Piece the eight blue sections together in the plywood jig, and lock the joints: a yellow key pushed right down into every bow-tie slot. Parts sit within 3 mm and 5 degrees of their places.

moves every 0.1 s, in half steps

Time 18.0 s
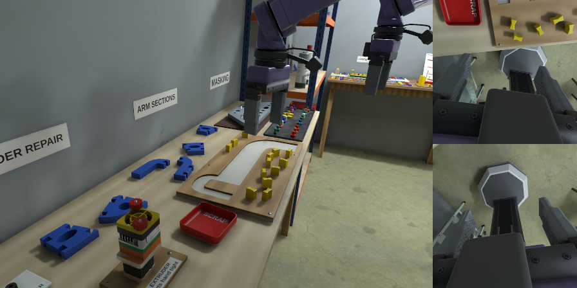C522 R608534440500600500565500576094e683466475 L527548397500600500565500576094e556476320

hold
R500494500 L500494500
R500480500e500482500 L500480500e500482500
R500462500e500464500 L500462500e500464500
R500444500e502448498 L500444500e502446500
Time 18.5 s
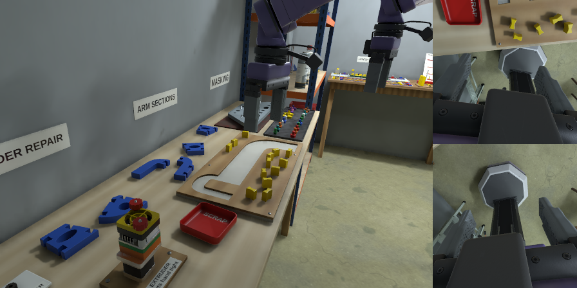C522 R607531440500600500565500576094e683464474 L527545397500600500565500576094e556474320

R502436500e502442498 L502436500e502440500
R502436500e502440498 L502436500e502440500
R502440500e500442500 L500440500e500442500
R500450500e498444502 L500450500e498446500
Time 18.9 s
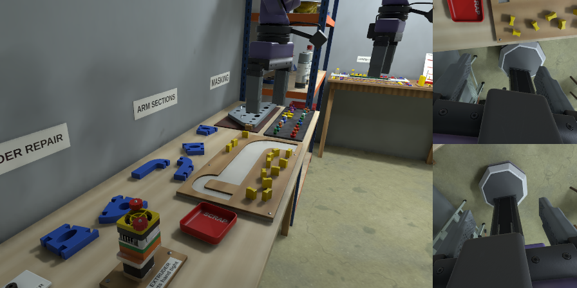C522 R608521440500600500565500576094e684455474 L528535397500600500565500576094e556464320

R500468500e496458503 L500466500e496458501
L500484500
hold
hold
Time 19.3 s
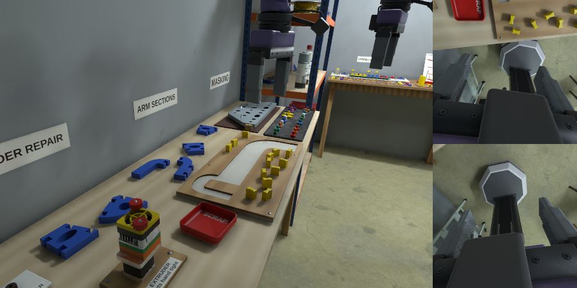C522 R608518440500600500565500576094e683449475 L528531397500600500565500576094e556459320

hold
B501500498
R500498500 B506500489
B513500475
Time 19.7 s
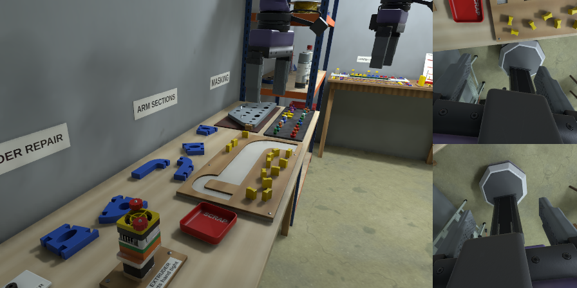C522 R608517441500600500566500576094e684449475 L527531398500600500565500576094e555459321

L499500506 B521499459
B528499446
R498502511 B534498436
B538498430
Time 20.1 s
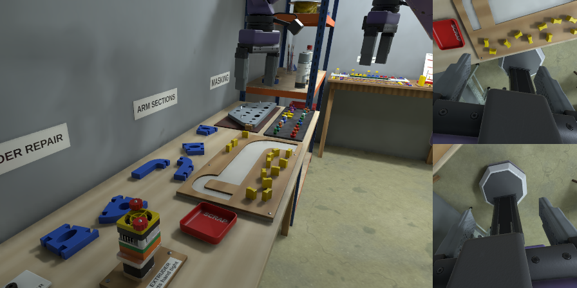C522 R611517459500600500578500563094e691449478 L525531431500600500577500563094e541459345

R503500503 L501500504 B540497425
B541497425
B539497427
B536498433
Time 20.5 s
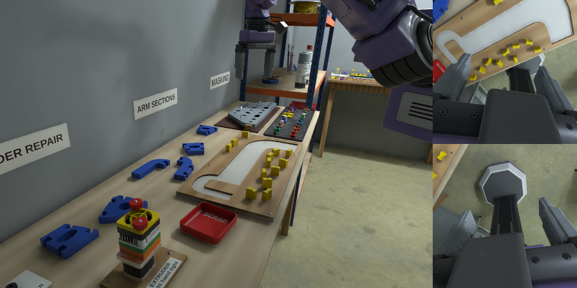C522 R619517478500600500588500547094e703449482 L529531467500600500588500547094e527459385

B532498441
B526499452
R501498494 B518499466
L499498493 B510499481
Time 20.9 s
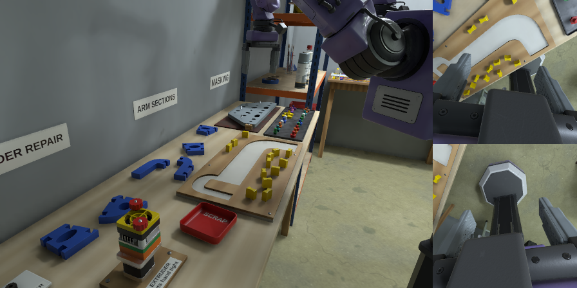C522 R628518492500600499594500533094e710450483 L537531496500600500594500533094e523459413

B504500495
R496498493 L497496490 B503500509
L498498494 B507500522
L496500498 B512500534
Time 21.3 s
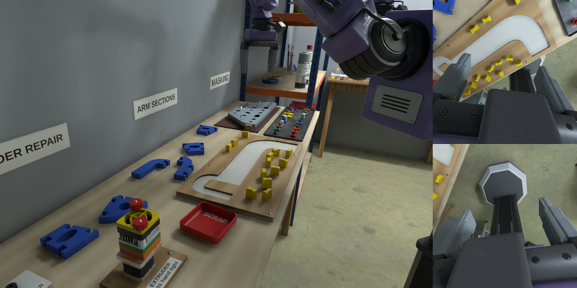C522 R625517492500600500593500536094e708449486 L533530492500600501593500537094e522459413

L495504504 B516500544
R495502506 B519501554
B522501563
B524501570
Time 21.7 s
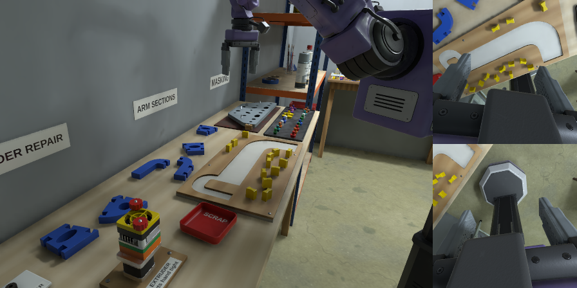C522 R606517497500600500586500551094e692449502 L517531482500600500586500551094e519459402

L497500495 B527501575
L498500496 B528502580
R498500501 B529502583
B529502584
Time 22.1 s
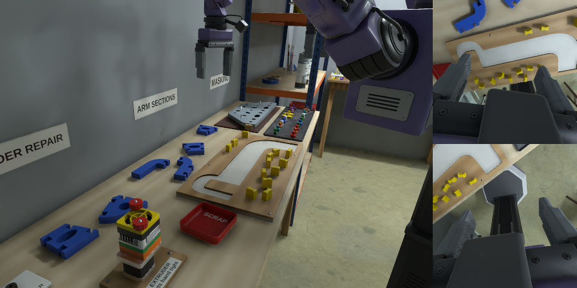C522 R581517498500600500572500569094e664449521 L497531463500600500572500569094e517459385

B529502582
B528502579
B526502574
B524502568
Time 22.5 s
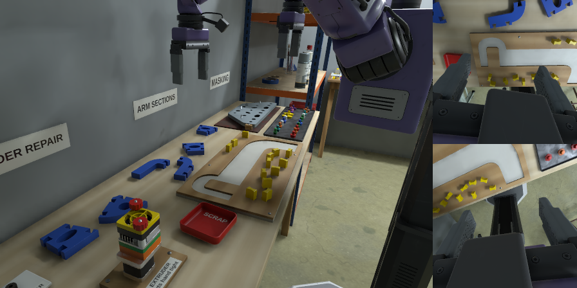C522 R556517492500600500555500583094e631449534 L482531439500600500555500584094e519459368

B521501559
B518501549
L502498502 B514501539
B510501529
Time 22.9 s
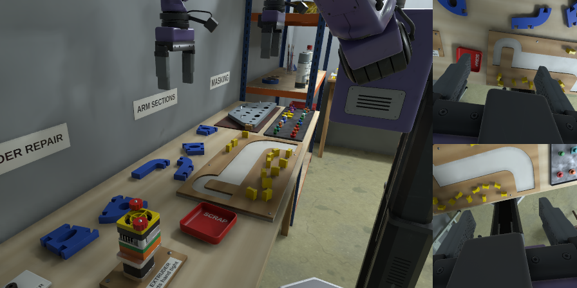C522 R542517486500600500543500590094e608449538 L476531424500600500543500590094e523459357

B505501515
R504500502 L504498504
hold
hold
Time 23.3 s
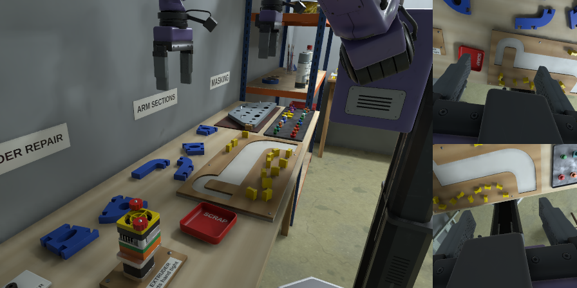C522 R541517485500600500542500591094e604449539 L476531422500600500541500591094e524459355

hold
hold
hold
hold
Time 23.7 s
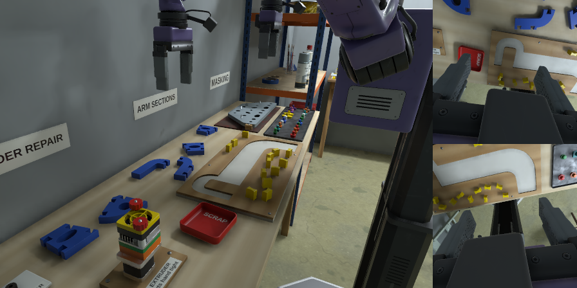C522 R541517485500600500542500591094e605449539 L475531422500600500542500591094e524459356

hold
B500500500
E489511
E472528
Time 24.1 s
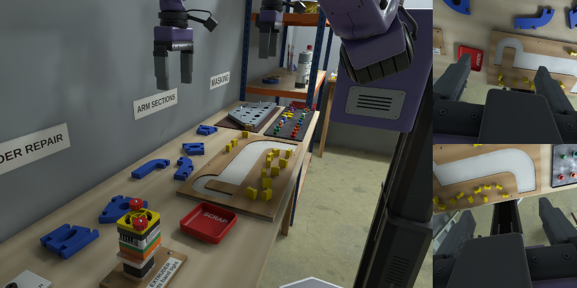C522 R541517485500600500542500591094e605449539 L476531422500600500542500591094e524459356

E459542
E462539
hold
hold
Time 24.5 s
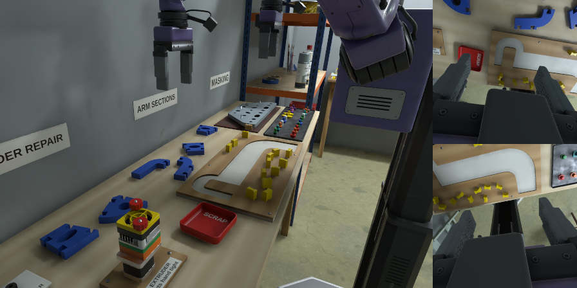C522 R541517485500600500542500591094e605449539 L476531422500600500542500591094e524459356

hold
hold
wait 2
R502500504 L498504498500498500500
R514500523 L487528485500486500500
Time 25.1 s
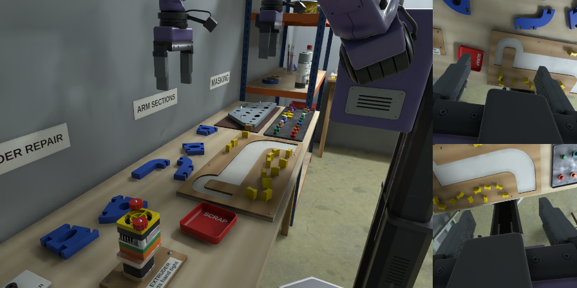C522 R541517486500600500542500591094e605449539 L475531422500600500541500591094e524459356

R528500552 L470558468500468500500
R548500591e576534561 L446588444500444500500
R567500622e598564585 L427608427500424500500
R578500641e611600602 L416620414498410500500e468540500
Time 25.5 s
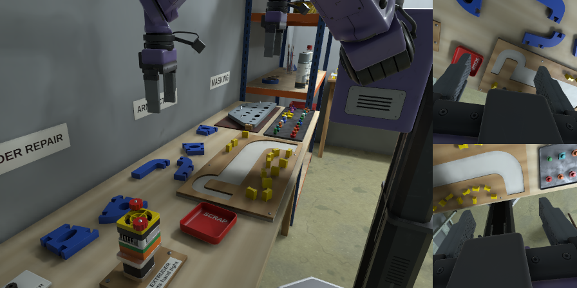C522 R548517499500600499542501591094e614454547 L467545414501600500512500599094e521462355

R583500651e613628602 L409624408498404500500e462546505
R585500654e612648588 L407626402498402502500e459552511
R585502656e607658569 L407626404500404502500
R585502656e603656545 L422628415500418502500
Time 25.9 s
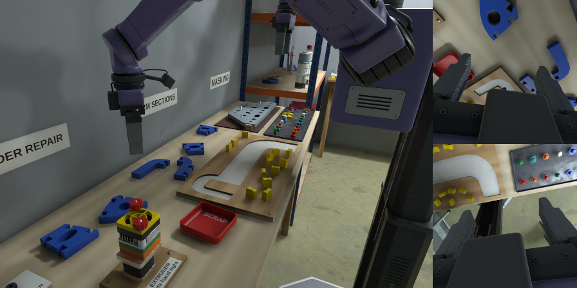C522 R562517524499600498542502591094e632476562 L453564399501600500461500592094e515470357

R585502656e594648523 L439624434500436502500
R585502656e583640508 L463612458498460502500
R581502651e568624495 L481592479
R563502620e551582490 L493566492e485528513
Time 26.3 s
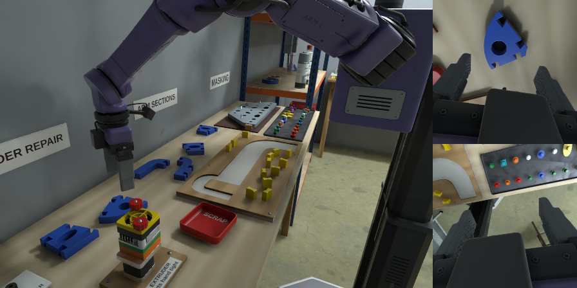C522 R575517547500600498542502591094e647499565 L446582392501600500441501581094e509479360

R542502581e535542489 L498544498500498502500e492516507
R528500550e527512490 L498530500e493514509
R520498535e521500490 L498524498e494512506
R516498529e518498493 L500522500e494512506
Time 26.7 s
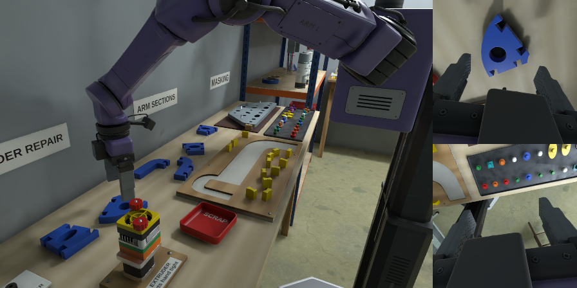C522 R579517556500600499542501591094e652504563 L446587392500600500441500581094e507482362

Re512498495 L500516500e496508504
R507500514502500500500 Le498506500
hold
hold
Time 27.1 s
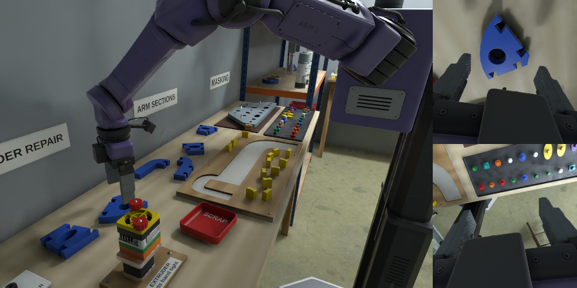C522 R581517558500600500542500591094e653504562 L446588392500600500441500581094e506483362

hold
hold
L500516502
L500532502
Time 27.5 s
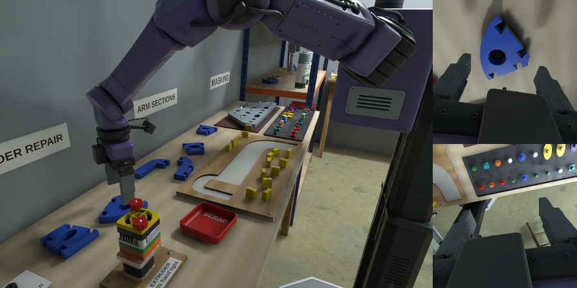C522 R581517558500600500542500591094e653504562 L446589392500600500441500581094e506484362

L502548502
L500554500
L500548498
L500536500
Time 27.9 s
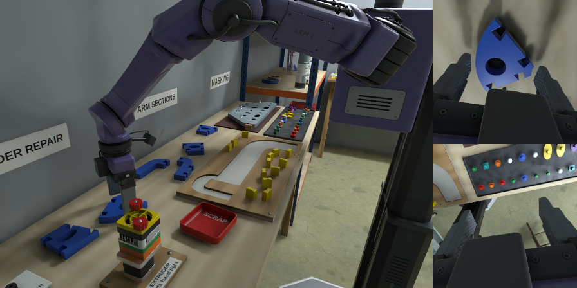C522 R580517558500600500542500591094e653504562 L446597392500600500441500581094e504488364

L500520500
L500508500500500502480
hold
hold
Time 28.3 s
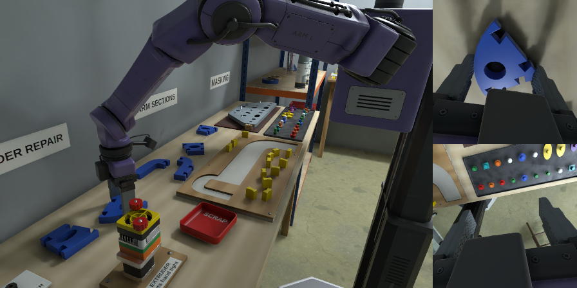C522 R581517558500600500542500591094e653504562 L446599392500600500441500581084e504489365

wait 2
L500498500
L500494500500500500500
L500486500
L502476504500502500500
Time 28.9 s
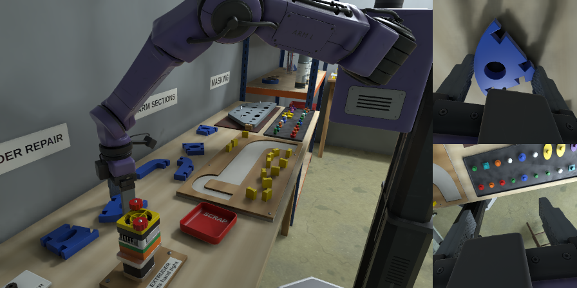C522 R580517558500600500542500591094e653504562 L446598392500600500441500581084e504489365

L517456519500518500500e513470485
L539442539500538500500
L569448571500566500500
L595464596500590498500e514458501
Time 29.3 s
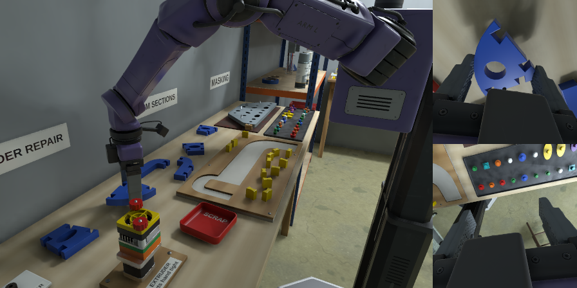C522 R580517558500600500542500591094e653504562 L453590399499600500460500592084e506483363

L610480613500606498500e507468514
L617488620500614498500e502478522
L619492622500616500500e498482532
L619494622500616500500e495488542
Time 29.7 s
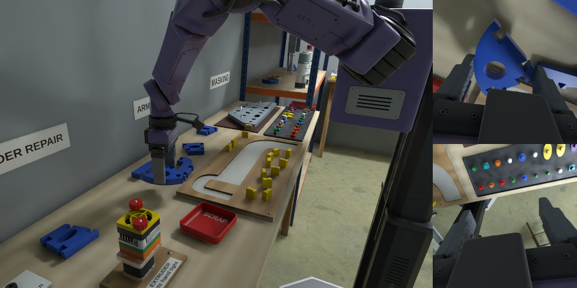C522 R580517558500600500542500591094e653504562 L471588418500600500520501598084e507478366

L621492622500616500500e492492551
L621492624500616498500e490496561
L621490624500616498500e489500569
L619490622500616498500e489504577
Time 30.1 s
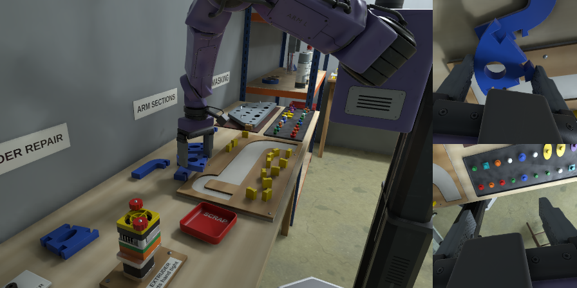C522 R581517558500600500542500591094e653504562 L487587435499600499569501572084e506477375

L619490622502616498500e492508583
L619490622502616498500e494514591
L621492622502616498500e497520596
L621496622502614498500e501526604
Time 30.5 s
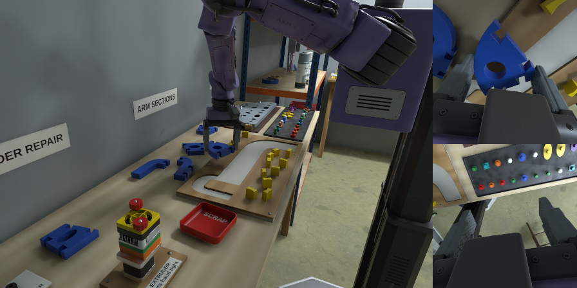C522 R581517558500600500542500591094e653504562 L506586454500600499599500516084e505479389

L621498622500614500500e508534612
L619500624502614500500e514540613
L619500624502616500500e522546615
L619500624502616498500e530550614
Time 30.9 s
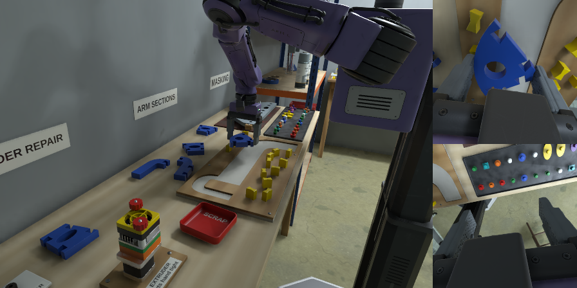C522 R581517558500600500542500591094e653504562 L525586474500600499589500455084e506484407

L621500622502616498500e538554614
L617502620502612498500e546558609
L601516601502596500500e547558595
L578530579502574500500e541560575
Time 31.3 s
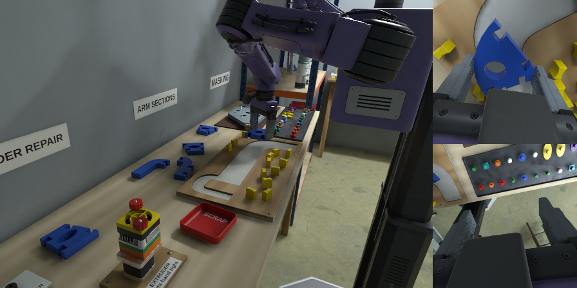C522 R581517558500600500542500591094e653504562 L545587494500600499542499409084e513493424

L548530549502546500500
hold
hold
hold
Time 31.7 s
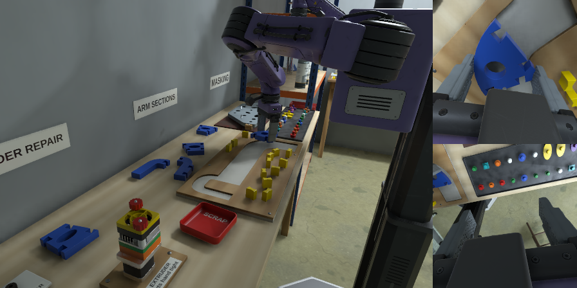C522 R581517558500600500542500591094e653504562 L549590499500600500528500404084e516499430

hold
hold
L498506500500502500500
L498510498
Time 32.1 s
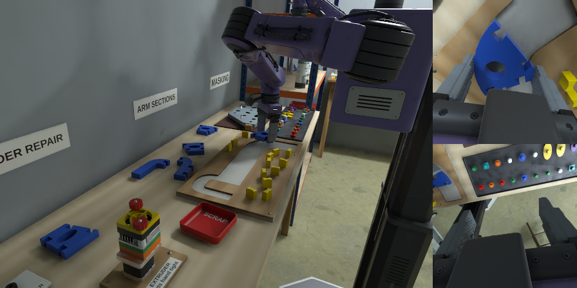C522 R581517558500600500542500591094e653504562 L549591499500600500528500404084e516499430

L498518498
L498520498
L500524500
L500524500
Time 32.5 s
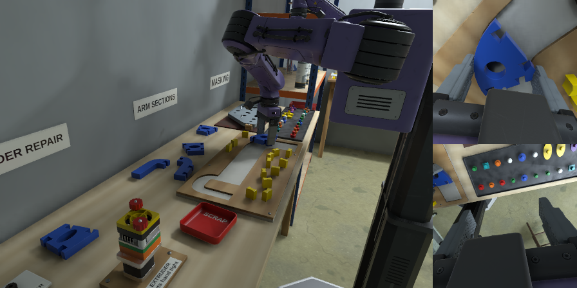C522 R581517558500600500542500591094e653504562 L549594499500600500527500404084e517500431

L500524500
L500522500
hold
L500508500
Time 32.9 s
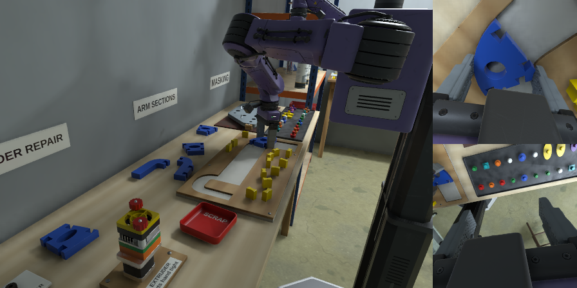C522 R581517558500600500542500591094e653504562 L549597499500600500527500404084e517502431

hold
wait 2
L500500500500500500500
hold
hold
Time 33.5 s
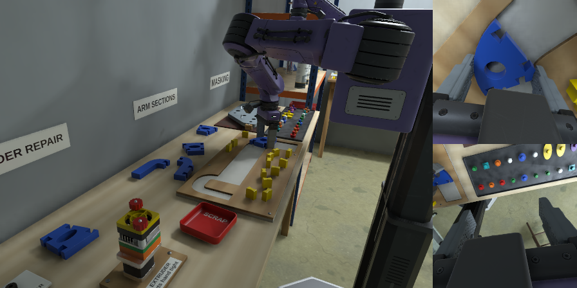C522 R581517558500600500542500591094e653504562 L549597499500600500527500404084e517502432

hold
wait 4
L500500500500500500510
L500500500500500500506
hold
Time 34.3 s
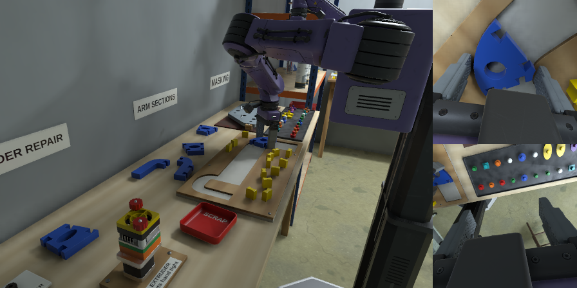C522 R581517558500600500542500591094e653504562 L549597499500600500527500404090e517502432

hold
hold
L500496500
L500488498
L500476498498500500500
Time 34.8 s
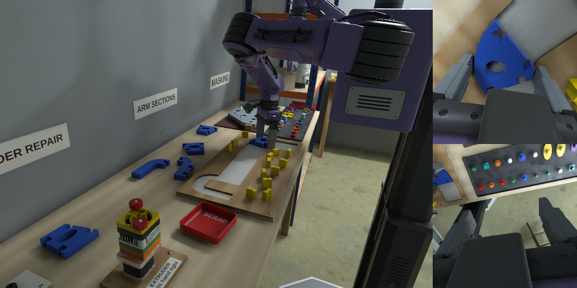C522 R581517558500600500542500591094e653504562 L549596499500600500527500404090e517502431

L499464492498498500500
L492456472500494500500
L482456441500490500500e468454450
L469468400500484500500e454450423
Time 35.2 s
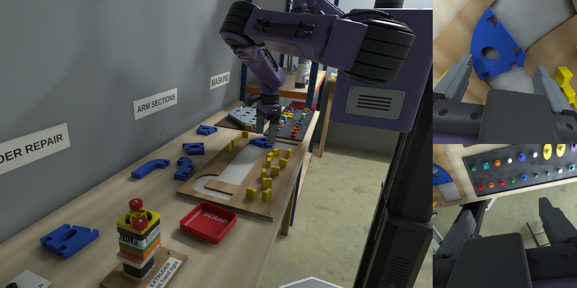C522 R581517559500600500542500591094e653504562 L547589494500600500530500405090e515496428

L460482364500478500500e444448394
L453492343500474500500e445452378
L452498333498474500500e450456365
L452500329498472498500e460462354
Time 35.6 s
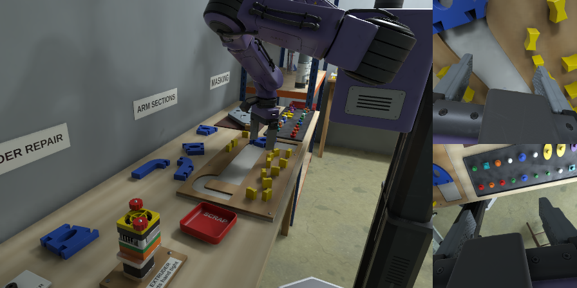C522 R580517558500600500542500591094e653504562 L540588470499600501542501409090e507488411

L454500329498472500500e471468350
L454500329498472500500e483474339
L452500331498472500500e496480328
L441500340498472498500e511490321
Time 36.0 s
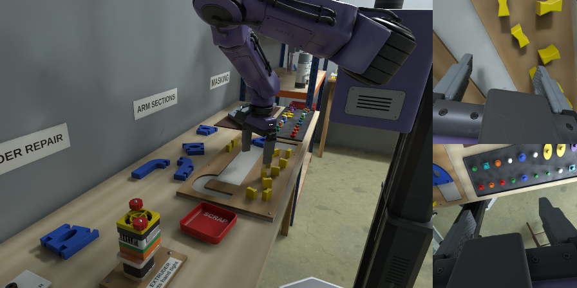C522 R581517558500600500542500591094e653504562 L532588444499600500556501417090e503484386

L429500351498472498500e527500316
L414500356498472500500e547510308
L405500352498474500500e569524307
L409500342498474500500e598544297
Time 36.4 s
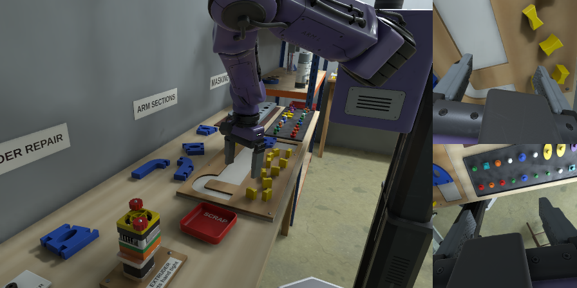C522 R580517558500600500542500591094e653504562 L518587421500600500567501426090e509485355

L418500337498474500500e626578301
L444502354498478500500
L468504384498484500500
L484506413498488500500e647684401
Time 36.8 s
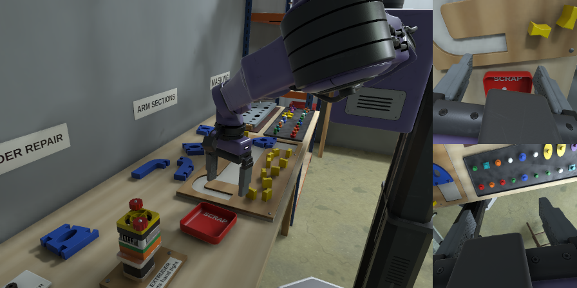C522 R581517558500600500542500591094e653504562 L509587398500600501576501435090e530500325

L491506424498490500500e640668438
L491506422498490500500e626624465
L495504396498486500500
L500504362498480500500
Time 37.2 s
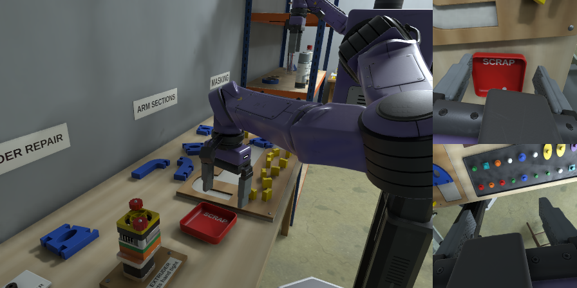C522 R581517558500600500542500591094e654504562 L507588389500600502578501438090e551523317

L504504335496476500500
L506504323496472498500e665550510
L494504324496472498500e626534517
L478504327496472498500e583524516
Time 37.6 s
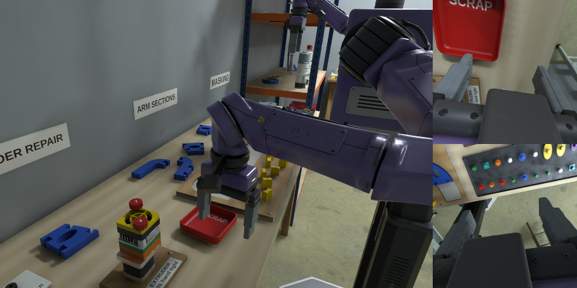C522 R581517558500600500542500591094e653504562 L507588361500600502587501451090e578533317

L464502326496472498500e545516513
L458502325496472498500e519510507
L454500325498472500500e500506504
L454500327498472500500e484504499
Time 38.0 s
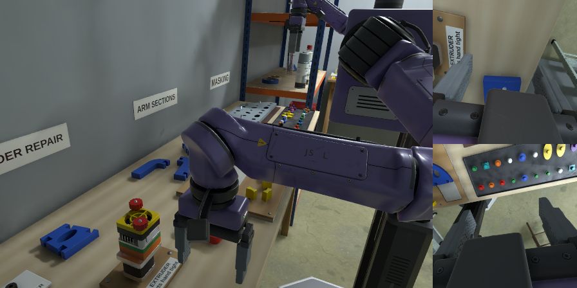C522 R580517558500600500542500591094e653504562 L500588334500600501593500465090e583536319

L459500346498476500500e476502498
L467500376498480500500e474500496
L478500417498486500500e480500497
L489500453
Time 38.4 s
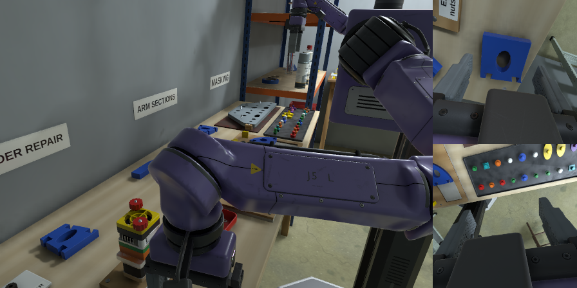C522 R580517558500600500542500591094e653504562 L495588316500600501597500475090e579536318

hold
hold
hold
hold
L500516500
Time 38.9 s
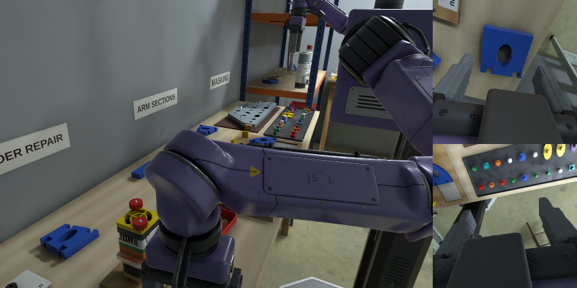C522 R581517558500600500542500591094e653504562 L495588314500600500597500475090e578536318

L500534500
L500550500
L500556500e499522510
L500548500
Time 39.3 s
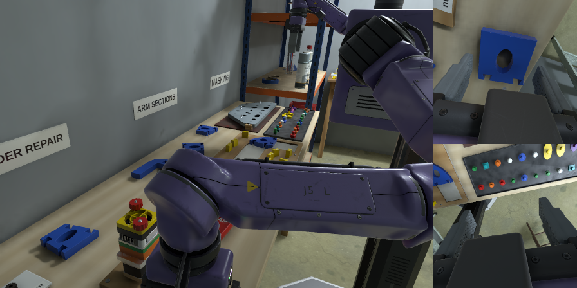C522 R581517558500600500542500591094e653504562 L495594314500600500597500475090e578537319

L500536500
hold
L500510500500500500477
hold
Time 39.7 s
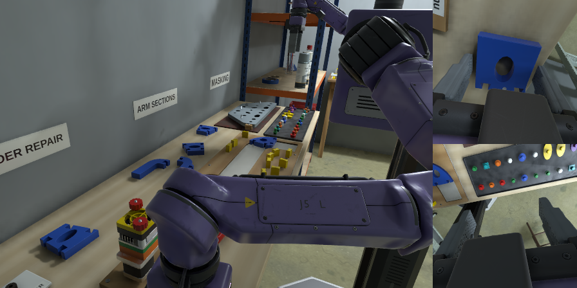C522 R581517558500600500542500591094e653504562 L495599314500600500597500475090e578539320

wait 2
L500500500
L500498500
L500494500
L500486500
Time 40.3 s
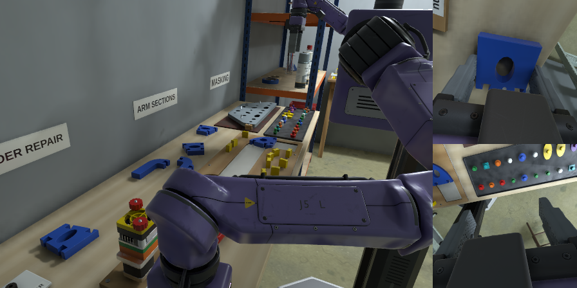C522 R580517558500600500542500591094e653504562 L494599314500600500597500475076e578539320

L502476504500502500500
L510456525500508500500e514490497
L522440555500516500500e524486496
L537446596500526500500e538478495
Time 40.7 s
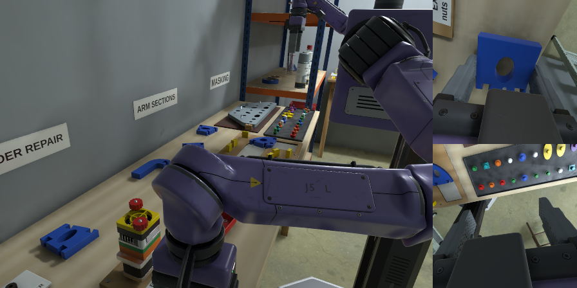C522 R580517558500600500542500591094e653504562 L496593317500600500596500472076e580538319

L551464629500534500500e541464489
L563482652500542500500e537456487
L568490664500544500500e523448484
L566494666502546498500e507456483
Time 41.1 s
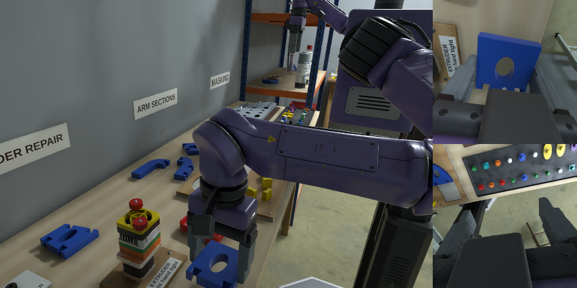C522 R581517558500600500542500591094e653504562 L505588341499600498587500451076e586532318

L558494664502546498500e479464483
L529494658502546498500e435476483
L499492656502546498500
L480492666502546500500
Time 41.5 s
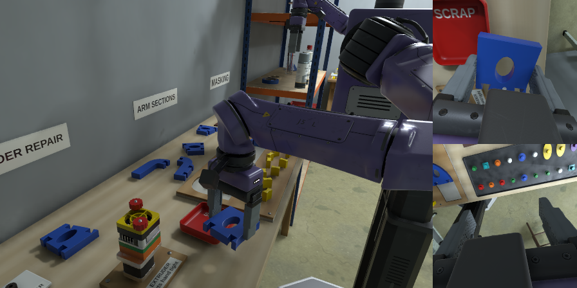C522 R581517558500600500542500591094e653504562 L510588363500600499575499433076e578527315

L476490678502546500500
L493492685502542500500
L511490680502538500500
L533492678500536500500e273358612
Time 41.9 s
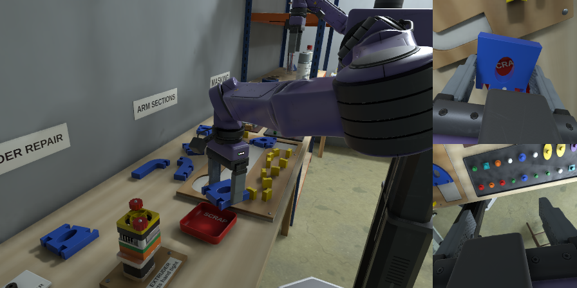C522 R580517558500600500542500591094e654504562 L508586394499600499555500416076e543513318

L559494684502536500500e289364661
L588500694502540498500
L616502692504542498500
L637502677504544498500
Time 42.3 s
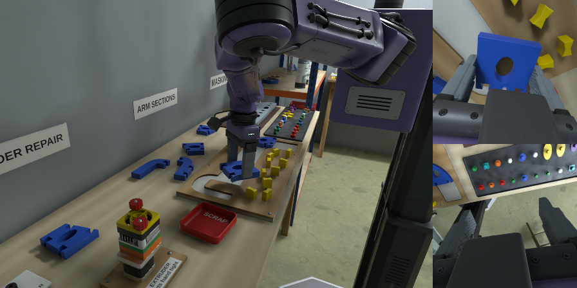C522 R580517558500600500542500591094e654504562 L520586423499600498536499407076e511493346

L649500650504546498500e426468726
L651500624502546498500e454490708
L638500609502546498500
L620500608502546498500
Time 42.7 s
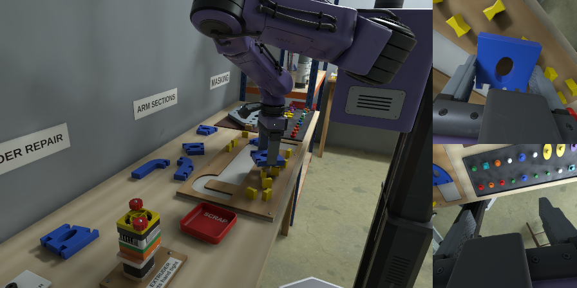C522 R581517558500600500542500591094e653504562 L542586443499600499512499401076e501489381

L597500625502546498500e514518671
L584500646502546498500e525528663
L575500661502546498500e539536656
L574500667502546498500e555540653
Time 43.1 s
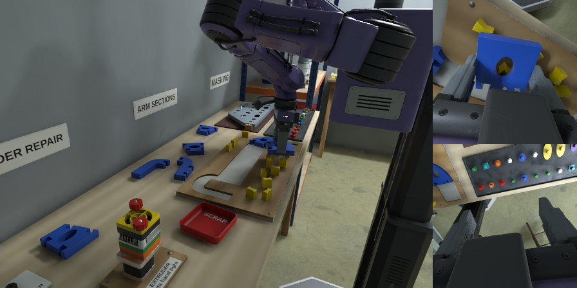C522 R580517558500600500542500591094e654504562 L555586465499600499487499401076e505492407

L572498667502546498500e562542638
L569502662502544498500e565558622
L558514638502536500500e561564598
L545526605504528500500
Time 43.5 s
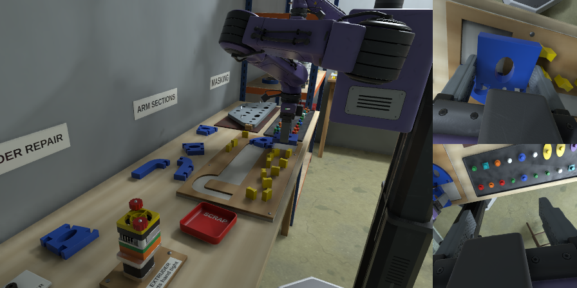C522 R581517558500600500542500591094e653504562 L565587489500600498466498406076e514500428

L527524564
L512514533
L503504512502504500500
L502500504
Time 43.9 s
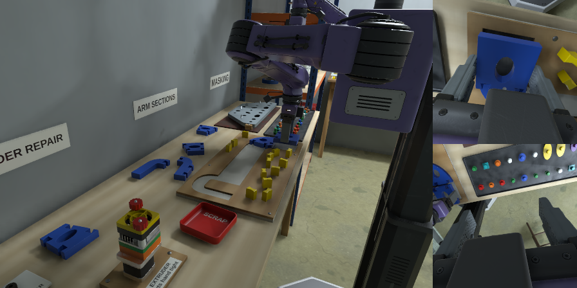C522 R581517558500600500542500591094e653504562 L568590495500600500461500408076e519505433

hold
hold
L500508500
L498516500
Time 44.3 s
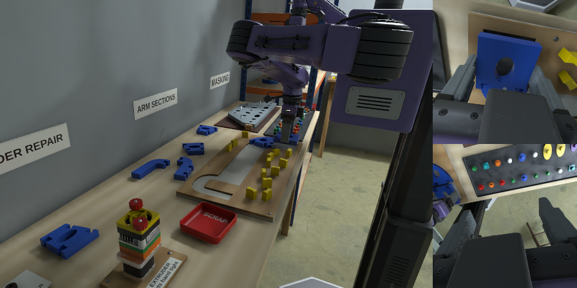C522 R581517558500600500542500591094e653504562 L568590495500600500460500408076e519505434

L498522500
L498524500
L500524500
L500524500
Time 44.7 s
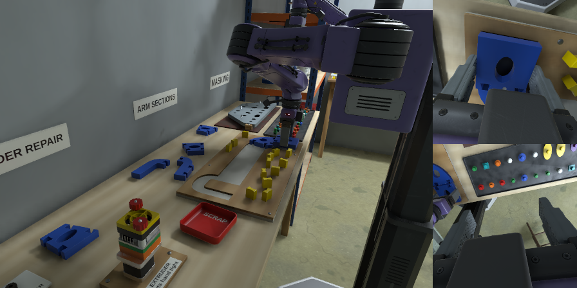C522 R581517558500600500542500591094e653504562 L568594495500600500460500408076e519507434

L500524500
L500522500
hold
hold
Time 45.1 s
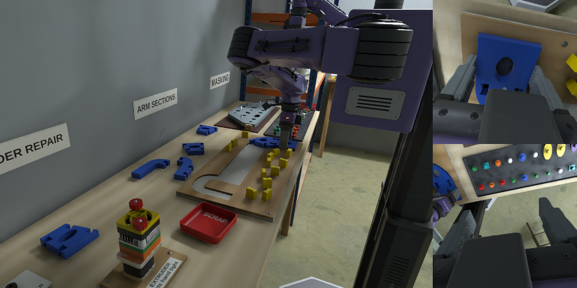C522 R580517558500600500542500591094e653504562 L567597495500600500460500408076e520508435

hold
L500500500500500500500
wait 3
L500500500500500500510
L500500500500500500507
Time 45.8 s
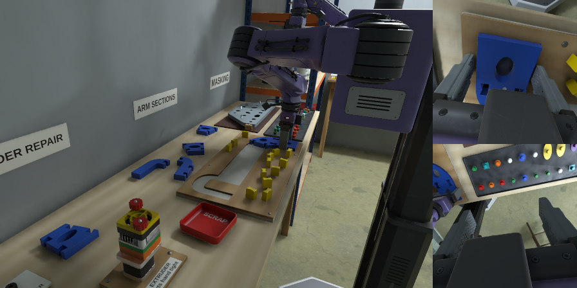C522 R581517558500600500542500591094e654504562 L567597495500600500460500408086e520508435

hold
L502496500
L502492498
L504480498
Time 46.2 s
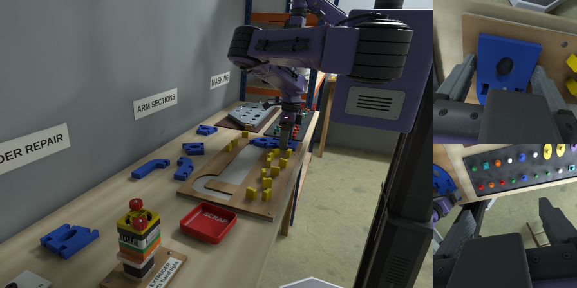C522 R581517558500600500542500591094e653504562 L567596495500600500460500408083e520508435

L500470498
L478466498500496500500
L449472494500490500500e474484472
L405478487500482498500e456488449
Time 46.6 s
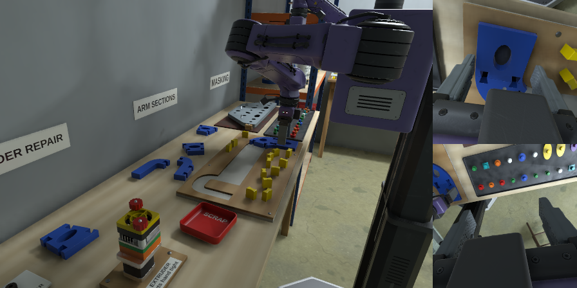C522 R581517558500600500542500591094e653504562 L565592495499600500462500407083e518505433

L364482481500474500505e445490428
L334484480500468500500e442490418
L324484476500464500500e448490417
L320488477498464500500e456494421
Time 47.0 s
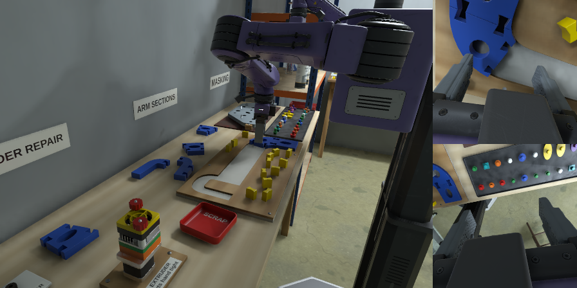C522 R580517558500600500542500591094e654504562 L539589492500600500479500402088e510503421

L320492477498464500500e465498430
L320498477500464500500e472506438
L320500477500464500500e478510449
L320502475500464500500e485514461
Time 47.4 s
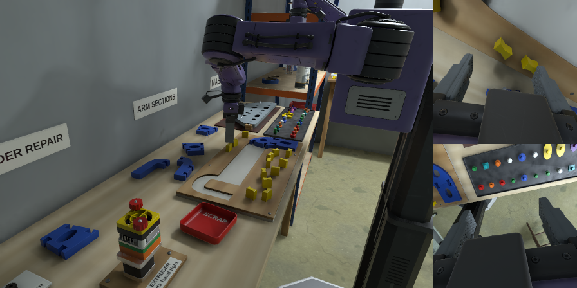C522 R581517558500600500542500591094e654504562 L514588489501600500496500400088e505504411

L320502475500464502500e490518475
L344502479500468502500e495518486
L376502483500474502500e498516496
L421502490
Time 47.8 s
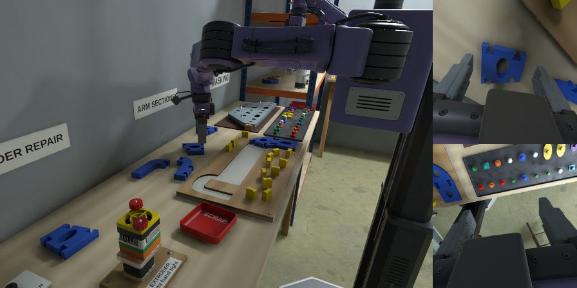C522 R580517558500600500542500591094e653504562 L488589485501600500514500401088e503507407

L458500495500492502500
hold
hold
hold
L500516500
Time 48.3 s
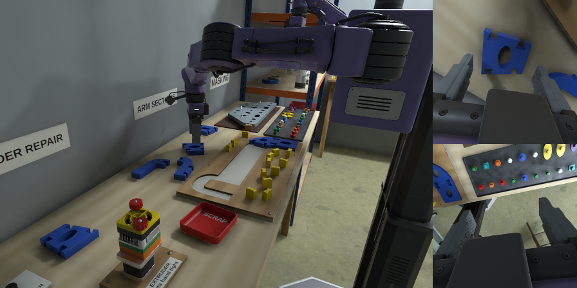C522 R581517558500600500542500591094e653504562 L483589485500600500518500402088e503507408

L500532500
L500550498
L500554498
L500548498
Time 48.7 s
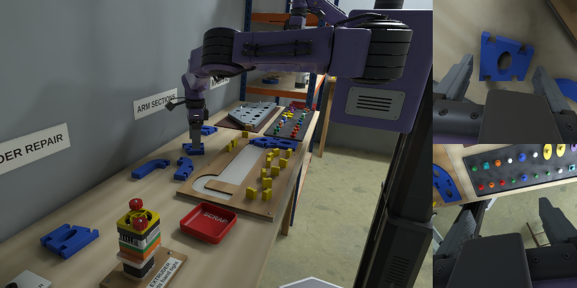C522 R581517558500600500542500591094e653504562 L483595485500600500518500402088e504510409

L500536500
hold
L500510500500500500477
hold
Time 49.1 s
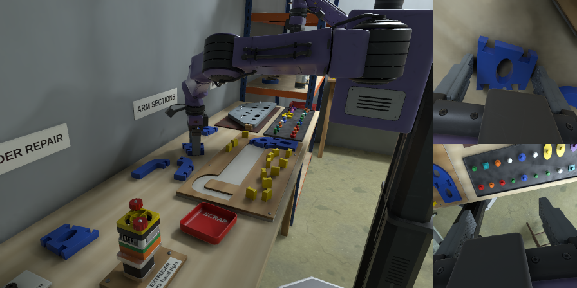C522 R581517558500600500542500591094e653504562 L483599485500600500518500402087e505513410

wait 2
L500498500
L500490500
L502476500500502500500e497492488
L514452495500516500500
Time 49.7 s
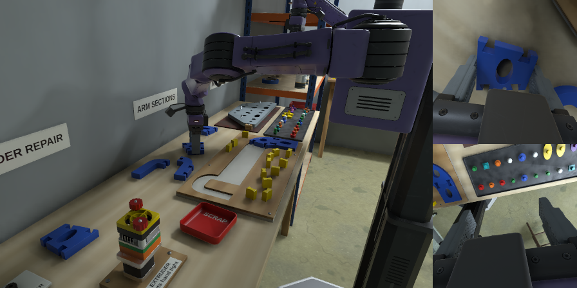C522 R580517558500600500542500591094e653504562 L483598485500600500518500402074e504512410

L530436492500536500500
L549438485500564500500
L567452481500588500500e485476461
L581466476500604498500e489486459
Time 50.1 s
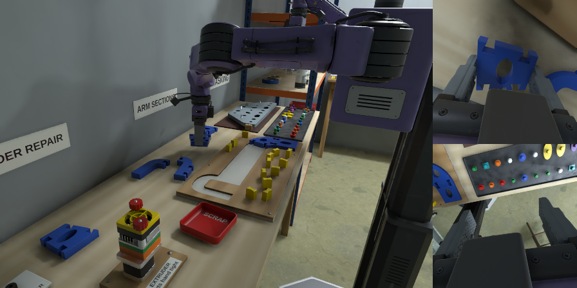C522 R581517558500600500542500591094e654504562 L489589483499600500490500400074e502507404

L587474476500610498500e489496461
L586482474500612498500e492502467
L587490476500614500500e494508472
L586496474498614500500e496512478
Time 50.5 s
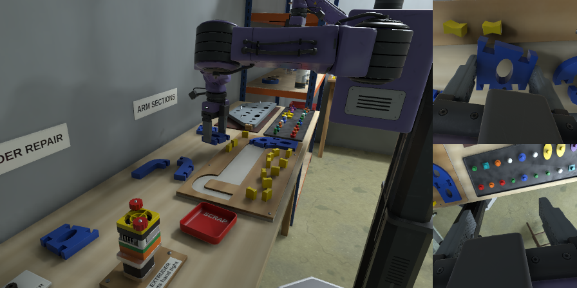C522 R581517558500600500542500591094e653504562 L502586479500600500435500424074e501507398

L589498476498614500500e497514482
L588500474498614498500e497516484
L589500476500612498500e499518486
L587500476500612498500e499518490
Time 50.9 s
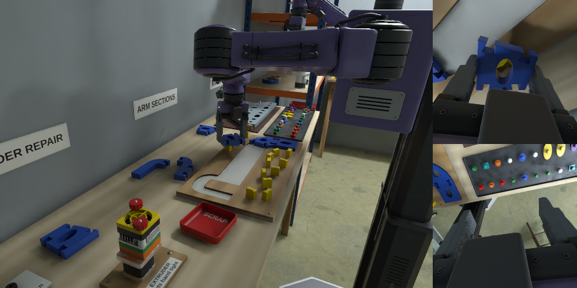C522 R581517558500600500542500591094e653504562 L516586475499600500403499477074e500509396

L585500476500610498500e499516492
L573508479500594500500e502520500
L557514484500574500500e502522500
L535514489500546500500
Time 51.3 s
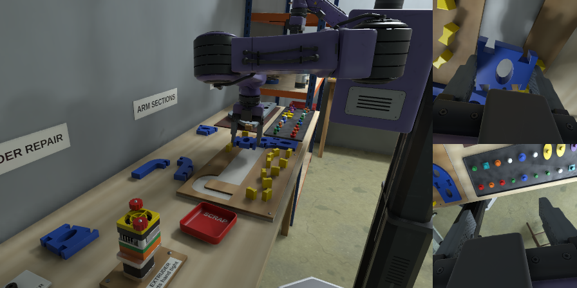C522 R581517558500600500542500591094e653504562 L528587472499600500405499530074e501512395

hold
hold
hold
hold
L500506500
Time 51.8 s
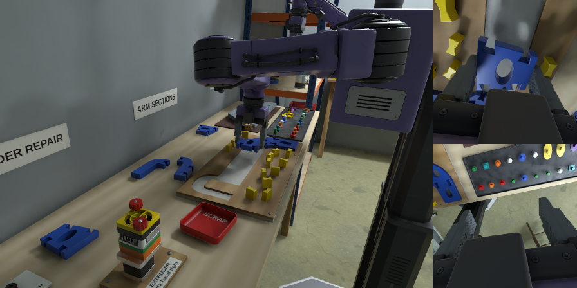C522 R580517558500600500542500591094e654504562 L530588471500600500408500540074e501513395

L500512498
L500520498
L500524498
L500526500
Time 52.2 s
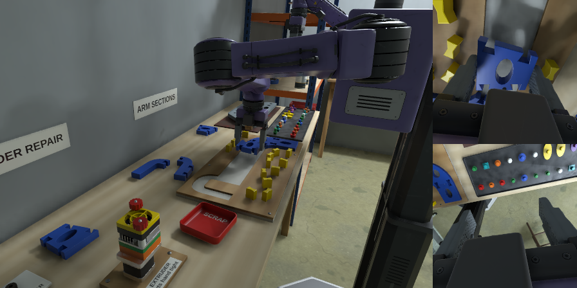C522 R581517558500600500542500591094e654504562 L530590471500600500408500540074e501515395

L500526500
L500526500
L500524500
L500524500
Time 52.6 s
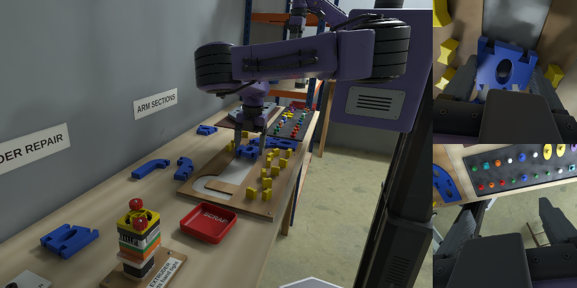C522 R581517558500600500542500591094e654504562 L530594471500600500408500540074e501517396

L500522500
hold
hold
L500504498
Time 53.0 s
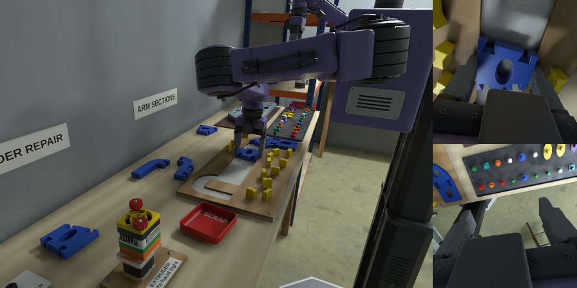C522 R581517558500600500542500591094e654504562 L530597471500600500408500540074e502518396

hold
hold
L500500500
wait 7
L500500500500500500510
L500500500500500500506
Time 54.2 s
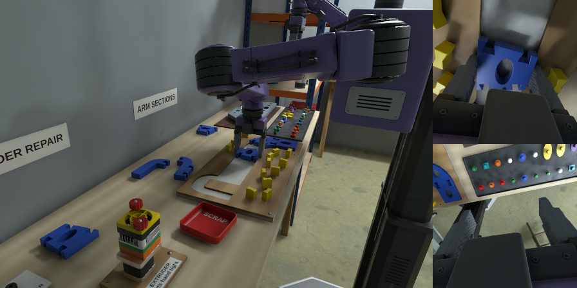C522 R581517558500600500542500591094e654504562 L530597471500600500408500540076e502518396

hold
hold
L500498500
L500490498
L500478498
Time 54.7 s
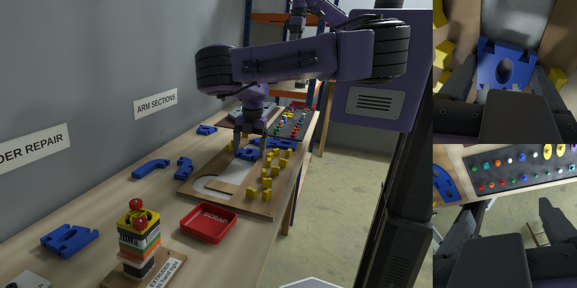C522 R581517558500600500542500591094e654504562 L530596471500600500408500540080e502518396

L500456498
L498442494500496500500
L488446473500482498500e492466467
L474462446500462498508e492472438
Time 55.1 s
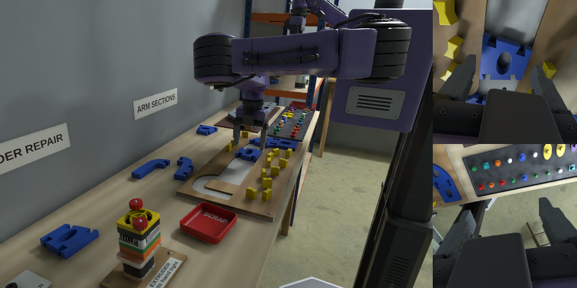C522 R581517558500600500542500591094e654504562 L530589470500600500407500537080e501512394

L455474407500434500500e493474398
L439480376500412500500e500468364
L430480355500398500500e513466339
L427480347500392500500e530468329
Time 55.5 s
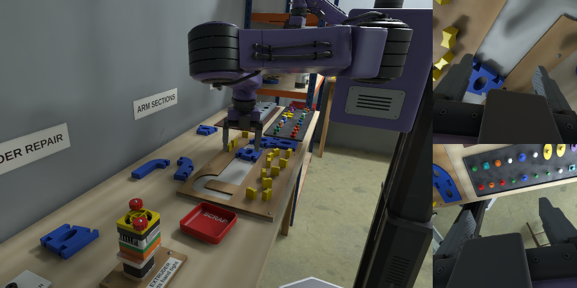C522 R580517558500600500542500591094e654504562 L521586454500600501400500497088e500508375

L425476345498388500500e550474328
L427472345498388500500e566478331
L425468345498388498500e583482340
L427466345498388498500e598492349
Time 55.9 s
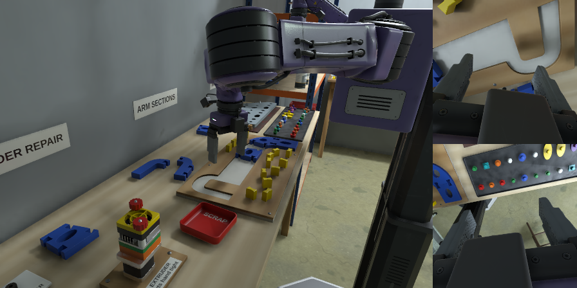C522 R581517558500600500542500591094e654504562 L508581426500600501424500435088e509504348

L425462343498388500500
L425458343498388500500
L425452343498388500500
L427450343498388500500
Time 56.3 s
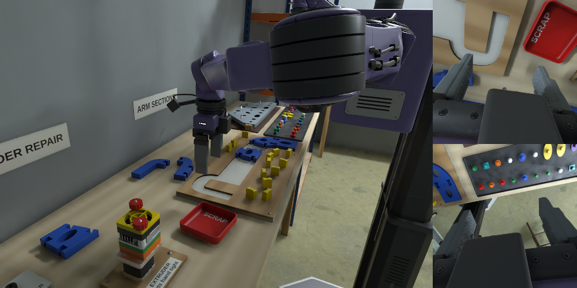C522 R581517558500600500542500591094e654504562 L496574402500600501475501403088e527505327

L425446343498388500500
L425444343498388500500
L423442343498388500500
L425444343498388498500
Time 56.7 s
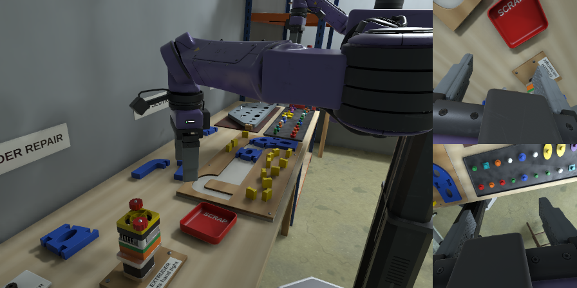C522 R581517558500600500542500591094e654504562 L484565378500600500535501406088e542508318

L425460343498388498500
L423476341498388500500
L423490341498388500500
L423496341498388500500
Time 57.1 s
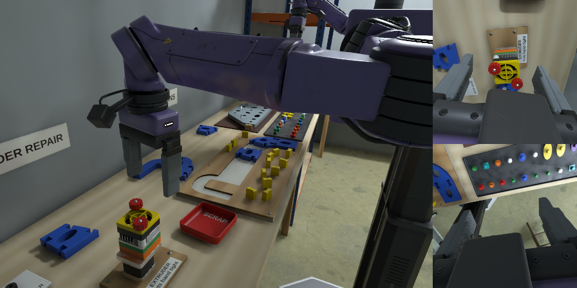C522 R581517558500600500542500591094e654504562 L474561357500600500578500437088e547510316

L425500341498388500500
L425508341498388500500
L423542343498388500500
L427580349498392500500
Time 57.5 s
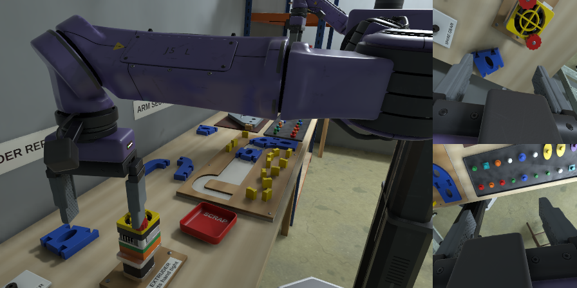C522 R581517558500600500542500591094e654504562 L461564329501600501600499500088e544509317

L437610370496408502500
L451616397496430502500
L469600434496456502500
L486578465
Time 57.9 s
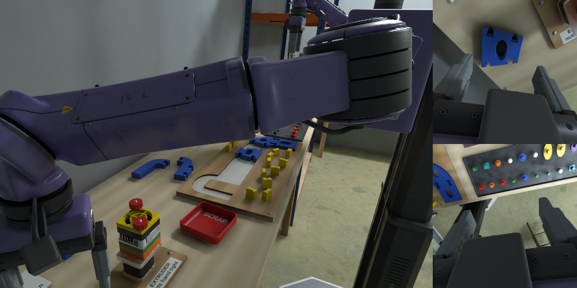C522 R580517558500600500542500591094e654504562 L453581314501600501593498537088e535507322

L495558486
L498544494
L498528498498500502500
hold
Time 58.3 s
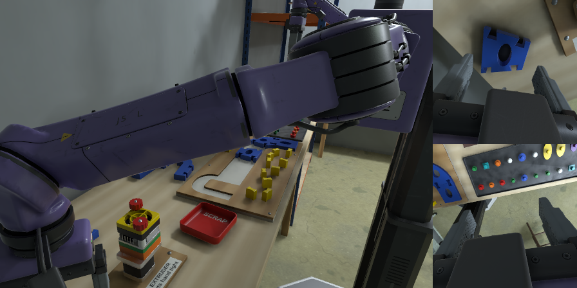C522 R581517558500600500542500591094e654504562 L453588313500600500592500539088e532507323

hold
L500502500
hold
hold
L500516500
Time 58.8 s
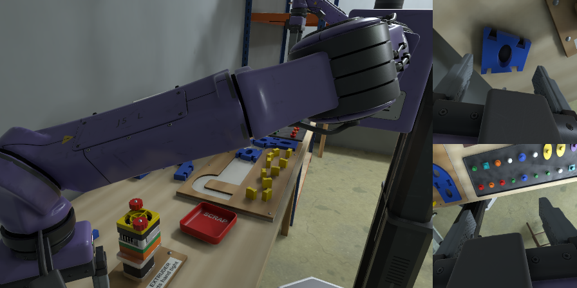C522 R581517558500600500542500591094e654504562 L453588313500600500592500539088e532507323

L502532500500498500500
L502548500
L502556500
L500548500
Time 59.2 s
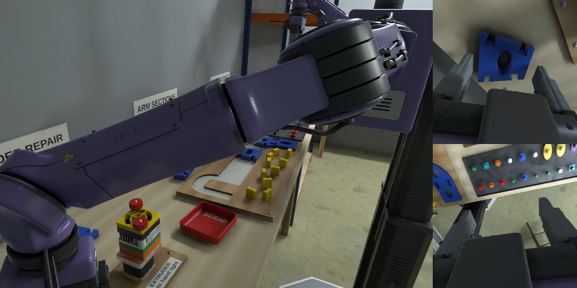C522 R581517558500600500542500591094e654504562 L453596313500600500592500540088e530508325

L500536500
hold
L500508500500500500477
hold
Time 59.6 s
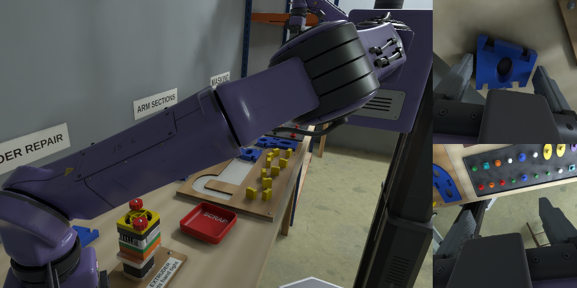C522 R581517558500600500542500591094e654504562 L453599313500600500592500540076e528509326

hold
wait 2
L500490500
L500476500
L500450500
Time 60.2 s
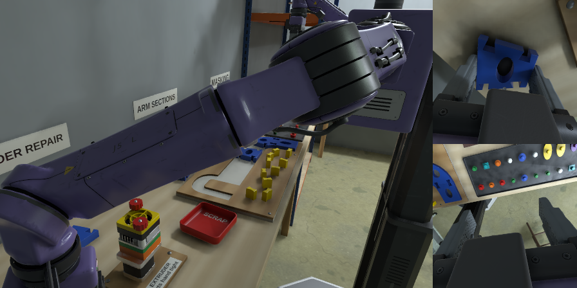C522 R580517558500600500542500591094e654504562 L453598313500600500592500540075e529509326

L500428500
L500412500
L500406500
L500404500
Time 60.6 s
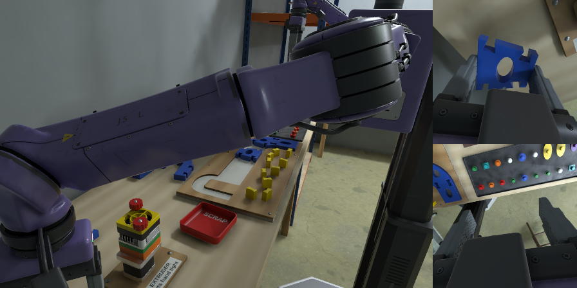C522 R581517558500600500542500591094e653504562 L453586313500600500592500539075e533507323

L500404500
L500404500
L504404504
L514404525500504500500
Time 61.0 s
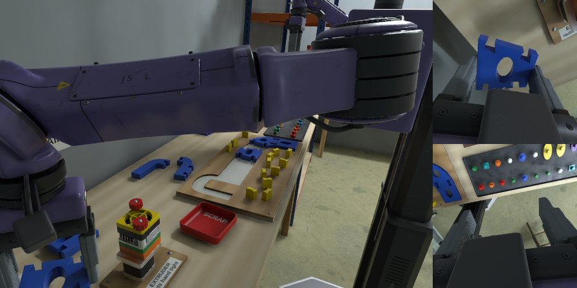C522 R580517558500600500542500591094e653504562 L453571313500600500592500540075e536507321

L528410554500508500500
L547434595500516500500e544508477
L563462628500522500500e548510477
L575484651500526498500e545510481
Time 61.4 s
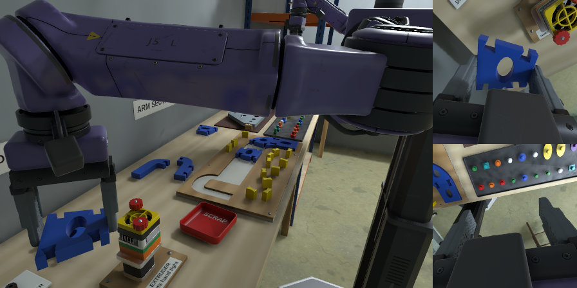C522 R580517558500600500542500591094e654503562 L458560322499600500594501535075e543508318

L581496661500526498500e537508485
L584500667502528498500
L584502669502528498500
L586502668502528498500
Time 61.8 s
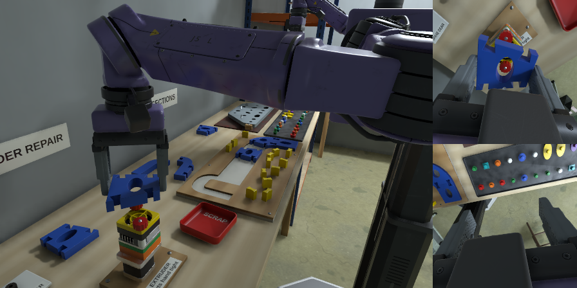C522 R580517558500600500542500591094e654504562 L471558350499600499598501519075e548509316

L586508668502528498500
L586528668502528498500
L586550668502528498500
L586566668502528498500
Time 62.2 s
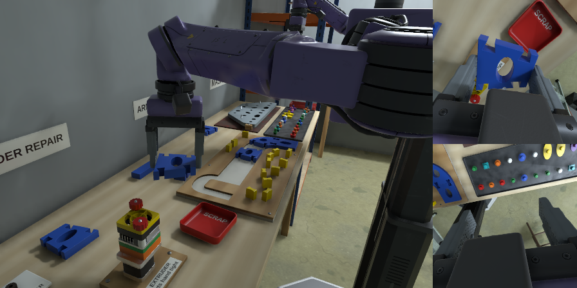C522 R581517558500600500542500591094e654504562 L484561376499600499600501505075e544508317

L586574668502528498500
L588574668504528498500
L588572666504528498500e383486582
L588566666504528498500e379490603
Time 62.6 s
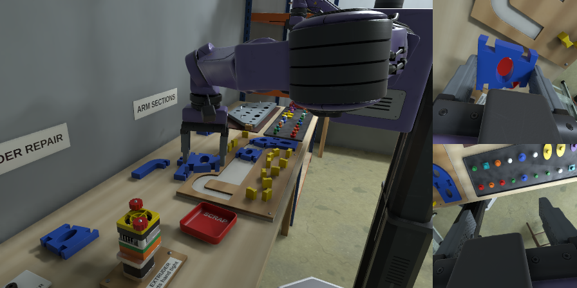C522 R580517558500600500542500591094e654504562 L495571399499600499600501492075e529505326

L588562668502528498500e375496627
L590556668502528498500e380502649
L590554668502528498500e390510668
L590548668504528498500e410514679
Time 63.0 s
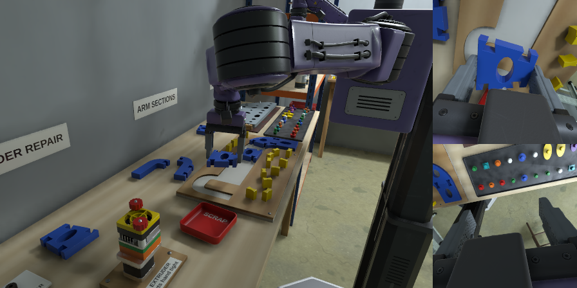C522 R580517558500600500542500591094e653504562 L508580424499600498597500477075e509504347

L588544664504526498500e433520685
L576540641504522498500e455524662
L562536610502518500500e475528630
L541526569e488518581
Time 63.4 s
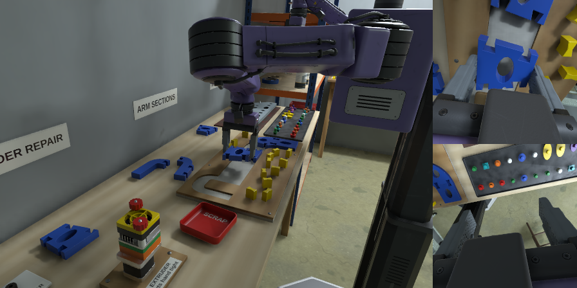C522 R581518559500600500542500591094e654504562 L521588450500600499593500463075e500507374

hold
L511508513502502498500
hold
hold
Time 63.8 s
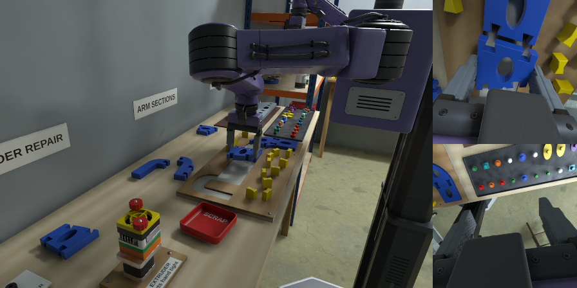C522 R581517558500600500542500591094e653504562 L523589455500600500592500461075e500508379

hold
L500508500
L500514498
L500522498
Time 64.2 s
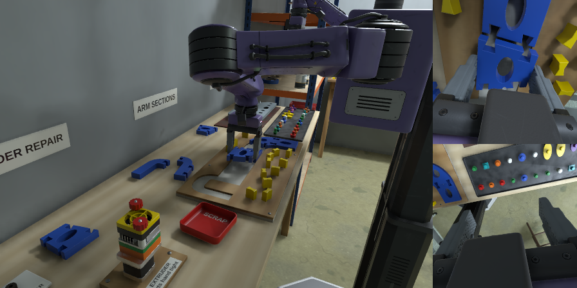C522 R581517558500600500542500591094e653504562 L523591455500600500592500461075e500509379

L500524498
L500524500
L500524500
L500524500
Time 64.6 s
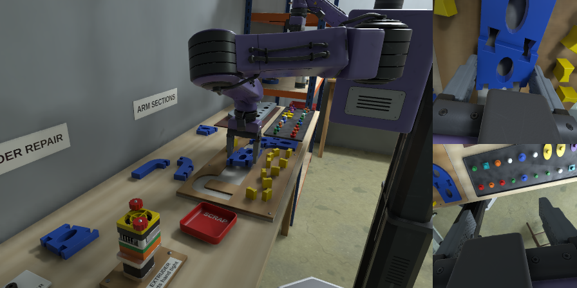C522 R581517558500600500542500591094e653504562 L523595455500600500592500461075e500511380

L500522500
L500516500
hold
hold
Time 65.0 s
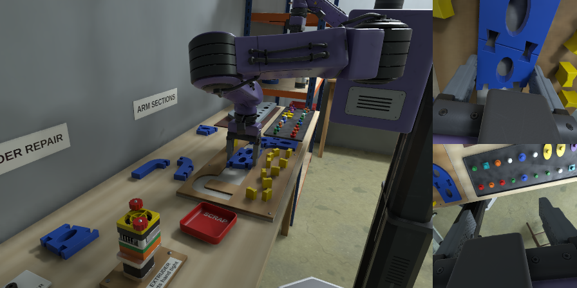C522 R581517558500600500542500591094e653504562 L523597455500600500592500460075e500512380

hold
hold
L500500500
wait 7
L500500500500500500510
L500500500500500500506
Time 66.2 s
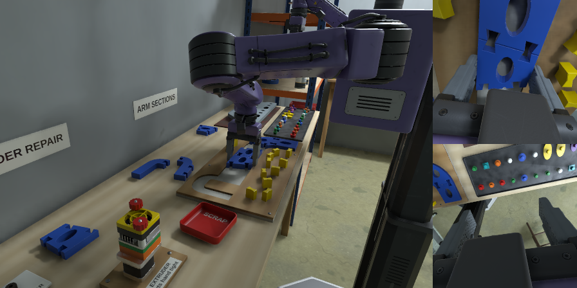C522 R581517558500600500542500591094e653504562 L523597455500600500592500461083e500512380

hold
hold
hold
L500494498
L500488498
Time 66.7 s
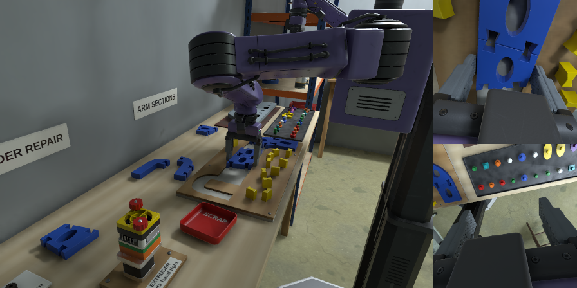C522 R581517558500600500542500591094e653504562 L523597455500600500592500461081e500512380

L500476498
L494468498
L474470496
L445480492e502492474
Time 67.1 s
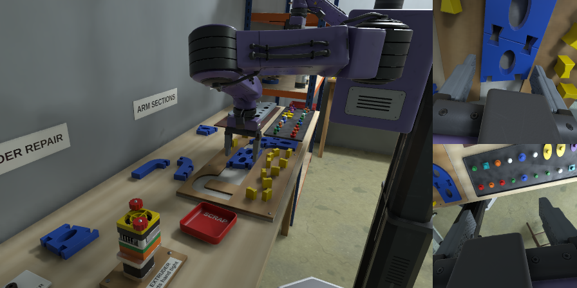C522 R581517558500600500542500591094e653504562 L521592455500600500592500460081e500509379

L405488485e503498462
L374492479e505500458
L352494474e505500462
L344494473500500500462e506502468
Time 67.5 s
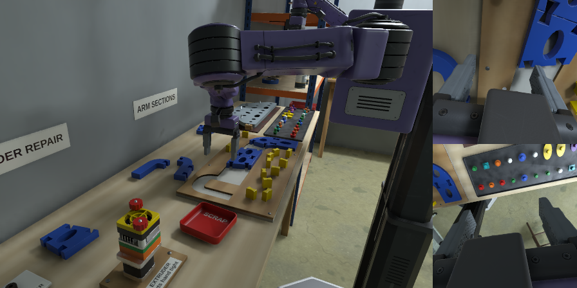C522 R581517558500600500542500591094e653504562 L502591452500600500592500460078e500509373

L342494473e504508478
L342492475
L342494473
L342494473
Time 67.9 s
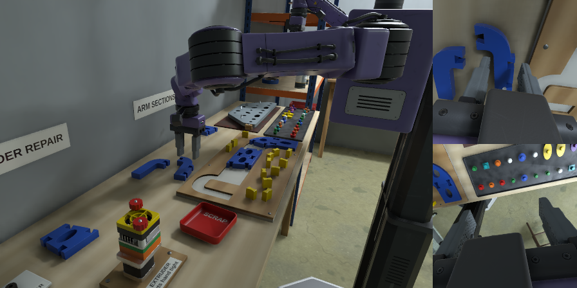C522 R581517558500600500542500591094e654504562 L477590448501600500592499460043e501509371

L342494473e496512528
L348494475e497516538
L372494479e497518540
L403496485
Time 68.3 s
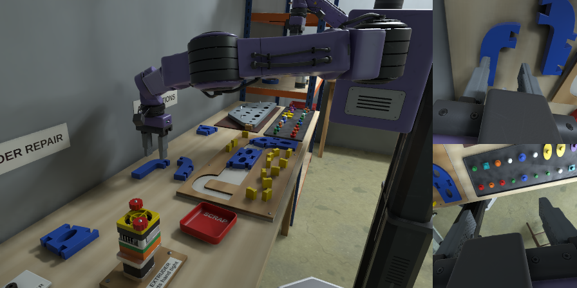C522 R580517558500600500542500591094e653504562 L454589444501600500592499460043e500511376

L441496490
L472498496
hold
hold
hold
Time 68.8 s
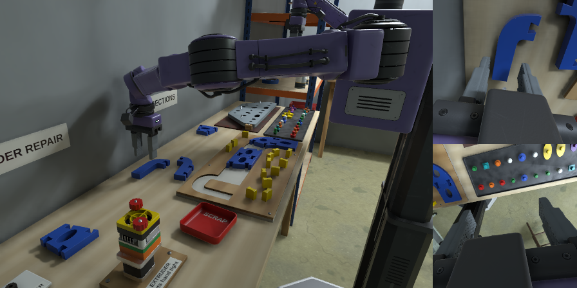C522 R581517558500600500542500591094e653504562 L449588443500600500592500460043e500512380

L500502500
L500516500
L500532500
L500548500
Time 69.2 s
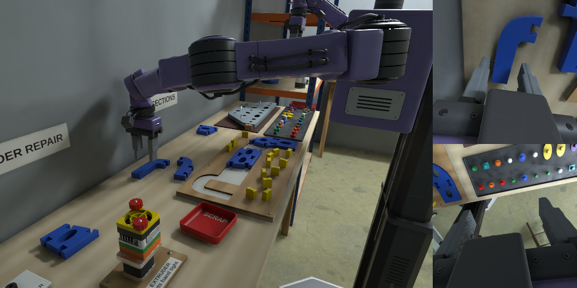C522 R581517558500600500542500591094e653504562 L449591443500600500592500460043e500513380

L500554500
L500548500
L500536500
L500520500
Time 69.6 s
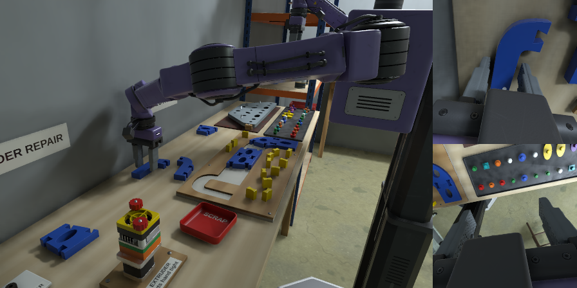C522 R580517558500600500542500591094e653504562 L449599443500600500592500461043e500516382

L500508500500500500477
hold
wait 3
L500498500
L500494500
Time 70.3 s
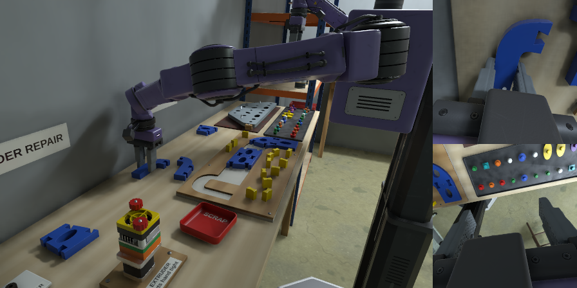C522 R581517558500600500542500591094e653504562 L449599443500600500592500460029e500517383

L500486500
L504476498500498500500
L519456487500482500500e499480462
L542440471500462500500
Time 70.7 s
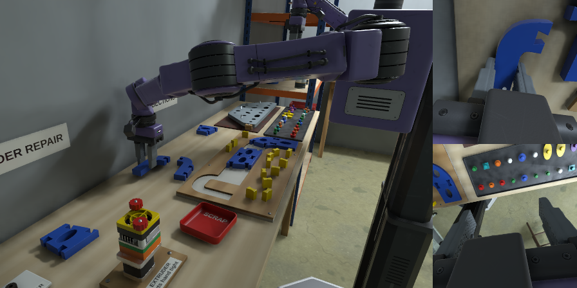C522 R580517558500600500542500591094e653504562 L450595442500600500594500465029e500515381

L575448451500434500500
L604466433500410500500
L623486421500394500500e529464378
L632496415500386498500e538474379
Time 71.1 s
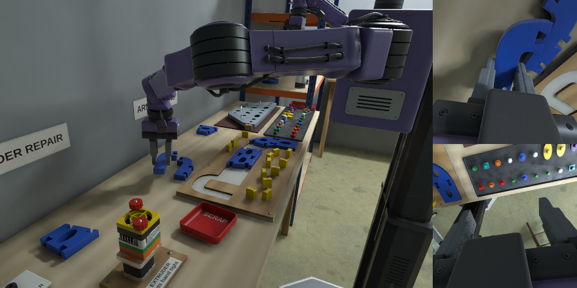C522 R581517558500600500542500591094e653504562 L465589432499600500599501511029e502508364

R500500500 L634500414500384498500
L636502414500384498500
L636500414500384498500
L633500418502386498500e567498397
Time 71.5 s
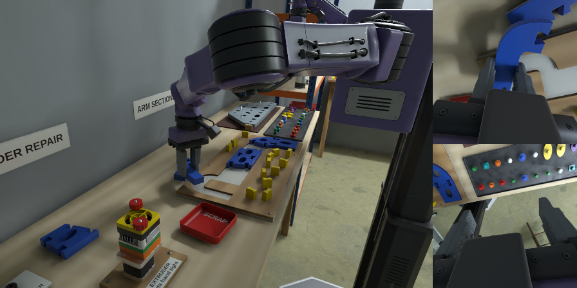C522 R580517558500600500542500591094e653504562 L486589419499600500574501567029e510505346

L613502430502402498500e564506413
L588506446500422498500e554510436
L554506466500452498500
L529504484
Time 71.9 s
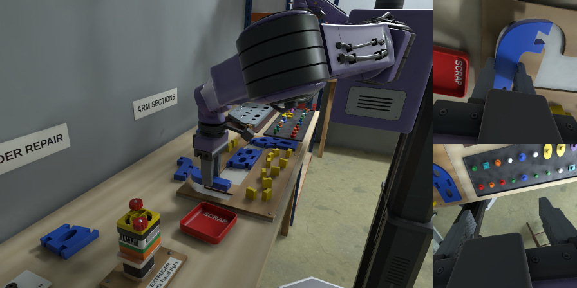C522 R581517558500600500542500591094e653504562 L499590410500600500542500591029e519506335

hold
L504500498500496500500
hold
hold
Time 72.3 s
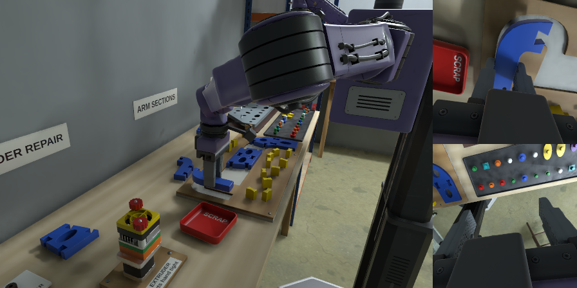C522 R580517558500600500542500591094e654504562 L500590410500600500539500592029e520506333

L500506500
L500512500500502500500
L500518500
L500520500
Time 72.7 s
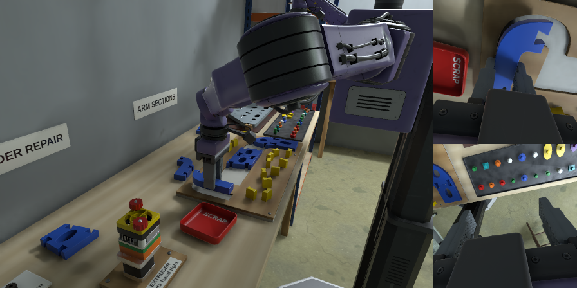C522 R580517558500600500542500591094e654504562 L500592410500600500540500592029e520506334

L500522500
L500524498
L500524498
L500522500
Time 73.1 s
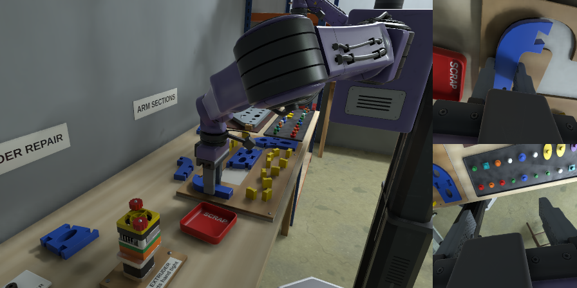C522 R580517558500600500542500591094e654504562 L500596410500600500540500592029e519507335

L500516500
hold
hold
hold
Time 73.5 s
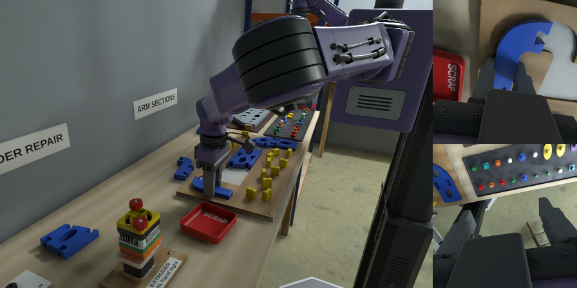C522 R581517558500600500542500591094e654504562 L500597410500600500540500592029e518507335

hold
L500500500
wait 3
L500500500500500500510
L500500500500500500507
hold
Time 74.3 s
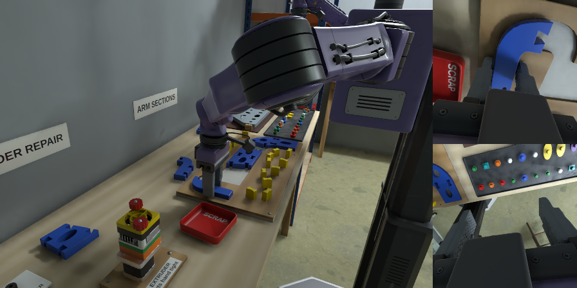C522 R580517558500600500542500591094e654504562 L500597410500600500540500592036e518507335

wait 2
L500496500
L500490500
L500478500
L500466500
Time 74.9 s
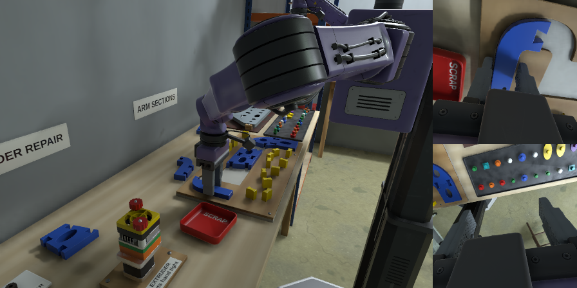C522 R580517558500600500542500591094e654504562 L500595410500600500540500592036e519507335

L495468510498512500500
L486476523498530500500
L471486544498556500500
L458490561500578500512
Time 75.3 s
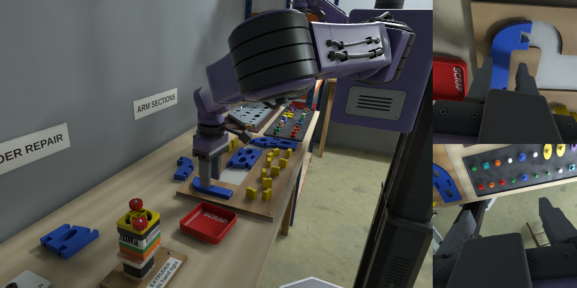C522 R581517558500600500542500591094e654504562 L498591414500600499556501583037e517505337

L451492576500594500500e447496570
L448492582500600500500e449502576
L448492584500604500500e453506579
L448492584500604498500e460508581
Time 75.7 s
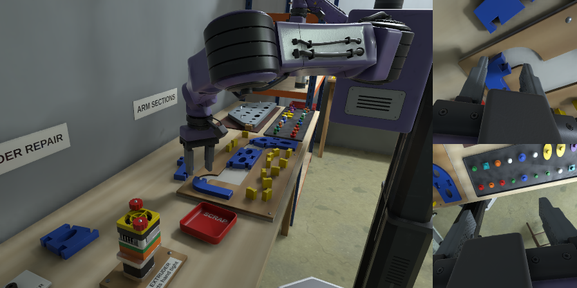C522 R580517558500600500542500591094e653504562 L489590426500600499591501542048e509505349

L446492584502604500500e464508581
L446492584502604500500e469510578
L453492573502592500500e475510570
L464494559500574500500e482510557
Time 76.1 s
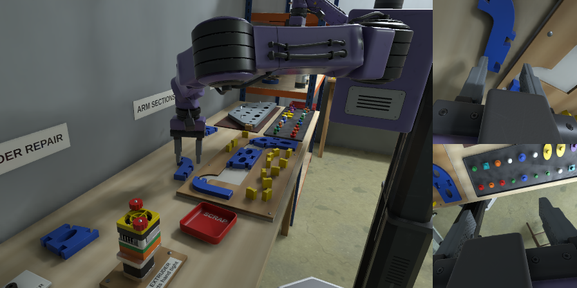C522 R580517558500600500542500591094e654504562 L481589439500600500599500489048e503507361

L477496538500548500500
hold
hold
hold
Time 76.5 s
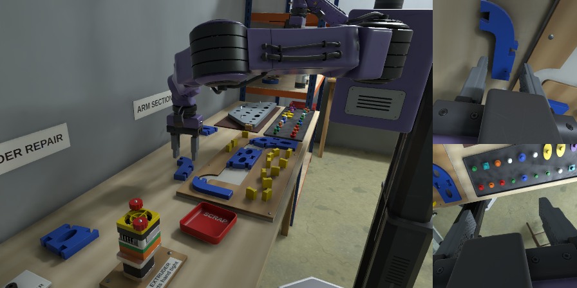C522 R581517558500600500542500591094e654504562 L479589442500600499597499474048e502507366

hold
hold
L500516498
L500532498
L500550496
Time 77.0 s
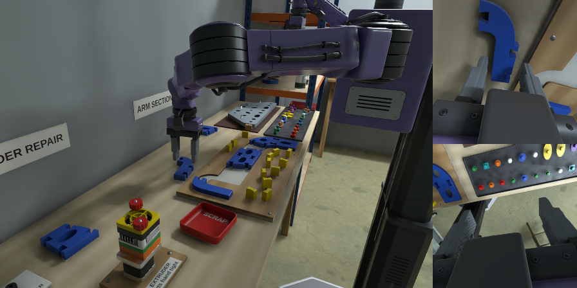C522 R581517558500600500542500591094e653504562 L479590442500600499597500474048e502508367

L500554498
L500548498
L500536500
hold
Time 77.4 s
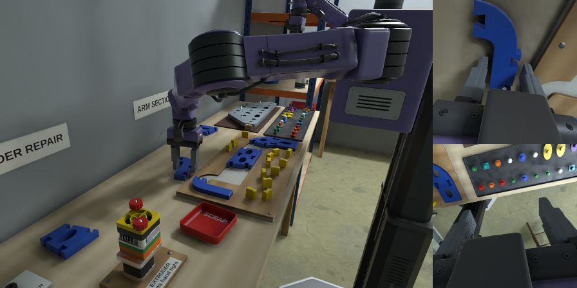C522 R580517558500600500542500591094e653504562 L479599442500600499597499474048e501511368

L500510500502500502477
hold
hold
L500500500500500500500
hold
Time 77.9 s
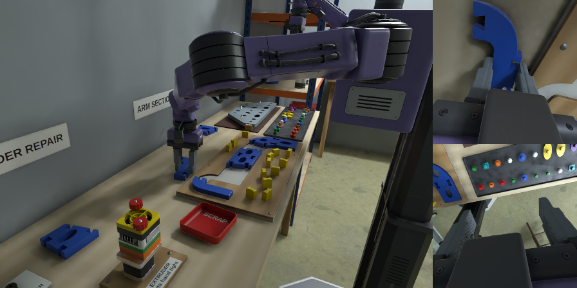C522 R581517558500600500542500591094e654504562 L479599442500600500597500474035e501512368

L500494500e502506496
L500484500
L500468500
L502454500500498500500
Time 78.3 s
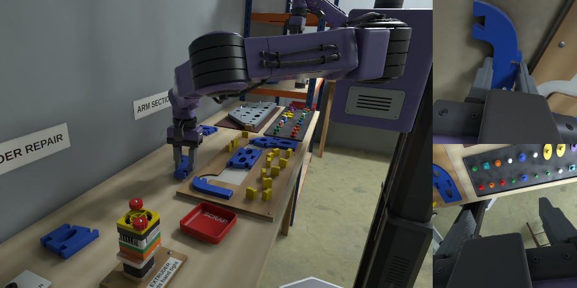C522 R580517558500600500542500591094e654504562 L479597442500600500597500474035e502512367

L512450495500484500500
L525454488500466500500
L545468479500440500500e508476467
L562484472500418500500e511480463
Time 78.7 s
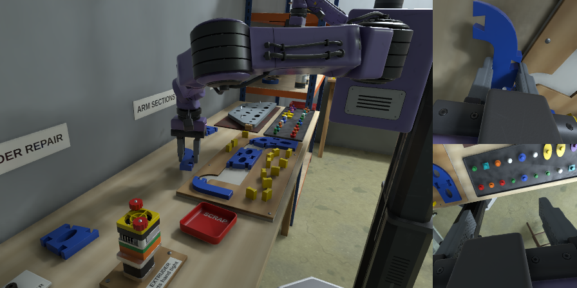C522 R580517558500600500542500591094e654504562 L482590441499600500599501489035e502507364

L572494467500404498500e513484461
L576498467500398500500e515484461
L578500464500396498500e514486465
L578500466500394500500e515488463
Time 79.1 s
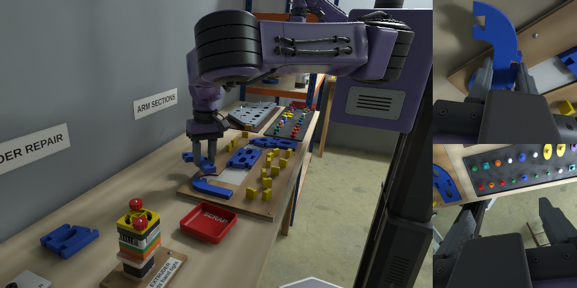C522 R580517558500600500542500591094e654504562 L493590435499600500591501541035e504505358

L578500464500394498500e516488465
L576500467500396500500e514490469
L566500471500412498500e512492475
L551498478500432500500e511496479
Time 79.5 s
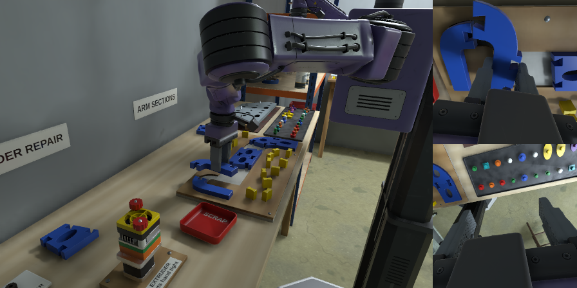C522 R581517558500600500542500591094e654504562 L506590430500600500552500585035e507503353

L531500486500456500500
L516500493
hold
hold
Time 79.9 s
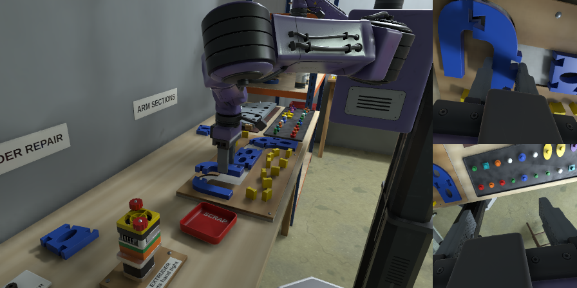C522 R580517558500600500542500591094e653504562 L509590428499600500540500592035e508503351

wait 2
L502508500
L502516500
L502524500
L500524500
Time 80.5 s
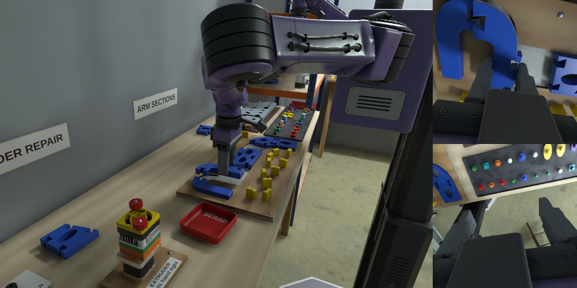C522 R580517558500600500542500591094e653504562 L509592428500600500539500592035e507503351

L500524500
L500524500
L500524500
L500522500
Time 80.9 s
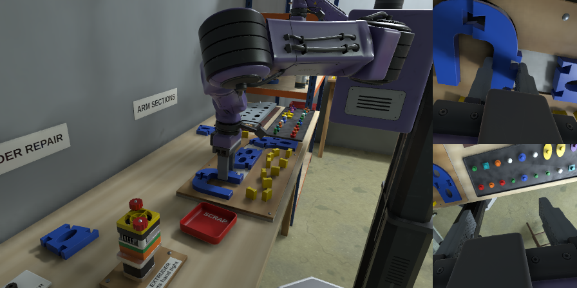C522 R580517558500600500542500591094e653504562 L509596428499600500539500592035e507505353

L500516500
hold
hold
L500504500500500500500
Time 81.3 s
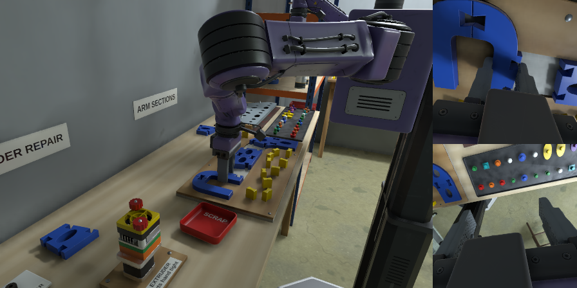C522 R581517558500600500542500591094e653504562 L509597429500600500539500592035e506505353

hold
hold
L500500500
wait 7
L500500500500500500510
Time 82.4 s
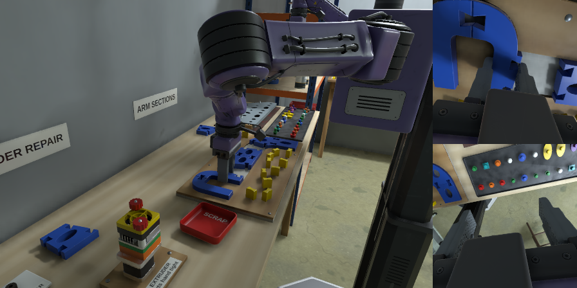C522 R581517558500600500542500591094e653504562 L509597429500600500539500592037e506505353

L500500500500500500507
hold
L500496500
L500492500
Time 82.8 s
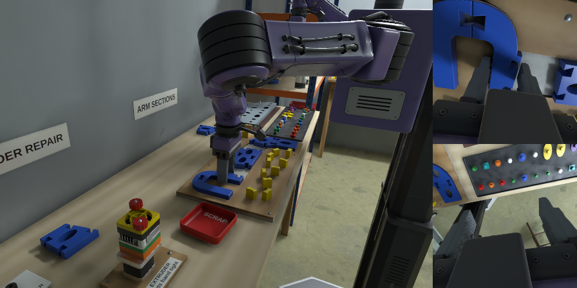C522 R580517558500600500542500591094e653504562 L509597429500600500539500592042e506505353

L500482500
L500470498
L489466489500508500500
L468472474500520500500
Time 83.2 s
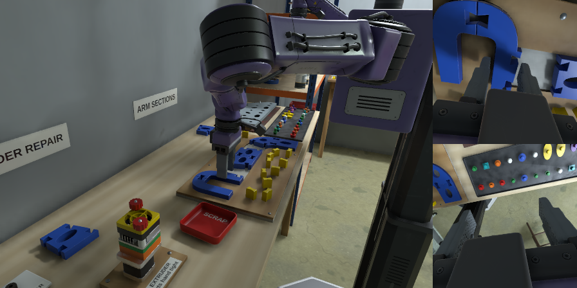C522 R580517558500600500542500591094e653504562 L509593428500600500540500592042e507504352

L438482450500536500500
L407488426500554500540e540506435
L387490408500566500540e547510429
L375490399500572500540e546512437
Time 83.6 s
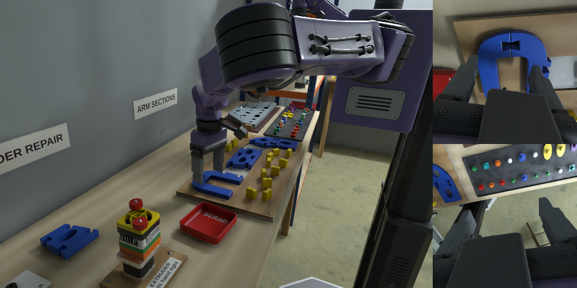C522 R580517558500600500542500591094e653504562 L494590417500600500565500576083e512504343

L372490395500576500514e541508449
L370488395498576500500e530504464
L370486395498578500500e522504474
L368484395498578500500
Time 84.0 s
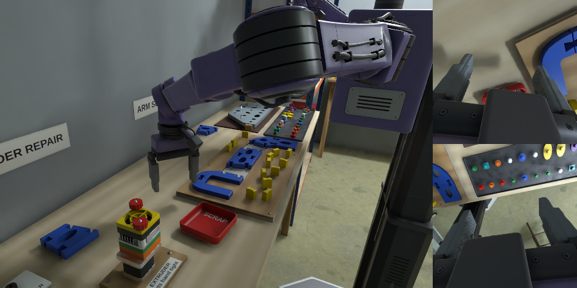C522 R581517558500600500542500591094e653504562 L474588400500600500590500544088e518505336

L370486395500578500500
L368484395500578502500
L370490395500578502500
L370496395500578502500
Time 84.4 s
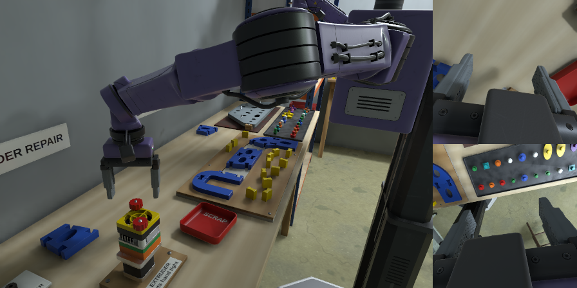C522 R580517558500600500542500591094e653504562 L456587386501600500600499508088e518505336

L370504397500576502500e467516544
L368508397500576502500e454524561
L383510408498568502500e455532567
L404510425498558502500e459530569
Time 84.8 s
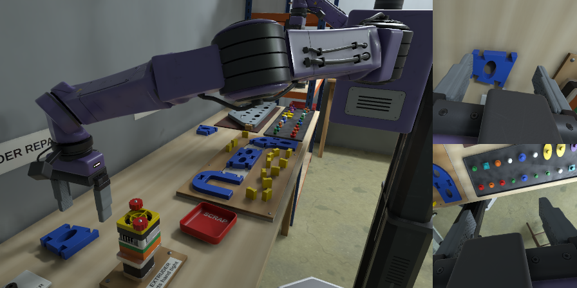C522 R580517558500600500542500591094e653504562 L436587370501600501595499468088e511508344

L436510450498540502500
L466506474
hold
hold
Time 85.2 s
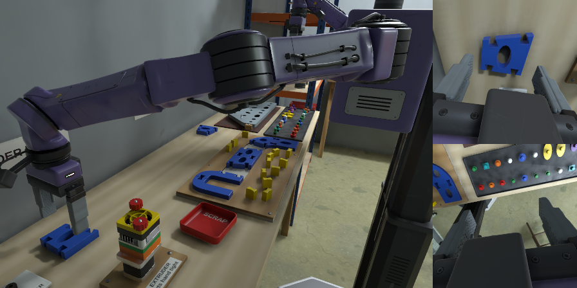C522 R580517558500600500542500591094e654504562 L428588363501600500588500452088e508511351

L498500500
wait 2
L500502500
L500516500
L500532500
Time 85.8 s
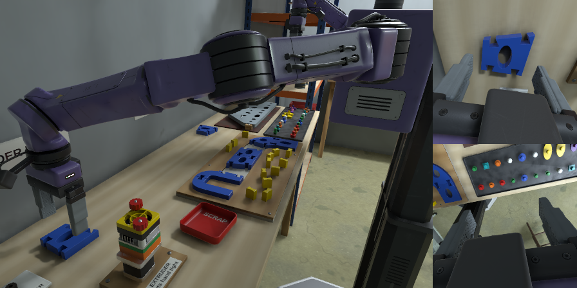C522 R581517558500600500542500591094e654504562 L428589363500600500588500452088e507511351

L500548500
L500556500
L500550500
L500536498
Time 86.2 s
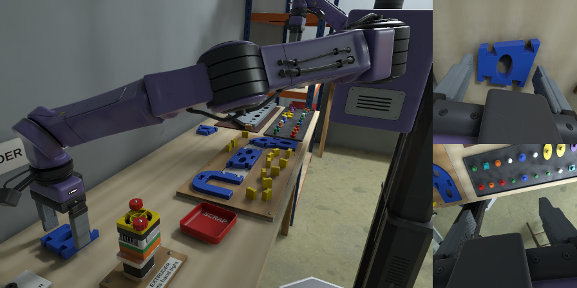C522 R580517558500600500542500591094e654504562 L428597363500600500588500452088e506515354

L500520500
L500510500500500500477
L500502500
L500500500
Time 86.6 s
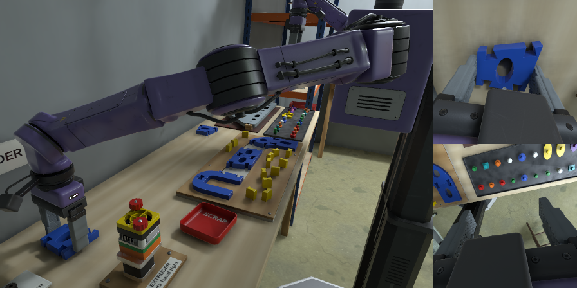C522 R581517558500600500542500591094e654504562 L428599363500600500588500452075e506516356

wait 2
L500496500
L500492500
L500486500
L504476502
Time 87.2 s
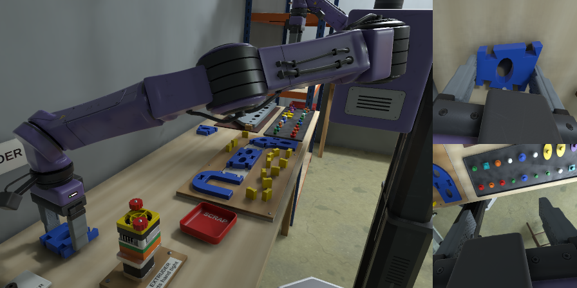C522 R580517558500600500542500591094e654504562 L427598363500600500588500452075e506515355

L519458517
L541442535
L573448563500498500500
L600466583e545468425
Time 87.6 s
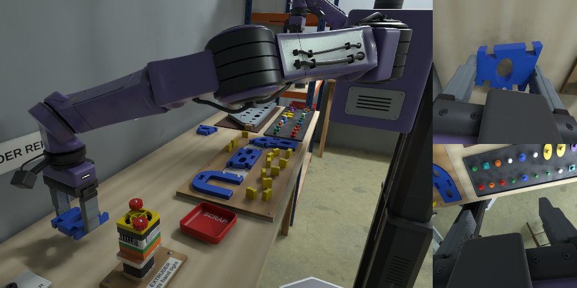C522 R580517558500600500542500591094e653504562 L434590369499600499588500453075e509509347

L619486600502496500500e545478431
L626496605e538490447
L628498609502496498500e531492460
L630500609502496498500
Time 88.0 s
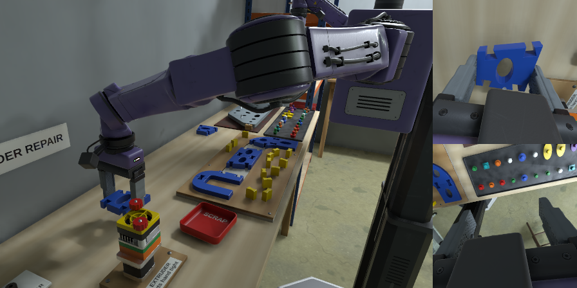C522 R580517558500600500542500591094e653504562 L451590383499600500589501454075e516507338

L630500609500496498500
L630500609500496498500
L630500609500496498500
L630500609e487500517
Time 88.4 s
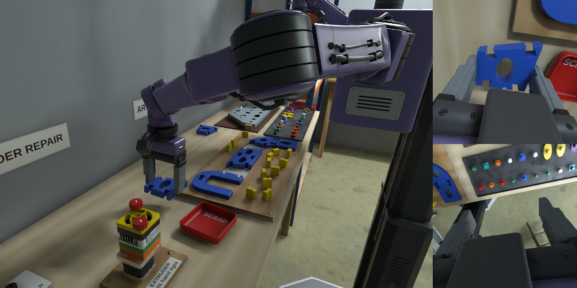C522 R581517558500600500542500591094e653504562 L473589402499600500590500456075e517506336

L630500607502496498500
L628500607
L628500607500496500500
L628500607500496500500e453496567
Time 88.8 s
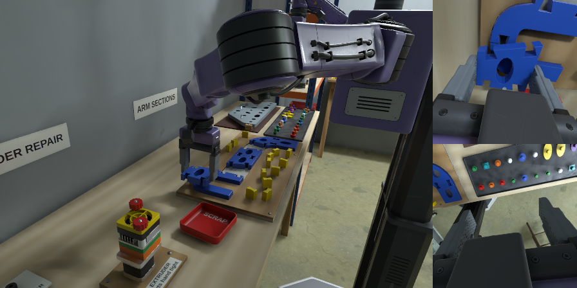C522 R580517558500600500542500591094e653504562 L493590419499600500591500458075e513505342

L628500607500496500500e450500582
L626500603e452500592
L608500589502498498500e458500589
L585500568502498498500e469500574
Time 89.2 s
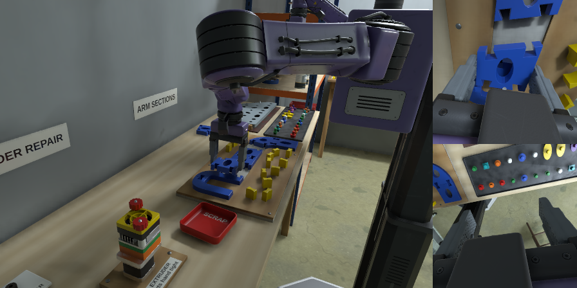C522 R581517558500600500542500591094e653504562 L512590435499600500592500460075e505505355

L551498543
hold
L509500507
hold
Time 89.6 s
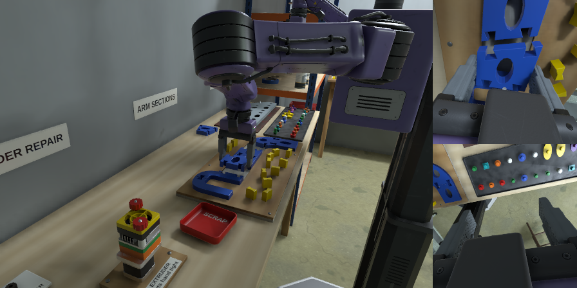C522 R581517558500600500542500591094e654504562 L517589439500600500592500460075e503505361

hold
hold
L500508500
L500516500
L500522500
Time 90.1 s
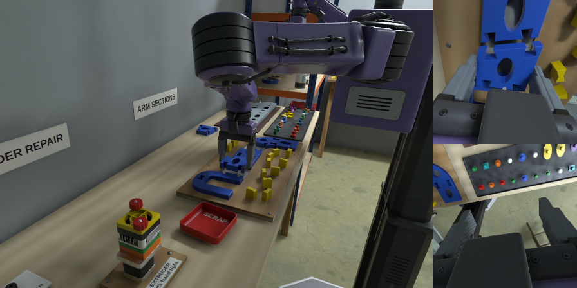C522 R581517558500600500542500591094e654504562 L517591439500600500592500460075e503505362

L500524500
L500524500
L500526500
L500524500
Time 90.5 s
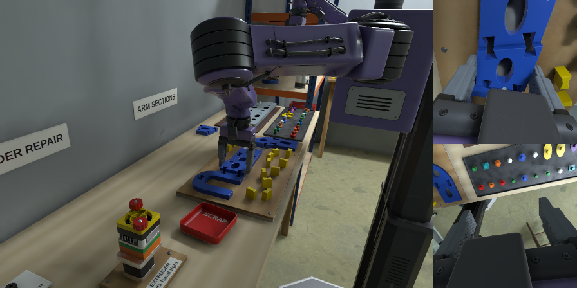C522 R580517558500600500542500591094e654504562 L517595439500600500592500460075e503507363

L500522500
L500514498
hold
hold
hold
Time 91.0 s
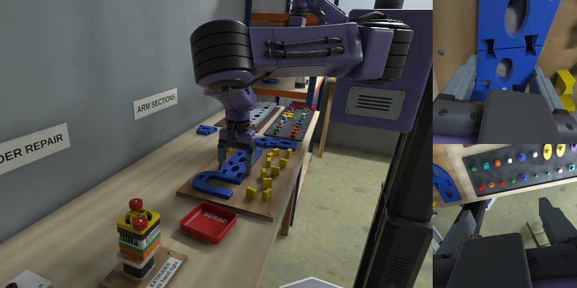C522 R581517558500600500542500591094e654504562 L517597439500600500592500460075e502508364

L500500500
hold
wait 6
R475520494500500500495 L500500500500500500510
R445542486 L500498500500500500507
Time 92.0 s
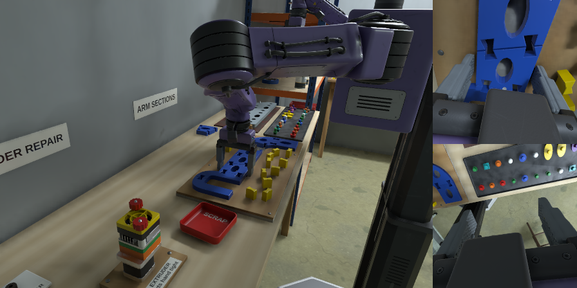C522 R579519558500600500542500591089e653504562 L517597439500600500592500460085e502508364

R402574477500498500500 L500490500
R366598469500496500500 L500476500
R343614465500494502500 L498452500
R333622462 L498428496
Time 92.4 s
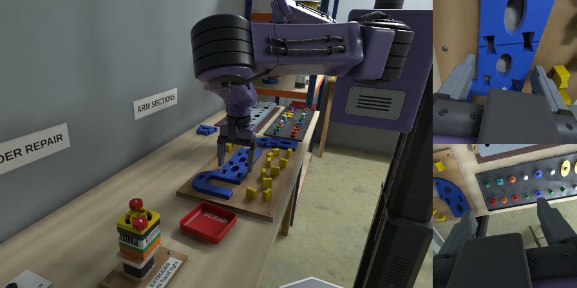C522 R559533553502600500540500591089e641500567 L517593439500600500592500460082e503506363

R333624460500494504500e353500516 L492414474e517460455
R333624460 L488410447e533464424
R333622458500494504500 L477428407e556482384
R330622456 L467450376e580498360
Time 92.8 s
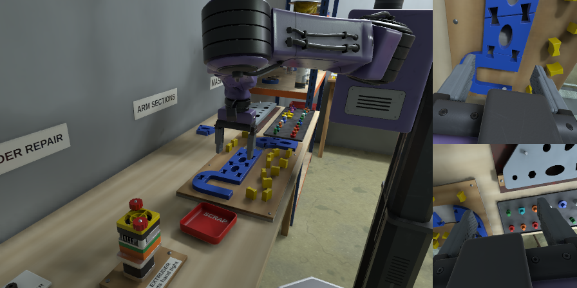C522 R533553548501600500538500592089e617501568 L514579430500600500592500460082e507500353

R330620456500494504500 L462468354e606518348
R330620456 L459476345
R331618458500496504500 L459478341
R337618459500496502500e343560407 L461478346
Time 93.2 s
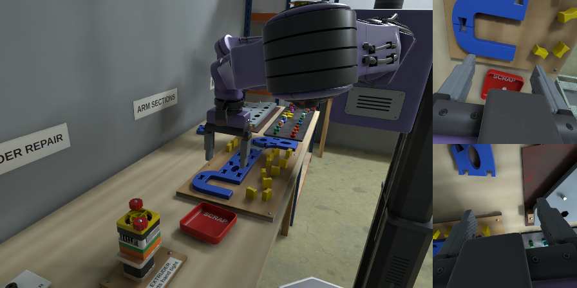C522 R507571541501600499536500593089e591507561 L507575407500600501592500460082e525504329

R361616466500496502500e369566403 L469478368
R392610472 L477478395
R433582483500498504500 L485484433
hold
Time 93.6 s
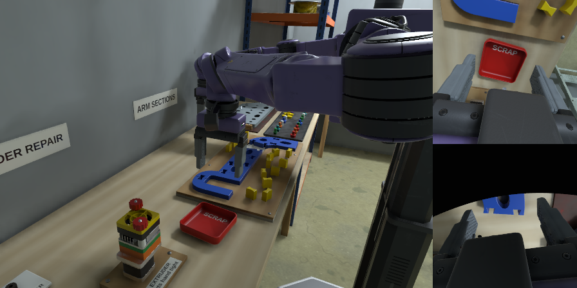C522 R490587537501600500534500594089e572516547 L504572391500600501592500460082e543509318

R488520499
hold
R500502500
L500500498
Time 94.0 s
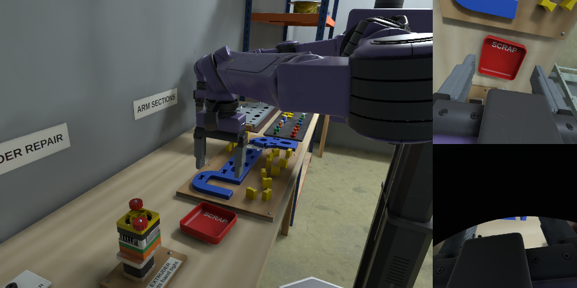C522 R489588537500600500534500594089e571518545 L504572390500600500592500460082e545510317

R500502500
R500516500
R502534500
R502550498
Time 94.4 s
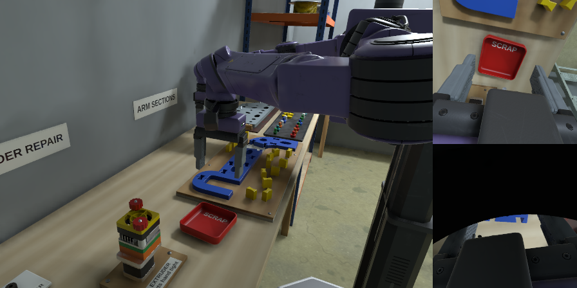C522 R489590537500600500534500594089e571518545 L504571390500600500592500460082e545510317

R502558498
R500550498
R500538500
hold
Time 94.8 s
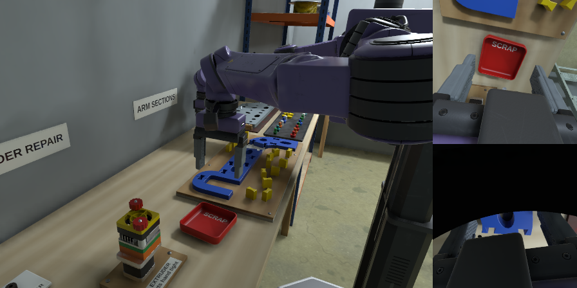C522 R489599537500600500534500594089e570522543 L503572390500600500592500460082e545510317

R500510500500500500477
R500502500
hold
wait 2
R500496500e504504502
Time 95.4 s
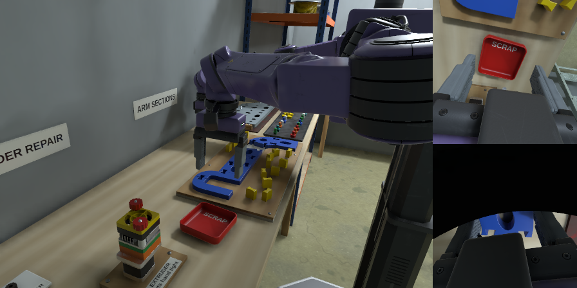C522 R489600537500600500534500594075e570522543 L504572390500600500592500460082e545510317

R500492500e502504502
R500486500
R504476498502498500500
R519456481502484500500
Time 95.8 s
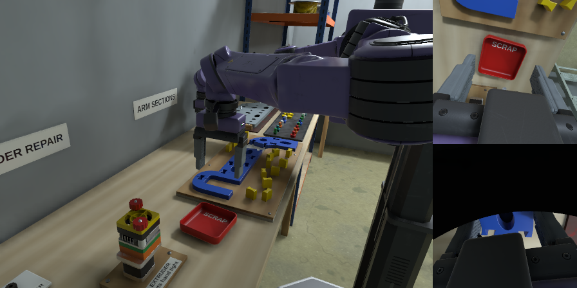C522 R489598536500600500534500594075e571522543 L503572390500600500592500460082e545510317

R539440457500464500500
R571442425500436500500e550476555
R597454397500414498500e558484554
R614466380500398498500e558494548
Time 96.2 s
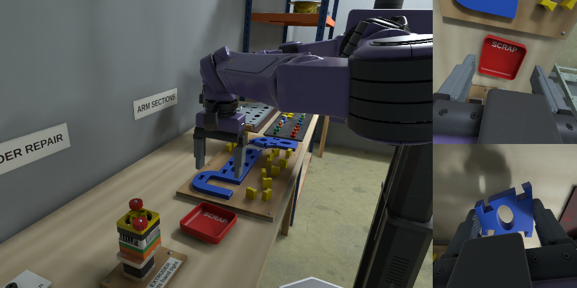C522 R498590527499600501507500600075e577518551 L503572390500600500592500460082e545510317

R621474371500390498500e547496537
R623484367500388498500e536502526
R625492367500386498500e525506516
R625498367500388498500e512512505
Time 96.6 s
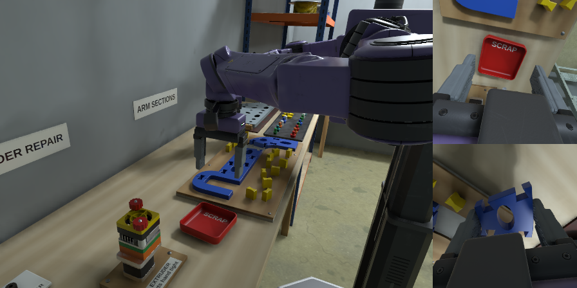C522 R516586507499600501450499587075e584518556 L504572390500600500592500460082e545510317

R621500371500390498500e502516498
R604500388500406498500e493516492
R582500412500426498500e489516489
R552500446500454498500e491508493
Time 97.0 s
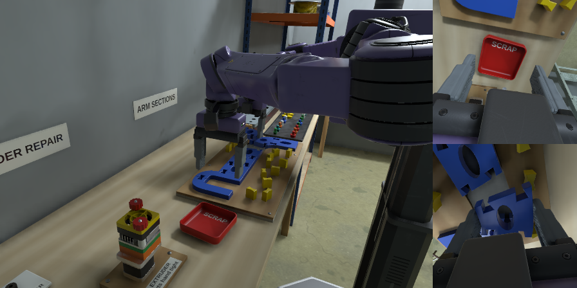C522 R532586490499600501415499553075e584520555 L504572390500600500592500460082e545510317

hold
hold
hold
hold
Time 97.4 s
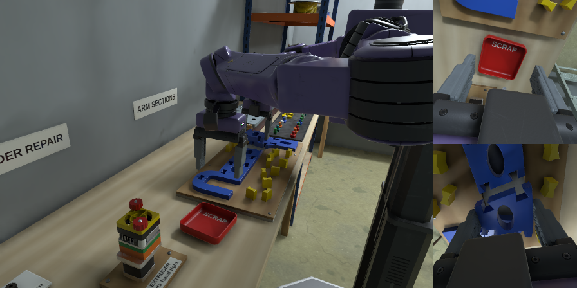C522 R537586486500600500408500540075e583521555 L504572390500600500592500460082e545510317

hold
R500508500
R502518502
R502530502
R502536502
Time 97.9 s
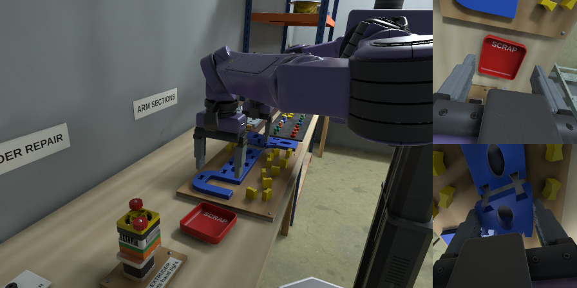C522 R537588486500600500408500540075e583522555 L504572390500600500592500460082e545510317

R500536500
R500532500
R500528500
R500526500e506520498
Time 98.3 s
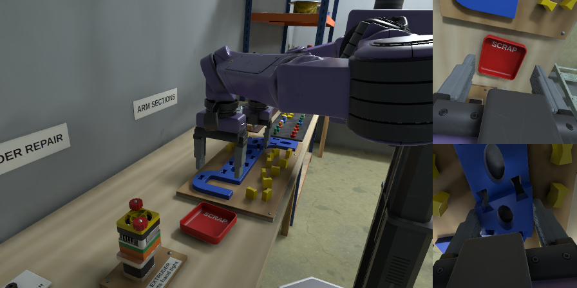C522 R537594486500600500408500540075e583524554 L503572390500600500592500460082e545510317

R500524500
R500522500
hold
R502508500
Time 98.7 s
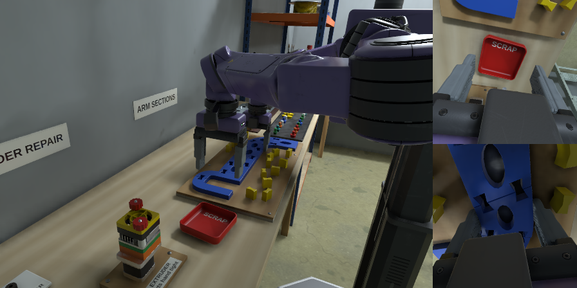C522 R537597486500600500408500540075e584527553 L504572390500600500592500460082e545510317

hold
hold
R500500500
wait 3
R500500500500500500510
R500500500500500500507
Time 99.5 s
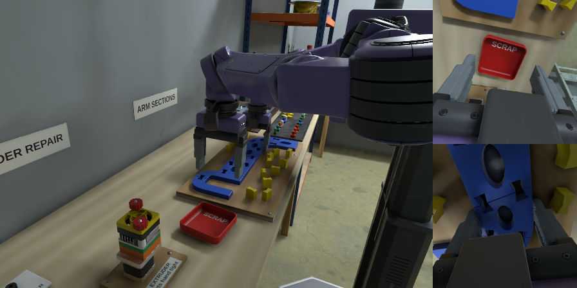C522 R537597486500600500408500540085e584527553 L504572390500600500592500460082e545510317

hold
R500494500
R502486500
R502470500
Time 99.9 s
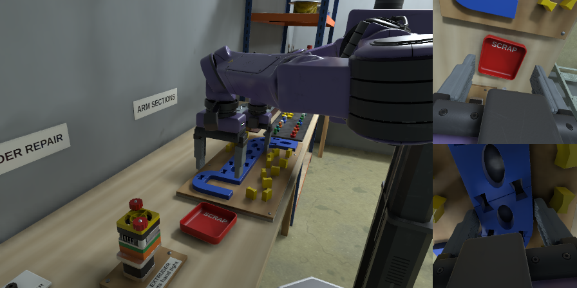C522 R537597486500600500408500540082e583526553 L504572390500600500592500460082e545510317

R502454502
R500444502e499472508
R500436502e499470508
R500428500
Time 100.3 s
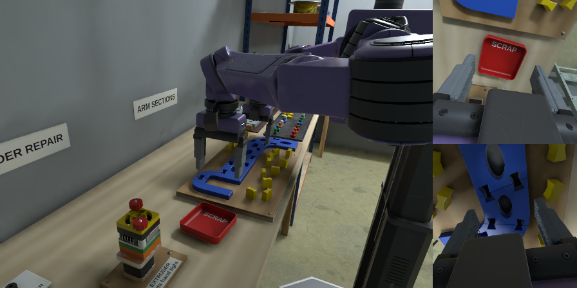C522 R537589486500600500408500540082e583522555 L504572390500600500592500460082e545510317

R500420500
R500434500
hold
hold
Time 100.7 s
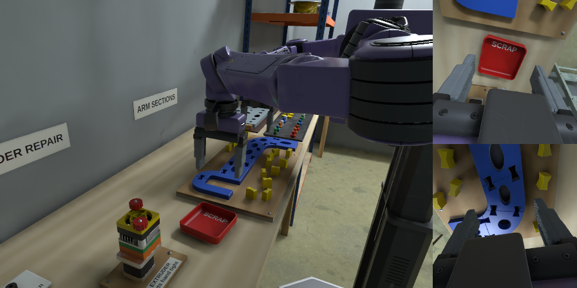C522 R537578486500600500408500540082e583515556 L504572390500600500592500460082e545510317

hold
hold
hold
B497500500
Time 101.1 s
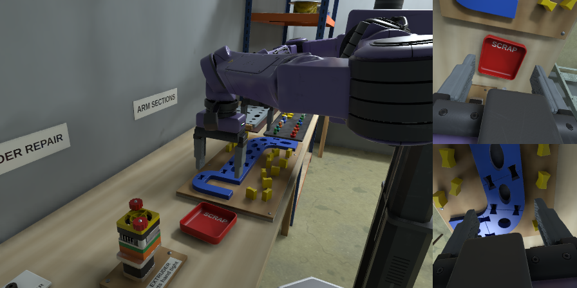C522 R537578486500600500408500540082e583515556 L503572390500600500592500460082e545510317

B487500500
B471500500
B457500500
B449500501
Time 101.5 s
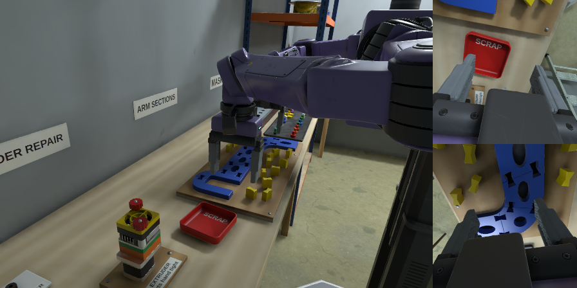C522 R545578482501600500408501540082e592515551 L512572386501600500592499460082e554510313

B448500501
B454500501
R494502502 B468500500
B485500500
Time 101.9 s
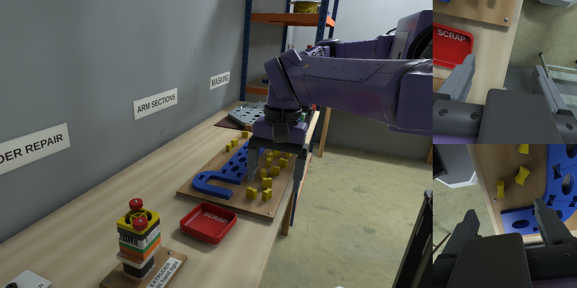C522 R565577473499600501408499540082e609515543 L532571377500600500592501460082e572510305

hold
hold
hold
hold
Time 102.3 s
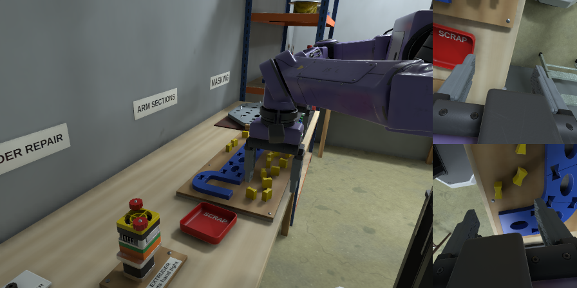C522 R563578473500600500408500540082e610515543 L530572377500600500592500460082e572510304

hold
L499506512500482500460
L492514529500462500460
L487524551500434500460
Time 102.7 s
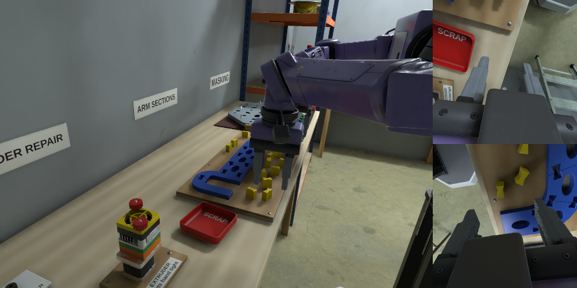C522 R564578473500600500408500540082e610515543 L530573379500600500596500471037e570509305

L487528567500412502478
L487532579500396502500
L486534583500388502500
L484534585502386500500
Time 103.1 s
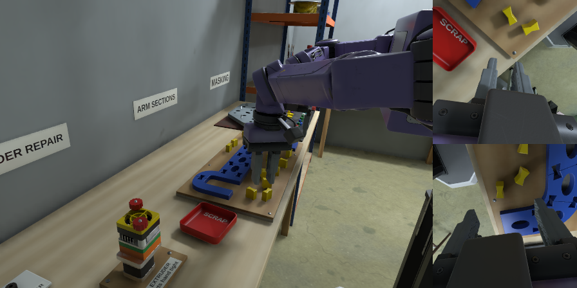C522 R564578473500600500408500540082e610515543 L528578391500600499597501525024e557505313

L484534583502388500500
L487534573502404500500
L490532557502424500500e450494554
L494522534502452500500
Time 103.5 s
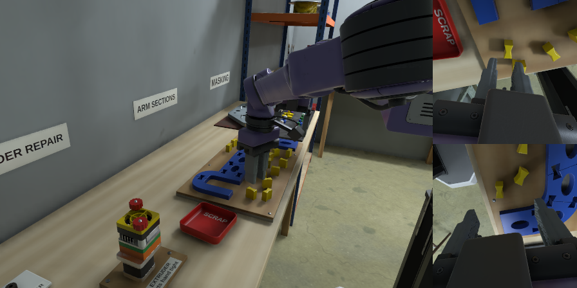C522 R564578473500600500408500540082e609515543 L526583402500600500572500569024e545501324

L497512518
hold
hold
hold
hold
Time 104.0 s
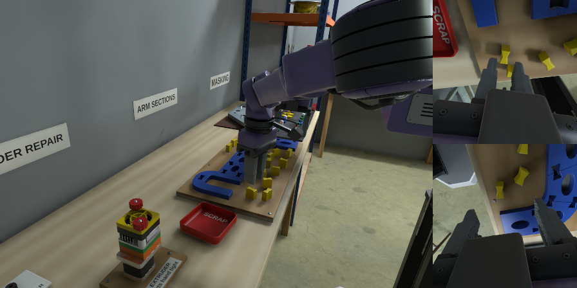C522 R564578473500600500408500540082e610515543 L526584404500600500567500574024e543502326

L500512500500498500500
L500524500
L500538500
L500542500
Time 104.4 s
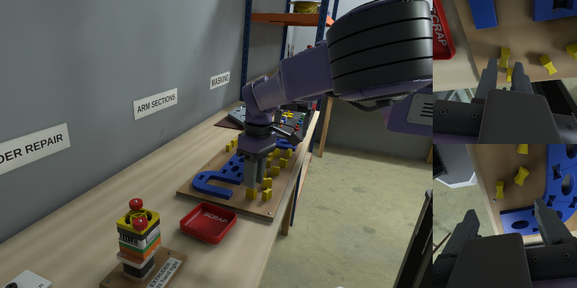C522 R564578473500600500408500540082e610515543 L526587404500600500566500575024e542503327

L500536500
L500528500
hold
L500506500500500502483
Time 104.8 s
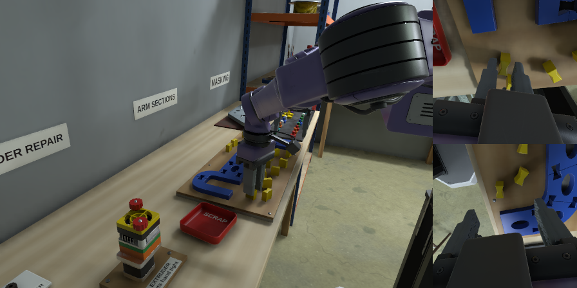C522 R564578473500600500408500540082e610515543 L526592404500600500566500575024e541504328

L500502500
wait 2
L500500500
L500496500
L500488500
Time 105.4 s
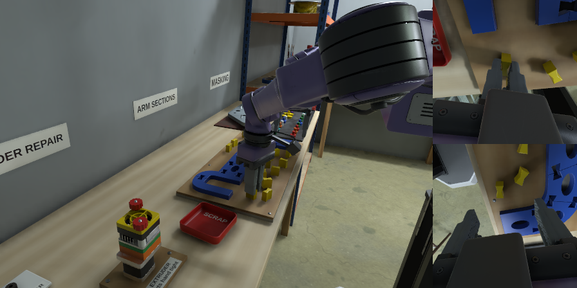C522 R564578473500600500408500540082e610515543 L526592404499600500566500575013e541504328

L500478500
L498468502500502500500
L485468509500518500500
L465474520498538500500
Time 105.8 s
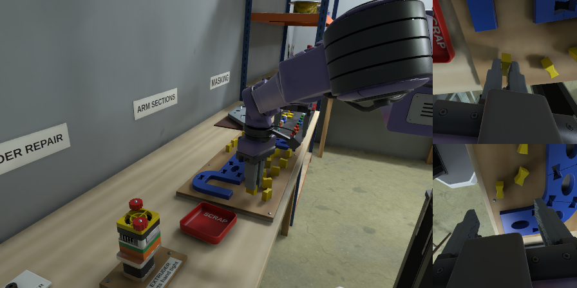C522 R564578473500600500408500540082e610515543 L525588404499600501568500574013e542502328

L438484538498566500500e471500542
L415492552498590500500
L402498561500606500500
L396498563500612500500
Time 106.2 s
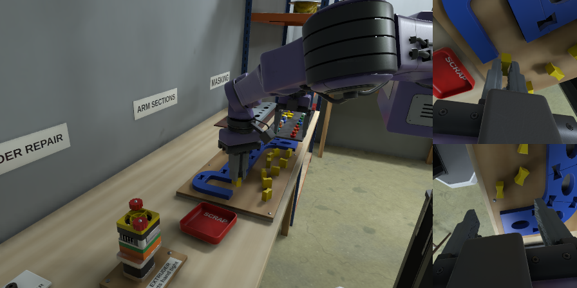C522 R564578473500600500408500540082e609515543 L514586411500600499592500539013e536502336

L396498565502614500500e461516579
L398498563502612500500e465520581
L411500554502598500500e473522570
L431502543500576502500e480516556
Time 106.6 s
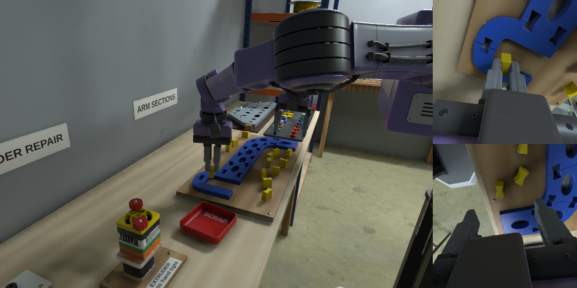C522 R564578473500600500408500540082e610515543 L498586421501600500598499480013e531505348

L458502527500548502500e492512533
hold
hold
hold
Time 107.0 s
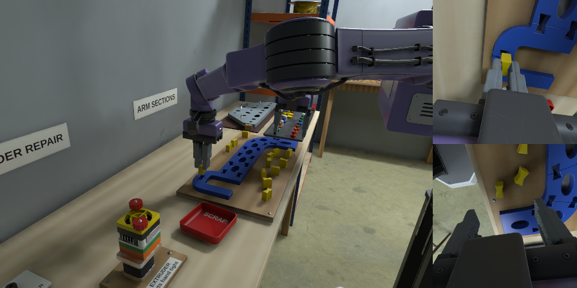C522 R564578473500600500408500540082e610515543 L493586424500600500592500461013e529506353

hold
hold
L498508498
L498516496
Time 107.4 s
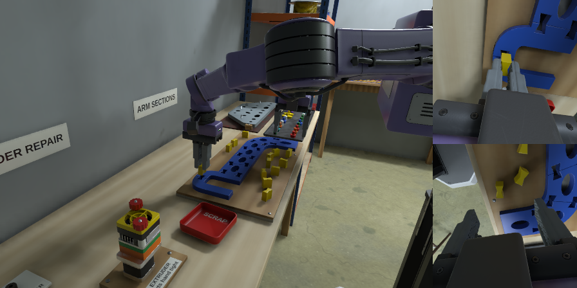C522 R564578473500600500408500540082e610515543 L492587424500600500592500460013e529506353

L500522496
L500524498
L500524500
L500524500
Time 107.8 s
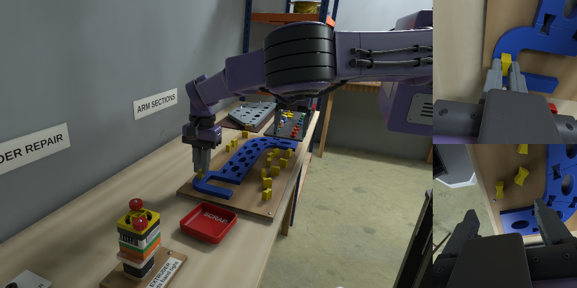C522 R564578473500600500408500540082e610515543 L492590424499600500592501460013e529507353

L502528498
L502528498
L502518498
hold
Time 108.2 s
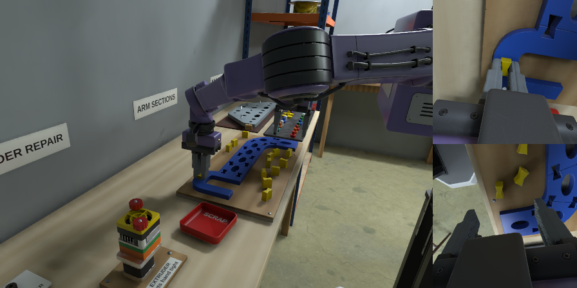C522 R564578473500600500408500540082e610515543 L492594423500600500592500460013e529509354

hold
hold
hold
L500500500500500500500
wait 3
L500500500500500500510
L500500500500500500506
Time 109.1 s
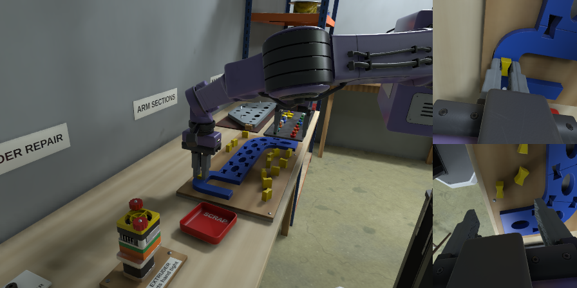C522 R564578473500600500408500540082e610515543 L492594423499600500592501460023e529509354

hold
hold
L500498500
L502494500
L504486500
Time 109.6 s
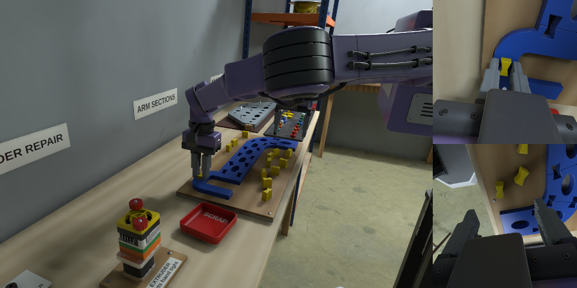C522 R564578473500600500408500540082e610515543 L492594423499600500592501460019e529509354

L504474500
L510468497500502500500
L527470486500506500500
L556478474500512500500
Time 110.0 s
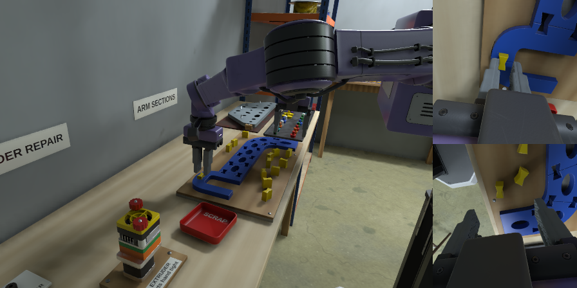C522 R564578473500600500408500540082e610515543 L493590423499600500591501460019e529507352

L589482458500520500500e525490426
L614486444500528498505e536494413
L632486435500530498500e546496405
L638486432500532498500e550498406
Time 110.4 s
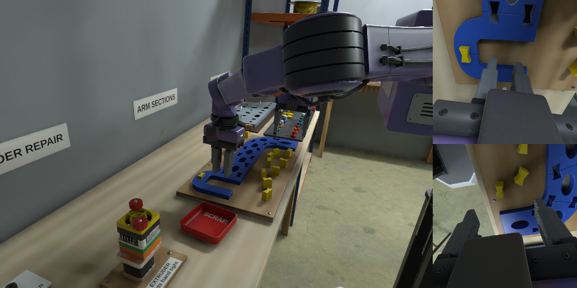C522 R564578473500600500408500540082e610515543 L509587415499600500586501448024e534505340

L640486432500532500500e558500410
L632486439500532500500e557504418
L611488448498526500500
L582492462498520498500
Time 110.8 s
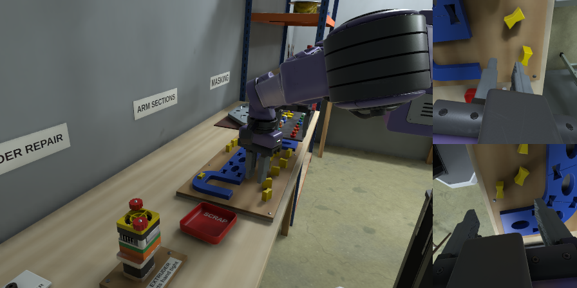C522 R564578473500600500408500540082e610515543 L529585406499600501576502435024e543505326

L549496477
hold
hold
hold
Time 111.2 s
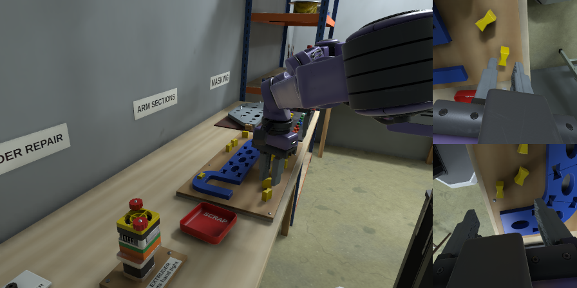C522 R564578473500600500408500540082e610515543 L535584403499600500573500431024e546505323

hold
L500512500
L498524500500498500500
L500538500
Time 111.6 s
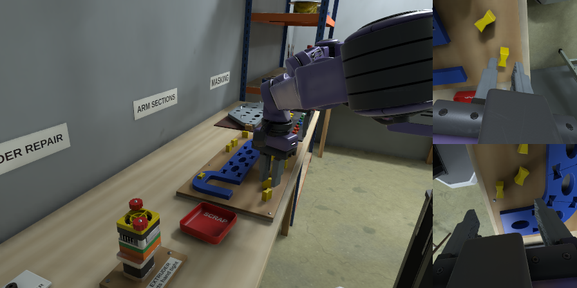C522 R564578473500600500408500540082e610515543 L535585403500600500573500431024e545506323

L500542500
L500536500
L500526500
hold
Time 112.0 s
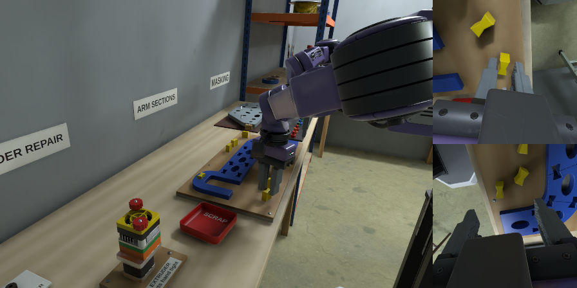C522 R564578473500600500408500540082e610515543 L535591403500600500573500432024e544507325

hold
L500502500
hold
L500500500500500500483
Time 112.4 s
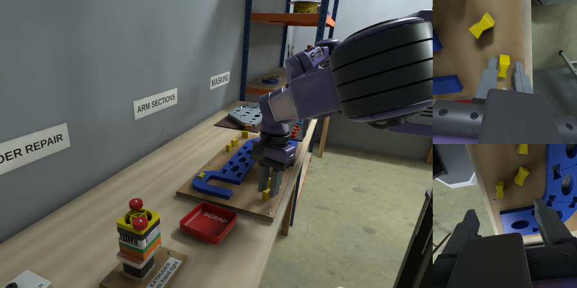C522 R564578473500600500408500540082e610515543 L535592403500600500573500432024e544507325

L500500500
hold
hold
L500494500
L500482500
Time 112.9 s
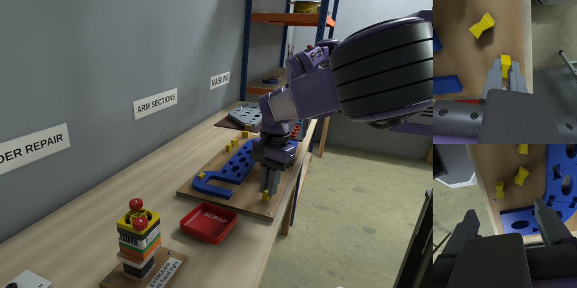C522 R564578473500600500408500540082e610515543 L535592403500600500573500432013e544507325

L495464510500498500500
L486444527500490500500
L469442552500482500500e469480540
L453458579500470500500e450480568
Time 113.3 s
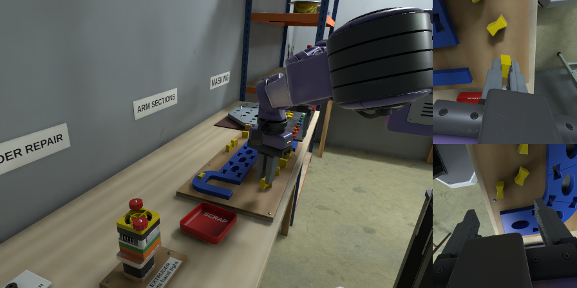C522 R564578473500600500408500540082e610515543 L533585406500600500576500435013e542505327

L441482598500464500500e439488598
L433504611500460500500e437492611
L437514605502462500500e449500606
L450520588502468500500e462506591
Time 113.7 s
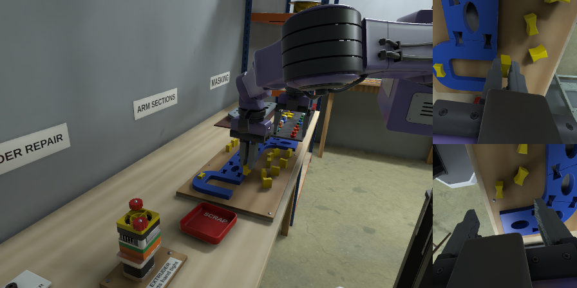C522 R564578473500600500408500540082e610515543 L524584422500600499587499451013e533503343

L466518560502478502500
L480512533
hold
hold
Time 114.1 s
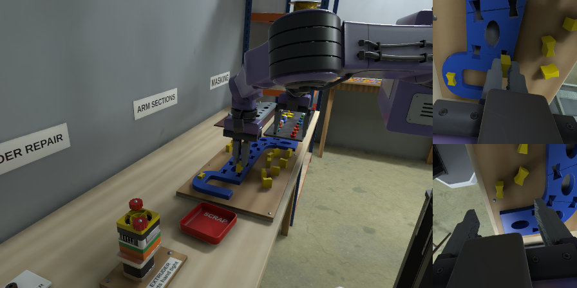C522 R564578473500600500408500540082e610515543 L519586429500600500592500460013e530504351

hold
hold
L502510502
L502518502500498500500
L502524500
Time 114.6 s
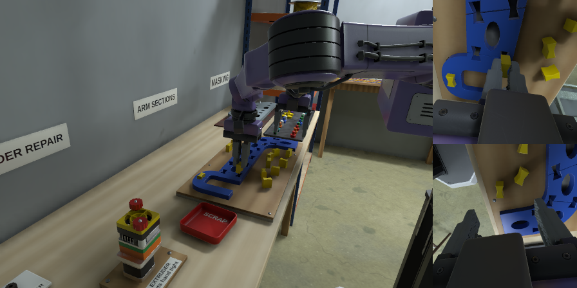C522 R564578473500600500408500540082e610515543 L519587429499600500592501460013e530504351

L500526500
L500526500
L500524500
L500524500
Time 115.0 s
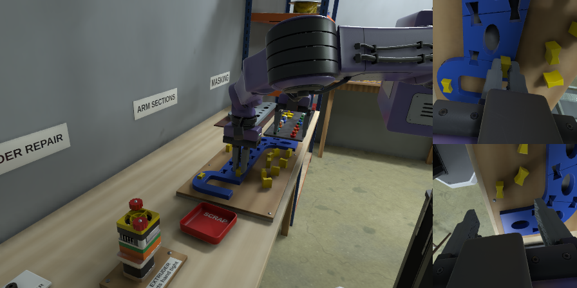C522 R564578473500600500408500540082e610515543 L519591430499600500592501461013e530506352

L500522500
L502516500
hold
hold
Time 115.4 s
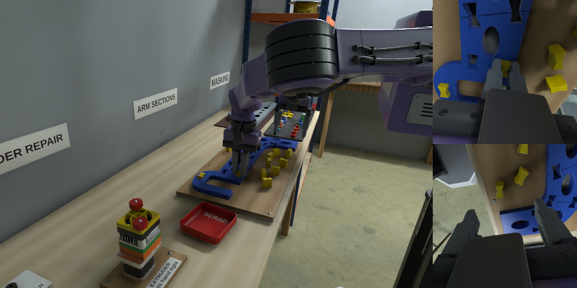C522 R564578473500600500408500540082e610515543 L519594430499600500592501461013e529507353

hold
L500500500
hold
hold
hold
L500500500500500500510
L500500500500500500506
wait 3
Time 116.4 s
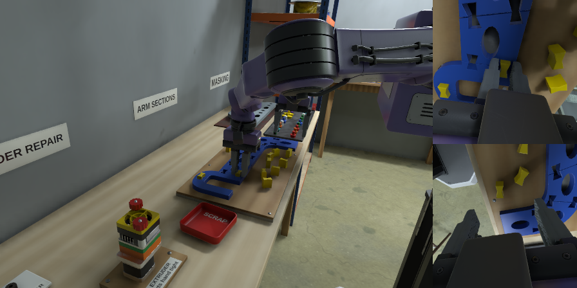C522 R564578473500600500408500540082e610515543 L519594430499600500592501461019e529507353

hold
L500498500
L502494500
L502486500
L502474500
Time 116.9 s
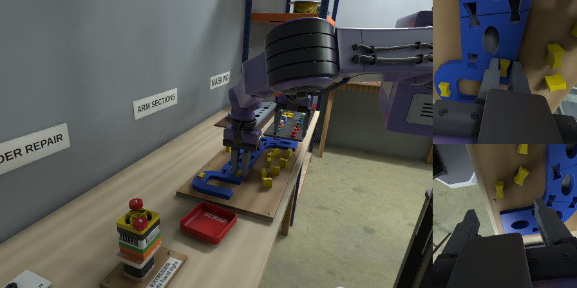C522 R564578473500600500408500540082e610515543 L519593430499600500592501461019e529506352

L508466495500496500500
L525466484500482500500
L548470469500464498500
L577474451500440498500e520480442
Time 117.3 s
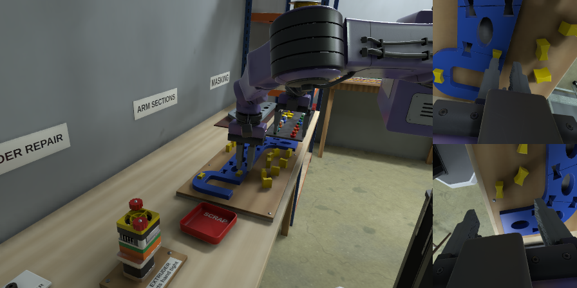C522 R564578473500600500408500540082e610515543 L524588427500600500596500471019e530503350

L592476442500430500515e524482440
L587480446500434500500e524488444
L567484459500448500500e519490459
L541490477500468498500
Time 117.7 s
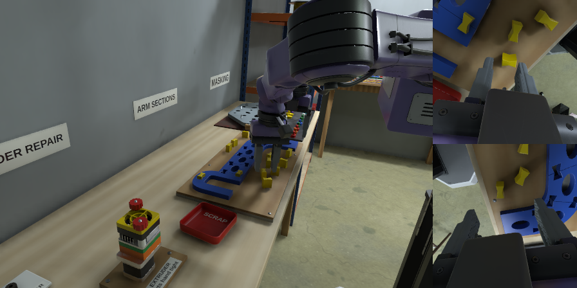C522 R564578473500600500408500540082e610515543 L536585419499600501600501505034e534501341

hold
hold
L502500498
hold
hold
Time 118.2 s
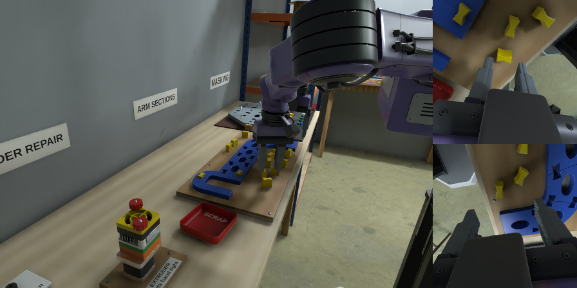C522 R564578473500600500408500540082e610515543 L538584418500600500600500509034e535500339

hold
hold
L500514500
L500526500
L500538500
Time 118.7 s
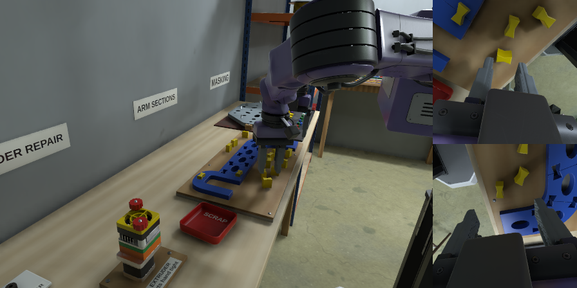C522 R564578473500600500408500540082e610515543 L538586418500600500600500509034e534501339

L500542502
L500536500
L500528500
hold
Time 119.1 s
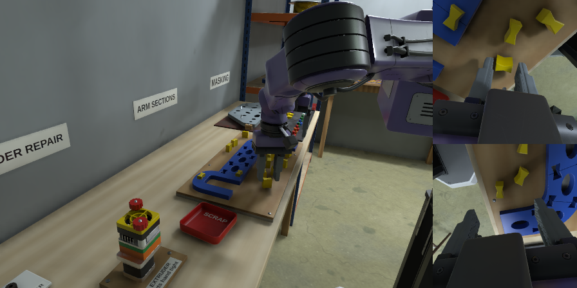C522 R564578473500600500408500540082e610515543 L538592418500600500600500509034e534503341

L502508500500500500479
hold
hold
L500500500
hold
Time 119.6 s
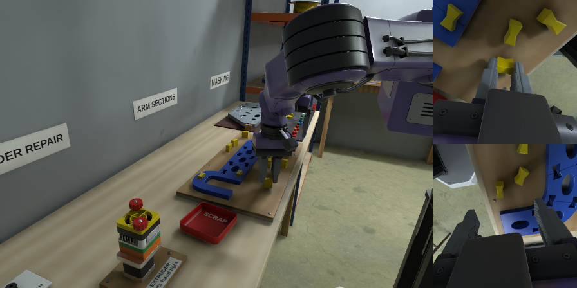C522 R564578473500600500408500540082e610515543 L538593418500600500600500509023e533503341

L500496500
L500492500
L500486500
L498480502500498500500
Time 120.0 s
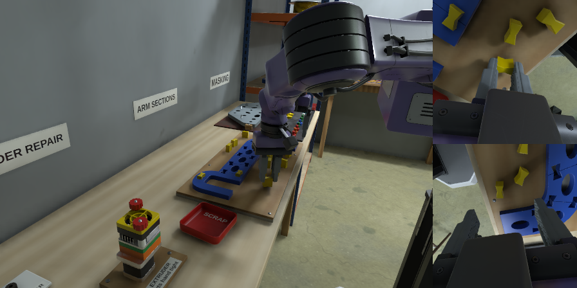C522 R564578473500600500408500540082e610515543 L538591418500600500600500509023e534503341

L487472509500484500500e500492502
L469466516500468500500e498488506
L446466528500444500500e492482525
L426470539500424500500e486480537
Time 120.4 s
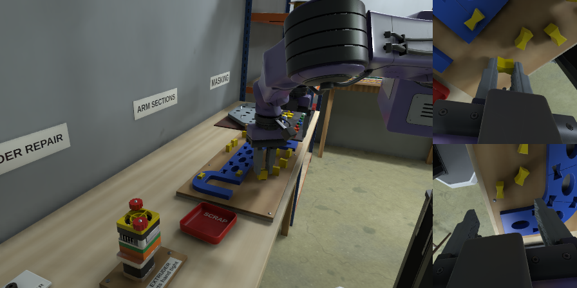C522 R564578473500600500408500540082e610515543 L533586421500600500596500528023e533501342

L413478548500410500500e481484551
L409488550500404500500e482486553
L407494550500402502500e482488559
L409500548500404502500e484490559
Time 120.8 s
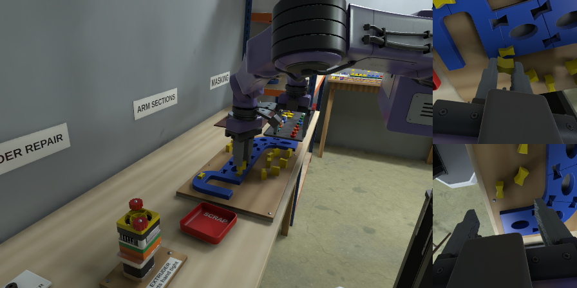C522 R564578473500600500408500540082e610515543 L518584429500600500570500572023e530499350

L423508541500416502500e486498557
L440514532500436502500
L463514521500460502500
hold
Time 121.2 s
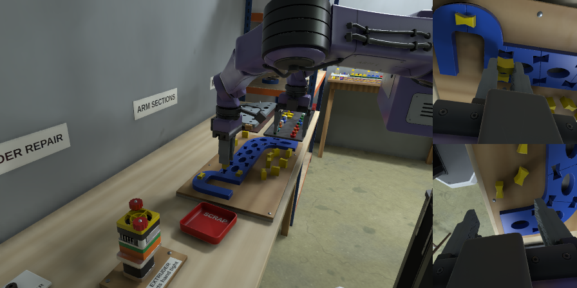C522 R564578473500600500408500540082e610515543 L509586433500600499543501590023e528498359

L494504504502492500500
hold
hold
hold
L500508500
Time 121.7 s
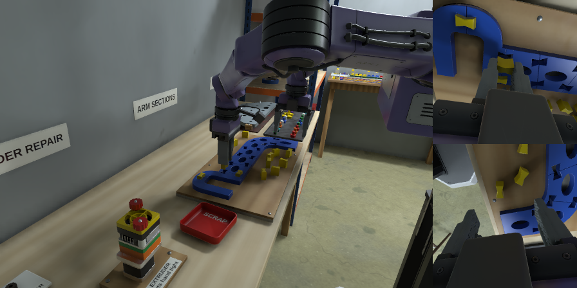C522 R564578473500600500408500540082e610515543 L509587434500600500539500592023e528499359

L500516500
L502522500
L500524500
L500526500
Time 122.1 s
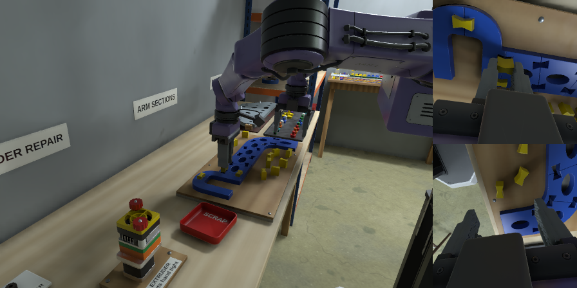C522 R564578473500600500408500540082e610515543 L509589434500600500539500592023e528500360

L500526500
L502526500
L502522500
hold
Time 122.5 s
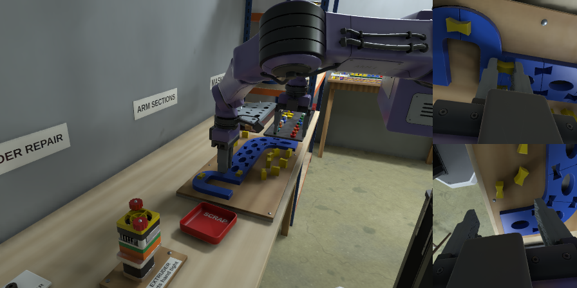C522 R564578473500600500408500540082e610515543 L509593434500600500540500592023e528501361

hold
L502504500
hold
hold
L500500500500500500500
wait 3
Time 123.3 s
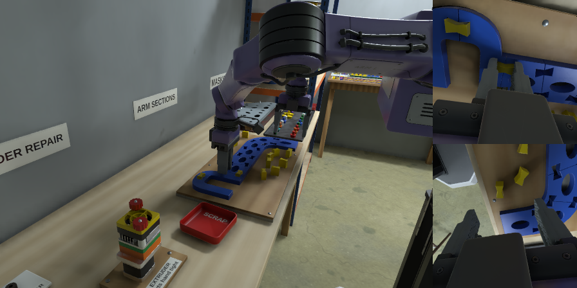C522 R564578473500600500408500540082e610515543 L509594434500600500540500592023e528502361

R516496523 L500500500500500500510
R531492550 L500500500500500500506
R556488588e602490557 L500496500
R576486619e645490566 L502488500
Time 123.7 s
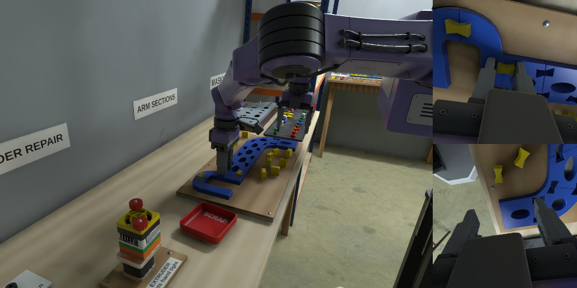C522 R569577481500600500408500540082e616514547 L508594434500600500540500592029e528502361

R592484638e677488562 L502476502
R598484648500500500500e698482547 L506466502
R600484650 L526466502500498500500
R600486650 L554472502
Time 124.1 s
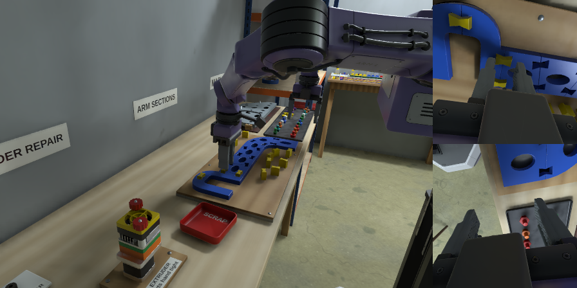C522 R584574504499600500408499540082e646511556 L510589434500600500539500592029e528499360

R598486650 L594480504500496500500e504476496
R596486646 L627482507500494500495e504472498
R583486625 L651482510498492500500e503472508
R567488598 L657482509498492500500e501470522
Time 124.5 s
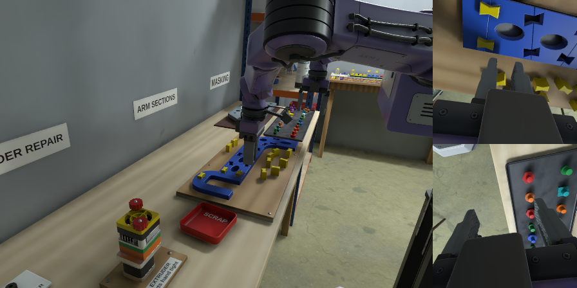C522 R598572526499600499408499540082e676507552 L530586435499600500536500593024e529495359

R542492561 L635484507498494498500e500476524
L604488503500496498500
L562492502
hold
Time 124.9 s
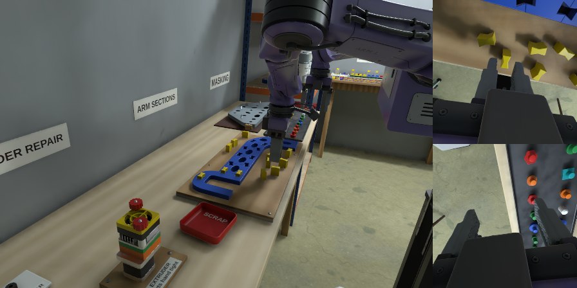C522 R602571532499600500408500540082e684505548 L546584436500600500534500594024e529492363

hold
L504500500
hold
hold
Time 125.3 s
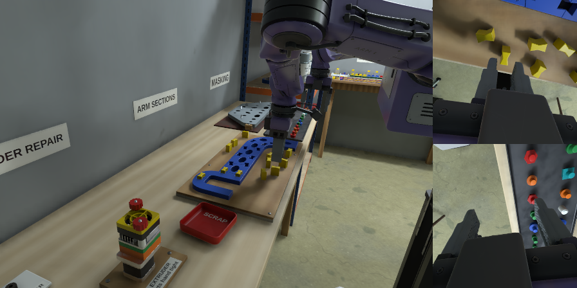C522 R602571532500600500408500540082e684505548 L547584436500600500534500594024e529491364

L500512500500498500500
L500524500
L500538500
L500542500
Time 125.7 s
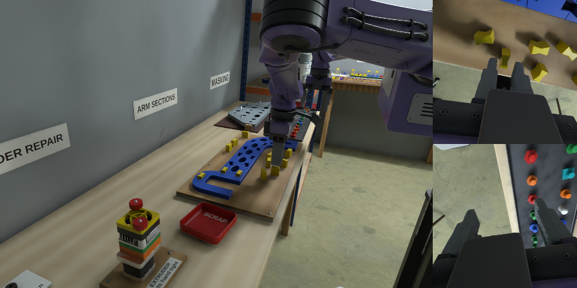C522 R602571532500600500408500540082e684505549 L547587436500600500533500594024e528493365

L500538500e494526506
L500528500
L500516500
L500508500500500500483
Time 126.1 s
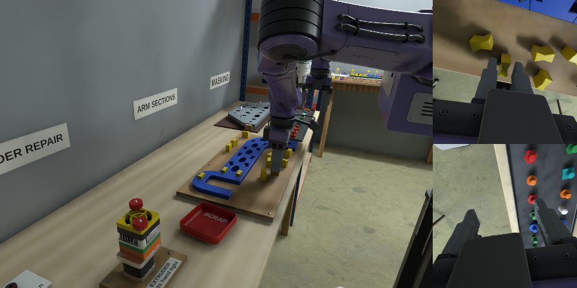C522 R602571532500600500408500540082e684505549 L547592436500600500533500594024e528496366

hold
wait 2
L500500500
L500496500
L500488500
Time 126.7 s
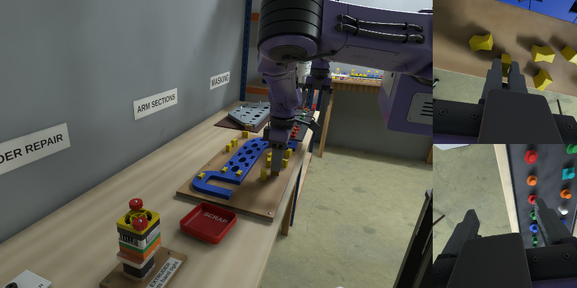C522 R602571532500600500408500540082e684505549 L547593436500600500533500594013e528496366

R500500500 L500476500
L498466500500502500500
L488454505500516500500
L473450510500532500500
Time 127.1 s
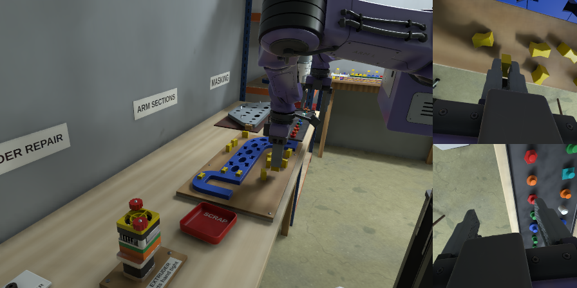C522 R602571532500600500408500540082e684505549 L547589436500600500534500594013e528493365

L453460517500558500500e503498488
L435476522500578500500e499514492
L424494525500590500500e496530500
L418506528500596500500e494534504
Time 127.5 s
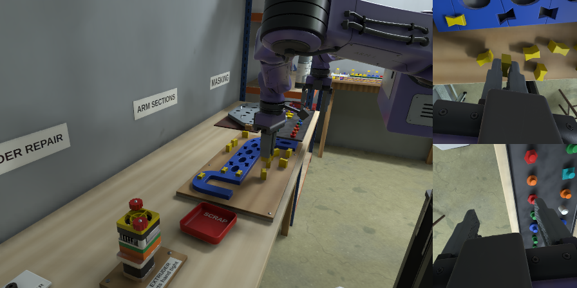C522 R602571532499600500408500540082e684506548 L539583439500600500561500579013e528494363

L416512528500598500500e493542515
L416514530500600500500e493544519
L416512530500600500500e495538518
Re498498500 L420512528500598502500e496538522
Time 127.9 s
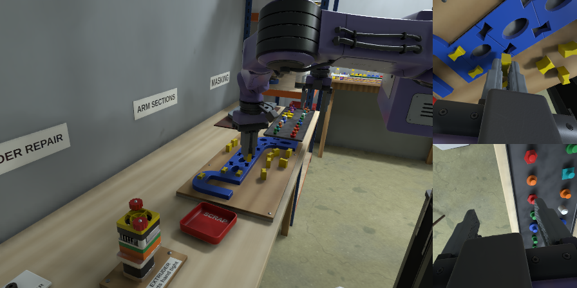C522 R602571532500600500408500540082e684505548 L524585444501600500595499531013e527500366

L432510525500584502500
L447508518502566502500
L469508510500542500500
L484504505
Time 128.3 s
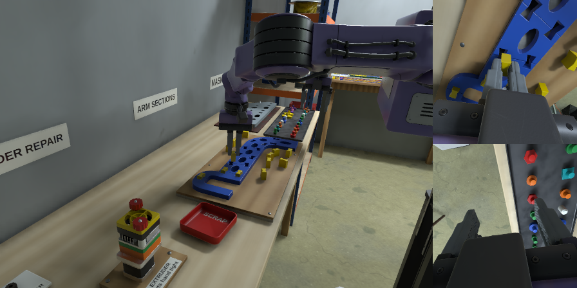C522 R602571532500600500408500540082e684505549 L515586447500600500600500494013e527505369

hold
hold
hold
hold
L500508500
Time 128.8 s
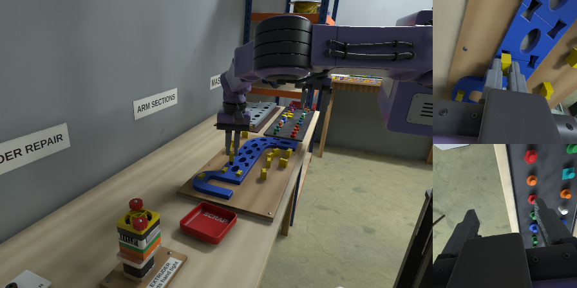C522 R602571532500600500408500540082e684505549 L514587448500600499599500488013e527505369

L500516498502500502500
L500522498
L500524498
L500526500500500500500
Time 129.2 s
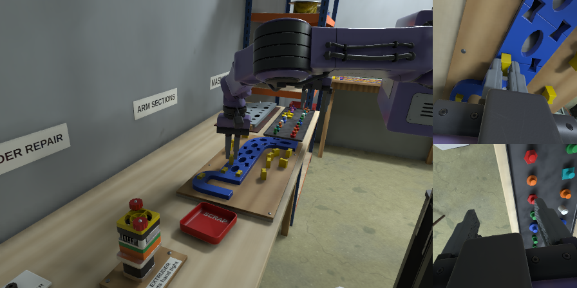C522 R602571532500600500408500540082e684505549 L514590448499600500599501488013e527506369

L500526500
L500524500
L500522500
hold
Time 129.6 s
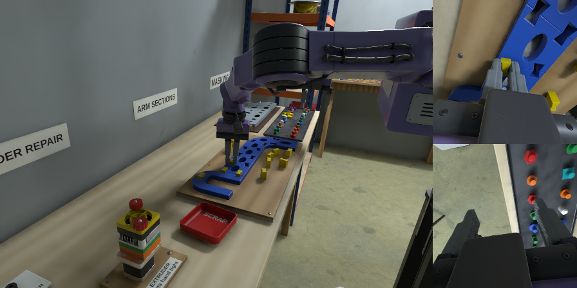C522 R602571532500600500408500540082e684505549 L514594448500600500599500488013e527508370

hold
hold
hold
L500500500
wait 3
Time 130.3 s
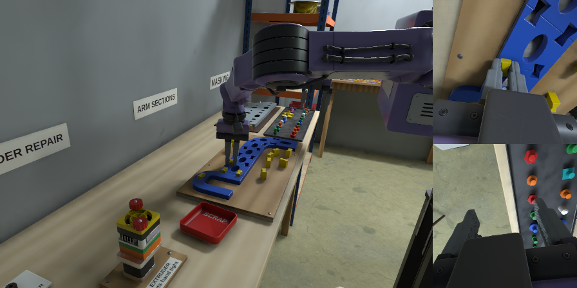C522 R602571532500600500408500540082e684505549 L514594448500600500599500488013e527508371

L500500500500500500510
L500500500500500500506
hold
L500498500
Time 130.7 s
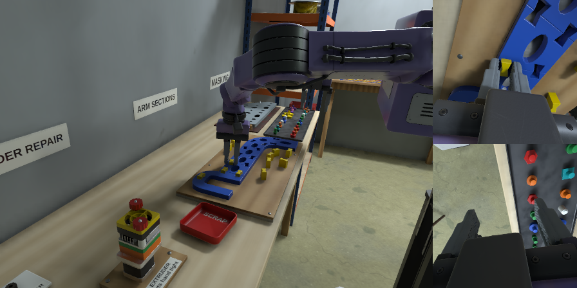C522 R602571532500600500408500540082e684505549 L514594448500600500599500488019e527508371

L502492500
L502482500
L502470498
L511468489500498500500
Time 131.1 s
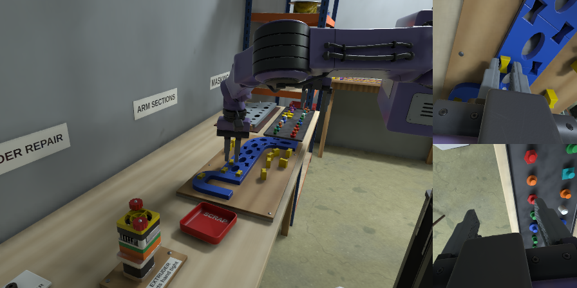C522 R602571532500600500408500540082e684505549 L514591448500600500599500488019e527507370

L527472478
L551478460500494500500e503484456
L572480445500492500505
L588482432500490500500
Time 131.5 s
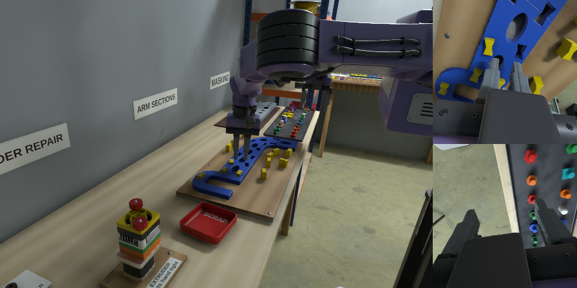C522 R602571532500600500408500540082e684505549 L522587442499600500600501491019e527503364

L593482427500490500500e513480427
L586484436500490498500
L569486449500492498500
L546492467
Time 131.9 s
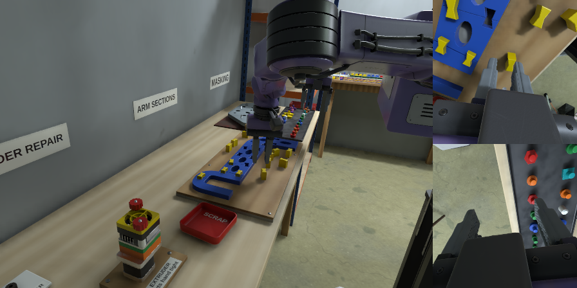C522 R602571532499600500408500540082e684506549 L535585432499600501600501496024e529500354

hold
hold
hold
hold
L500512498
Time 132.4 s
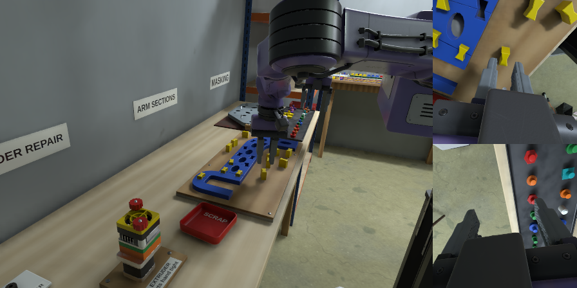C522 R602571532500600500408500540082e684506548 L537584430500600500600500497024e530500352

L500524498
L500536498
L500542500
L500536500e497520510
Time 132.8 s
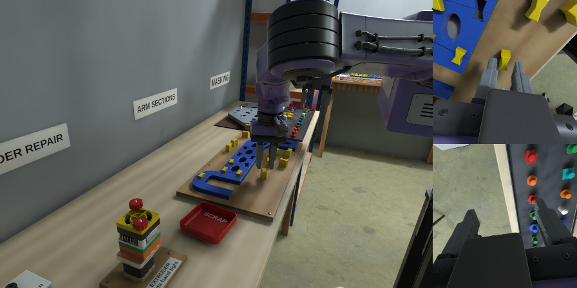C522 R602571532500600500408500540082e684506548 L537589430500600500600500497024e529502353

L500528500e498520504
hold
hold
hold
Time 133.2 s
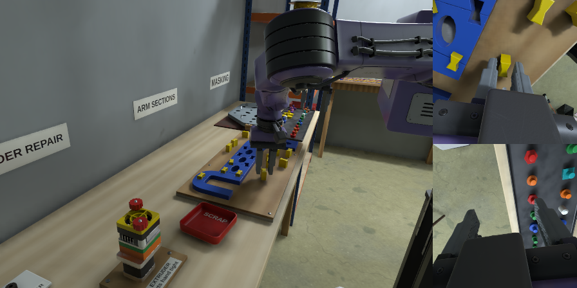C522 R602571532500600500408500540082e684505549 L537593430500600500600500496024e529504354

hold
L500500500500500500483
hold
hold
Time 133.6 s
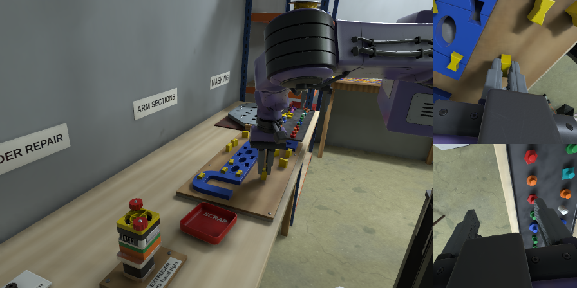C522 R602571532500600500408500540082e684505549 L537593430500600500600500496013e529504354

hold
L500498500
L500494500
L500488500
L500482500
L495476508500502500500
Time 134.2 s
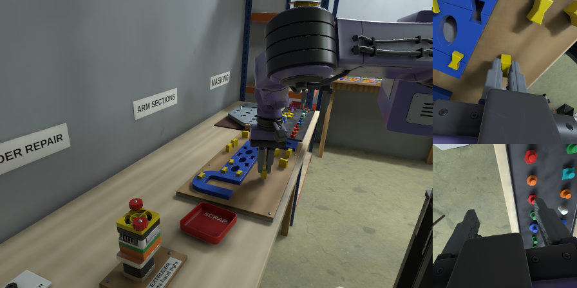C522 R602571532500600500408500540082e684505549 L537591430500600500600500496013e529503353

L486470523500504500500
L469472546500508500500
L453480571498512500500e488496561
L447490582500512500500e487510575
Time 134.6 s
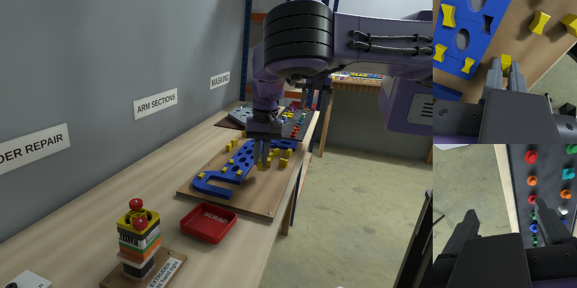C522 R602571532500600500408500540082e684505549 L533587436500600500600500493013e528501358

Re498500500 L451496576500510500500
L466498554502508500500
L482502529
hold
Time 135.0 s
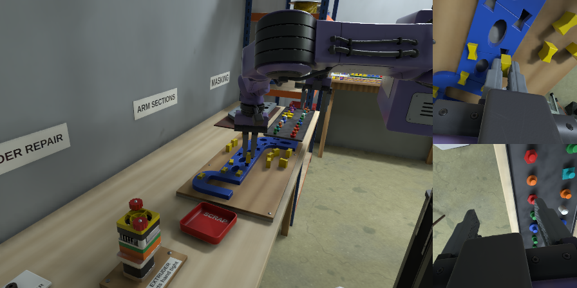C522 R602571532500600500408500540082e684505549 L527587446500600500599500488013e527503367

hold
hold
hold
L498508500
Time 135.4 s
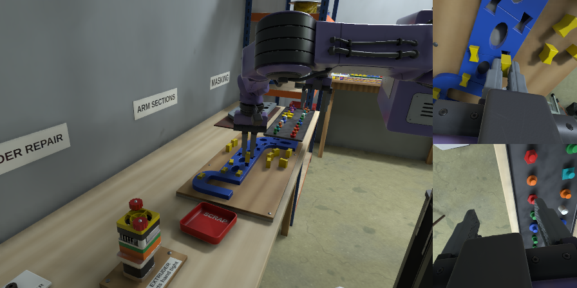C522 R602571532500600500408500540082e684505549 L526587446500600500599500488013e527504367

L500516498
L500524498
L500526498
L500526500
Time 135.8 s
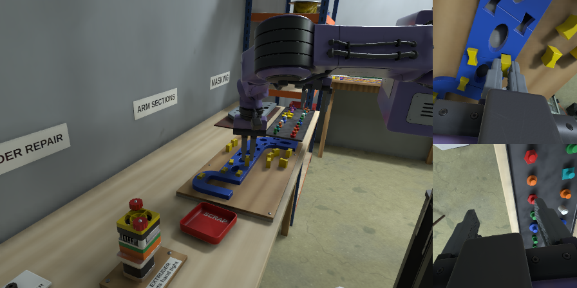C522 R602571532500600500408500540082e684505549 L526590446500600500599500488013e527505368

L500524500
L500524500
L500522500
L500516500
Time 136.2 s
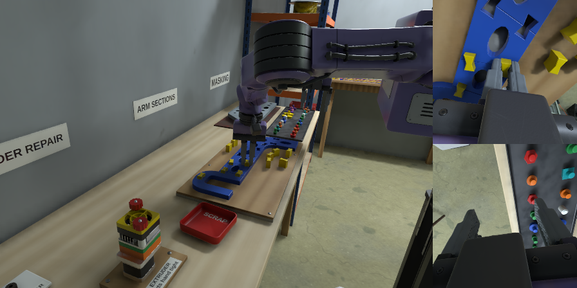C522 R602571532500600500408500540082e684505549 L526594446500600500599500488013e527507368

hold
L500504500498500502500
hold
hold
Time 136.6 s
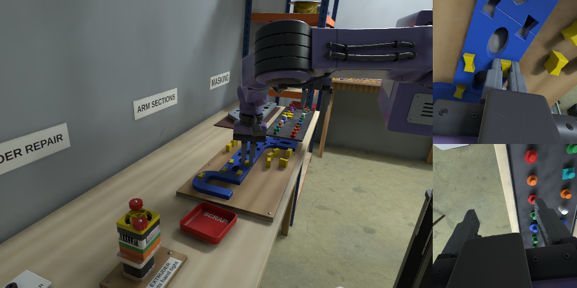C522 R602571532499600500408500540082e684505549 L526594446500600500599500488013e527507369

L500504500500500500500
L500500500
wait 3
L500500500500500500510
L500500500500500500506
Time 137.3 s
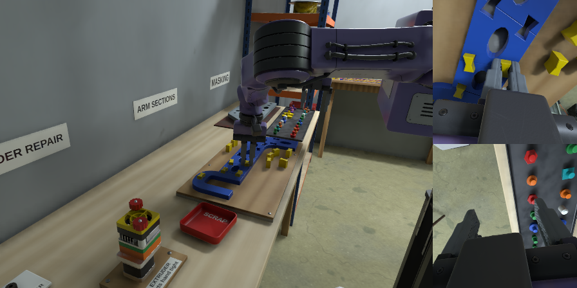C522 R602571532500600500408500540082e684505549 L526594446500600500599500488023e527507369

hold
L500496500
L500492500
L500480498
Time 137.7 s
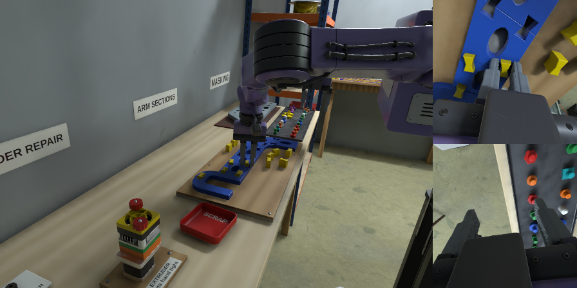C522 R602571532500600500408500540082e684505549 L526594446500600500599500488019e527506369

L500470498
L514464501500502500500
L532468506500506500500
L561472512500510500500e501484510
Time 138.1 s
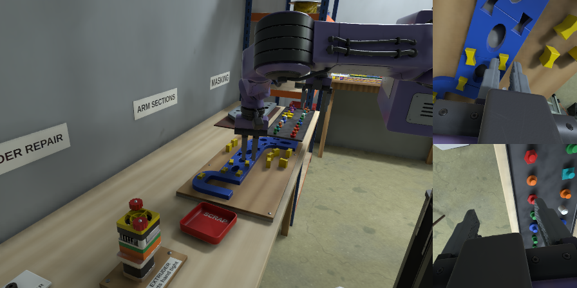C522 R602571532500600500408500540082e684505549 L528589447500600500599500487019e527503368

Re498502498 L583476516500514500505e499486520
R500500500 L587478518500514500500e500488524
L575480515500512500500e500488522
L551488509500508498500
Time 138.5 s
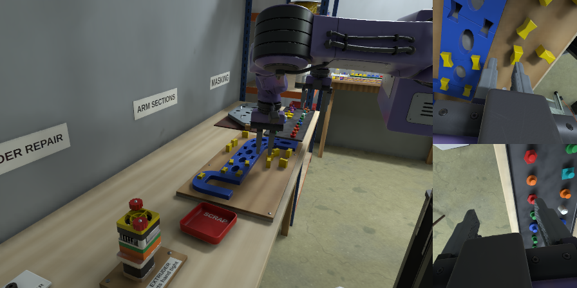C522 R602571532499600500408500540082e684505549 L540585449499600500598501480024e527501372

L526494504
hold
hold
hold
L500510500500502500500
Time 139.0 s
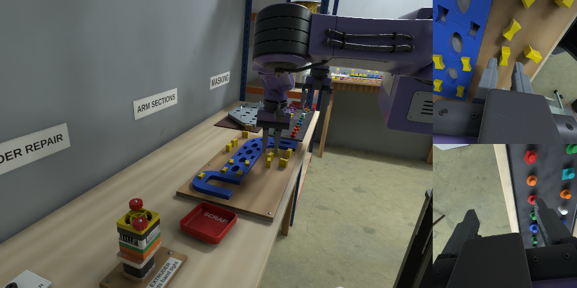C522 R602571532500600500408500540082e683505549 L544585450500600500598500478024e527501373

L500524500
L500536500
L500542500
L500536500
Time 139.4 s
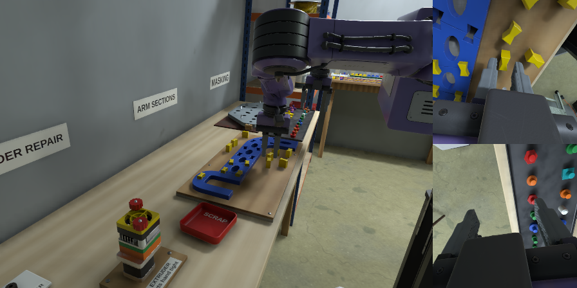C522 R602571532500600500408500540082e683505549 L544588450500600500597500477024e527503374

L500528498
hold
hold
hold
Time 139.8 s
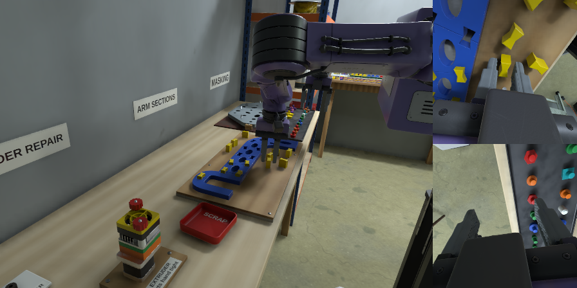C522 R602571532500600500408500540082e683505549 L544592450500600500597500477024e527505374

hold
L500500500500500500483
hold
hold
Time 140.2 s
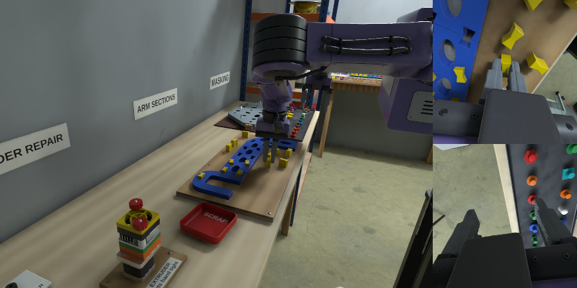C522 R602571532500600500408500540082e683505549 L544592450500600500597500477013e527505374

hold
L500498500
L500492500
L502484500e500496496
L500472500e499492492
L494468506500504500500
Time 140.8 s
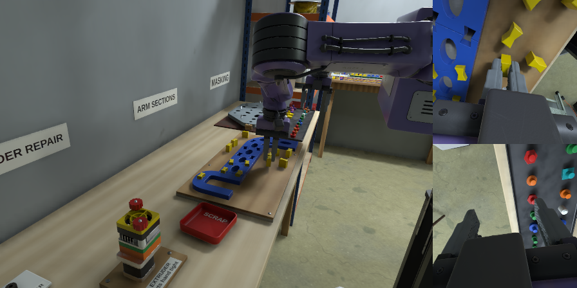C522 R602571532500600500408500540082e683504549 L544590450500600500597500477013e527504374

L483472515500512500500
L466480530500524500500
L447488548500536500500
L442494554500540500500e503516538
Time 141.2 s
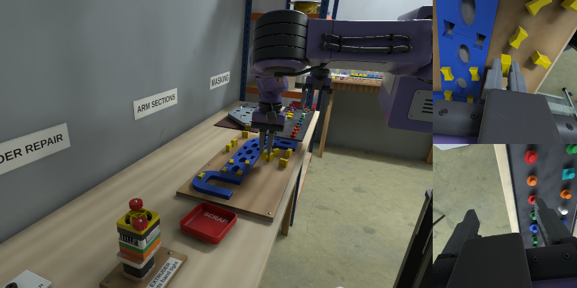C522 R602571532500600500408500540082e683504549 L540587453500600500594500467013e527503376

L445498550500536500500e502518536
L462500535500526502500e504516524
L477500520
hold
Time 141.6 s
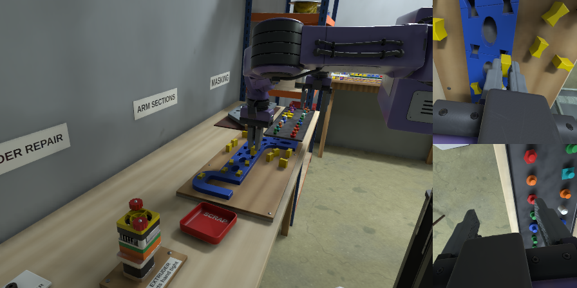C522 R602571532500600500408500540082e683504549 L533587460500600499588500453013e527505381

hold
hold
hold
L500510500
L500518498
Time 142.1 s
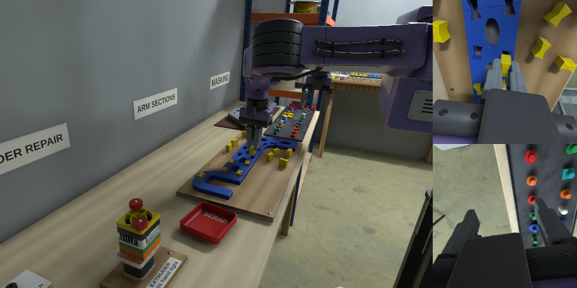C522 R602571532500600500408500540082e683504549 L532587460499600500587500451013e527506381

L500524498
L500524500
L500524500
L502524500
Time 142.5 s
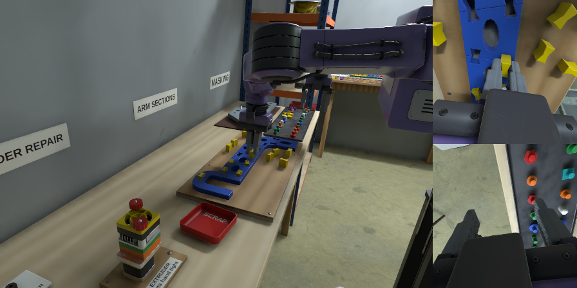C522 R602571532500600500408500540082e683504549 L532591460500600500587500452013e528507382

L502524500
L502522500
L500516500
hold
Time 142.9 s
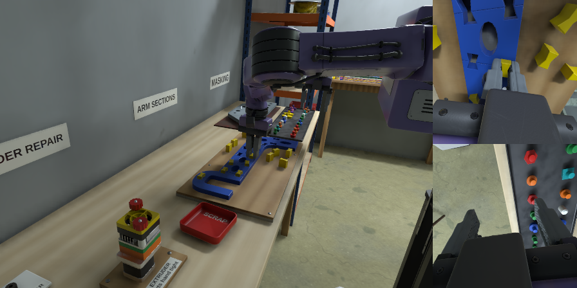C522 R602571532500600500408500540082e683504549 L532594460499600500587500451013e528509382

hold
hold
L500504500500500498500
hold
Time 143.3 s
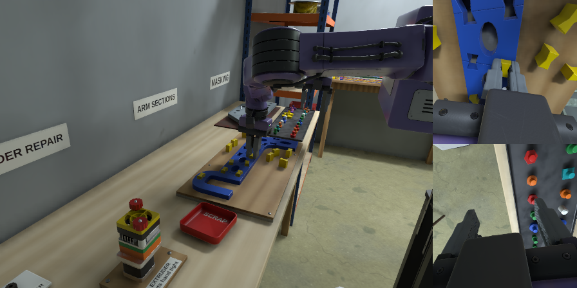C522 R602571532499600500408500540082e683504549 L532594460500600500587500451013e528509382

hold
hold
L500500500
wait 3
L500500500500500500510
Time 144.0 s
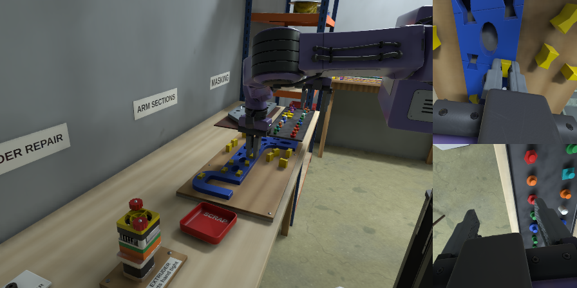C522 R602571532500600500408500540082e683504549 L532594460500600500587500451018e528509382

L500500500500500500506
hold
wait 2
L500496500
L500488500
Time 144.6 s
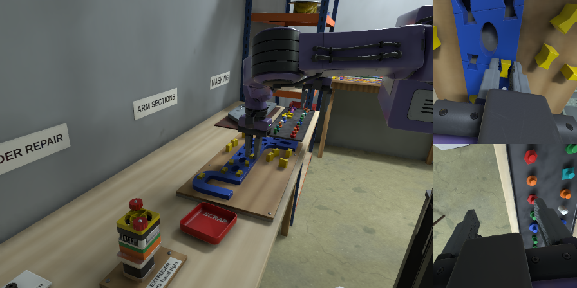C522 R602571532500600500408500540082e683504549 L532594460500600500587500451019e528509382

L500474500
L502460500
L512460499500504500500
L528466498500512500505
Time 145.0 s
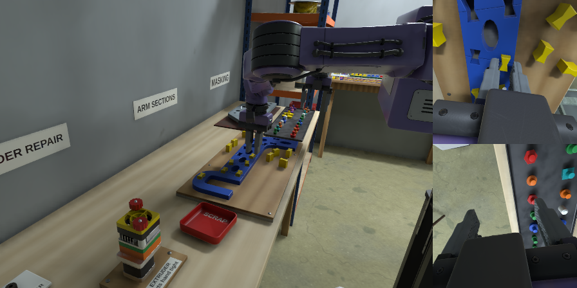C522 R602571532500600500408500540082e683504549 L532589460500600500587500451019e528506382

L550476499500522500500e500490500
L570480499500530500500e500494506
L572484501500530500500e501496508
L564486502500526500500e501494510
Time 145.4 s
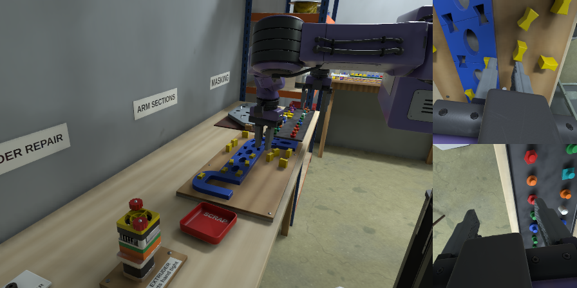C522 R602571532500600500408500540082e683504549 L541586460500600500580500440024e528504382

L542490501
L522496501500510500500
hold
hold
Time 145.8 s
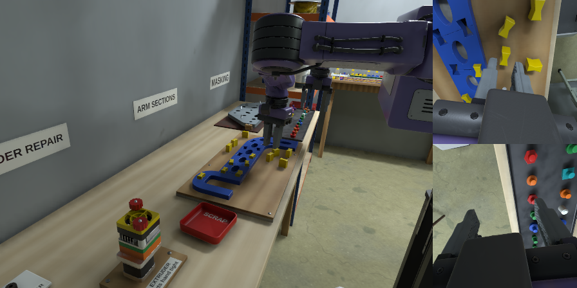C522 R602571532500600500408500540082e683504549 L547584461500600500575500434024e528504383

hold
hold
L500512500
L500524500
L500536500
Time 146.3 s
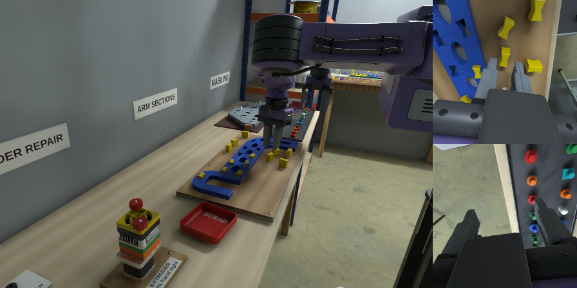C522 R602571532500600500408500540082e683504549 L547586461500600500575500434024e528504383

L500540500
L500536500
L500528498e502524504
L500516500e500514498
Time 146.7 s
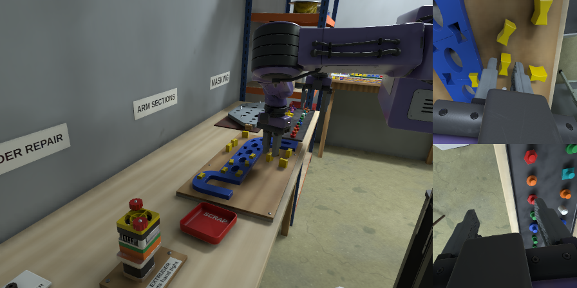C522 R602571532500600500408500540082e683504549 L547592461500600500575500434024e528507384

L500508500500500500483
hold
hold
hold
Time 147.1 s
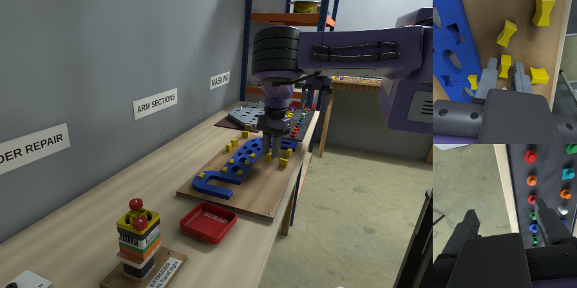C522 R602571532500600500408500540082e683505549 L547593461500600500575500434022e528508384

hold
hold
L500498500
L500492500
L500484500
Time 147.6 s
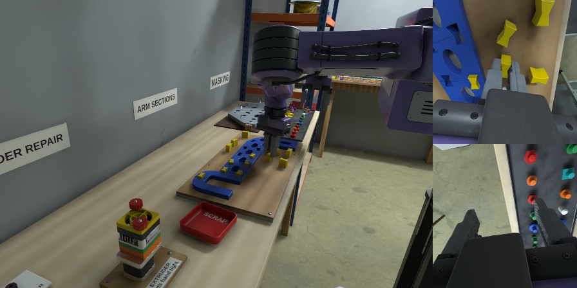C522 R602571532500600500408500540082e683505549 L547592461500600500575500434013e528508384

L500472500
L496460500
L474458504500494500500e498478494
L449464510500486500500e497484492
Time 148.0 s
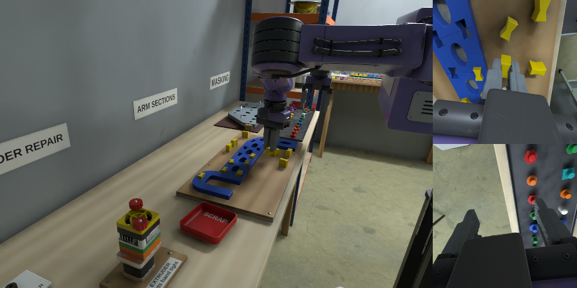C522 R602571532499600500408500540082e683505549 L545586461500600500576500435013e528505384

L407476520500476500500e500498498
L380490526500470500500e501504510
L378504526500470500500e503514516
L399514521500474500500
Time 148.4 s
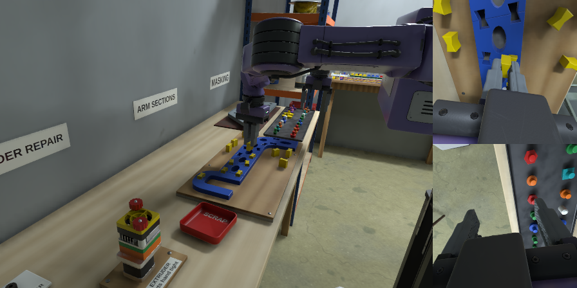C522 R602571532500600500408500540082e683505549 L528585465501600499585499447013e528505384

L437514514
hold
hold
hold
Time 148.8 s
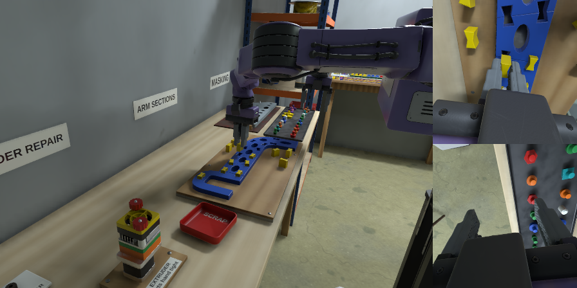C522 R602571532500600500408500540082e683505549 L522586466500600500587500451014e528507386

hold
hold
L500510500
L500518500
L500524498
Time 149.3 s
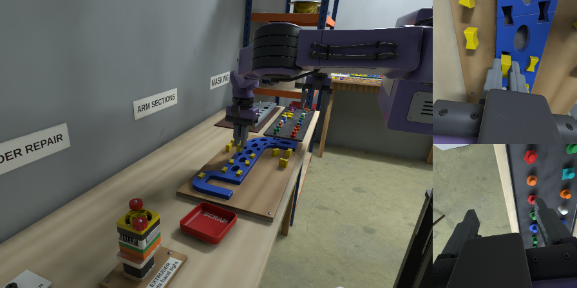C522 R602571532500600500408500540082e683505549 L522587466500600500587500451013e528507387

L500526500
L500526500
L500524500
L500524500
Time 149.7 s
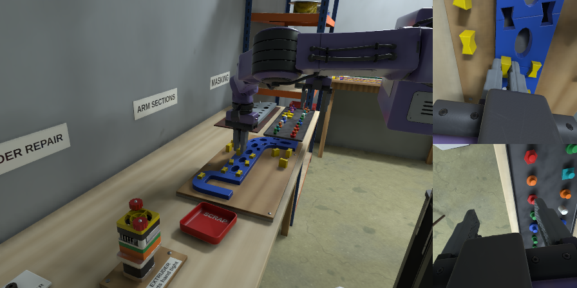C522 R602571532500600500408500540082e683505549 L522591466500600500587500451013e529509387

L500522498
hold
L500508500
hold
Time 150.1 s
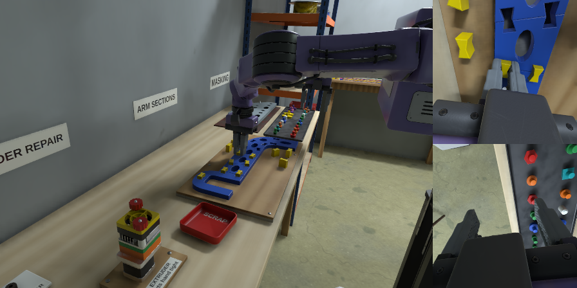C522 R602571532500600500408500540082e683505549 L522594466500600500587500451013e529510388

hold
hold
L500500500
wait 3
L500500500500500500510
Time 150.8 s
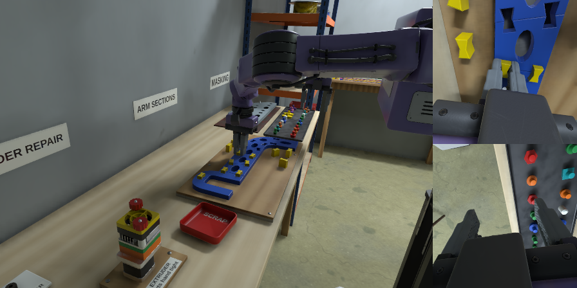C522 R602571532500600500408500540082e683505549 L522594466500600500587500451013e529510388

L500500500500500500506
hold
hold
L500498500
L500494500
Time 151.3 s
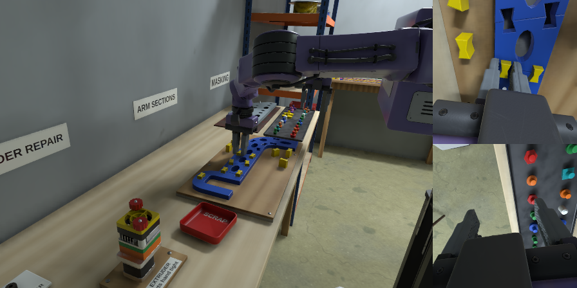C522 R602571532500600500408500540082e683505549 L522594466500600500587500451019e529510388

L500486500
L500474498
L496466504
L489466515500496500500
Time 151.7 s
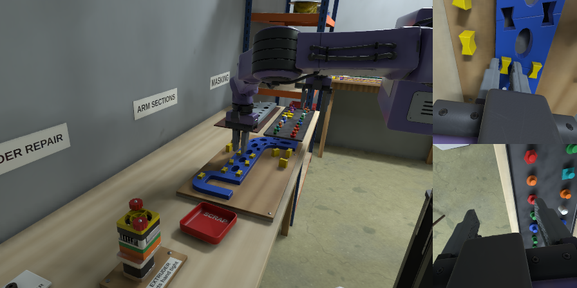C522 R602571532500600500408500540082e683505549 L522591466500600500587500451019e529508387

L478470532500492500500
L463472551500488500500e513502545
L458476561500488500505
L460480557500488500500
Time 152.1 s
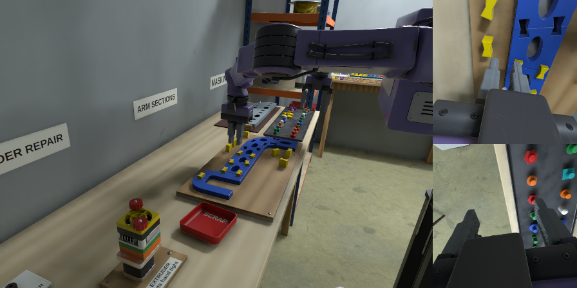C522 R602571532500600500408500540082e683505549 L517586472500600500590500456023e530507393

L469484542
L482490525502494502500
hold
hold
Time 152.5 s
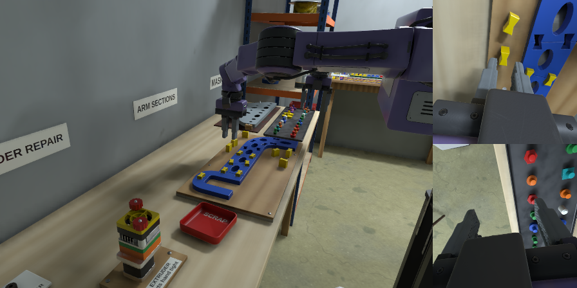C522 R602571532500600500408500540082e683505549 L513585478500600500591500459024e532508399

hold
L500498500500500500500
hold
hold
L500500500
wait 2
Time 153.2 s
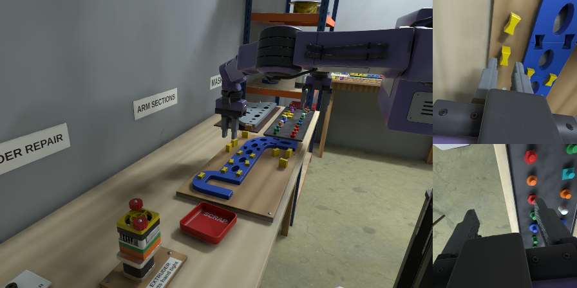C522 R602571532500600500408500540082e683505549 L513584478500600500591500459024e532508399

L500512500
L502524500
L502538500
L502542500
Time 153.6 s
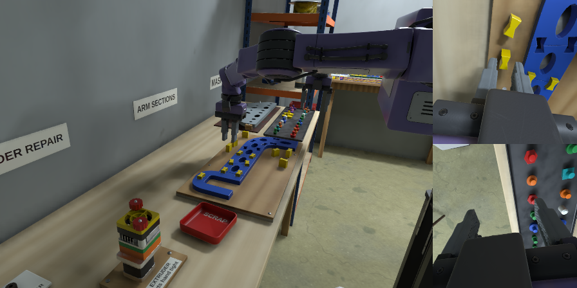C522 R602571532500600500408500540082e683505549 L513587478500600500591500459024e533509400

L500538500
L500528500
hold
hold
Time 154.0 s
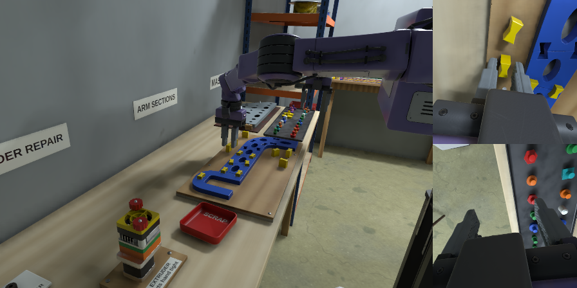C522 R602571532500600500408500540082e683505549 L513592478500600500591500459024e533512401

hold
hold
L500500500500500500483
hold
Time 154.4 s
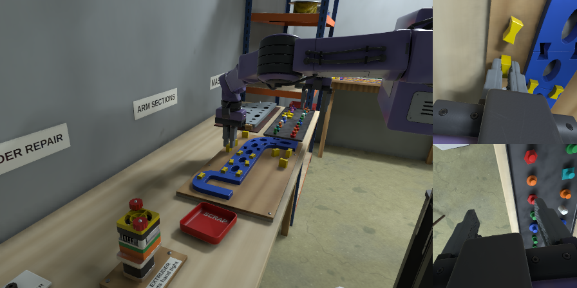C522 R602571532500600500408500540082e683505549 L513593478500600500591500459013e533512401

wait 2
L500498500
L500496500
L500490500
L500482498e497494492
L508474499500496500500e495492492
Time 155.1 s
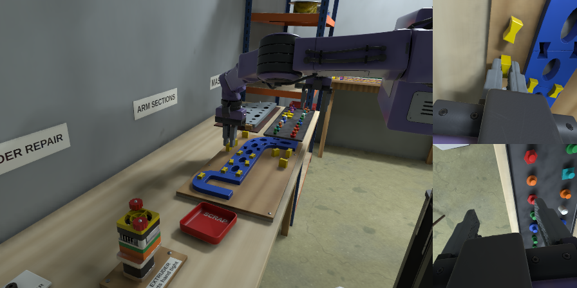C522 R602571532500600500408500540082e683505549 L513591478500600500591500459013e533511401

L522468502500490500500
L543472507500482500500
L565480512500474500500
L573490511500472500500
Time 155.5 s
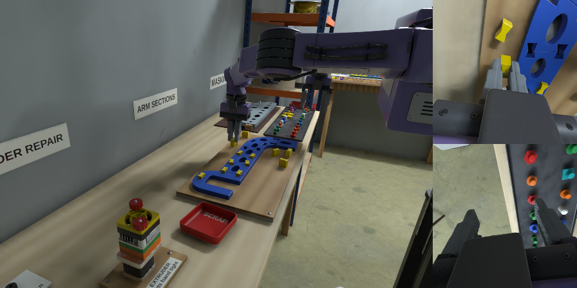C522 R602571532500600500408500540082e683505549 L519587479500600500594501467013e533508400

L569496509500474498500
L549498507500482498500
L528500504
hold
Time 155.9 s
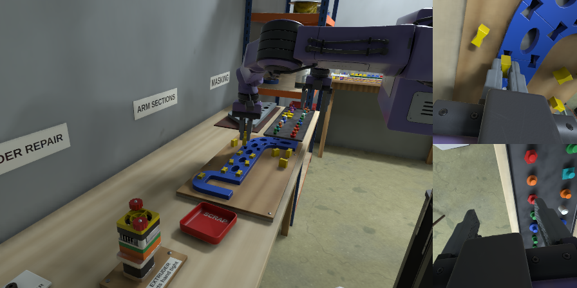C522 R602571532500600500408500540082e683505549 L528587480500600500598500478013e533505401

L504500500500498500500
L500500500
hold
hold
L500508500
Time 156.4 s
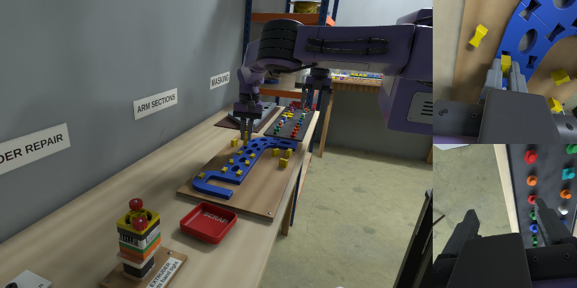C522 R602571532500600500408500540082e683505549 L528587481500600500598500479013e533505401

L500516500e500518502
Re498498500 L500524500
L500524500
L500524500
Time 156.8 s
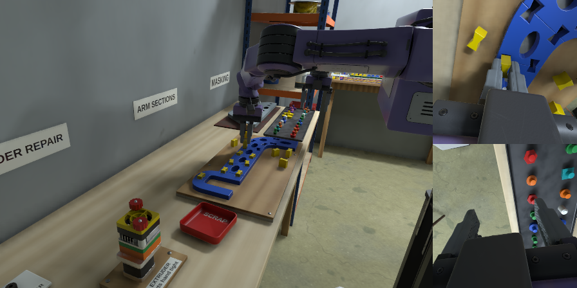C522 R602571532500600500408500540082e684505549 L528590481500600500598500479013e533507401

L502526500
L500524500
L500522500
L500516500
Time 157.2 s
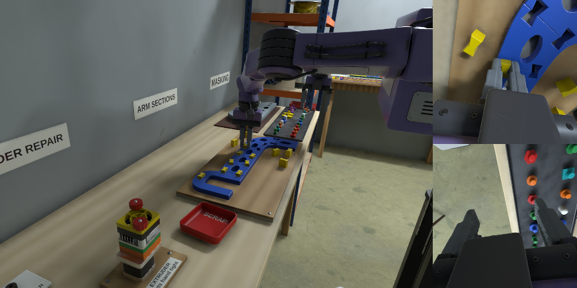C522 R602571532500600500408500540082e683505549 L528594481500600500598500479013e534509402

hold
hold
hold
hold
L500500500500500500510
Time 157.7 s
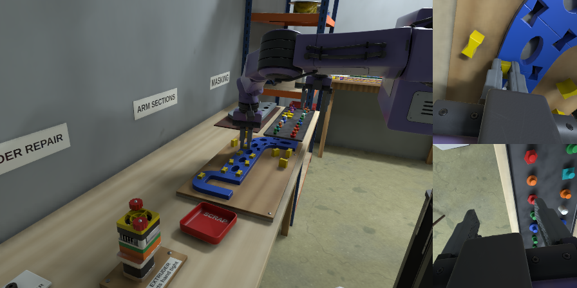C522 R602571532500600500408500540082e683505549 L528594481500600500598500479013e534510402

L500500500500500500506
hold
L500496500
L500488500
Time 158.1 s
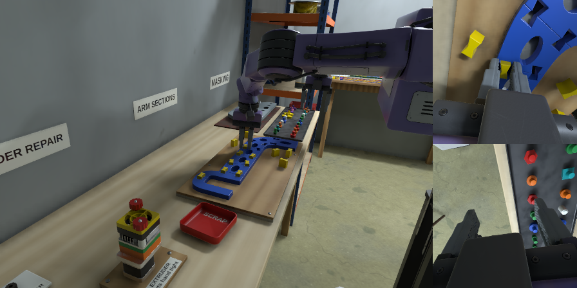C522 R602571532500600500408500540082e683505549 L528594481500600500598500479019e534510402

L500476500
L504466498e496484494
L524466492500506500500e493480488
L551470484500514500500e491480483
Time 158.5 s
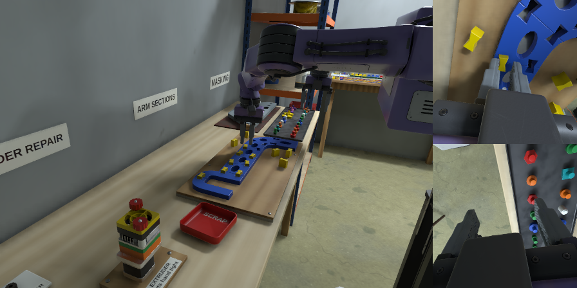C522 R602571532500600500408500540082e683504549 L530590480500600500597500477019e533507401

L590476474500526500500e491476479
L622480466500534500505e490476477
L644480460500540500500e495472486
L649484458500540500500e500476498
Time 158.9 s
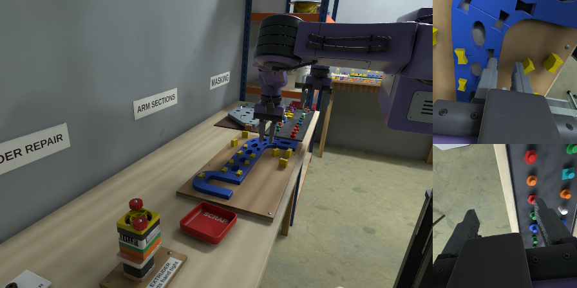C522 R602571532500600500408500540082e683504549 L545587476500600501593501463024e532503398

L632486461498536500500e502480504
L602488469498528498500
L563492480
hold
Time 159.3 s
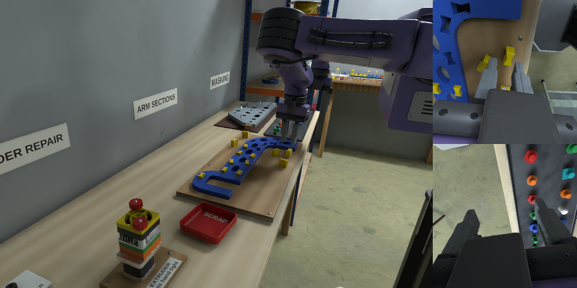C522 R602571532499600500408500540082e683505549 L564584471500600500585500448024e532500399

hold
L504500498500502500500
hold
hold
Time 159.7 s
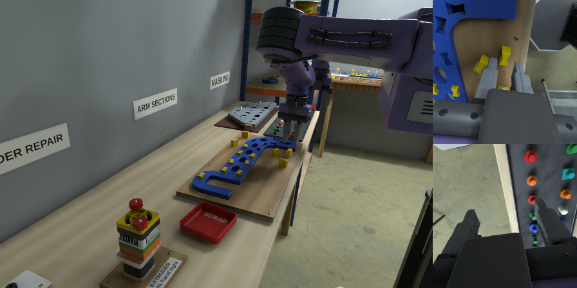C522 R602571532500600500408500540082e683505549 L565584470500600500585500447024e532500399

L500512500500502500500
L500524500500504500500
L500538500
L500542500500504500500
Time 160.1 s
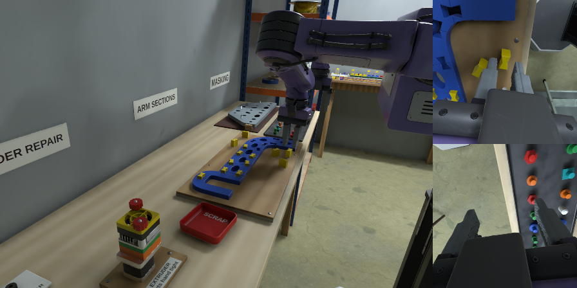C522 R602571532500600500408500540082e683505549 L564588470500600500584500445024e532502399

L500536500
L502526500
L500514500
L500508500500500500483
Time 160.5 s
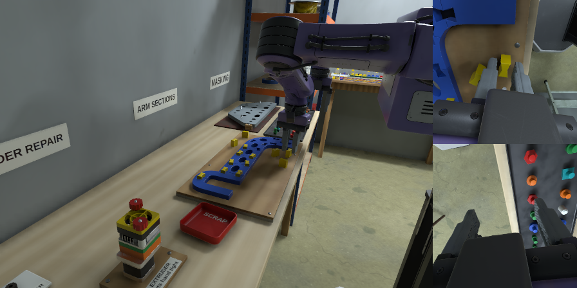C522 R602571532500600500408500540082e683505549 L565592470500600500583500445024e533504400

hold
hold
hold
L500500500e498508494
L500490500
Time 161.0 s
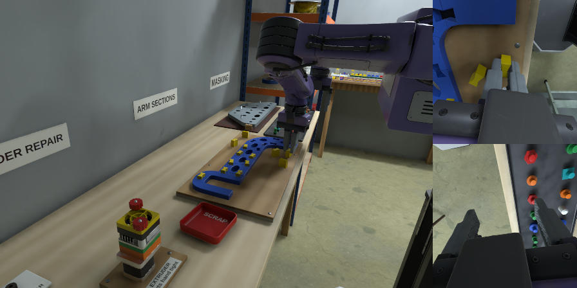C522 R602571532500600500408500540082e683505549 L565592470500600500583500445013e533504400

L500478500
L500454500
L496438500500498500500
L476446508500490500500e497472490
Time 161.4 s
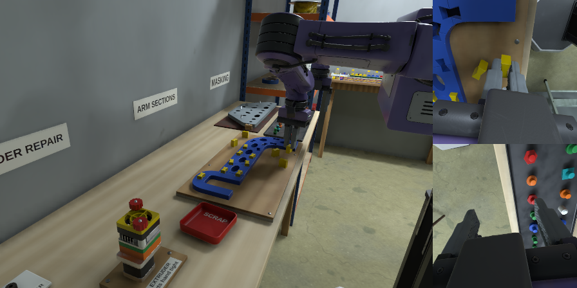C522 R602571532500600500408500540082e683505549 L564587471500600500583500445013e532501399

L447466516500478500500
L406486528500460500500
L374498537500448500500e498510496
L374514537500448500500
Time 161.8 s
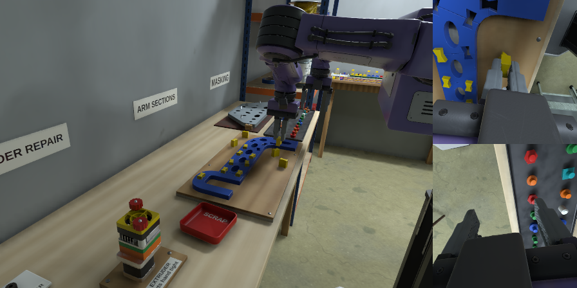C522 R602571532499600500408500540082e683505549 L553583474500600500592500460013e532500398

L396526529500456500500
L435526518
L466518508502486502500
hold
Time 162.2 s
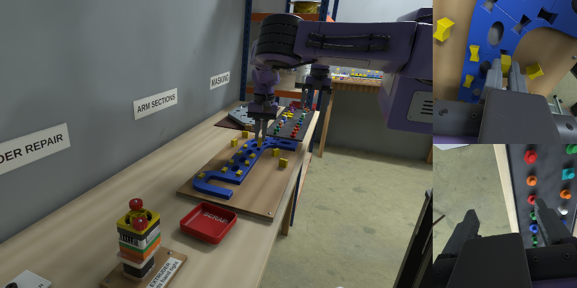C522 R602571532500600500408500540082e683504549 L540586478500600500598500478013e532503399

L498502500
hold
hold
L500508502
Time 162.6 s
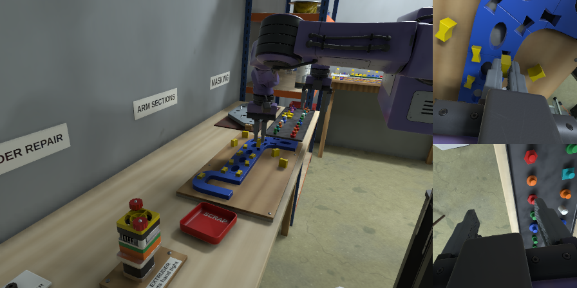C522 R602571532500600500408500540082e683504549 L539587478500600500598500479013e532503399

L500516502
L500524502
L500526500
L500526500
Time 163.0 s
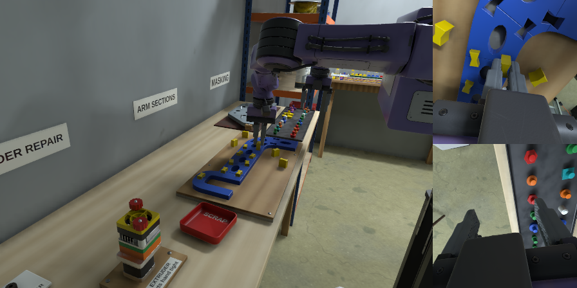C522 R602571532500600500408500540082e683504549 L539590478500600500598500478013e533504400

L500526500
L500528500
L500522500
L500514500e500514498
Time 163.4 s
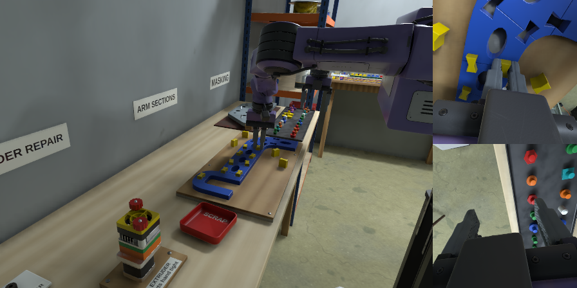C522 R602571532500600500408500540082e683504549 L539594478500600500598500479013e533506401

hold
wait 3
L500500500500500500500
hold
hold
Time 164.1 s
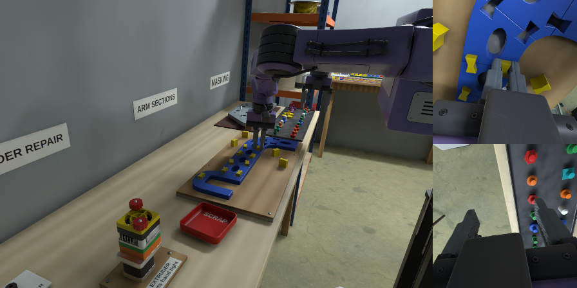C522 R602571532500600500408500540082e683505549 L539594478499600500598501478013e533507401

hold
L500500500500500500510
L500500500500500500506
hold
hold
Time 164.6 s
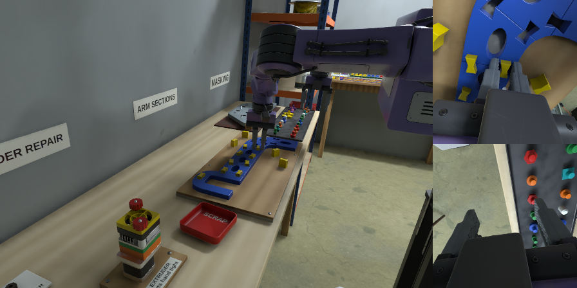C522 R602571532500600500408500540082e683505549 L539594478499600500598501478019e533507401

hold
L500496500
L500488498
L500474498
L504466498500504498500
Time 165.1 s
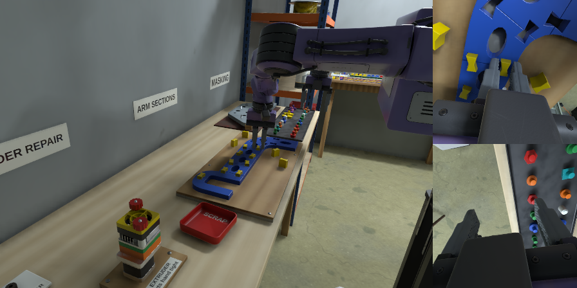C522 R602571532500600500408500540082e683505549 L539593478499600500598501478019e533506400

L512468493500518498500
L523474486500538500500e493492484
L539480477500564500500e491500479
L550482473500582500505e492502474
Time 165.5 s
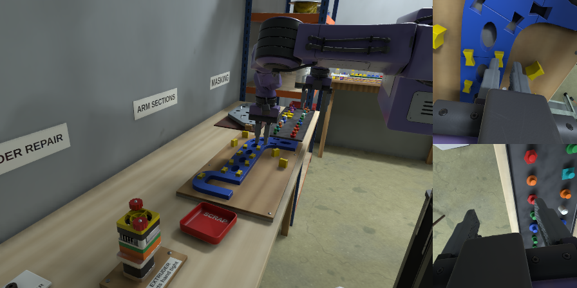C522 R602571532500600500408500540082e683505549 L541588477500600500594500467019e532504398

L556482468500594500500e490502477
L556484468500592500500e491504479
L546486473498578500500
L535488482500558500500
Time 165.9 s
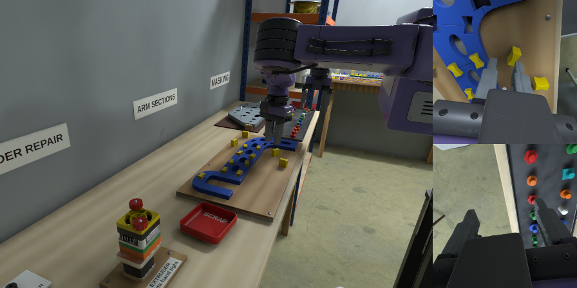C522 R602571532500600500408500540082e683505549 L551585472500600500564500423024e531505394

L519492489
L510496495500516500500
hold
hold
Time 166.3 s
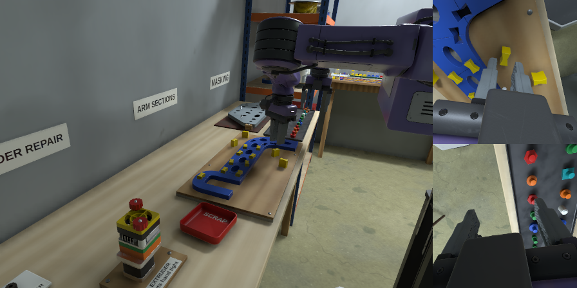C522 R602571532500600500408500540082e683505549 L553584471500600500552500415024e530504394

L500500500
hold
L500504500
L500516500
L500530500500498500500
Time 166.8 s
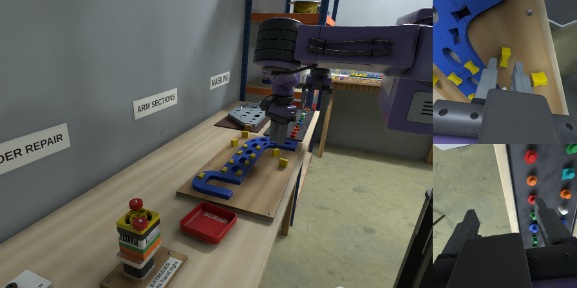C522 R602571532500600500408500540082e683505549 L553586471500600500552500415024e530505394

L500540498
L500540498e502530504
L500534500e502526504
L500524500
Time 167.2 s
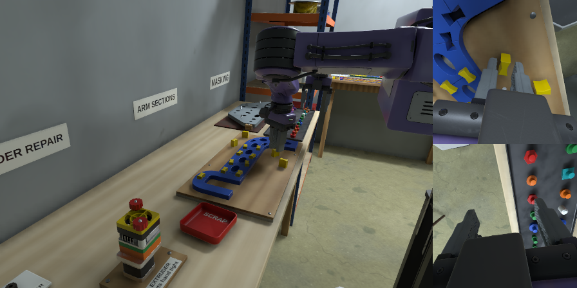C522 R602571532500600500408500540082e683505549 L553592471500600500553500415024e531508395

L500512500500500500500
L500506500500500500483
hold
hold
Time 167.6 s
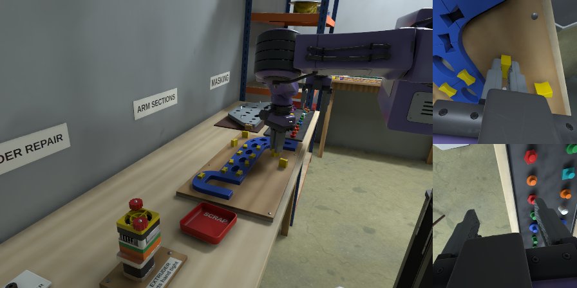C522 R602571532500600500408500540082e683505549 L553593471500600500553500415013e531509395

hold
L500498498
L500496498
L500490500
L500484500
L499476508500496500500
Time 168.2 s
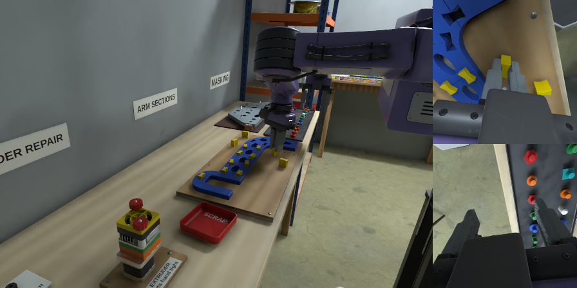C522 R602571532500600500408500540082e683505549 L553591471500600500553500415013e531509395

L492470525500488500500
L481470551500474500500
L472478584500458500500e526496562
L467488600500450500500e535510576
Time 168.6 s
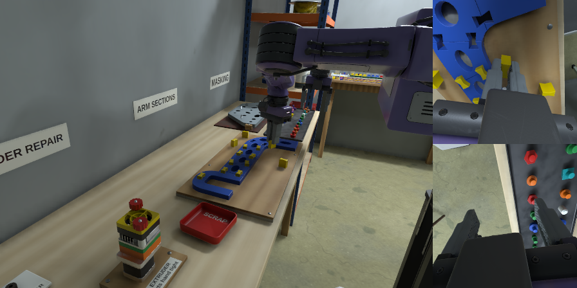C522 R602571532500600500408500540082e683505549 L551587477500600500562500422013e532506400

L470496594500454500500e537516572
L477498572502464500500e532508560
L487498543e521502537
Le509500513
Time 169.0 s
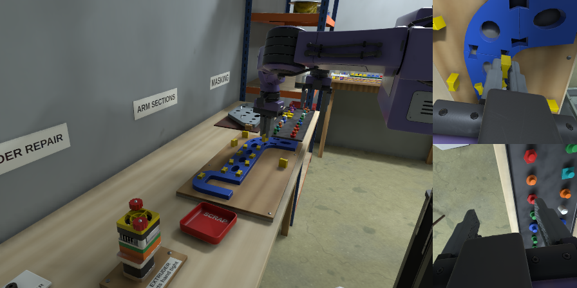C522 R602571532500600500408500540082e683505549 L547587490500600500578500437013e538508410

hold
hold
hold
L500508500
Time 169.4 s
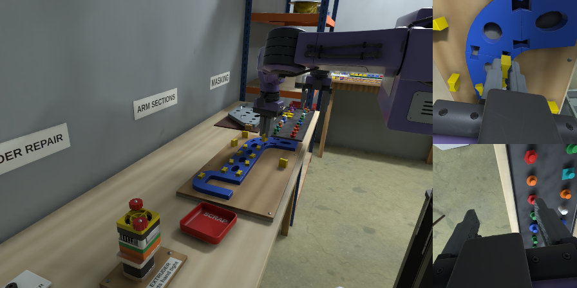C522 R602571532500600500408500540082e683505549 L547587490500600500578500438013e538508410

L500516500
L500524498
L500526498
L500526498
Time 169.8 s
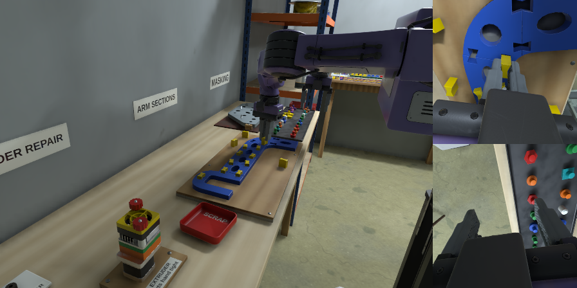C522 R602571532500600500408500540082e683505549 L547590490500600500578500438013e538510411

L500526500
L500524500
L500522500
L500516500
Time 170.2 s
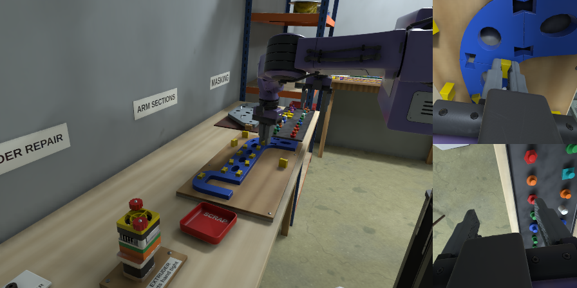C522 R602571532500600500408500540082e683505549 L547593490500600500578500438013e539511411

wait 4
L500500500
hold
hold
hold
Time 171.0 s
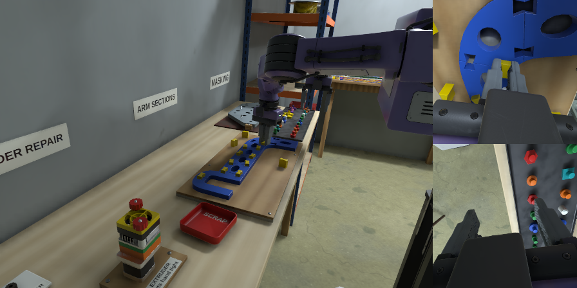C522 R602571532500600500408500540082e683505549 L547594490500600500578500438013e539512411

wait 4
L500500500500500500510
L500500500500500500506
hold
hold
hold
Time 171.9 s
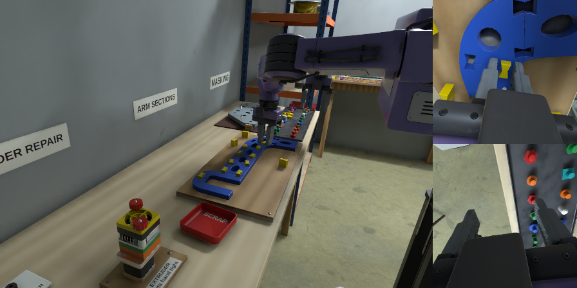C522 R602571532500600500408500540082e683505549 L547594491500600500578500438023e539512411

L500494500
L500488498
L500476498
L494468498
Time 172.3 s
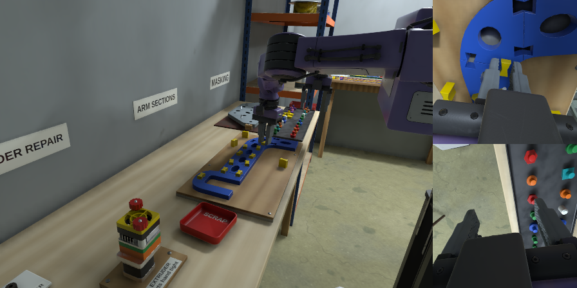C522 R602571532500600500408500540082e683505549 L547593490500600500578500438019e539511411

L470466500
L436470500
L392474499e493506490
L362476497498502500505e500512496
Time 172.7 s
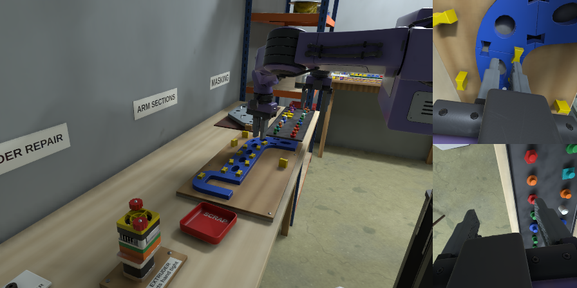C522 R602571532499600500408500540082e683505549 L539588491500600500578500438019e538508410

L365480495e502518502
L391482495500502500500e505508508
L434490497e502510506
Le502502502
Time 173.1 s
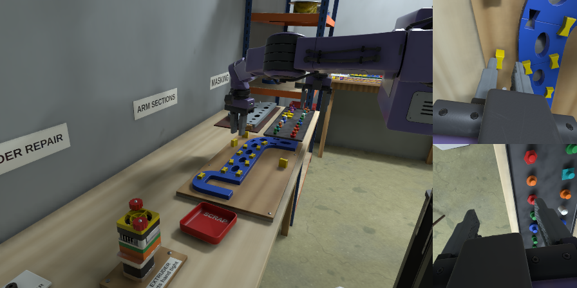C522 R602571532500600500408500540082e683505549 L520585490500600500578500437024e538511410

hold
L496500500
hold
hold
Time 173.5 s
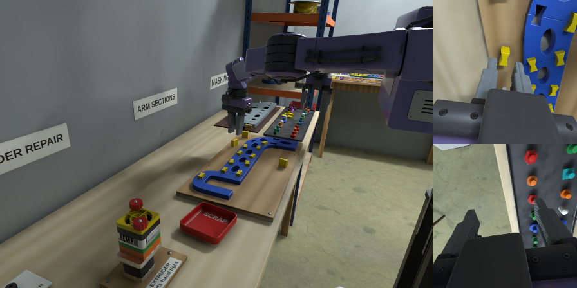C522 R602571532500600500408500540082e683504549 L519585490500600500578500437024e539511411

L500512500500498500500
L500524500500496500500
L500536500
L498540500
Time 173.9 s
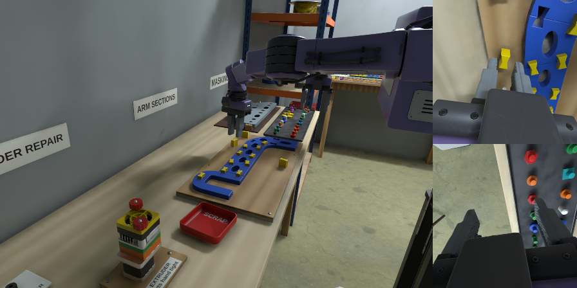C522 R602571532500600500408500540082e683504549 L519587490500600500579500438024e539512411

L500536500
L500526500
L500516500
hold
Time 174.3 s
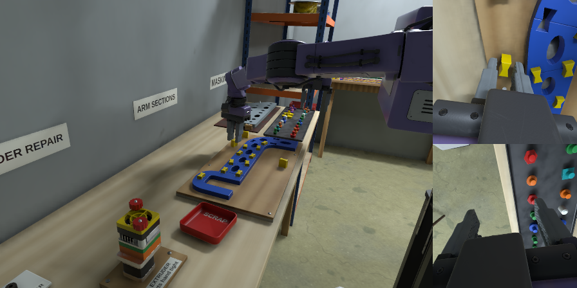C522 R602571532500600500408500540082e683504549 L519592490500600500579500438024e540515412

hold
hold
L500500498500500500483
hold
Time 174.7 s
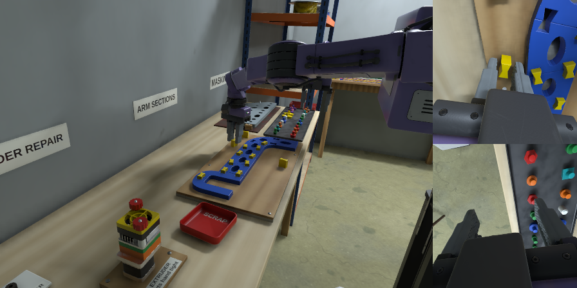C522 R602571532500600500408500540082e683504549 L519593490500600500579500438013e540515412

hold
hold
L500498500
L500496500
L500492500
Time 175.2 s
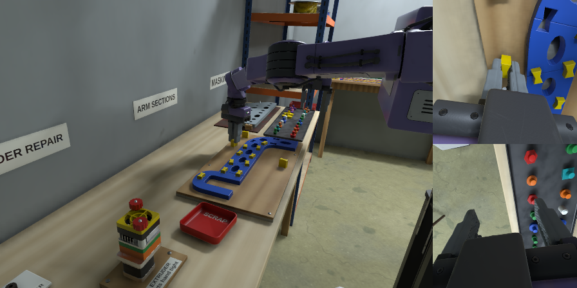C522 R602571532500600500408500540082e683504549 L519593490500600500579500438013e540515412

L500486500
L502478502
L519472507
L539468517
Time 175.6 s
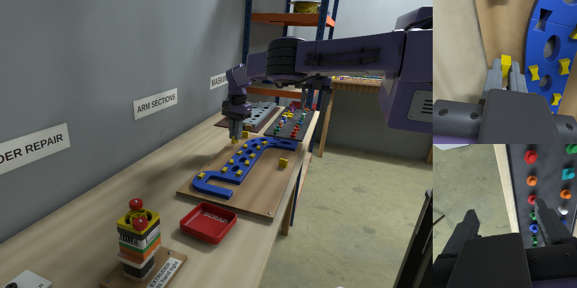C522 R602571532500600500408500540082e683504549 L519590490500600500579500438013e540513412

L568474529e507488514
L589484538
L589494538
L572498531500502500500
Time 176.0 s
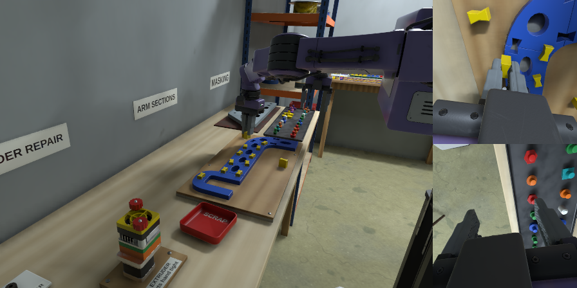C522 R602571532499600500408500540082e683505549 L532587496500600500579500438013e541511415

L545500519
hold
L508500503
hold
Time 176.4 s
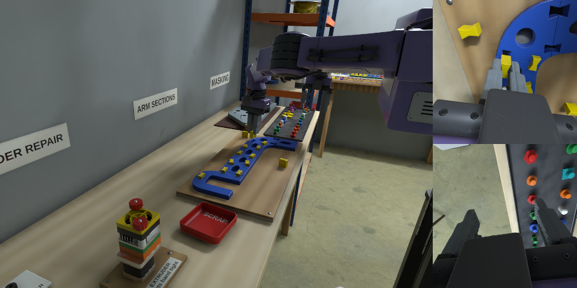C522 R602571532500600500408500540082e683505549 L537587498500600500578500438013e543511417

hold
hold
L500508500
L500516498
L500524498
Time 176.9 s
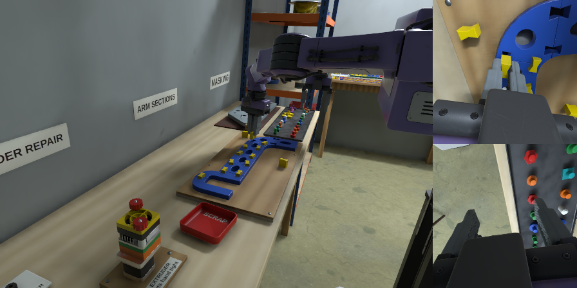C522 R602571532500600500408500540082e683505549 L537588498500600500578500438013e543511417

L500526500
L500526500
L500524500
L500524500
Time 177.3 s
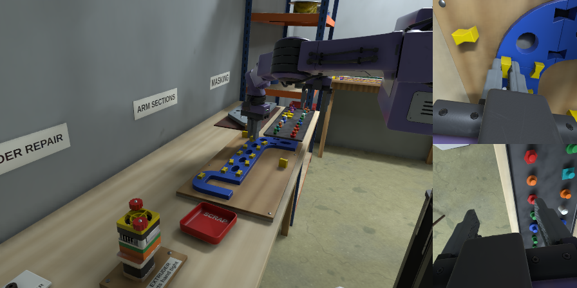C522 R602571532500600500408500540082e683505549 L537592498500600500578500438013e544513418

L500522500
L500516500
hold
hold
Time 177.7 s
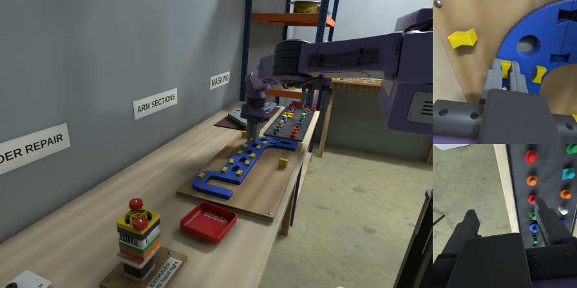C522 R602571532500600500408500540082e683505549 L537594498500600500578500438013e545514418

hold
hold
L500500500
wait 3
L500500500500500500510
L500500500500500500506
hold
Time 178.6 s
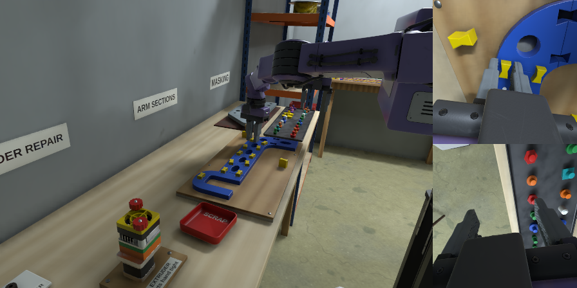C522 R602571532500600500408500540082e683505549 L537594498500600500578500438019e545514418

hold
L500498500
L500494498
L500486498
L500474498
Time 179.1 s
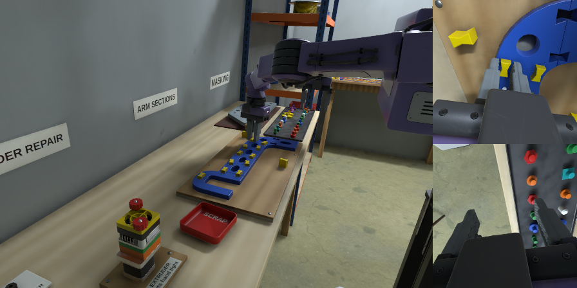C522 R602571532500600500408500540082e683505549 L537594498500600500578500438019e544514418

L503466492500506500500
L510470475500522500500
L519478451500544500500
L531486422500572500500e447486421
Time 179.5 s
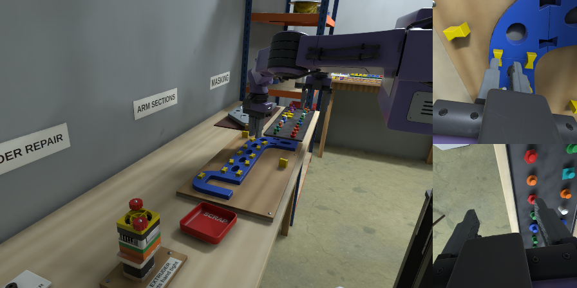C522 R602571532499600500408500540082e683505549 L538589494500600500569500428019e541510415

L539488397500592500505e441488402
L544488383498606500500e445492394
L548486376498612498500e453494393
L550488376498614498500e461496392
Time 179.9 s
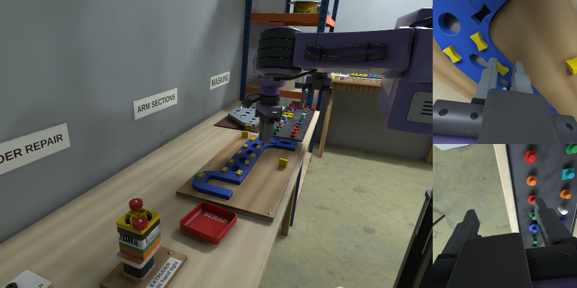C522 R602571532500600500408500540082e683505549 L545587476500600500520500402024e532508399

L550488376498614498500e469502394
L550488376498614498500e475500391
L546488383500608500500e483504399
L539492401500590500500e490506416
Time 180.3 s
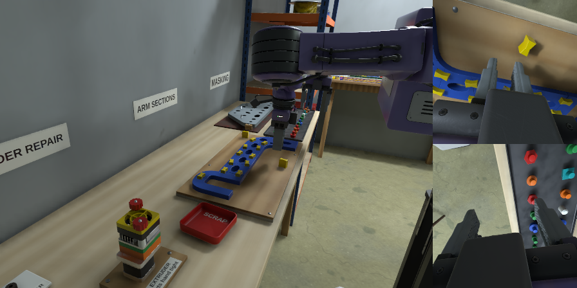C522 R602571532500600500408500540082e683505549 L552585459500600500467500406024e528508382

L529494428498566500500
L517496459498540498500
hold
L502500494
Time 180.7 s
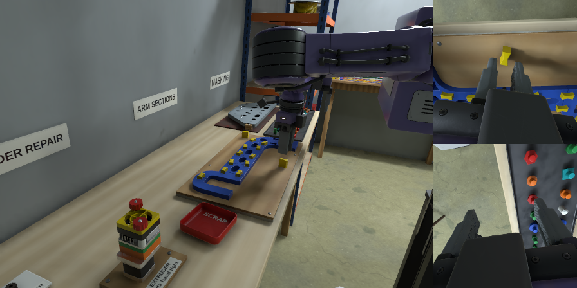C522 R602571532500600500408500540082e683504549 L555584450500600500441500419024e527509374

hold
L500500498
hold
L500504498
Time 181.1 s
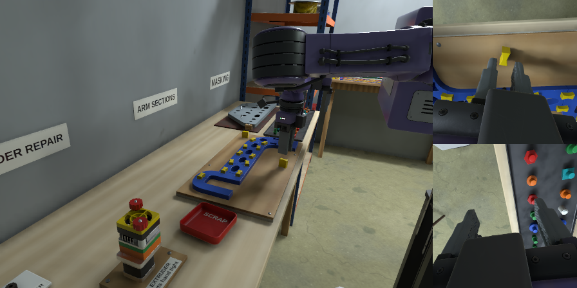C522 R602571532500600500408500540082e683504549 L555584450500600500441500420024e527509374

L500516500
L500530500
L500540500
L500542500
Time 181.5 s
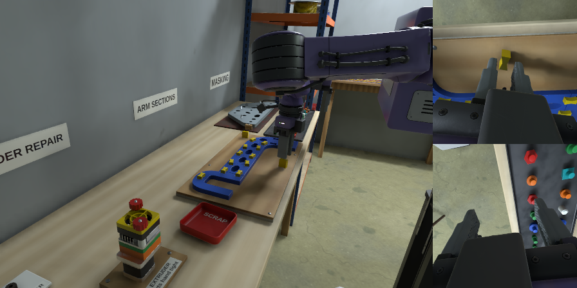C522 R602571532500600500408500540082e683504549 L555589450500600500441500419024e527510374

L500534500
L500522500
L502512500
L502506500500500500483e500508498
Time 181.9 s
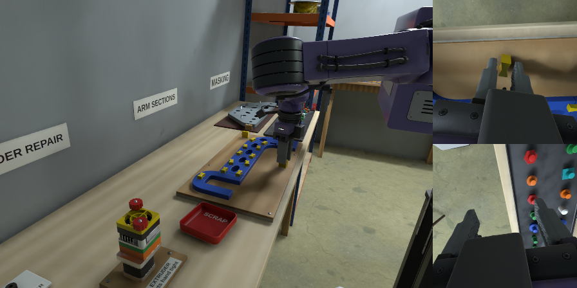C522 R602571532500600500408500540082e683504549 L555592450500600500441500419024e527513375

Le500508496
hold
hold
L500496500
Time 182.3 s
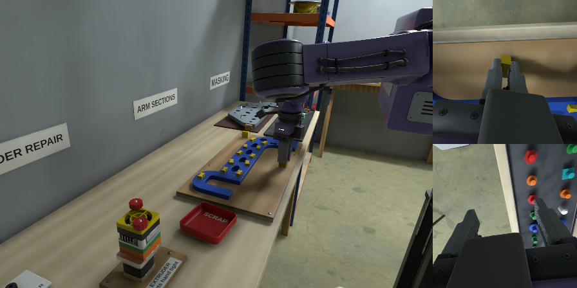C522 R602571532500600500408500540082e683505549 L555593450500600500441500419013e527514375

L500486500
L499474510500498500500
L498466536500494500500
L499466572500488500500e504482564
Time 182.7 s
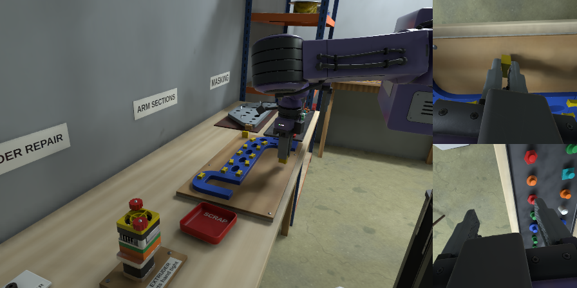C522 R602571532500600500408500540082e683505549 L555589453500600500442500418013e527512376

L500470618500482500500e515490605
L500478652500478500500e529498632
L500482674500474502500e546502651
L502486670502474502500e558510646
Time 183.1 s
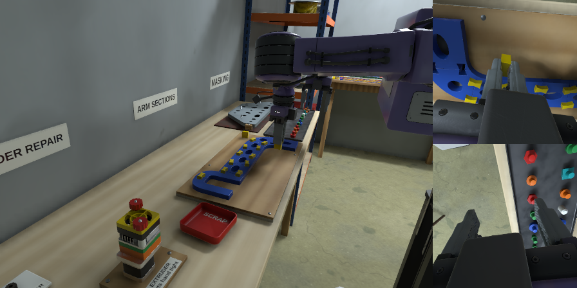C522 R602571532500600500408500540082e683505549 L555585476500600499452499412013e531510395

L502490644502478502500
L501494604502484500500
L500498560
hold
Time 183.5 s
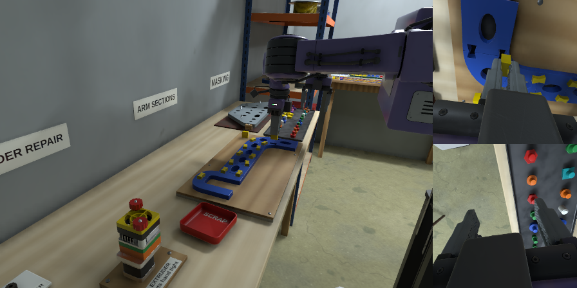C522 R602571532500600500408500540082e683505549 L555584492500600499460499409013e539512412

L499500510502498502500
hold
hold
hold
L500506498
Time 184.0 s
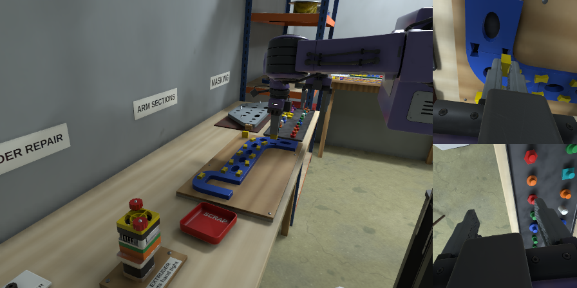C522 R602571532500600500408500540082e683505549 L555584493500600500460500408013e540512412

L500514498
L502524498
L500528498
L502528500
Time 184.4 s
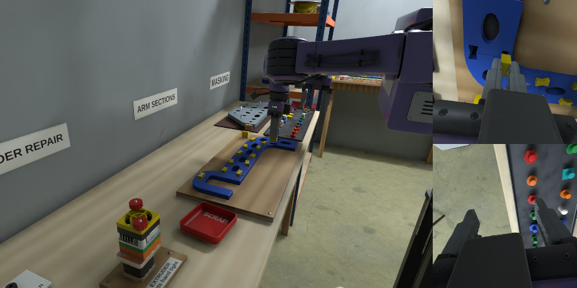C522 R602571532500600500408500540082e683505549 L555587493500600500460499408013e540513413

L500528500
L500526500e504522502
L500526500
L500524500
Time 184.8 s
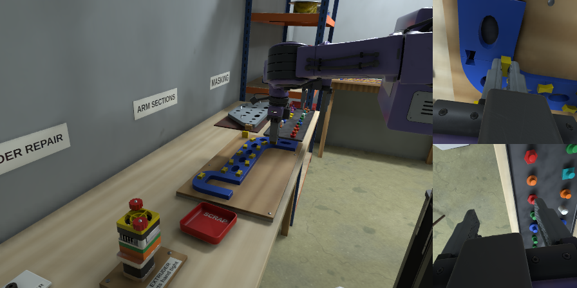C522 R602571532500600500408500540082e683505549 L555591493500600500460499408013e541516413

L500522500
hold
hold
hold
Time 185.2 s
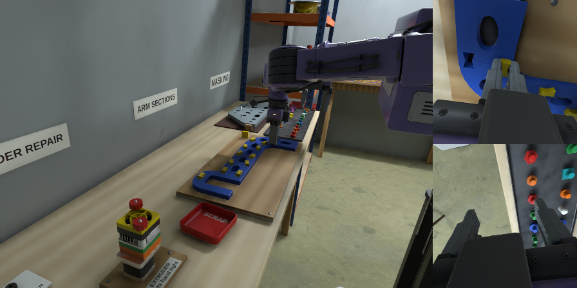C522 R602571532499600500408499540082e683505549 L555594493499600500461500408013e541517413

hold
L502496498
L502484498
L502466500
L500456500
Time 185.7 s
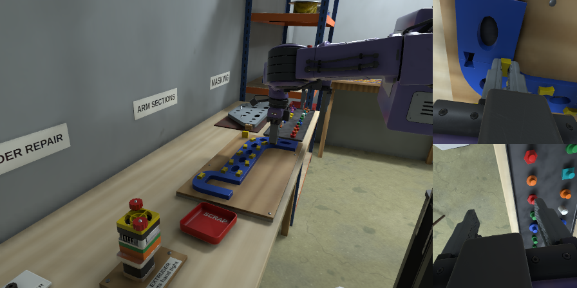C522 R602571532500600500408500540082e683505549 L555593493500600500460499408013e541516413

L500462500
hold
hold
hold
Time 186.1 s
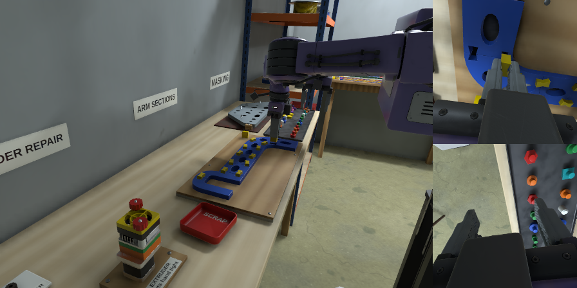C522 R602571532499600500408500540082e683505549 L555587493499600500460500408013e540513413

hold
hold
L500506498
L500512498
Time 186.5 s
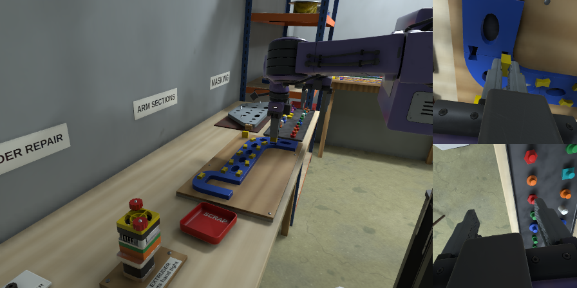C522 R602571532500600500408500540082e683505549 L555588493500600500460499408013e540513413

L500520498
L500522500e502518496
L500524500
L500524500
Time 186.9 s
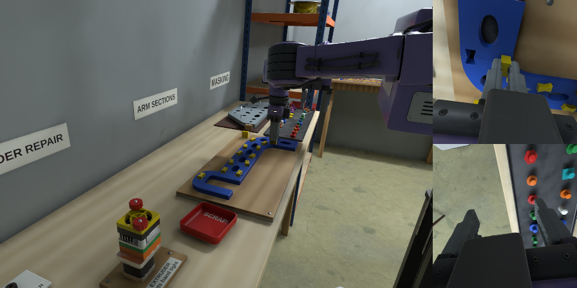C522 R602571532500600500408500540082e683505549 L555591493500600500460500408013e540515413

L500524500
L500522500
L500516500
hold
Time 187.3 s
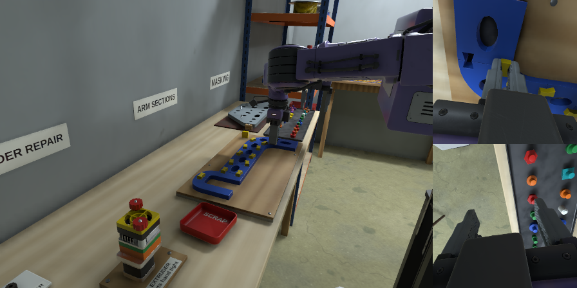C522 R602571532499600500408500540082e683505549 L555594493500600500460500408013e541517413

hold
hold
L502508500500500498500
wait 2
L500500500500500500500
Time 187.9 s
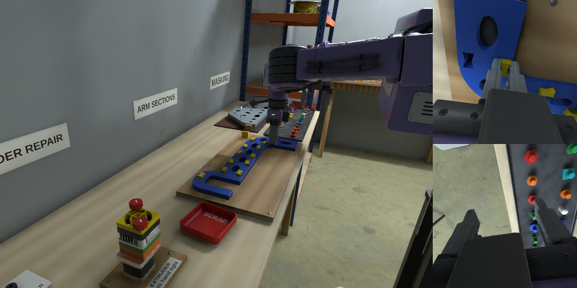C522 R602571532499600500408500540082e683505549 L555594493500600500461500408013e541517413

hold
hold
hold
hold
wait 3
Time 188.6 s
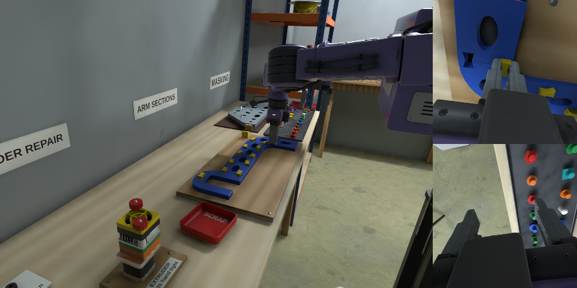C522 R602571532500600500408500540082e683505549 L555594493500600500461500408013e541517413

L500500500500500500510
L500500500500500500506
hold
L500496500
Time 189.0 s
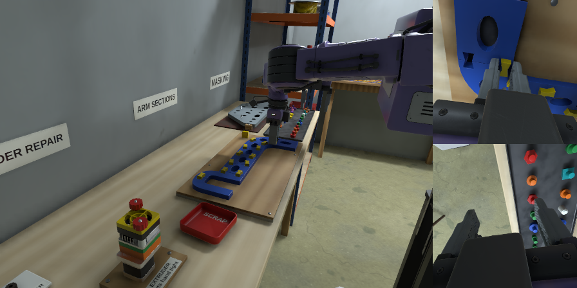C522 R602571532500600500408500540082e683505549 L555594493500600500461500408019e541517413

L502490500
L502474498
R500500500500500500460 L502456498
R486502495500508500460 L497436484
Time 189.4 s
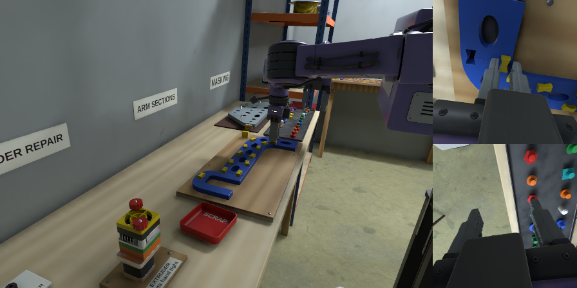C522 R602571532500600500408500540055e683505549 L555589493500600500461500408019e540515413

R463506488500522500460 L491422461e469454458
R429512481500544500482 L481430421e453458425
R394518471500564500500 L474452383e442464388
R367522465500580500500 L466476354e443474366
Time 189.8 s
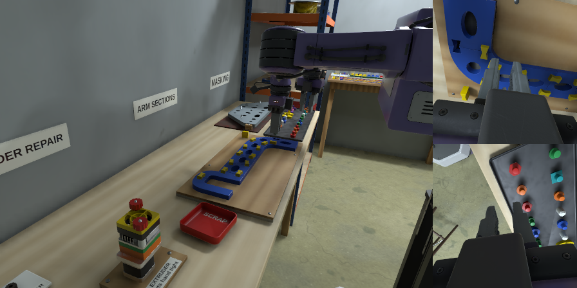C522 R591573529500600500420500561024e673506553 L553579481499600500461500408019e534508403

R353524460500586500500 L465490340e450478349
R349524458500590500500 L465494334e461486340
R351524458500592502500 L468496332e477490335
R351524458500592502500 L469494332e494490328
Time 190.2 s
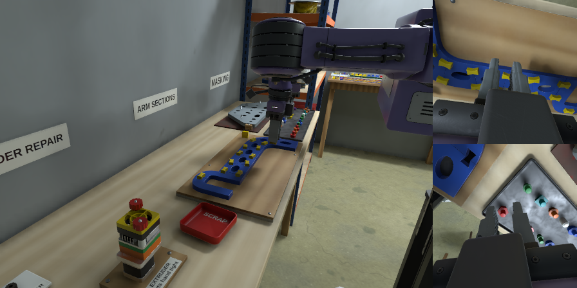C522 R567577523501600500458500591024e646510556 L547578455499600501461501408019e527505379

R351524458500592502500 L468494332e508492325
R349524458500592502500 L467492334e526492326
R349520460500592502500 L467492334e544496323
R365522463500582502500 L466490332e564500325
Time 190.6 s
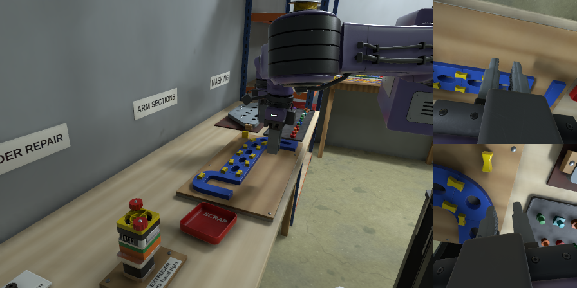C522 R544581516501600500507500600024e622511550 L542577429500600501461501408019e530504351

R390520469500568504500 L468488332e584504328
R427516481502546504500 L469486334e605506332
R459510491 L469486334
L469486334
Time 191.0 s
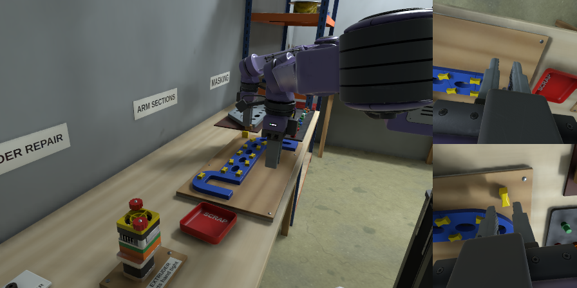C522 R532584513500600500531500595024e609512543 L536574403500600501461501408019e545505324

L469484334
L472486352
R500500500 L478488377
L486492415
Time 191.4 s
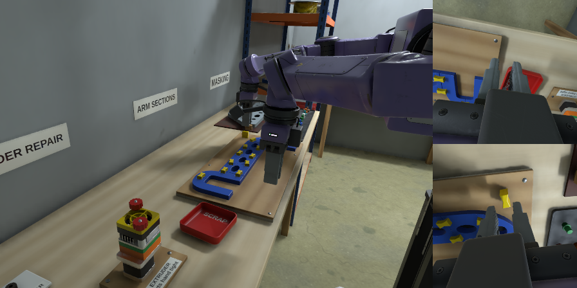C522 R532584513500600501532500595024e609513543 L532572381500600501461501408019e567507307

hold
hold
hold
hold
L500500498
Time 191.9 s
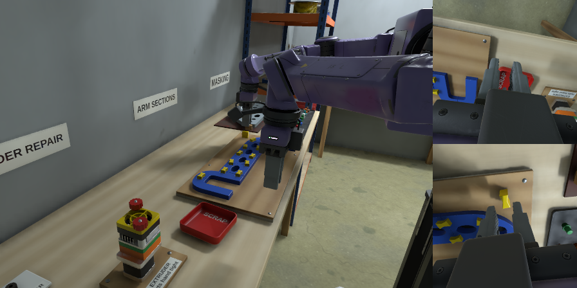C522 R532584513499600501532500595024e609513543 L531572377500600500461500408019e572508304

hold
hold
R502512500
R502526502
R502538500
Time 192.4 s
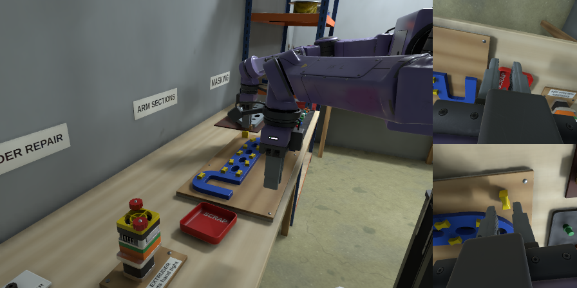C522 R532585513499600501532500595024e609513543 L531572377500600500461500408019e572508304

R502542500
R502538500
R502528500
R500516500
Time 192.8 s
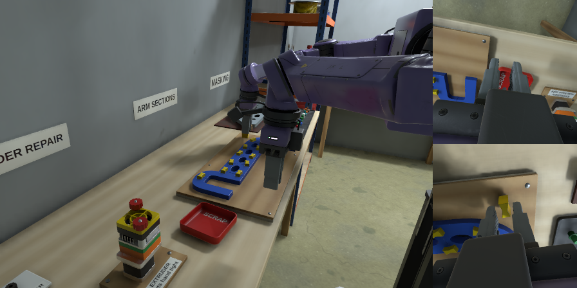C522 R532592513500600501532500595024e608515542 L531572377500600500461500408019e572508304

hold
hold
hold
R500500500498500500482
hold
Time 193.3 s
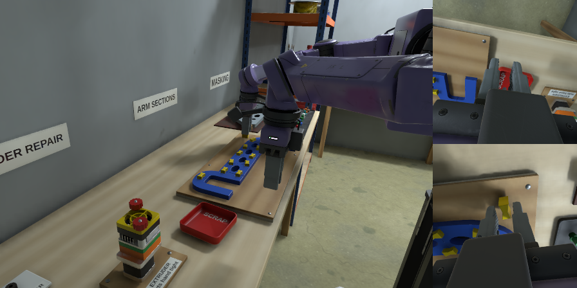C522 R532592513499600501532500595024e608516542 L531572377500600500461500408019e572508304

hold
hold
hold
R500496502
R500492502e500506500
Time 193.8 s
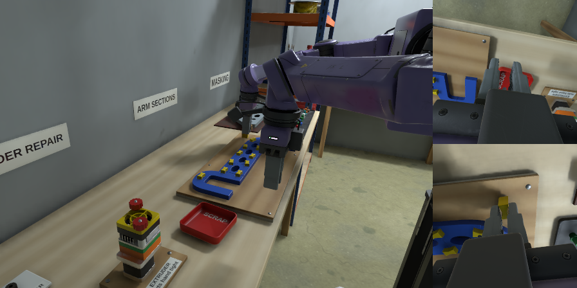C522 R532592513499600500532501595012e608516542 L531572377500600500461500408019e572508304

R500486500
R504480498
R522472495
R541468487502502500500
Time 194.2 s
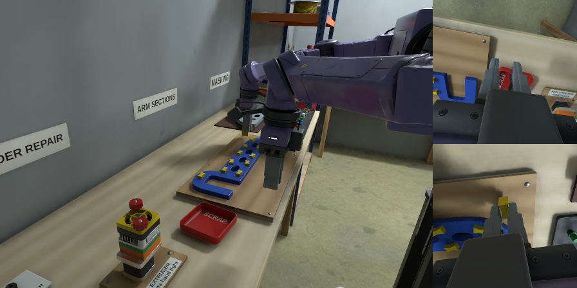C522 R532590513499600500532501595012e609515543 L531572377500600500461500408019e572508304

R573474479500506498500
R598484471500508498500e565484540
R616494466500510498500e571488539
R622500464500510498500e575492537
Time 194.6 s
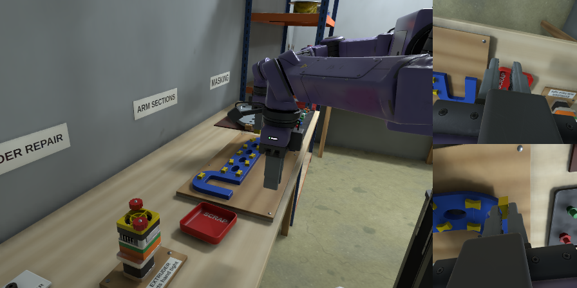C522 R545586509499600500535500594012e618512548 L531572377500600500461500408019e572508304

R606500467500508498500e562494528
R582500474498508498500
R551500482
hold
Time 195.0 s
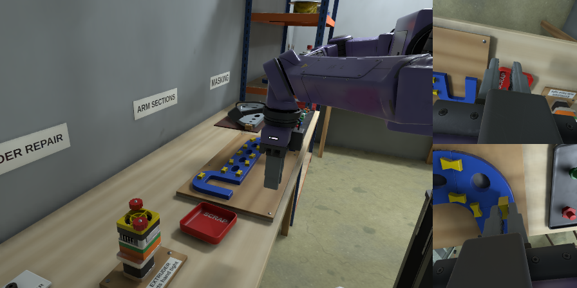C522 R559586505500600500539500592012e627511552 L531572377500600500461500408019e572508304

R510502497500500500500
hold
hold
hold
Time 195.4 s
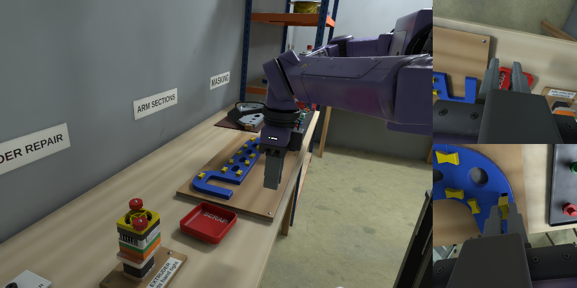C522 R561587504500600500539500592012e627511552 L531572377500600500461500408019e572508304

R502508498
R504516498
R504524498
R502526500
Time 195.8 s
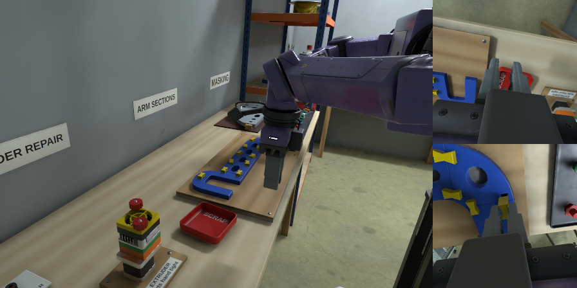C522 R562588504500600500539500592012e627512552 L531572377500600500461500408019e572508304

R500526500
R500526500
R502528500
R502524500
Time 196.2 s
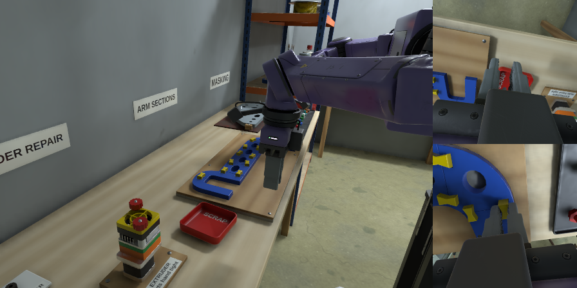C522 R561593504499600500539500592012e627513552 L531572377500600500461500408019e572508304

R502516500
hold
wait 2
R500500500500500500500
hold
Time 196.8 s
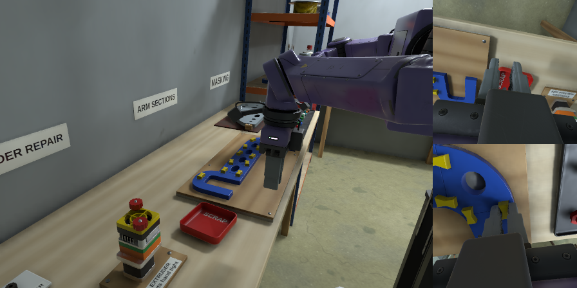C522 R561594504499600500539500592012e626514552 L531572377500600500461500408019e572508304

hold
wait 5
R500500500500500500510
R500500500500500500506
hold
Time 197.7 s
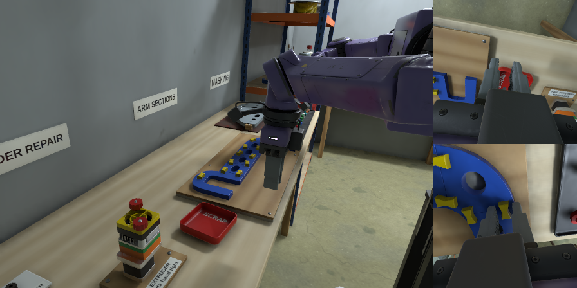C522 R561594504499600500539500592021e626514552 L531572377500600500461500408019e572508304

R500498500
R502494500
R502482500
R502470500
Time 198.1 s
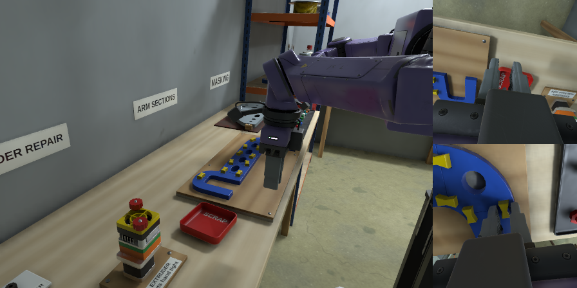C522 R561593504499600500539500592018e626513552 L531572377500600500461500408019e572508304

R515458507
R531448518
R561442538
R590438558500500498531e616476524
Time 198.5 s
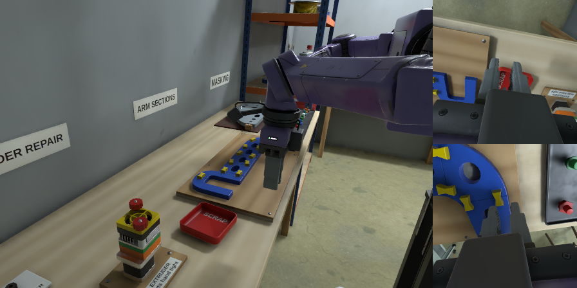C522 R564587506499600500539500592018e632509554 L531572377500600500461500408019e572508304

R611438571e648482520
R622436578
R628436579
R628436579
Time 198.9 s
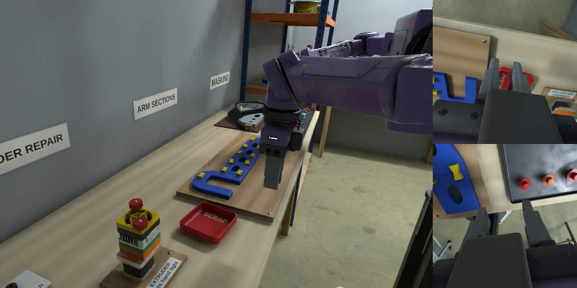C522 R583576518499600500539501592049e657507556 L531572377500600500461500408019e572508304

R615442570
R594452558
R563466540
R536482522 L498500500
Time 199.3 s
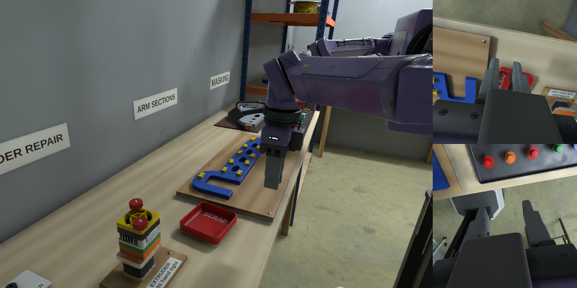C522 R599567528499600500539501592049e680507550 L531571377500600500461500408019e572508304

R515492511
hold
hold
hold
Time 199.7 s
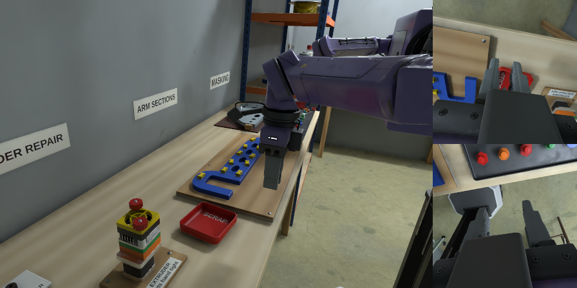C522 R601566529500600500539500592049e682507549 L531572377500600500461500408019e572508304

hold
hold
hold
hold
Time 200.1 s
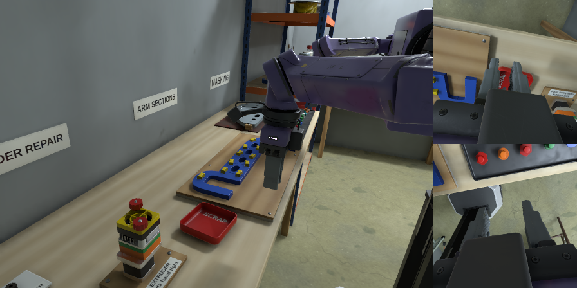C522 R601566529500600500539500592049e682507549 L531572377500600500461500408019e572508304

hold
hold
hold
hold
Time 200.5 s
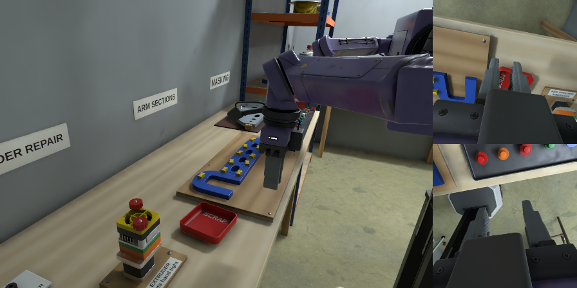C522 R601566529500600500539500592049e682507549 L531572377500600500461500408019e572508304

done
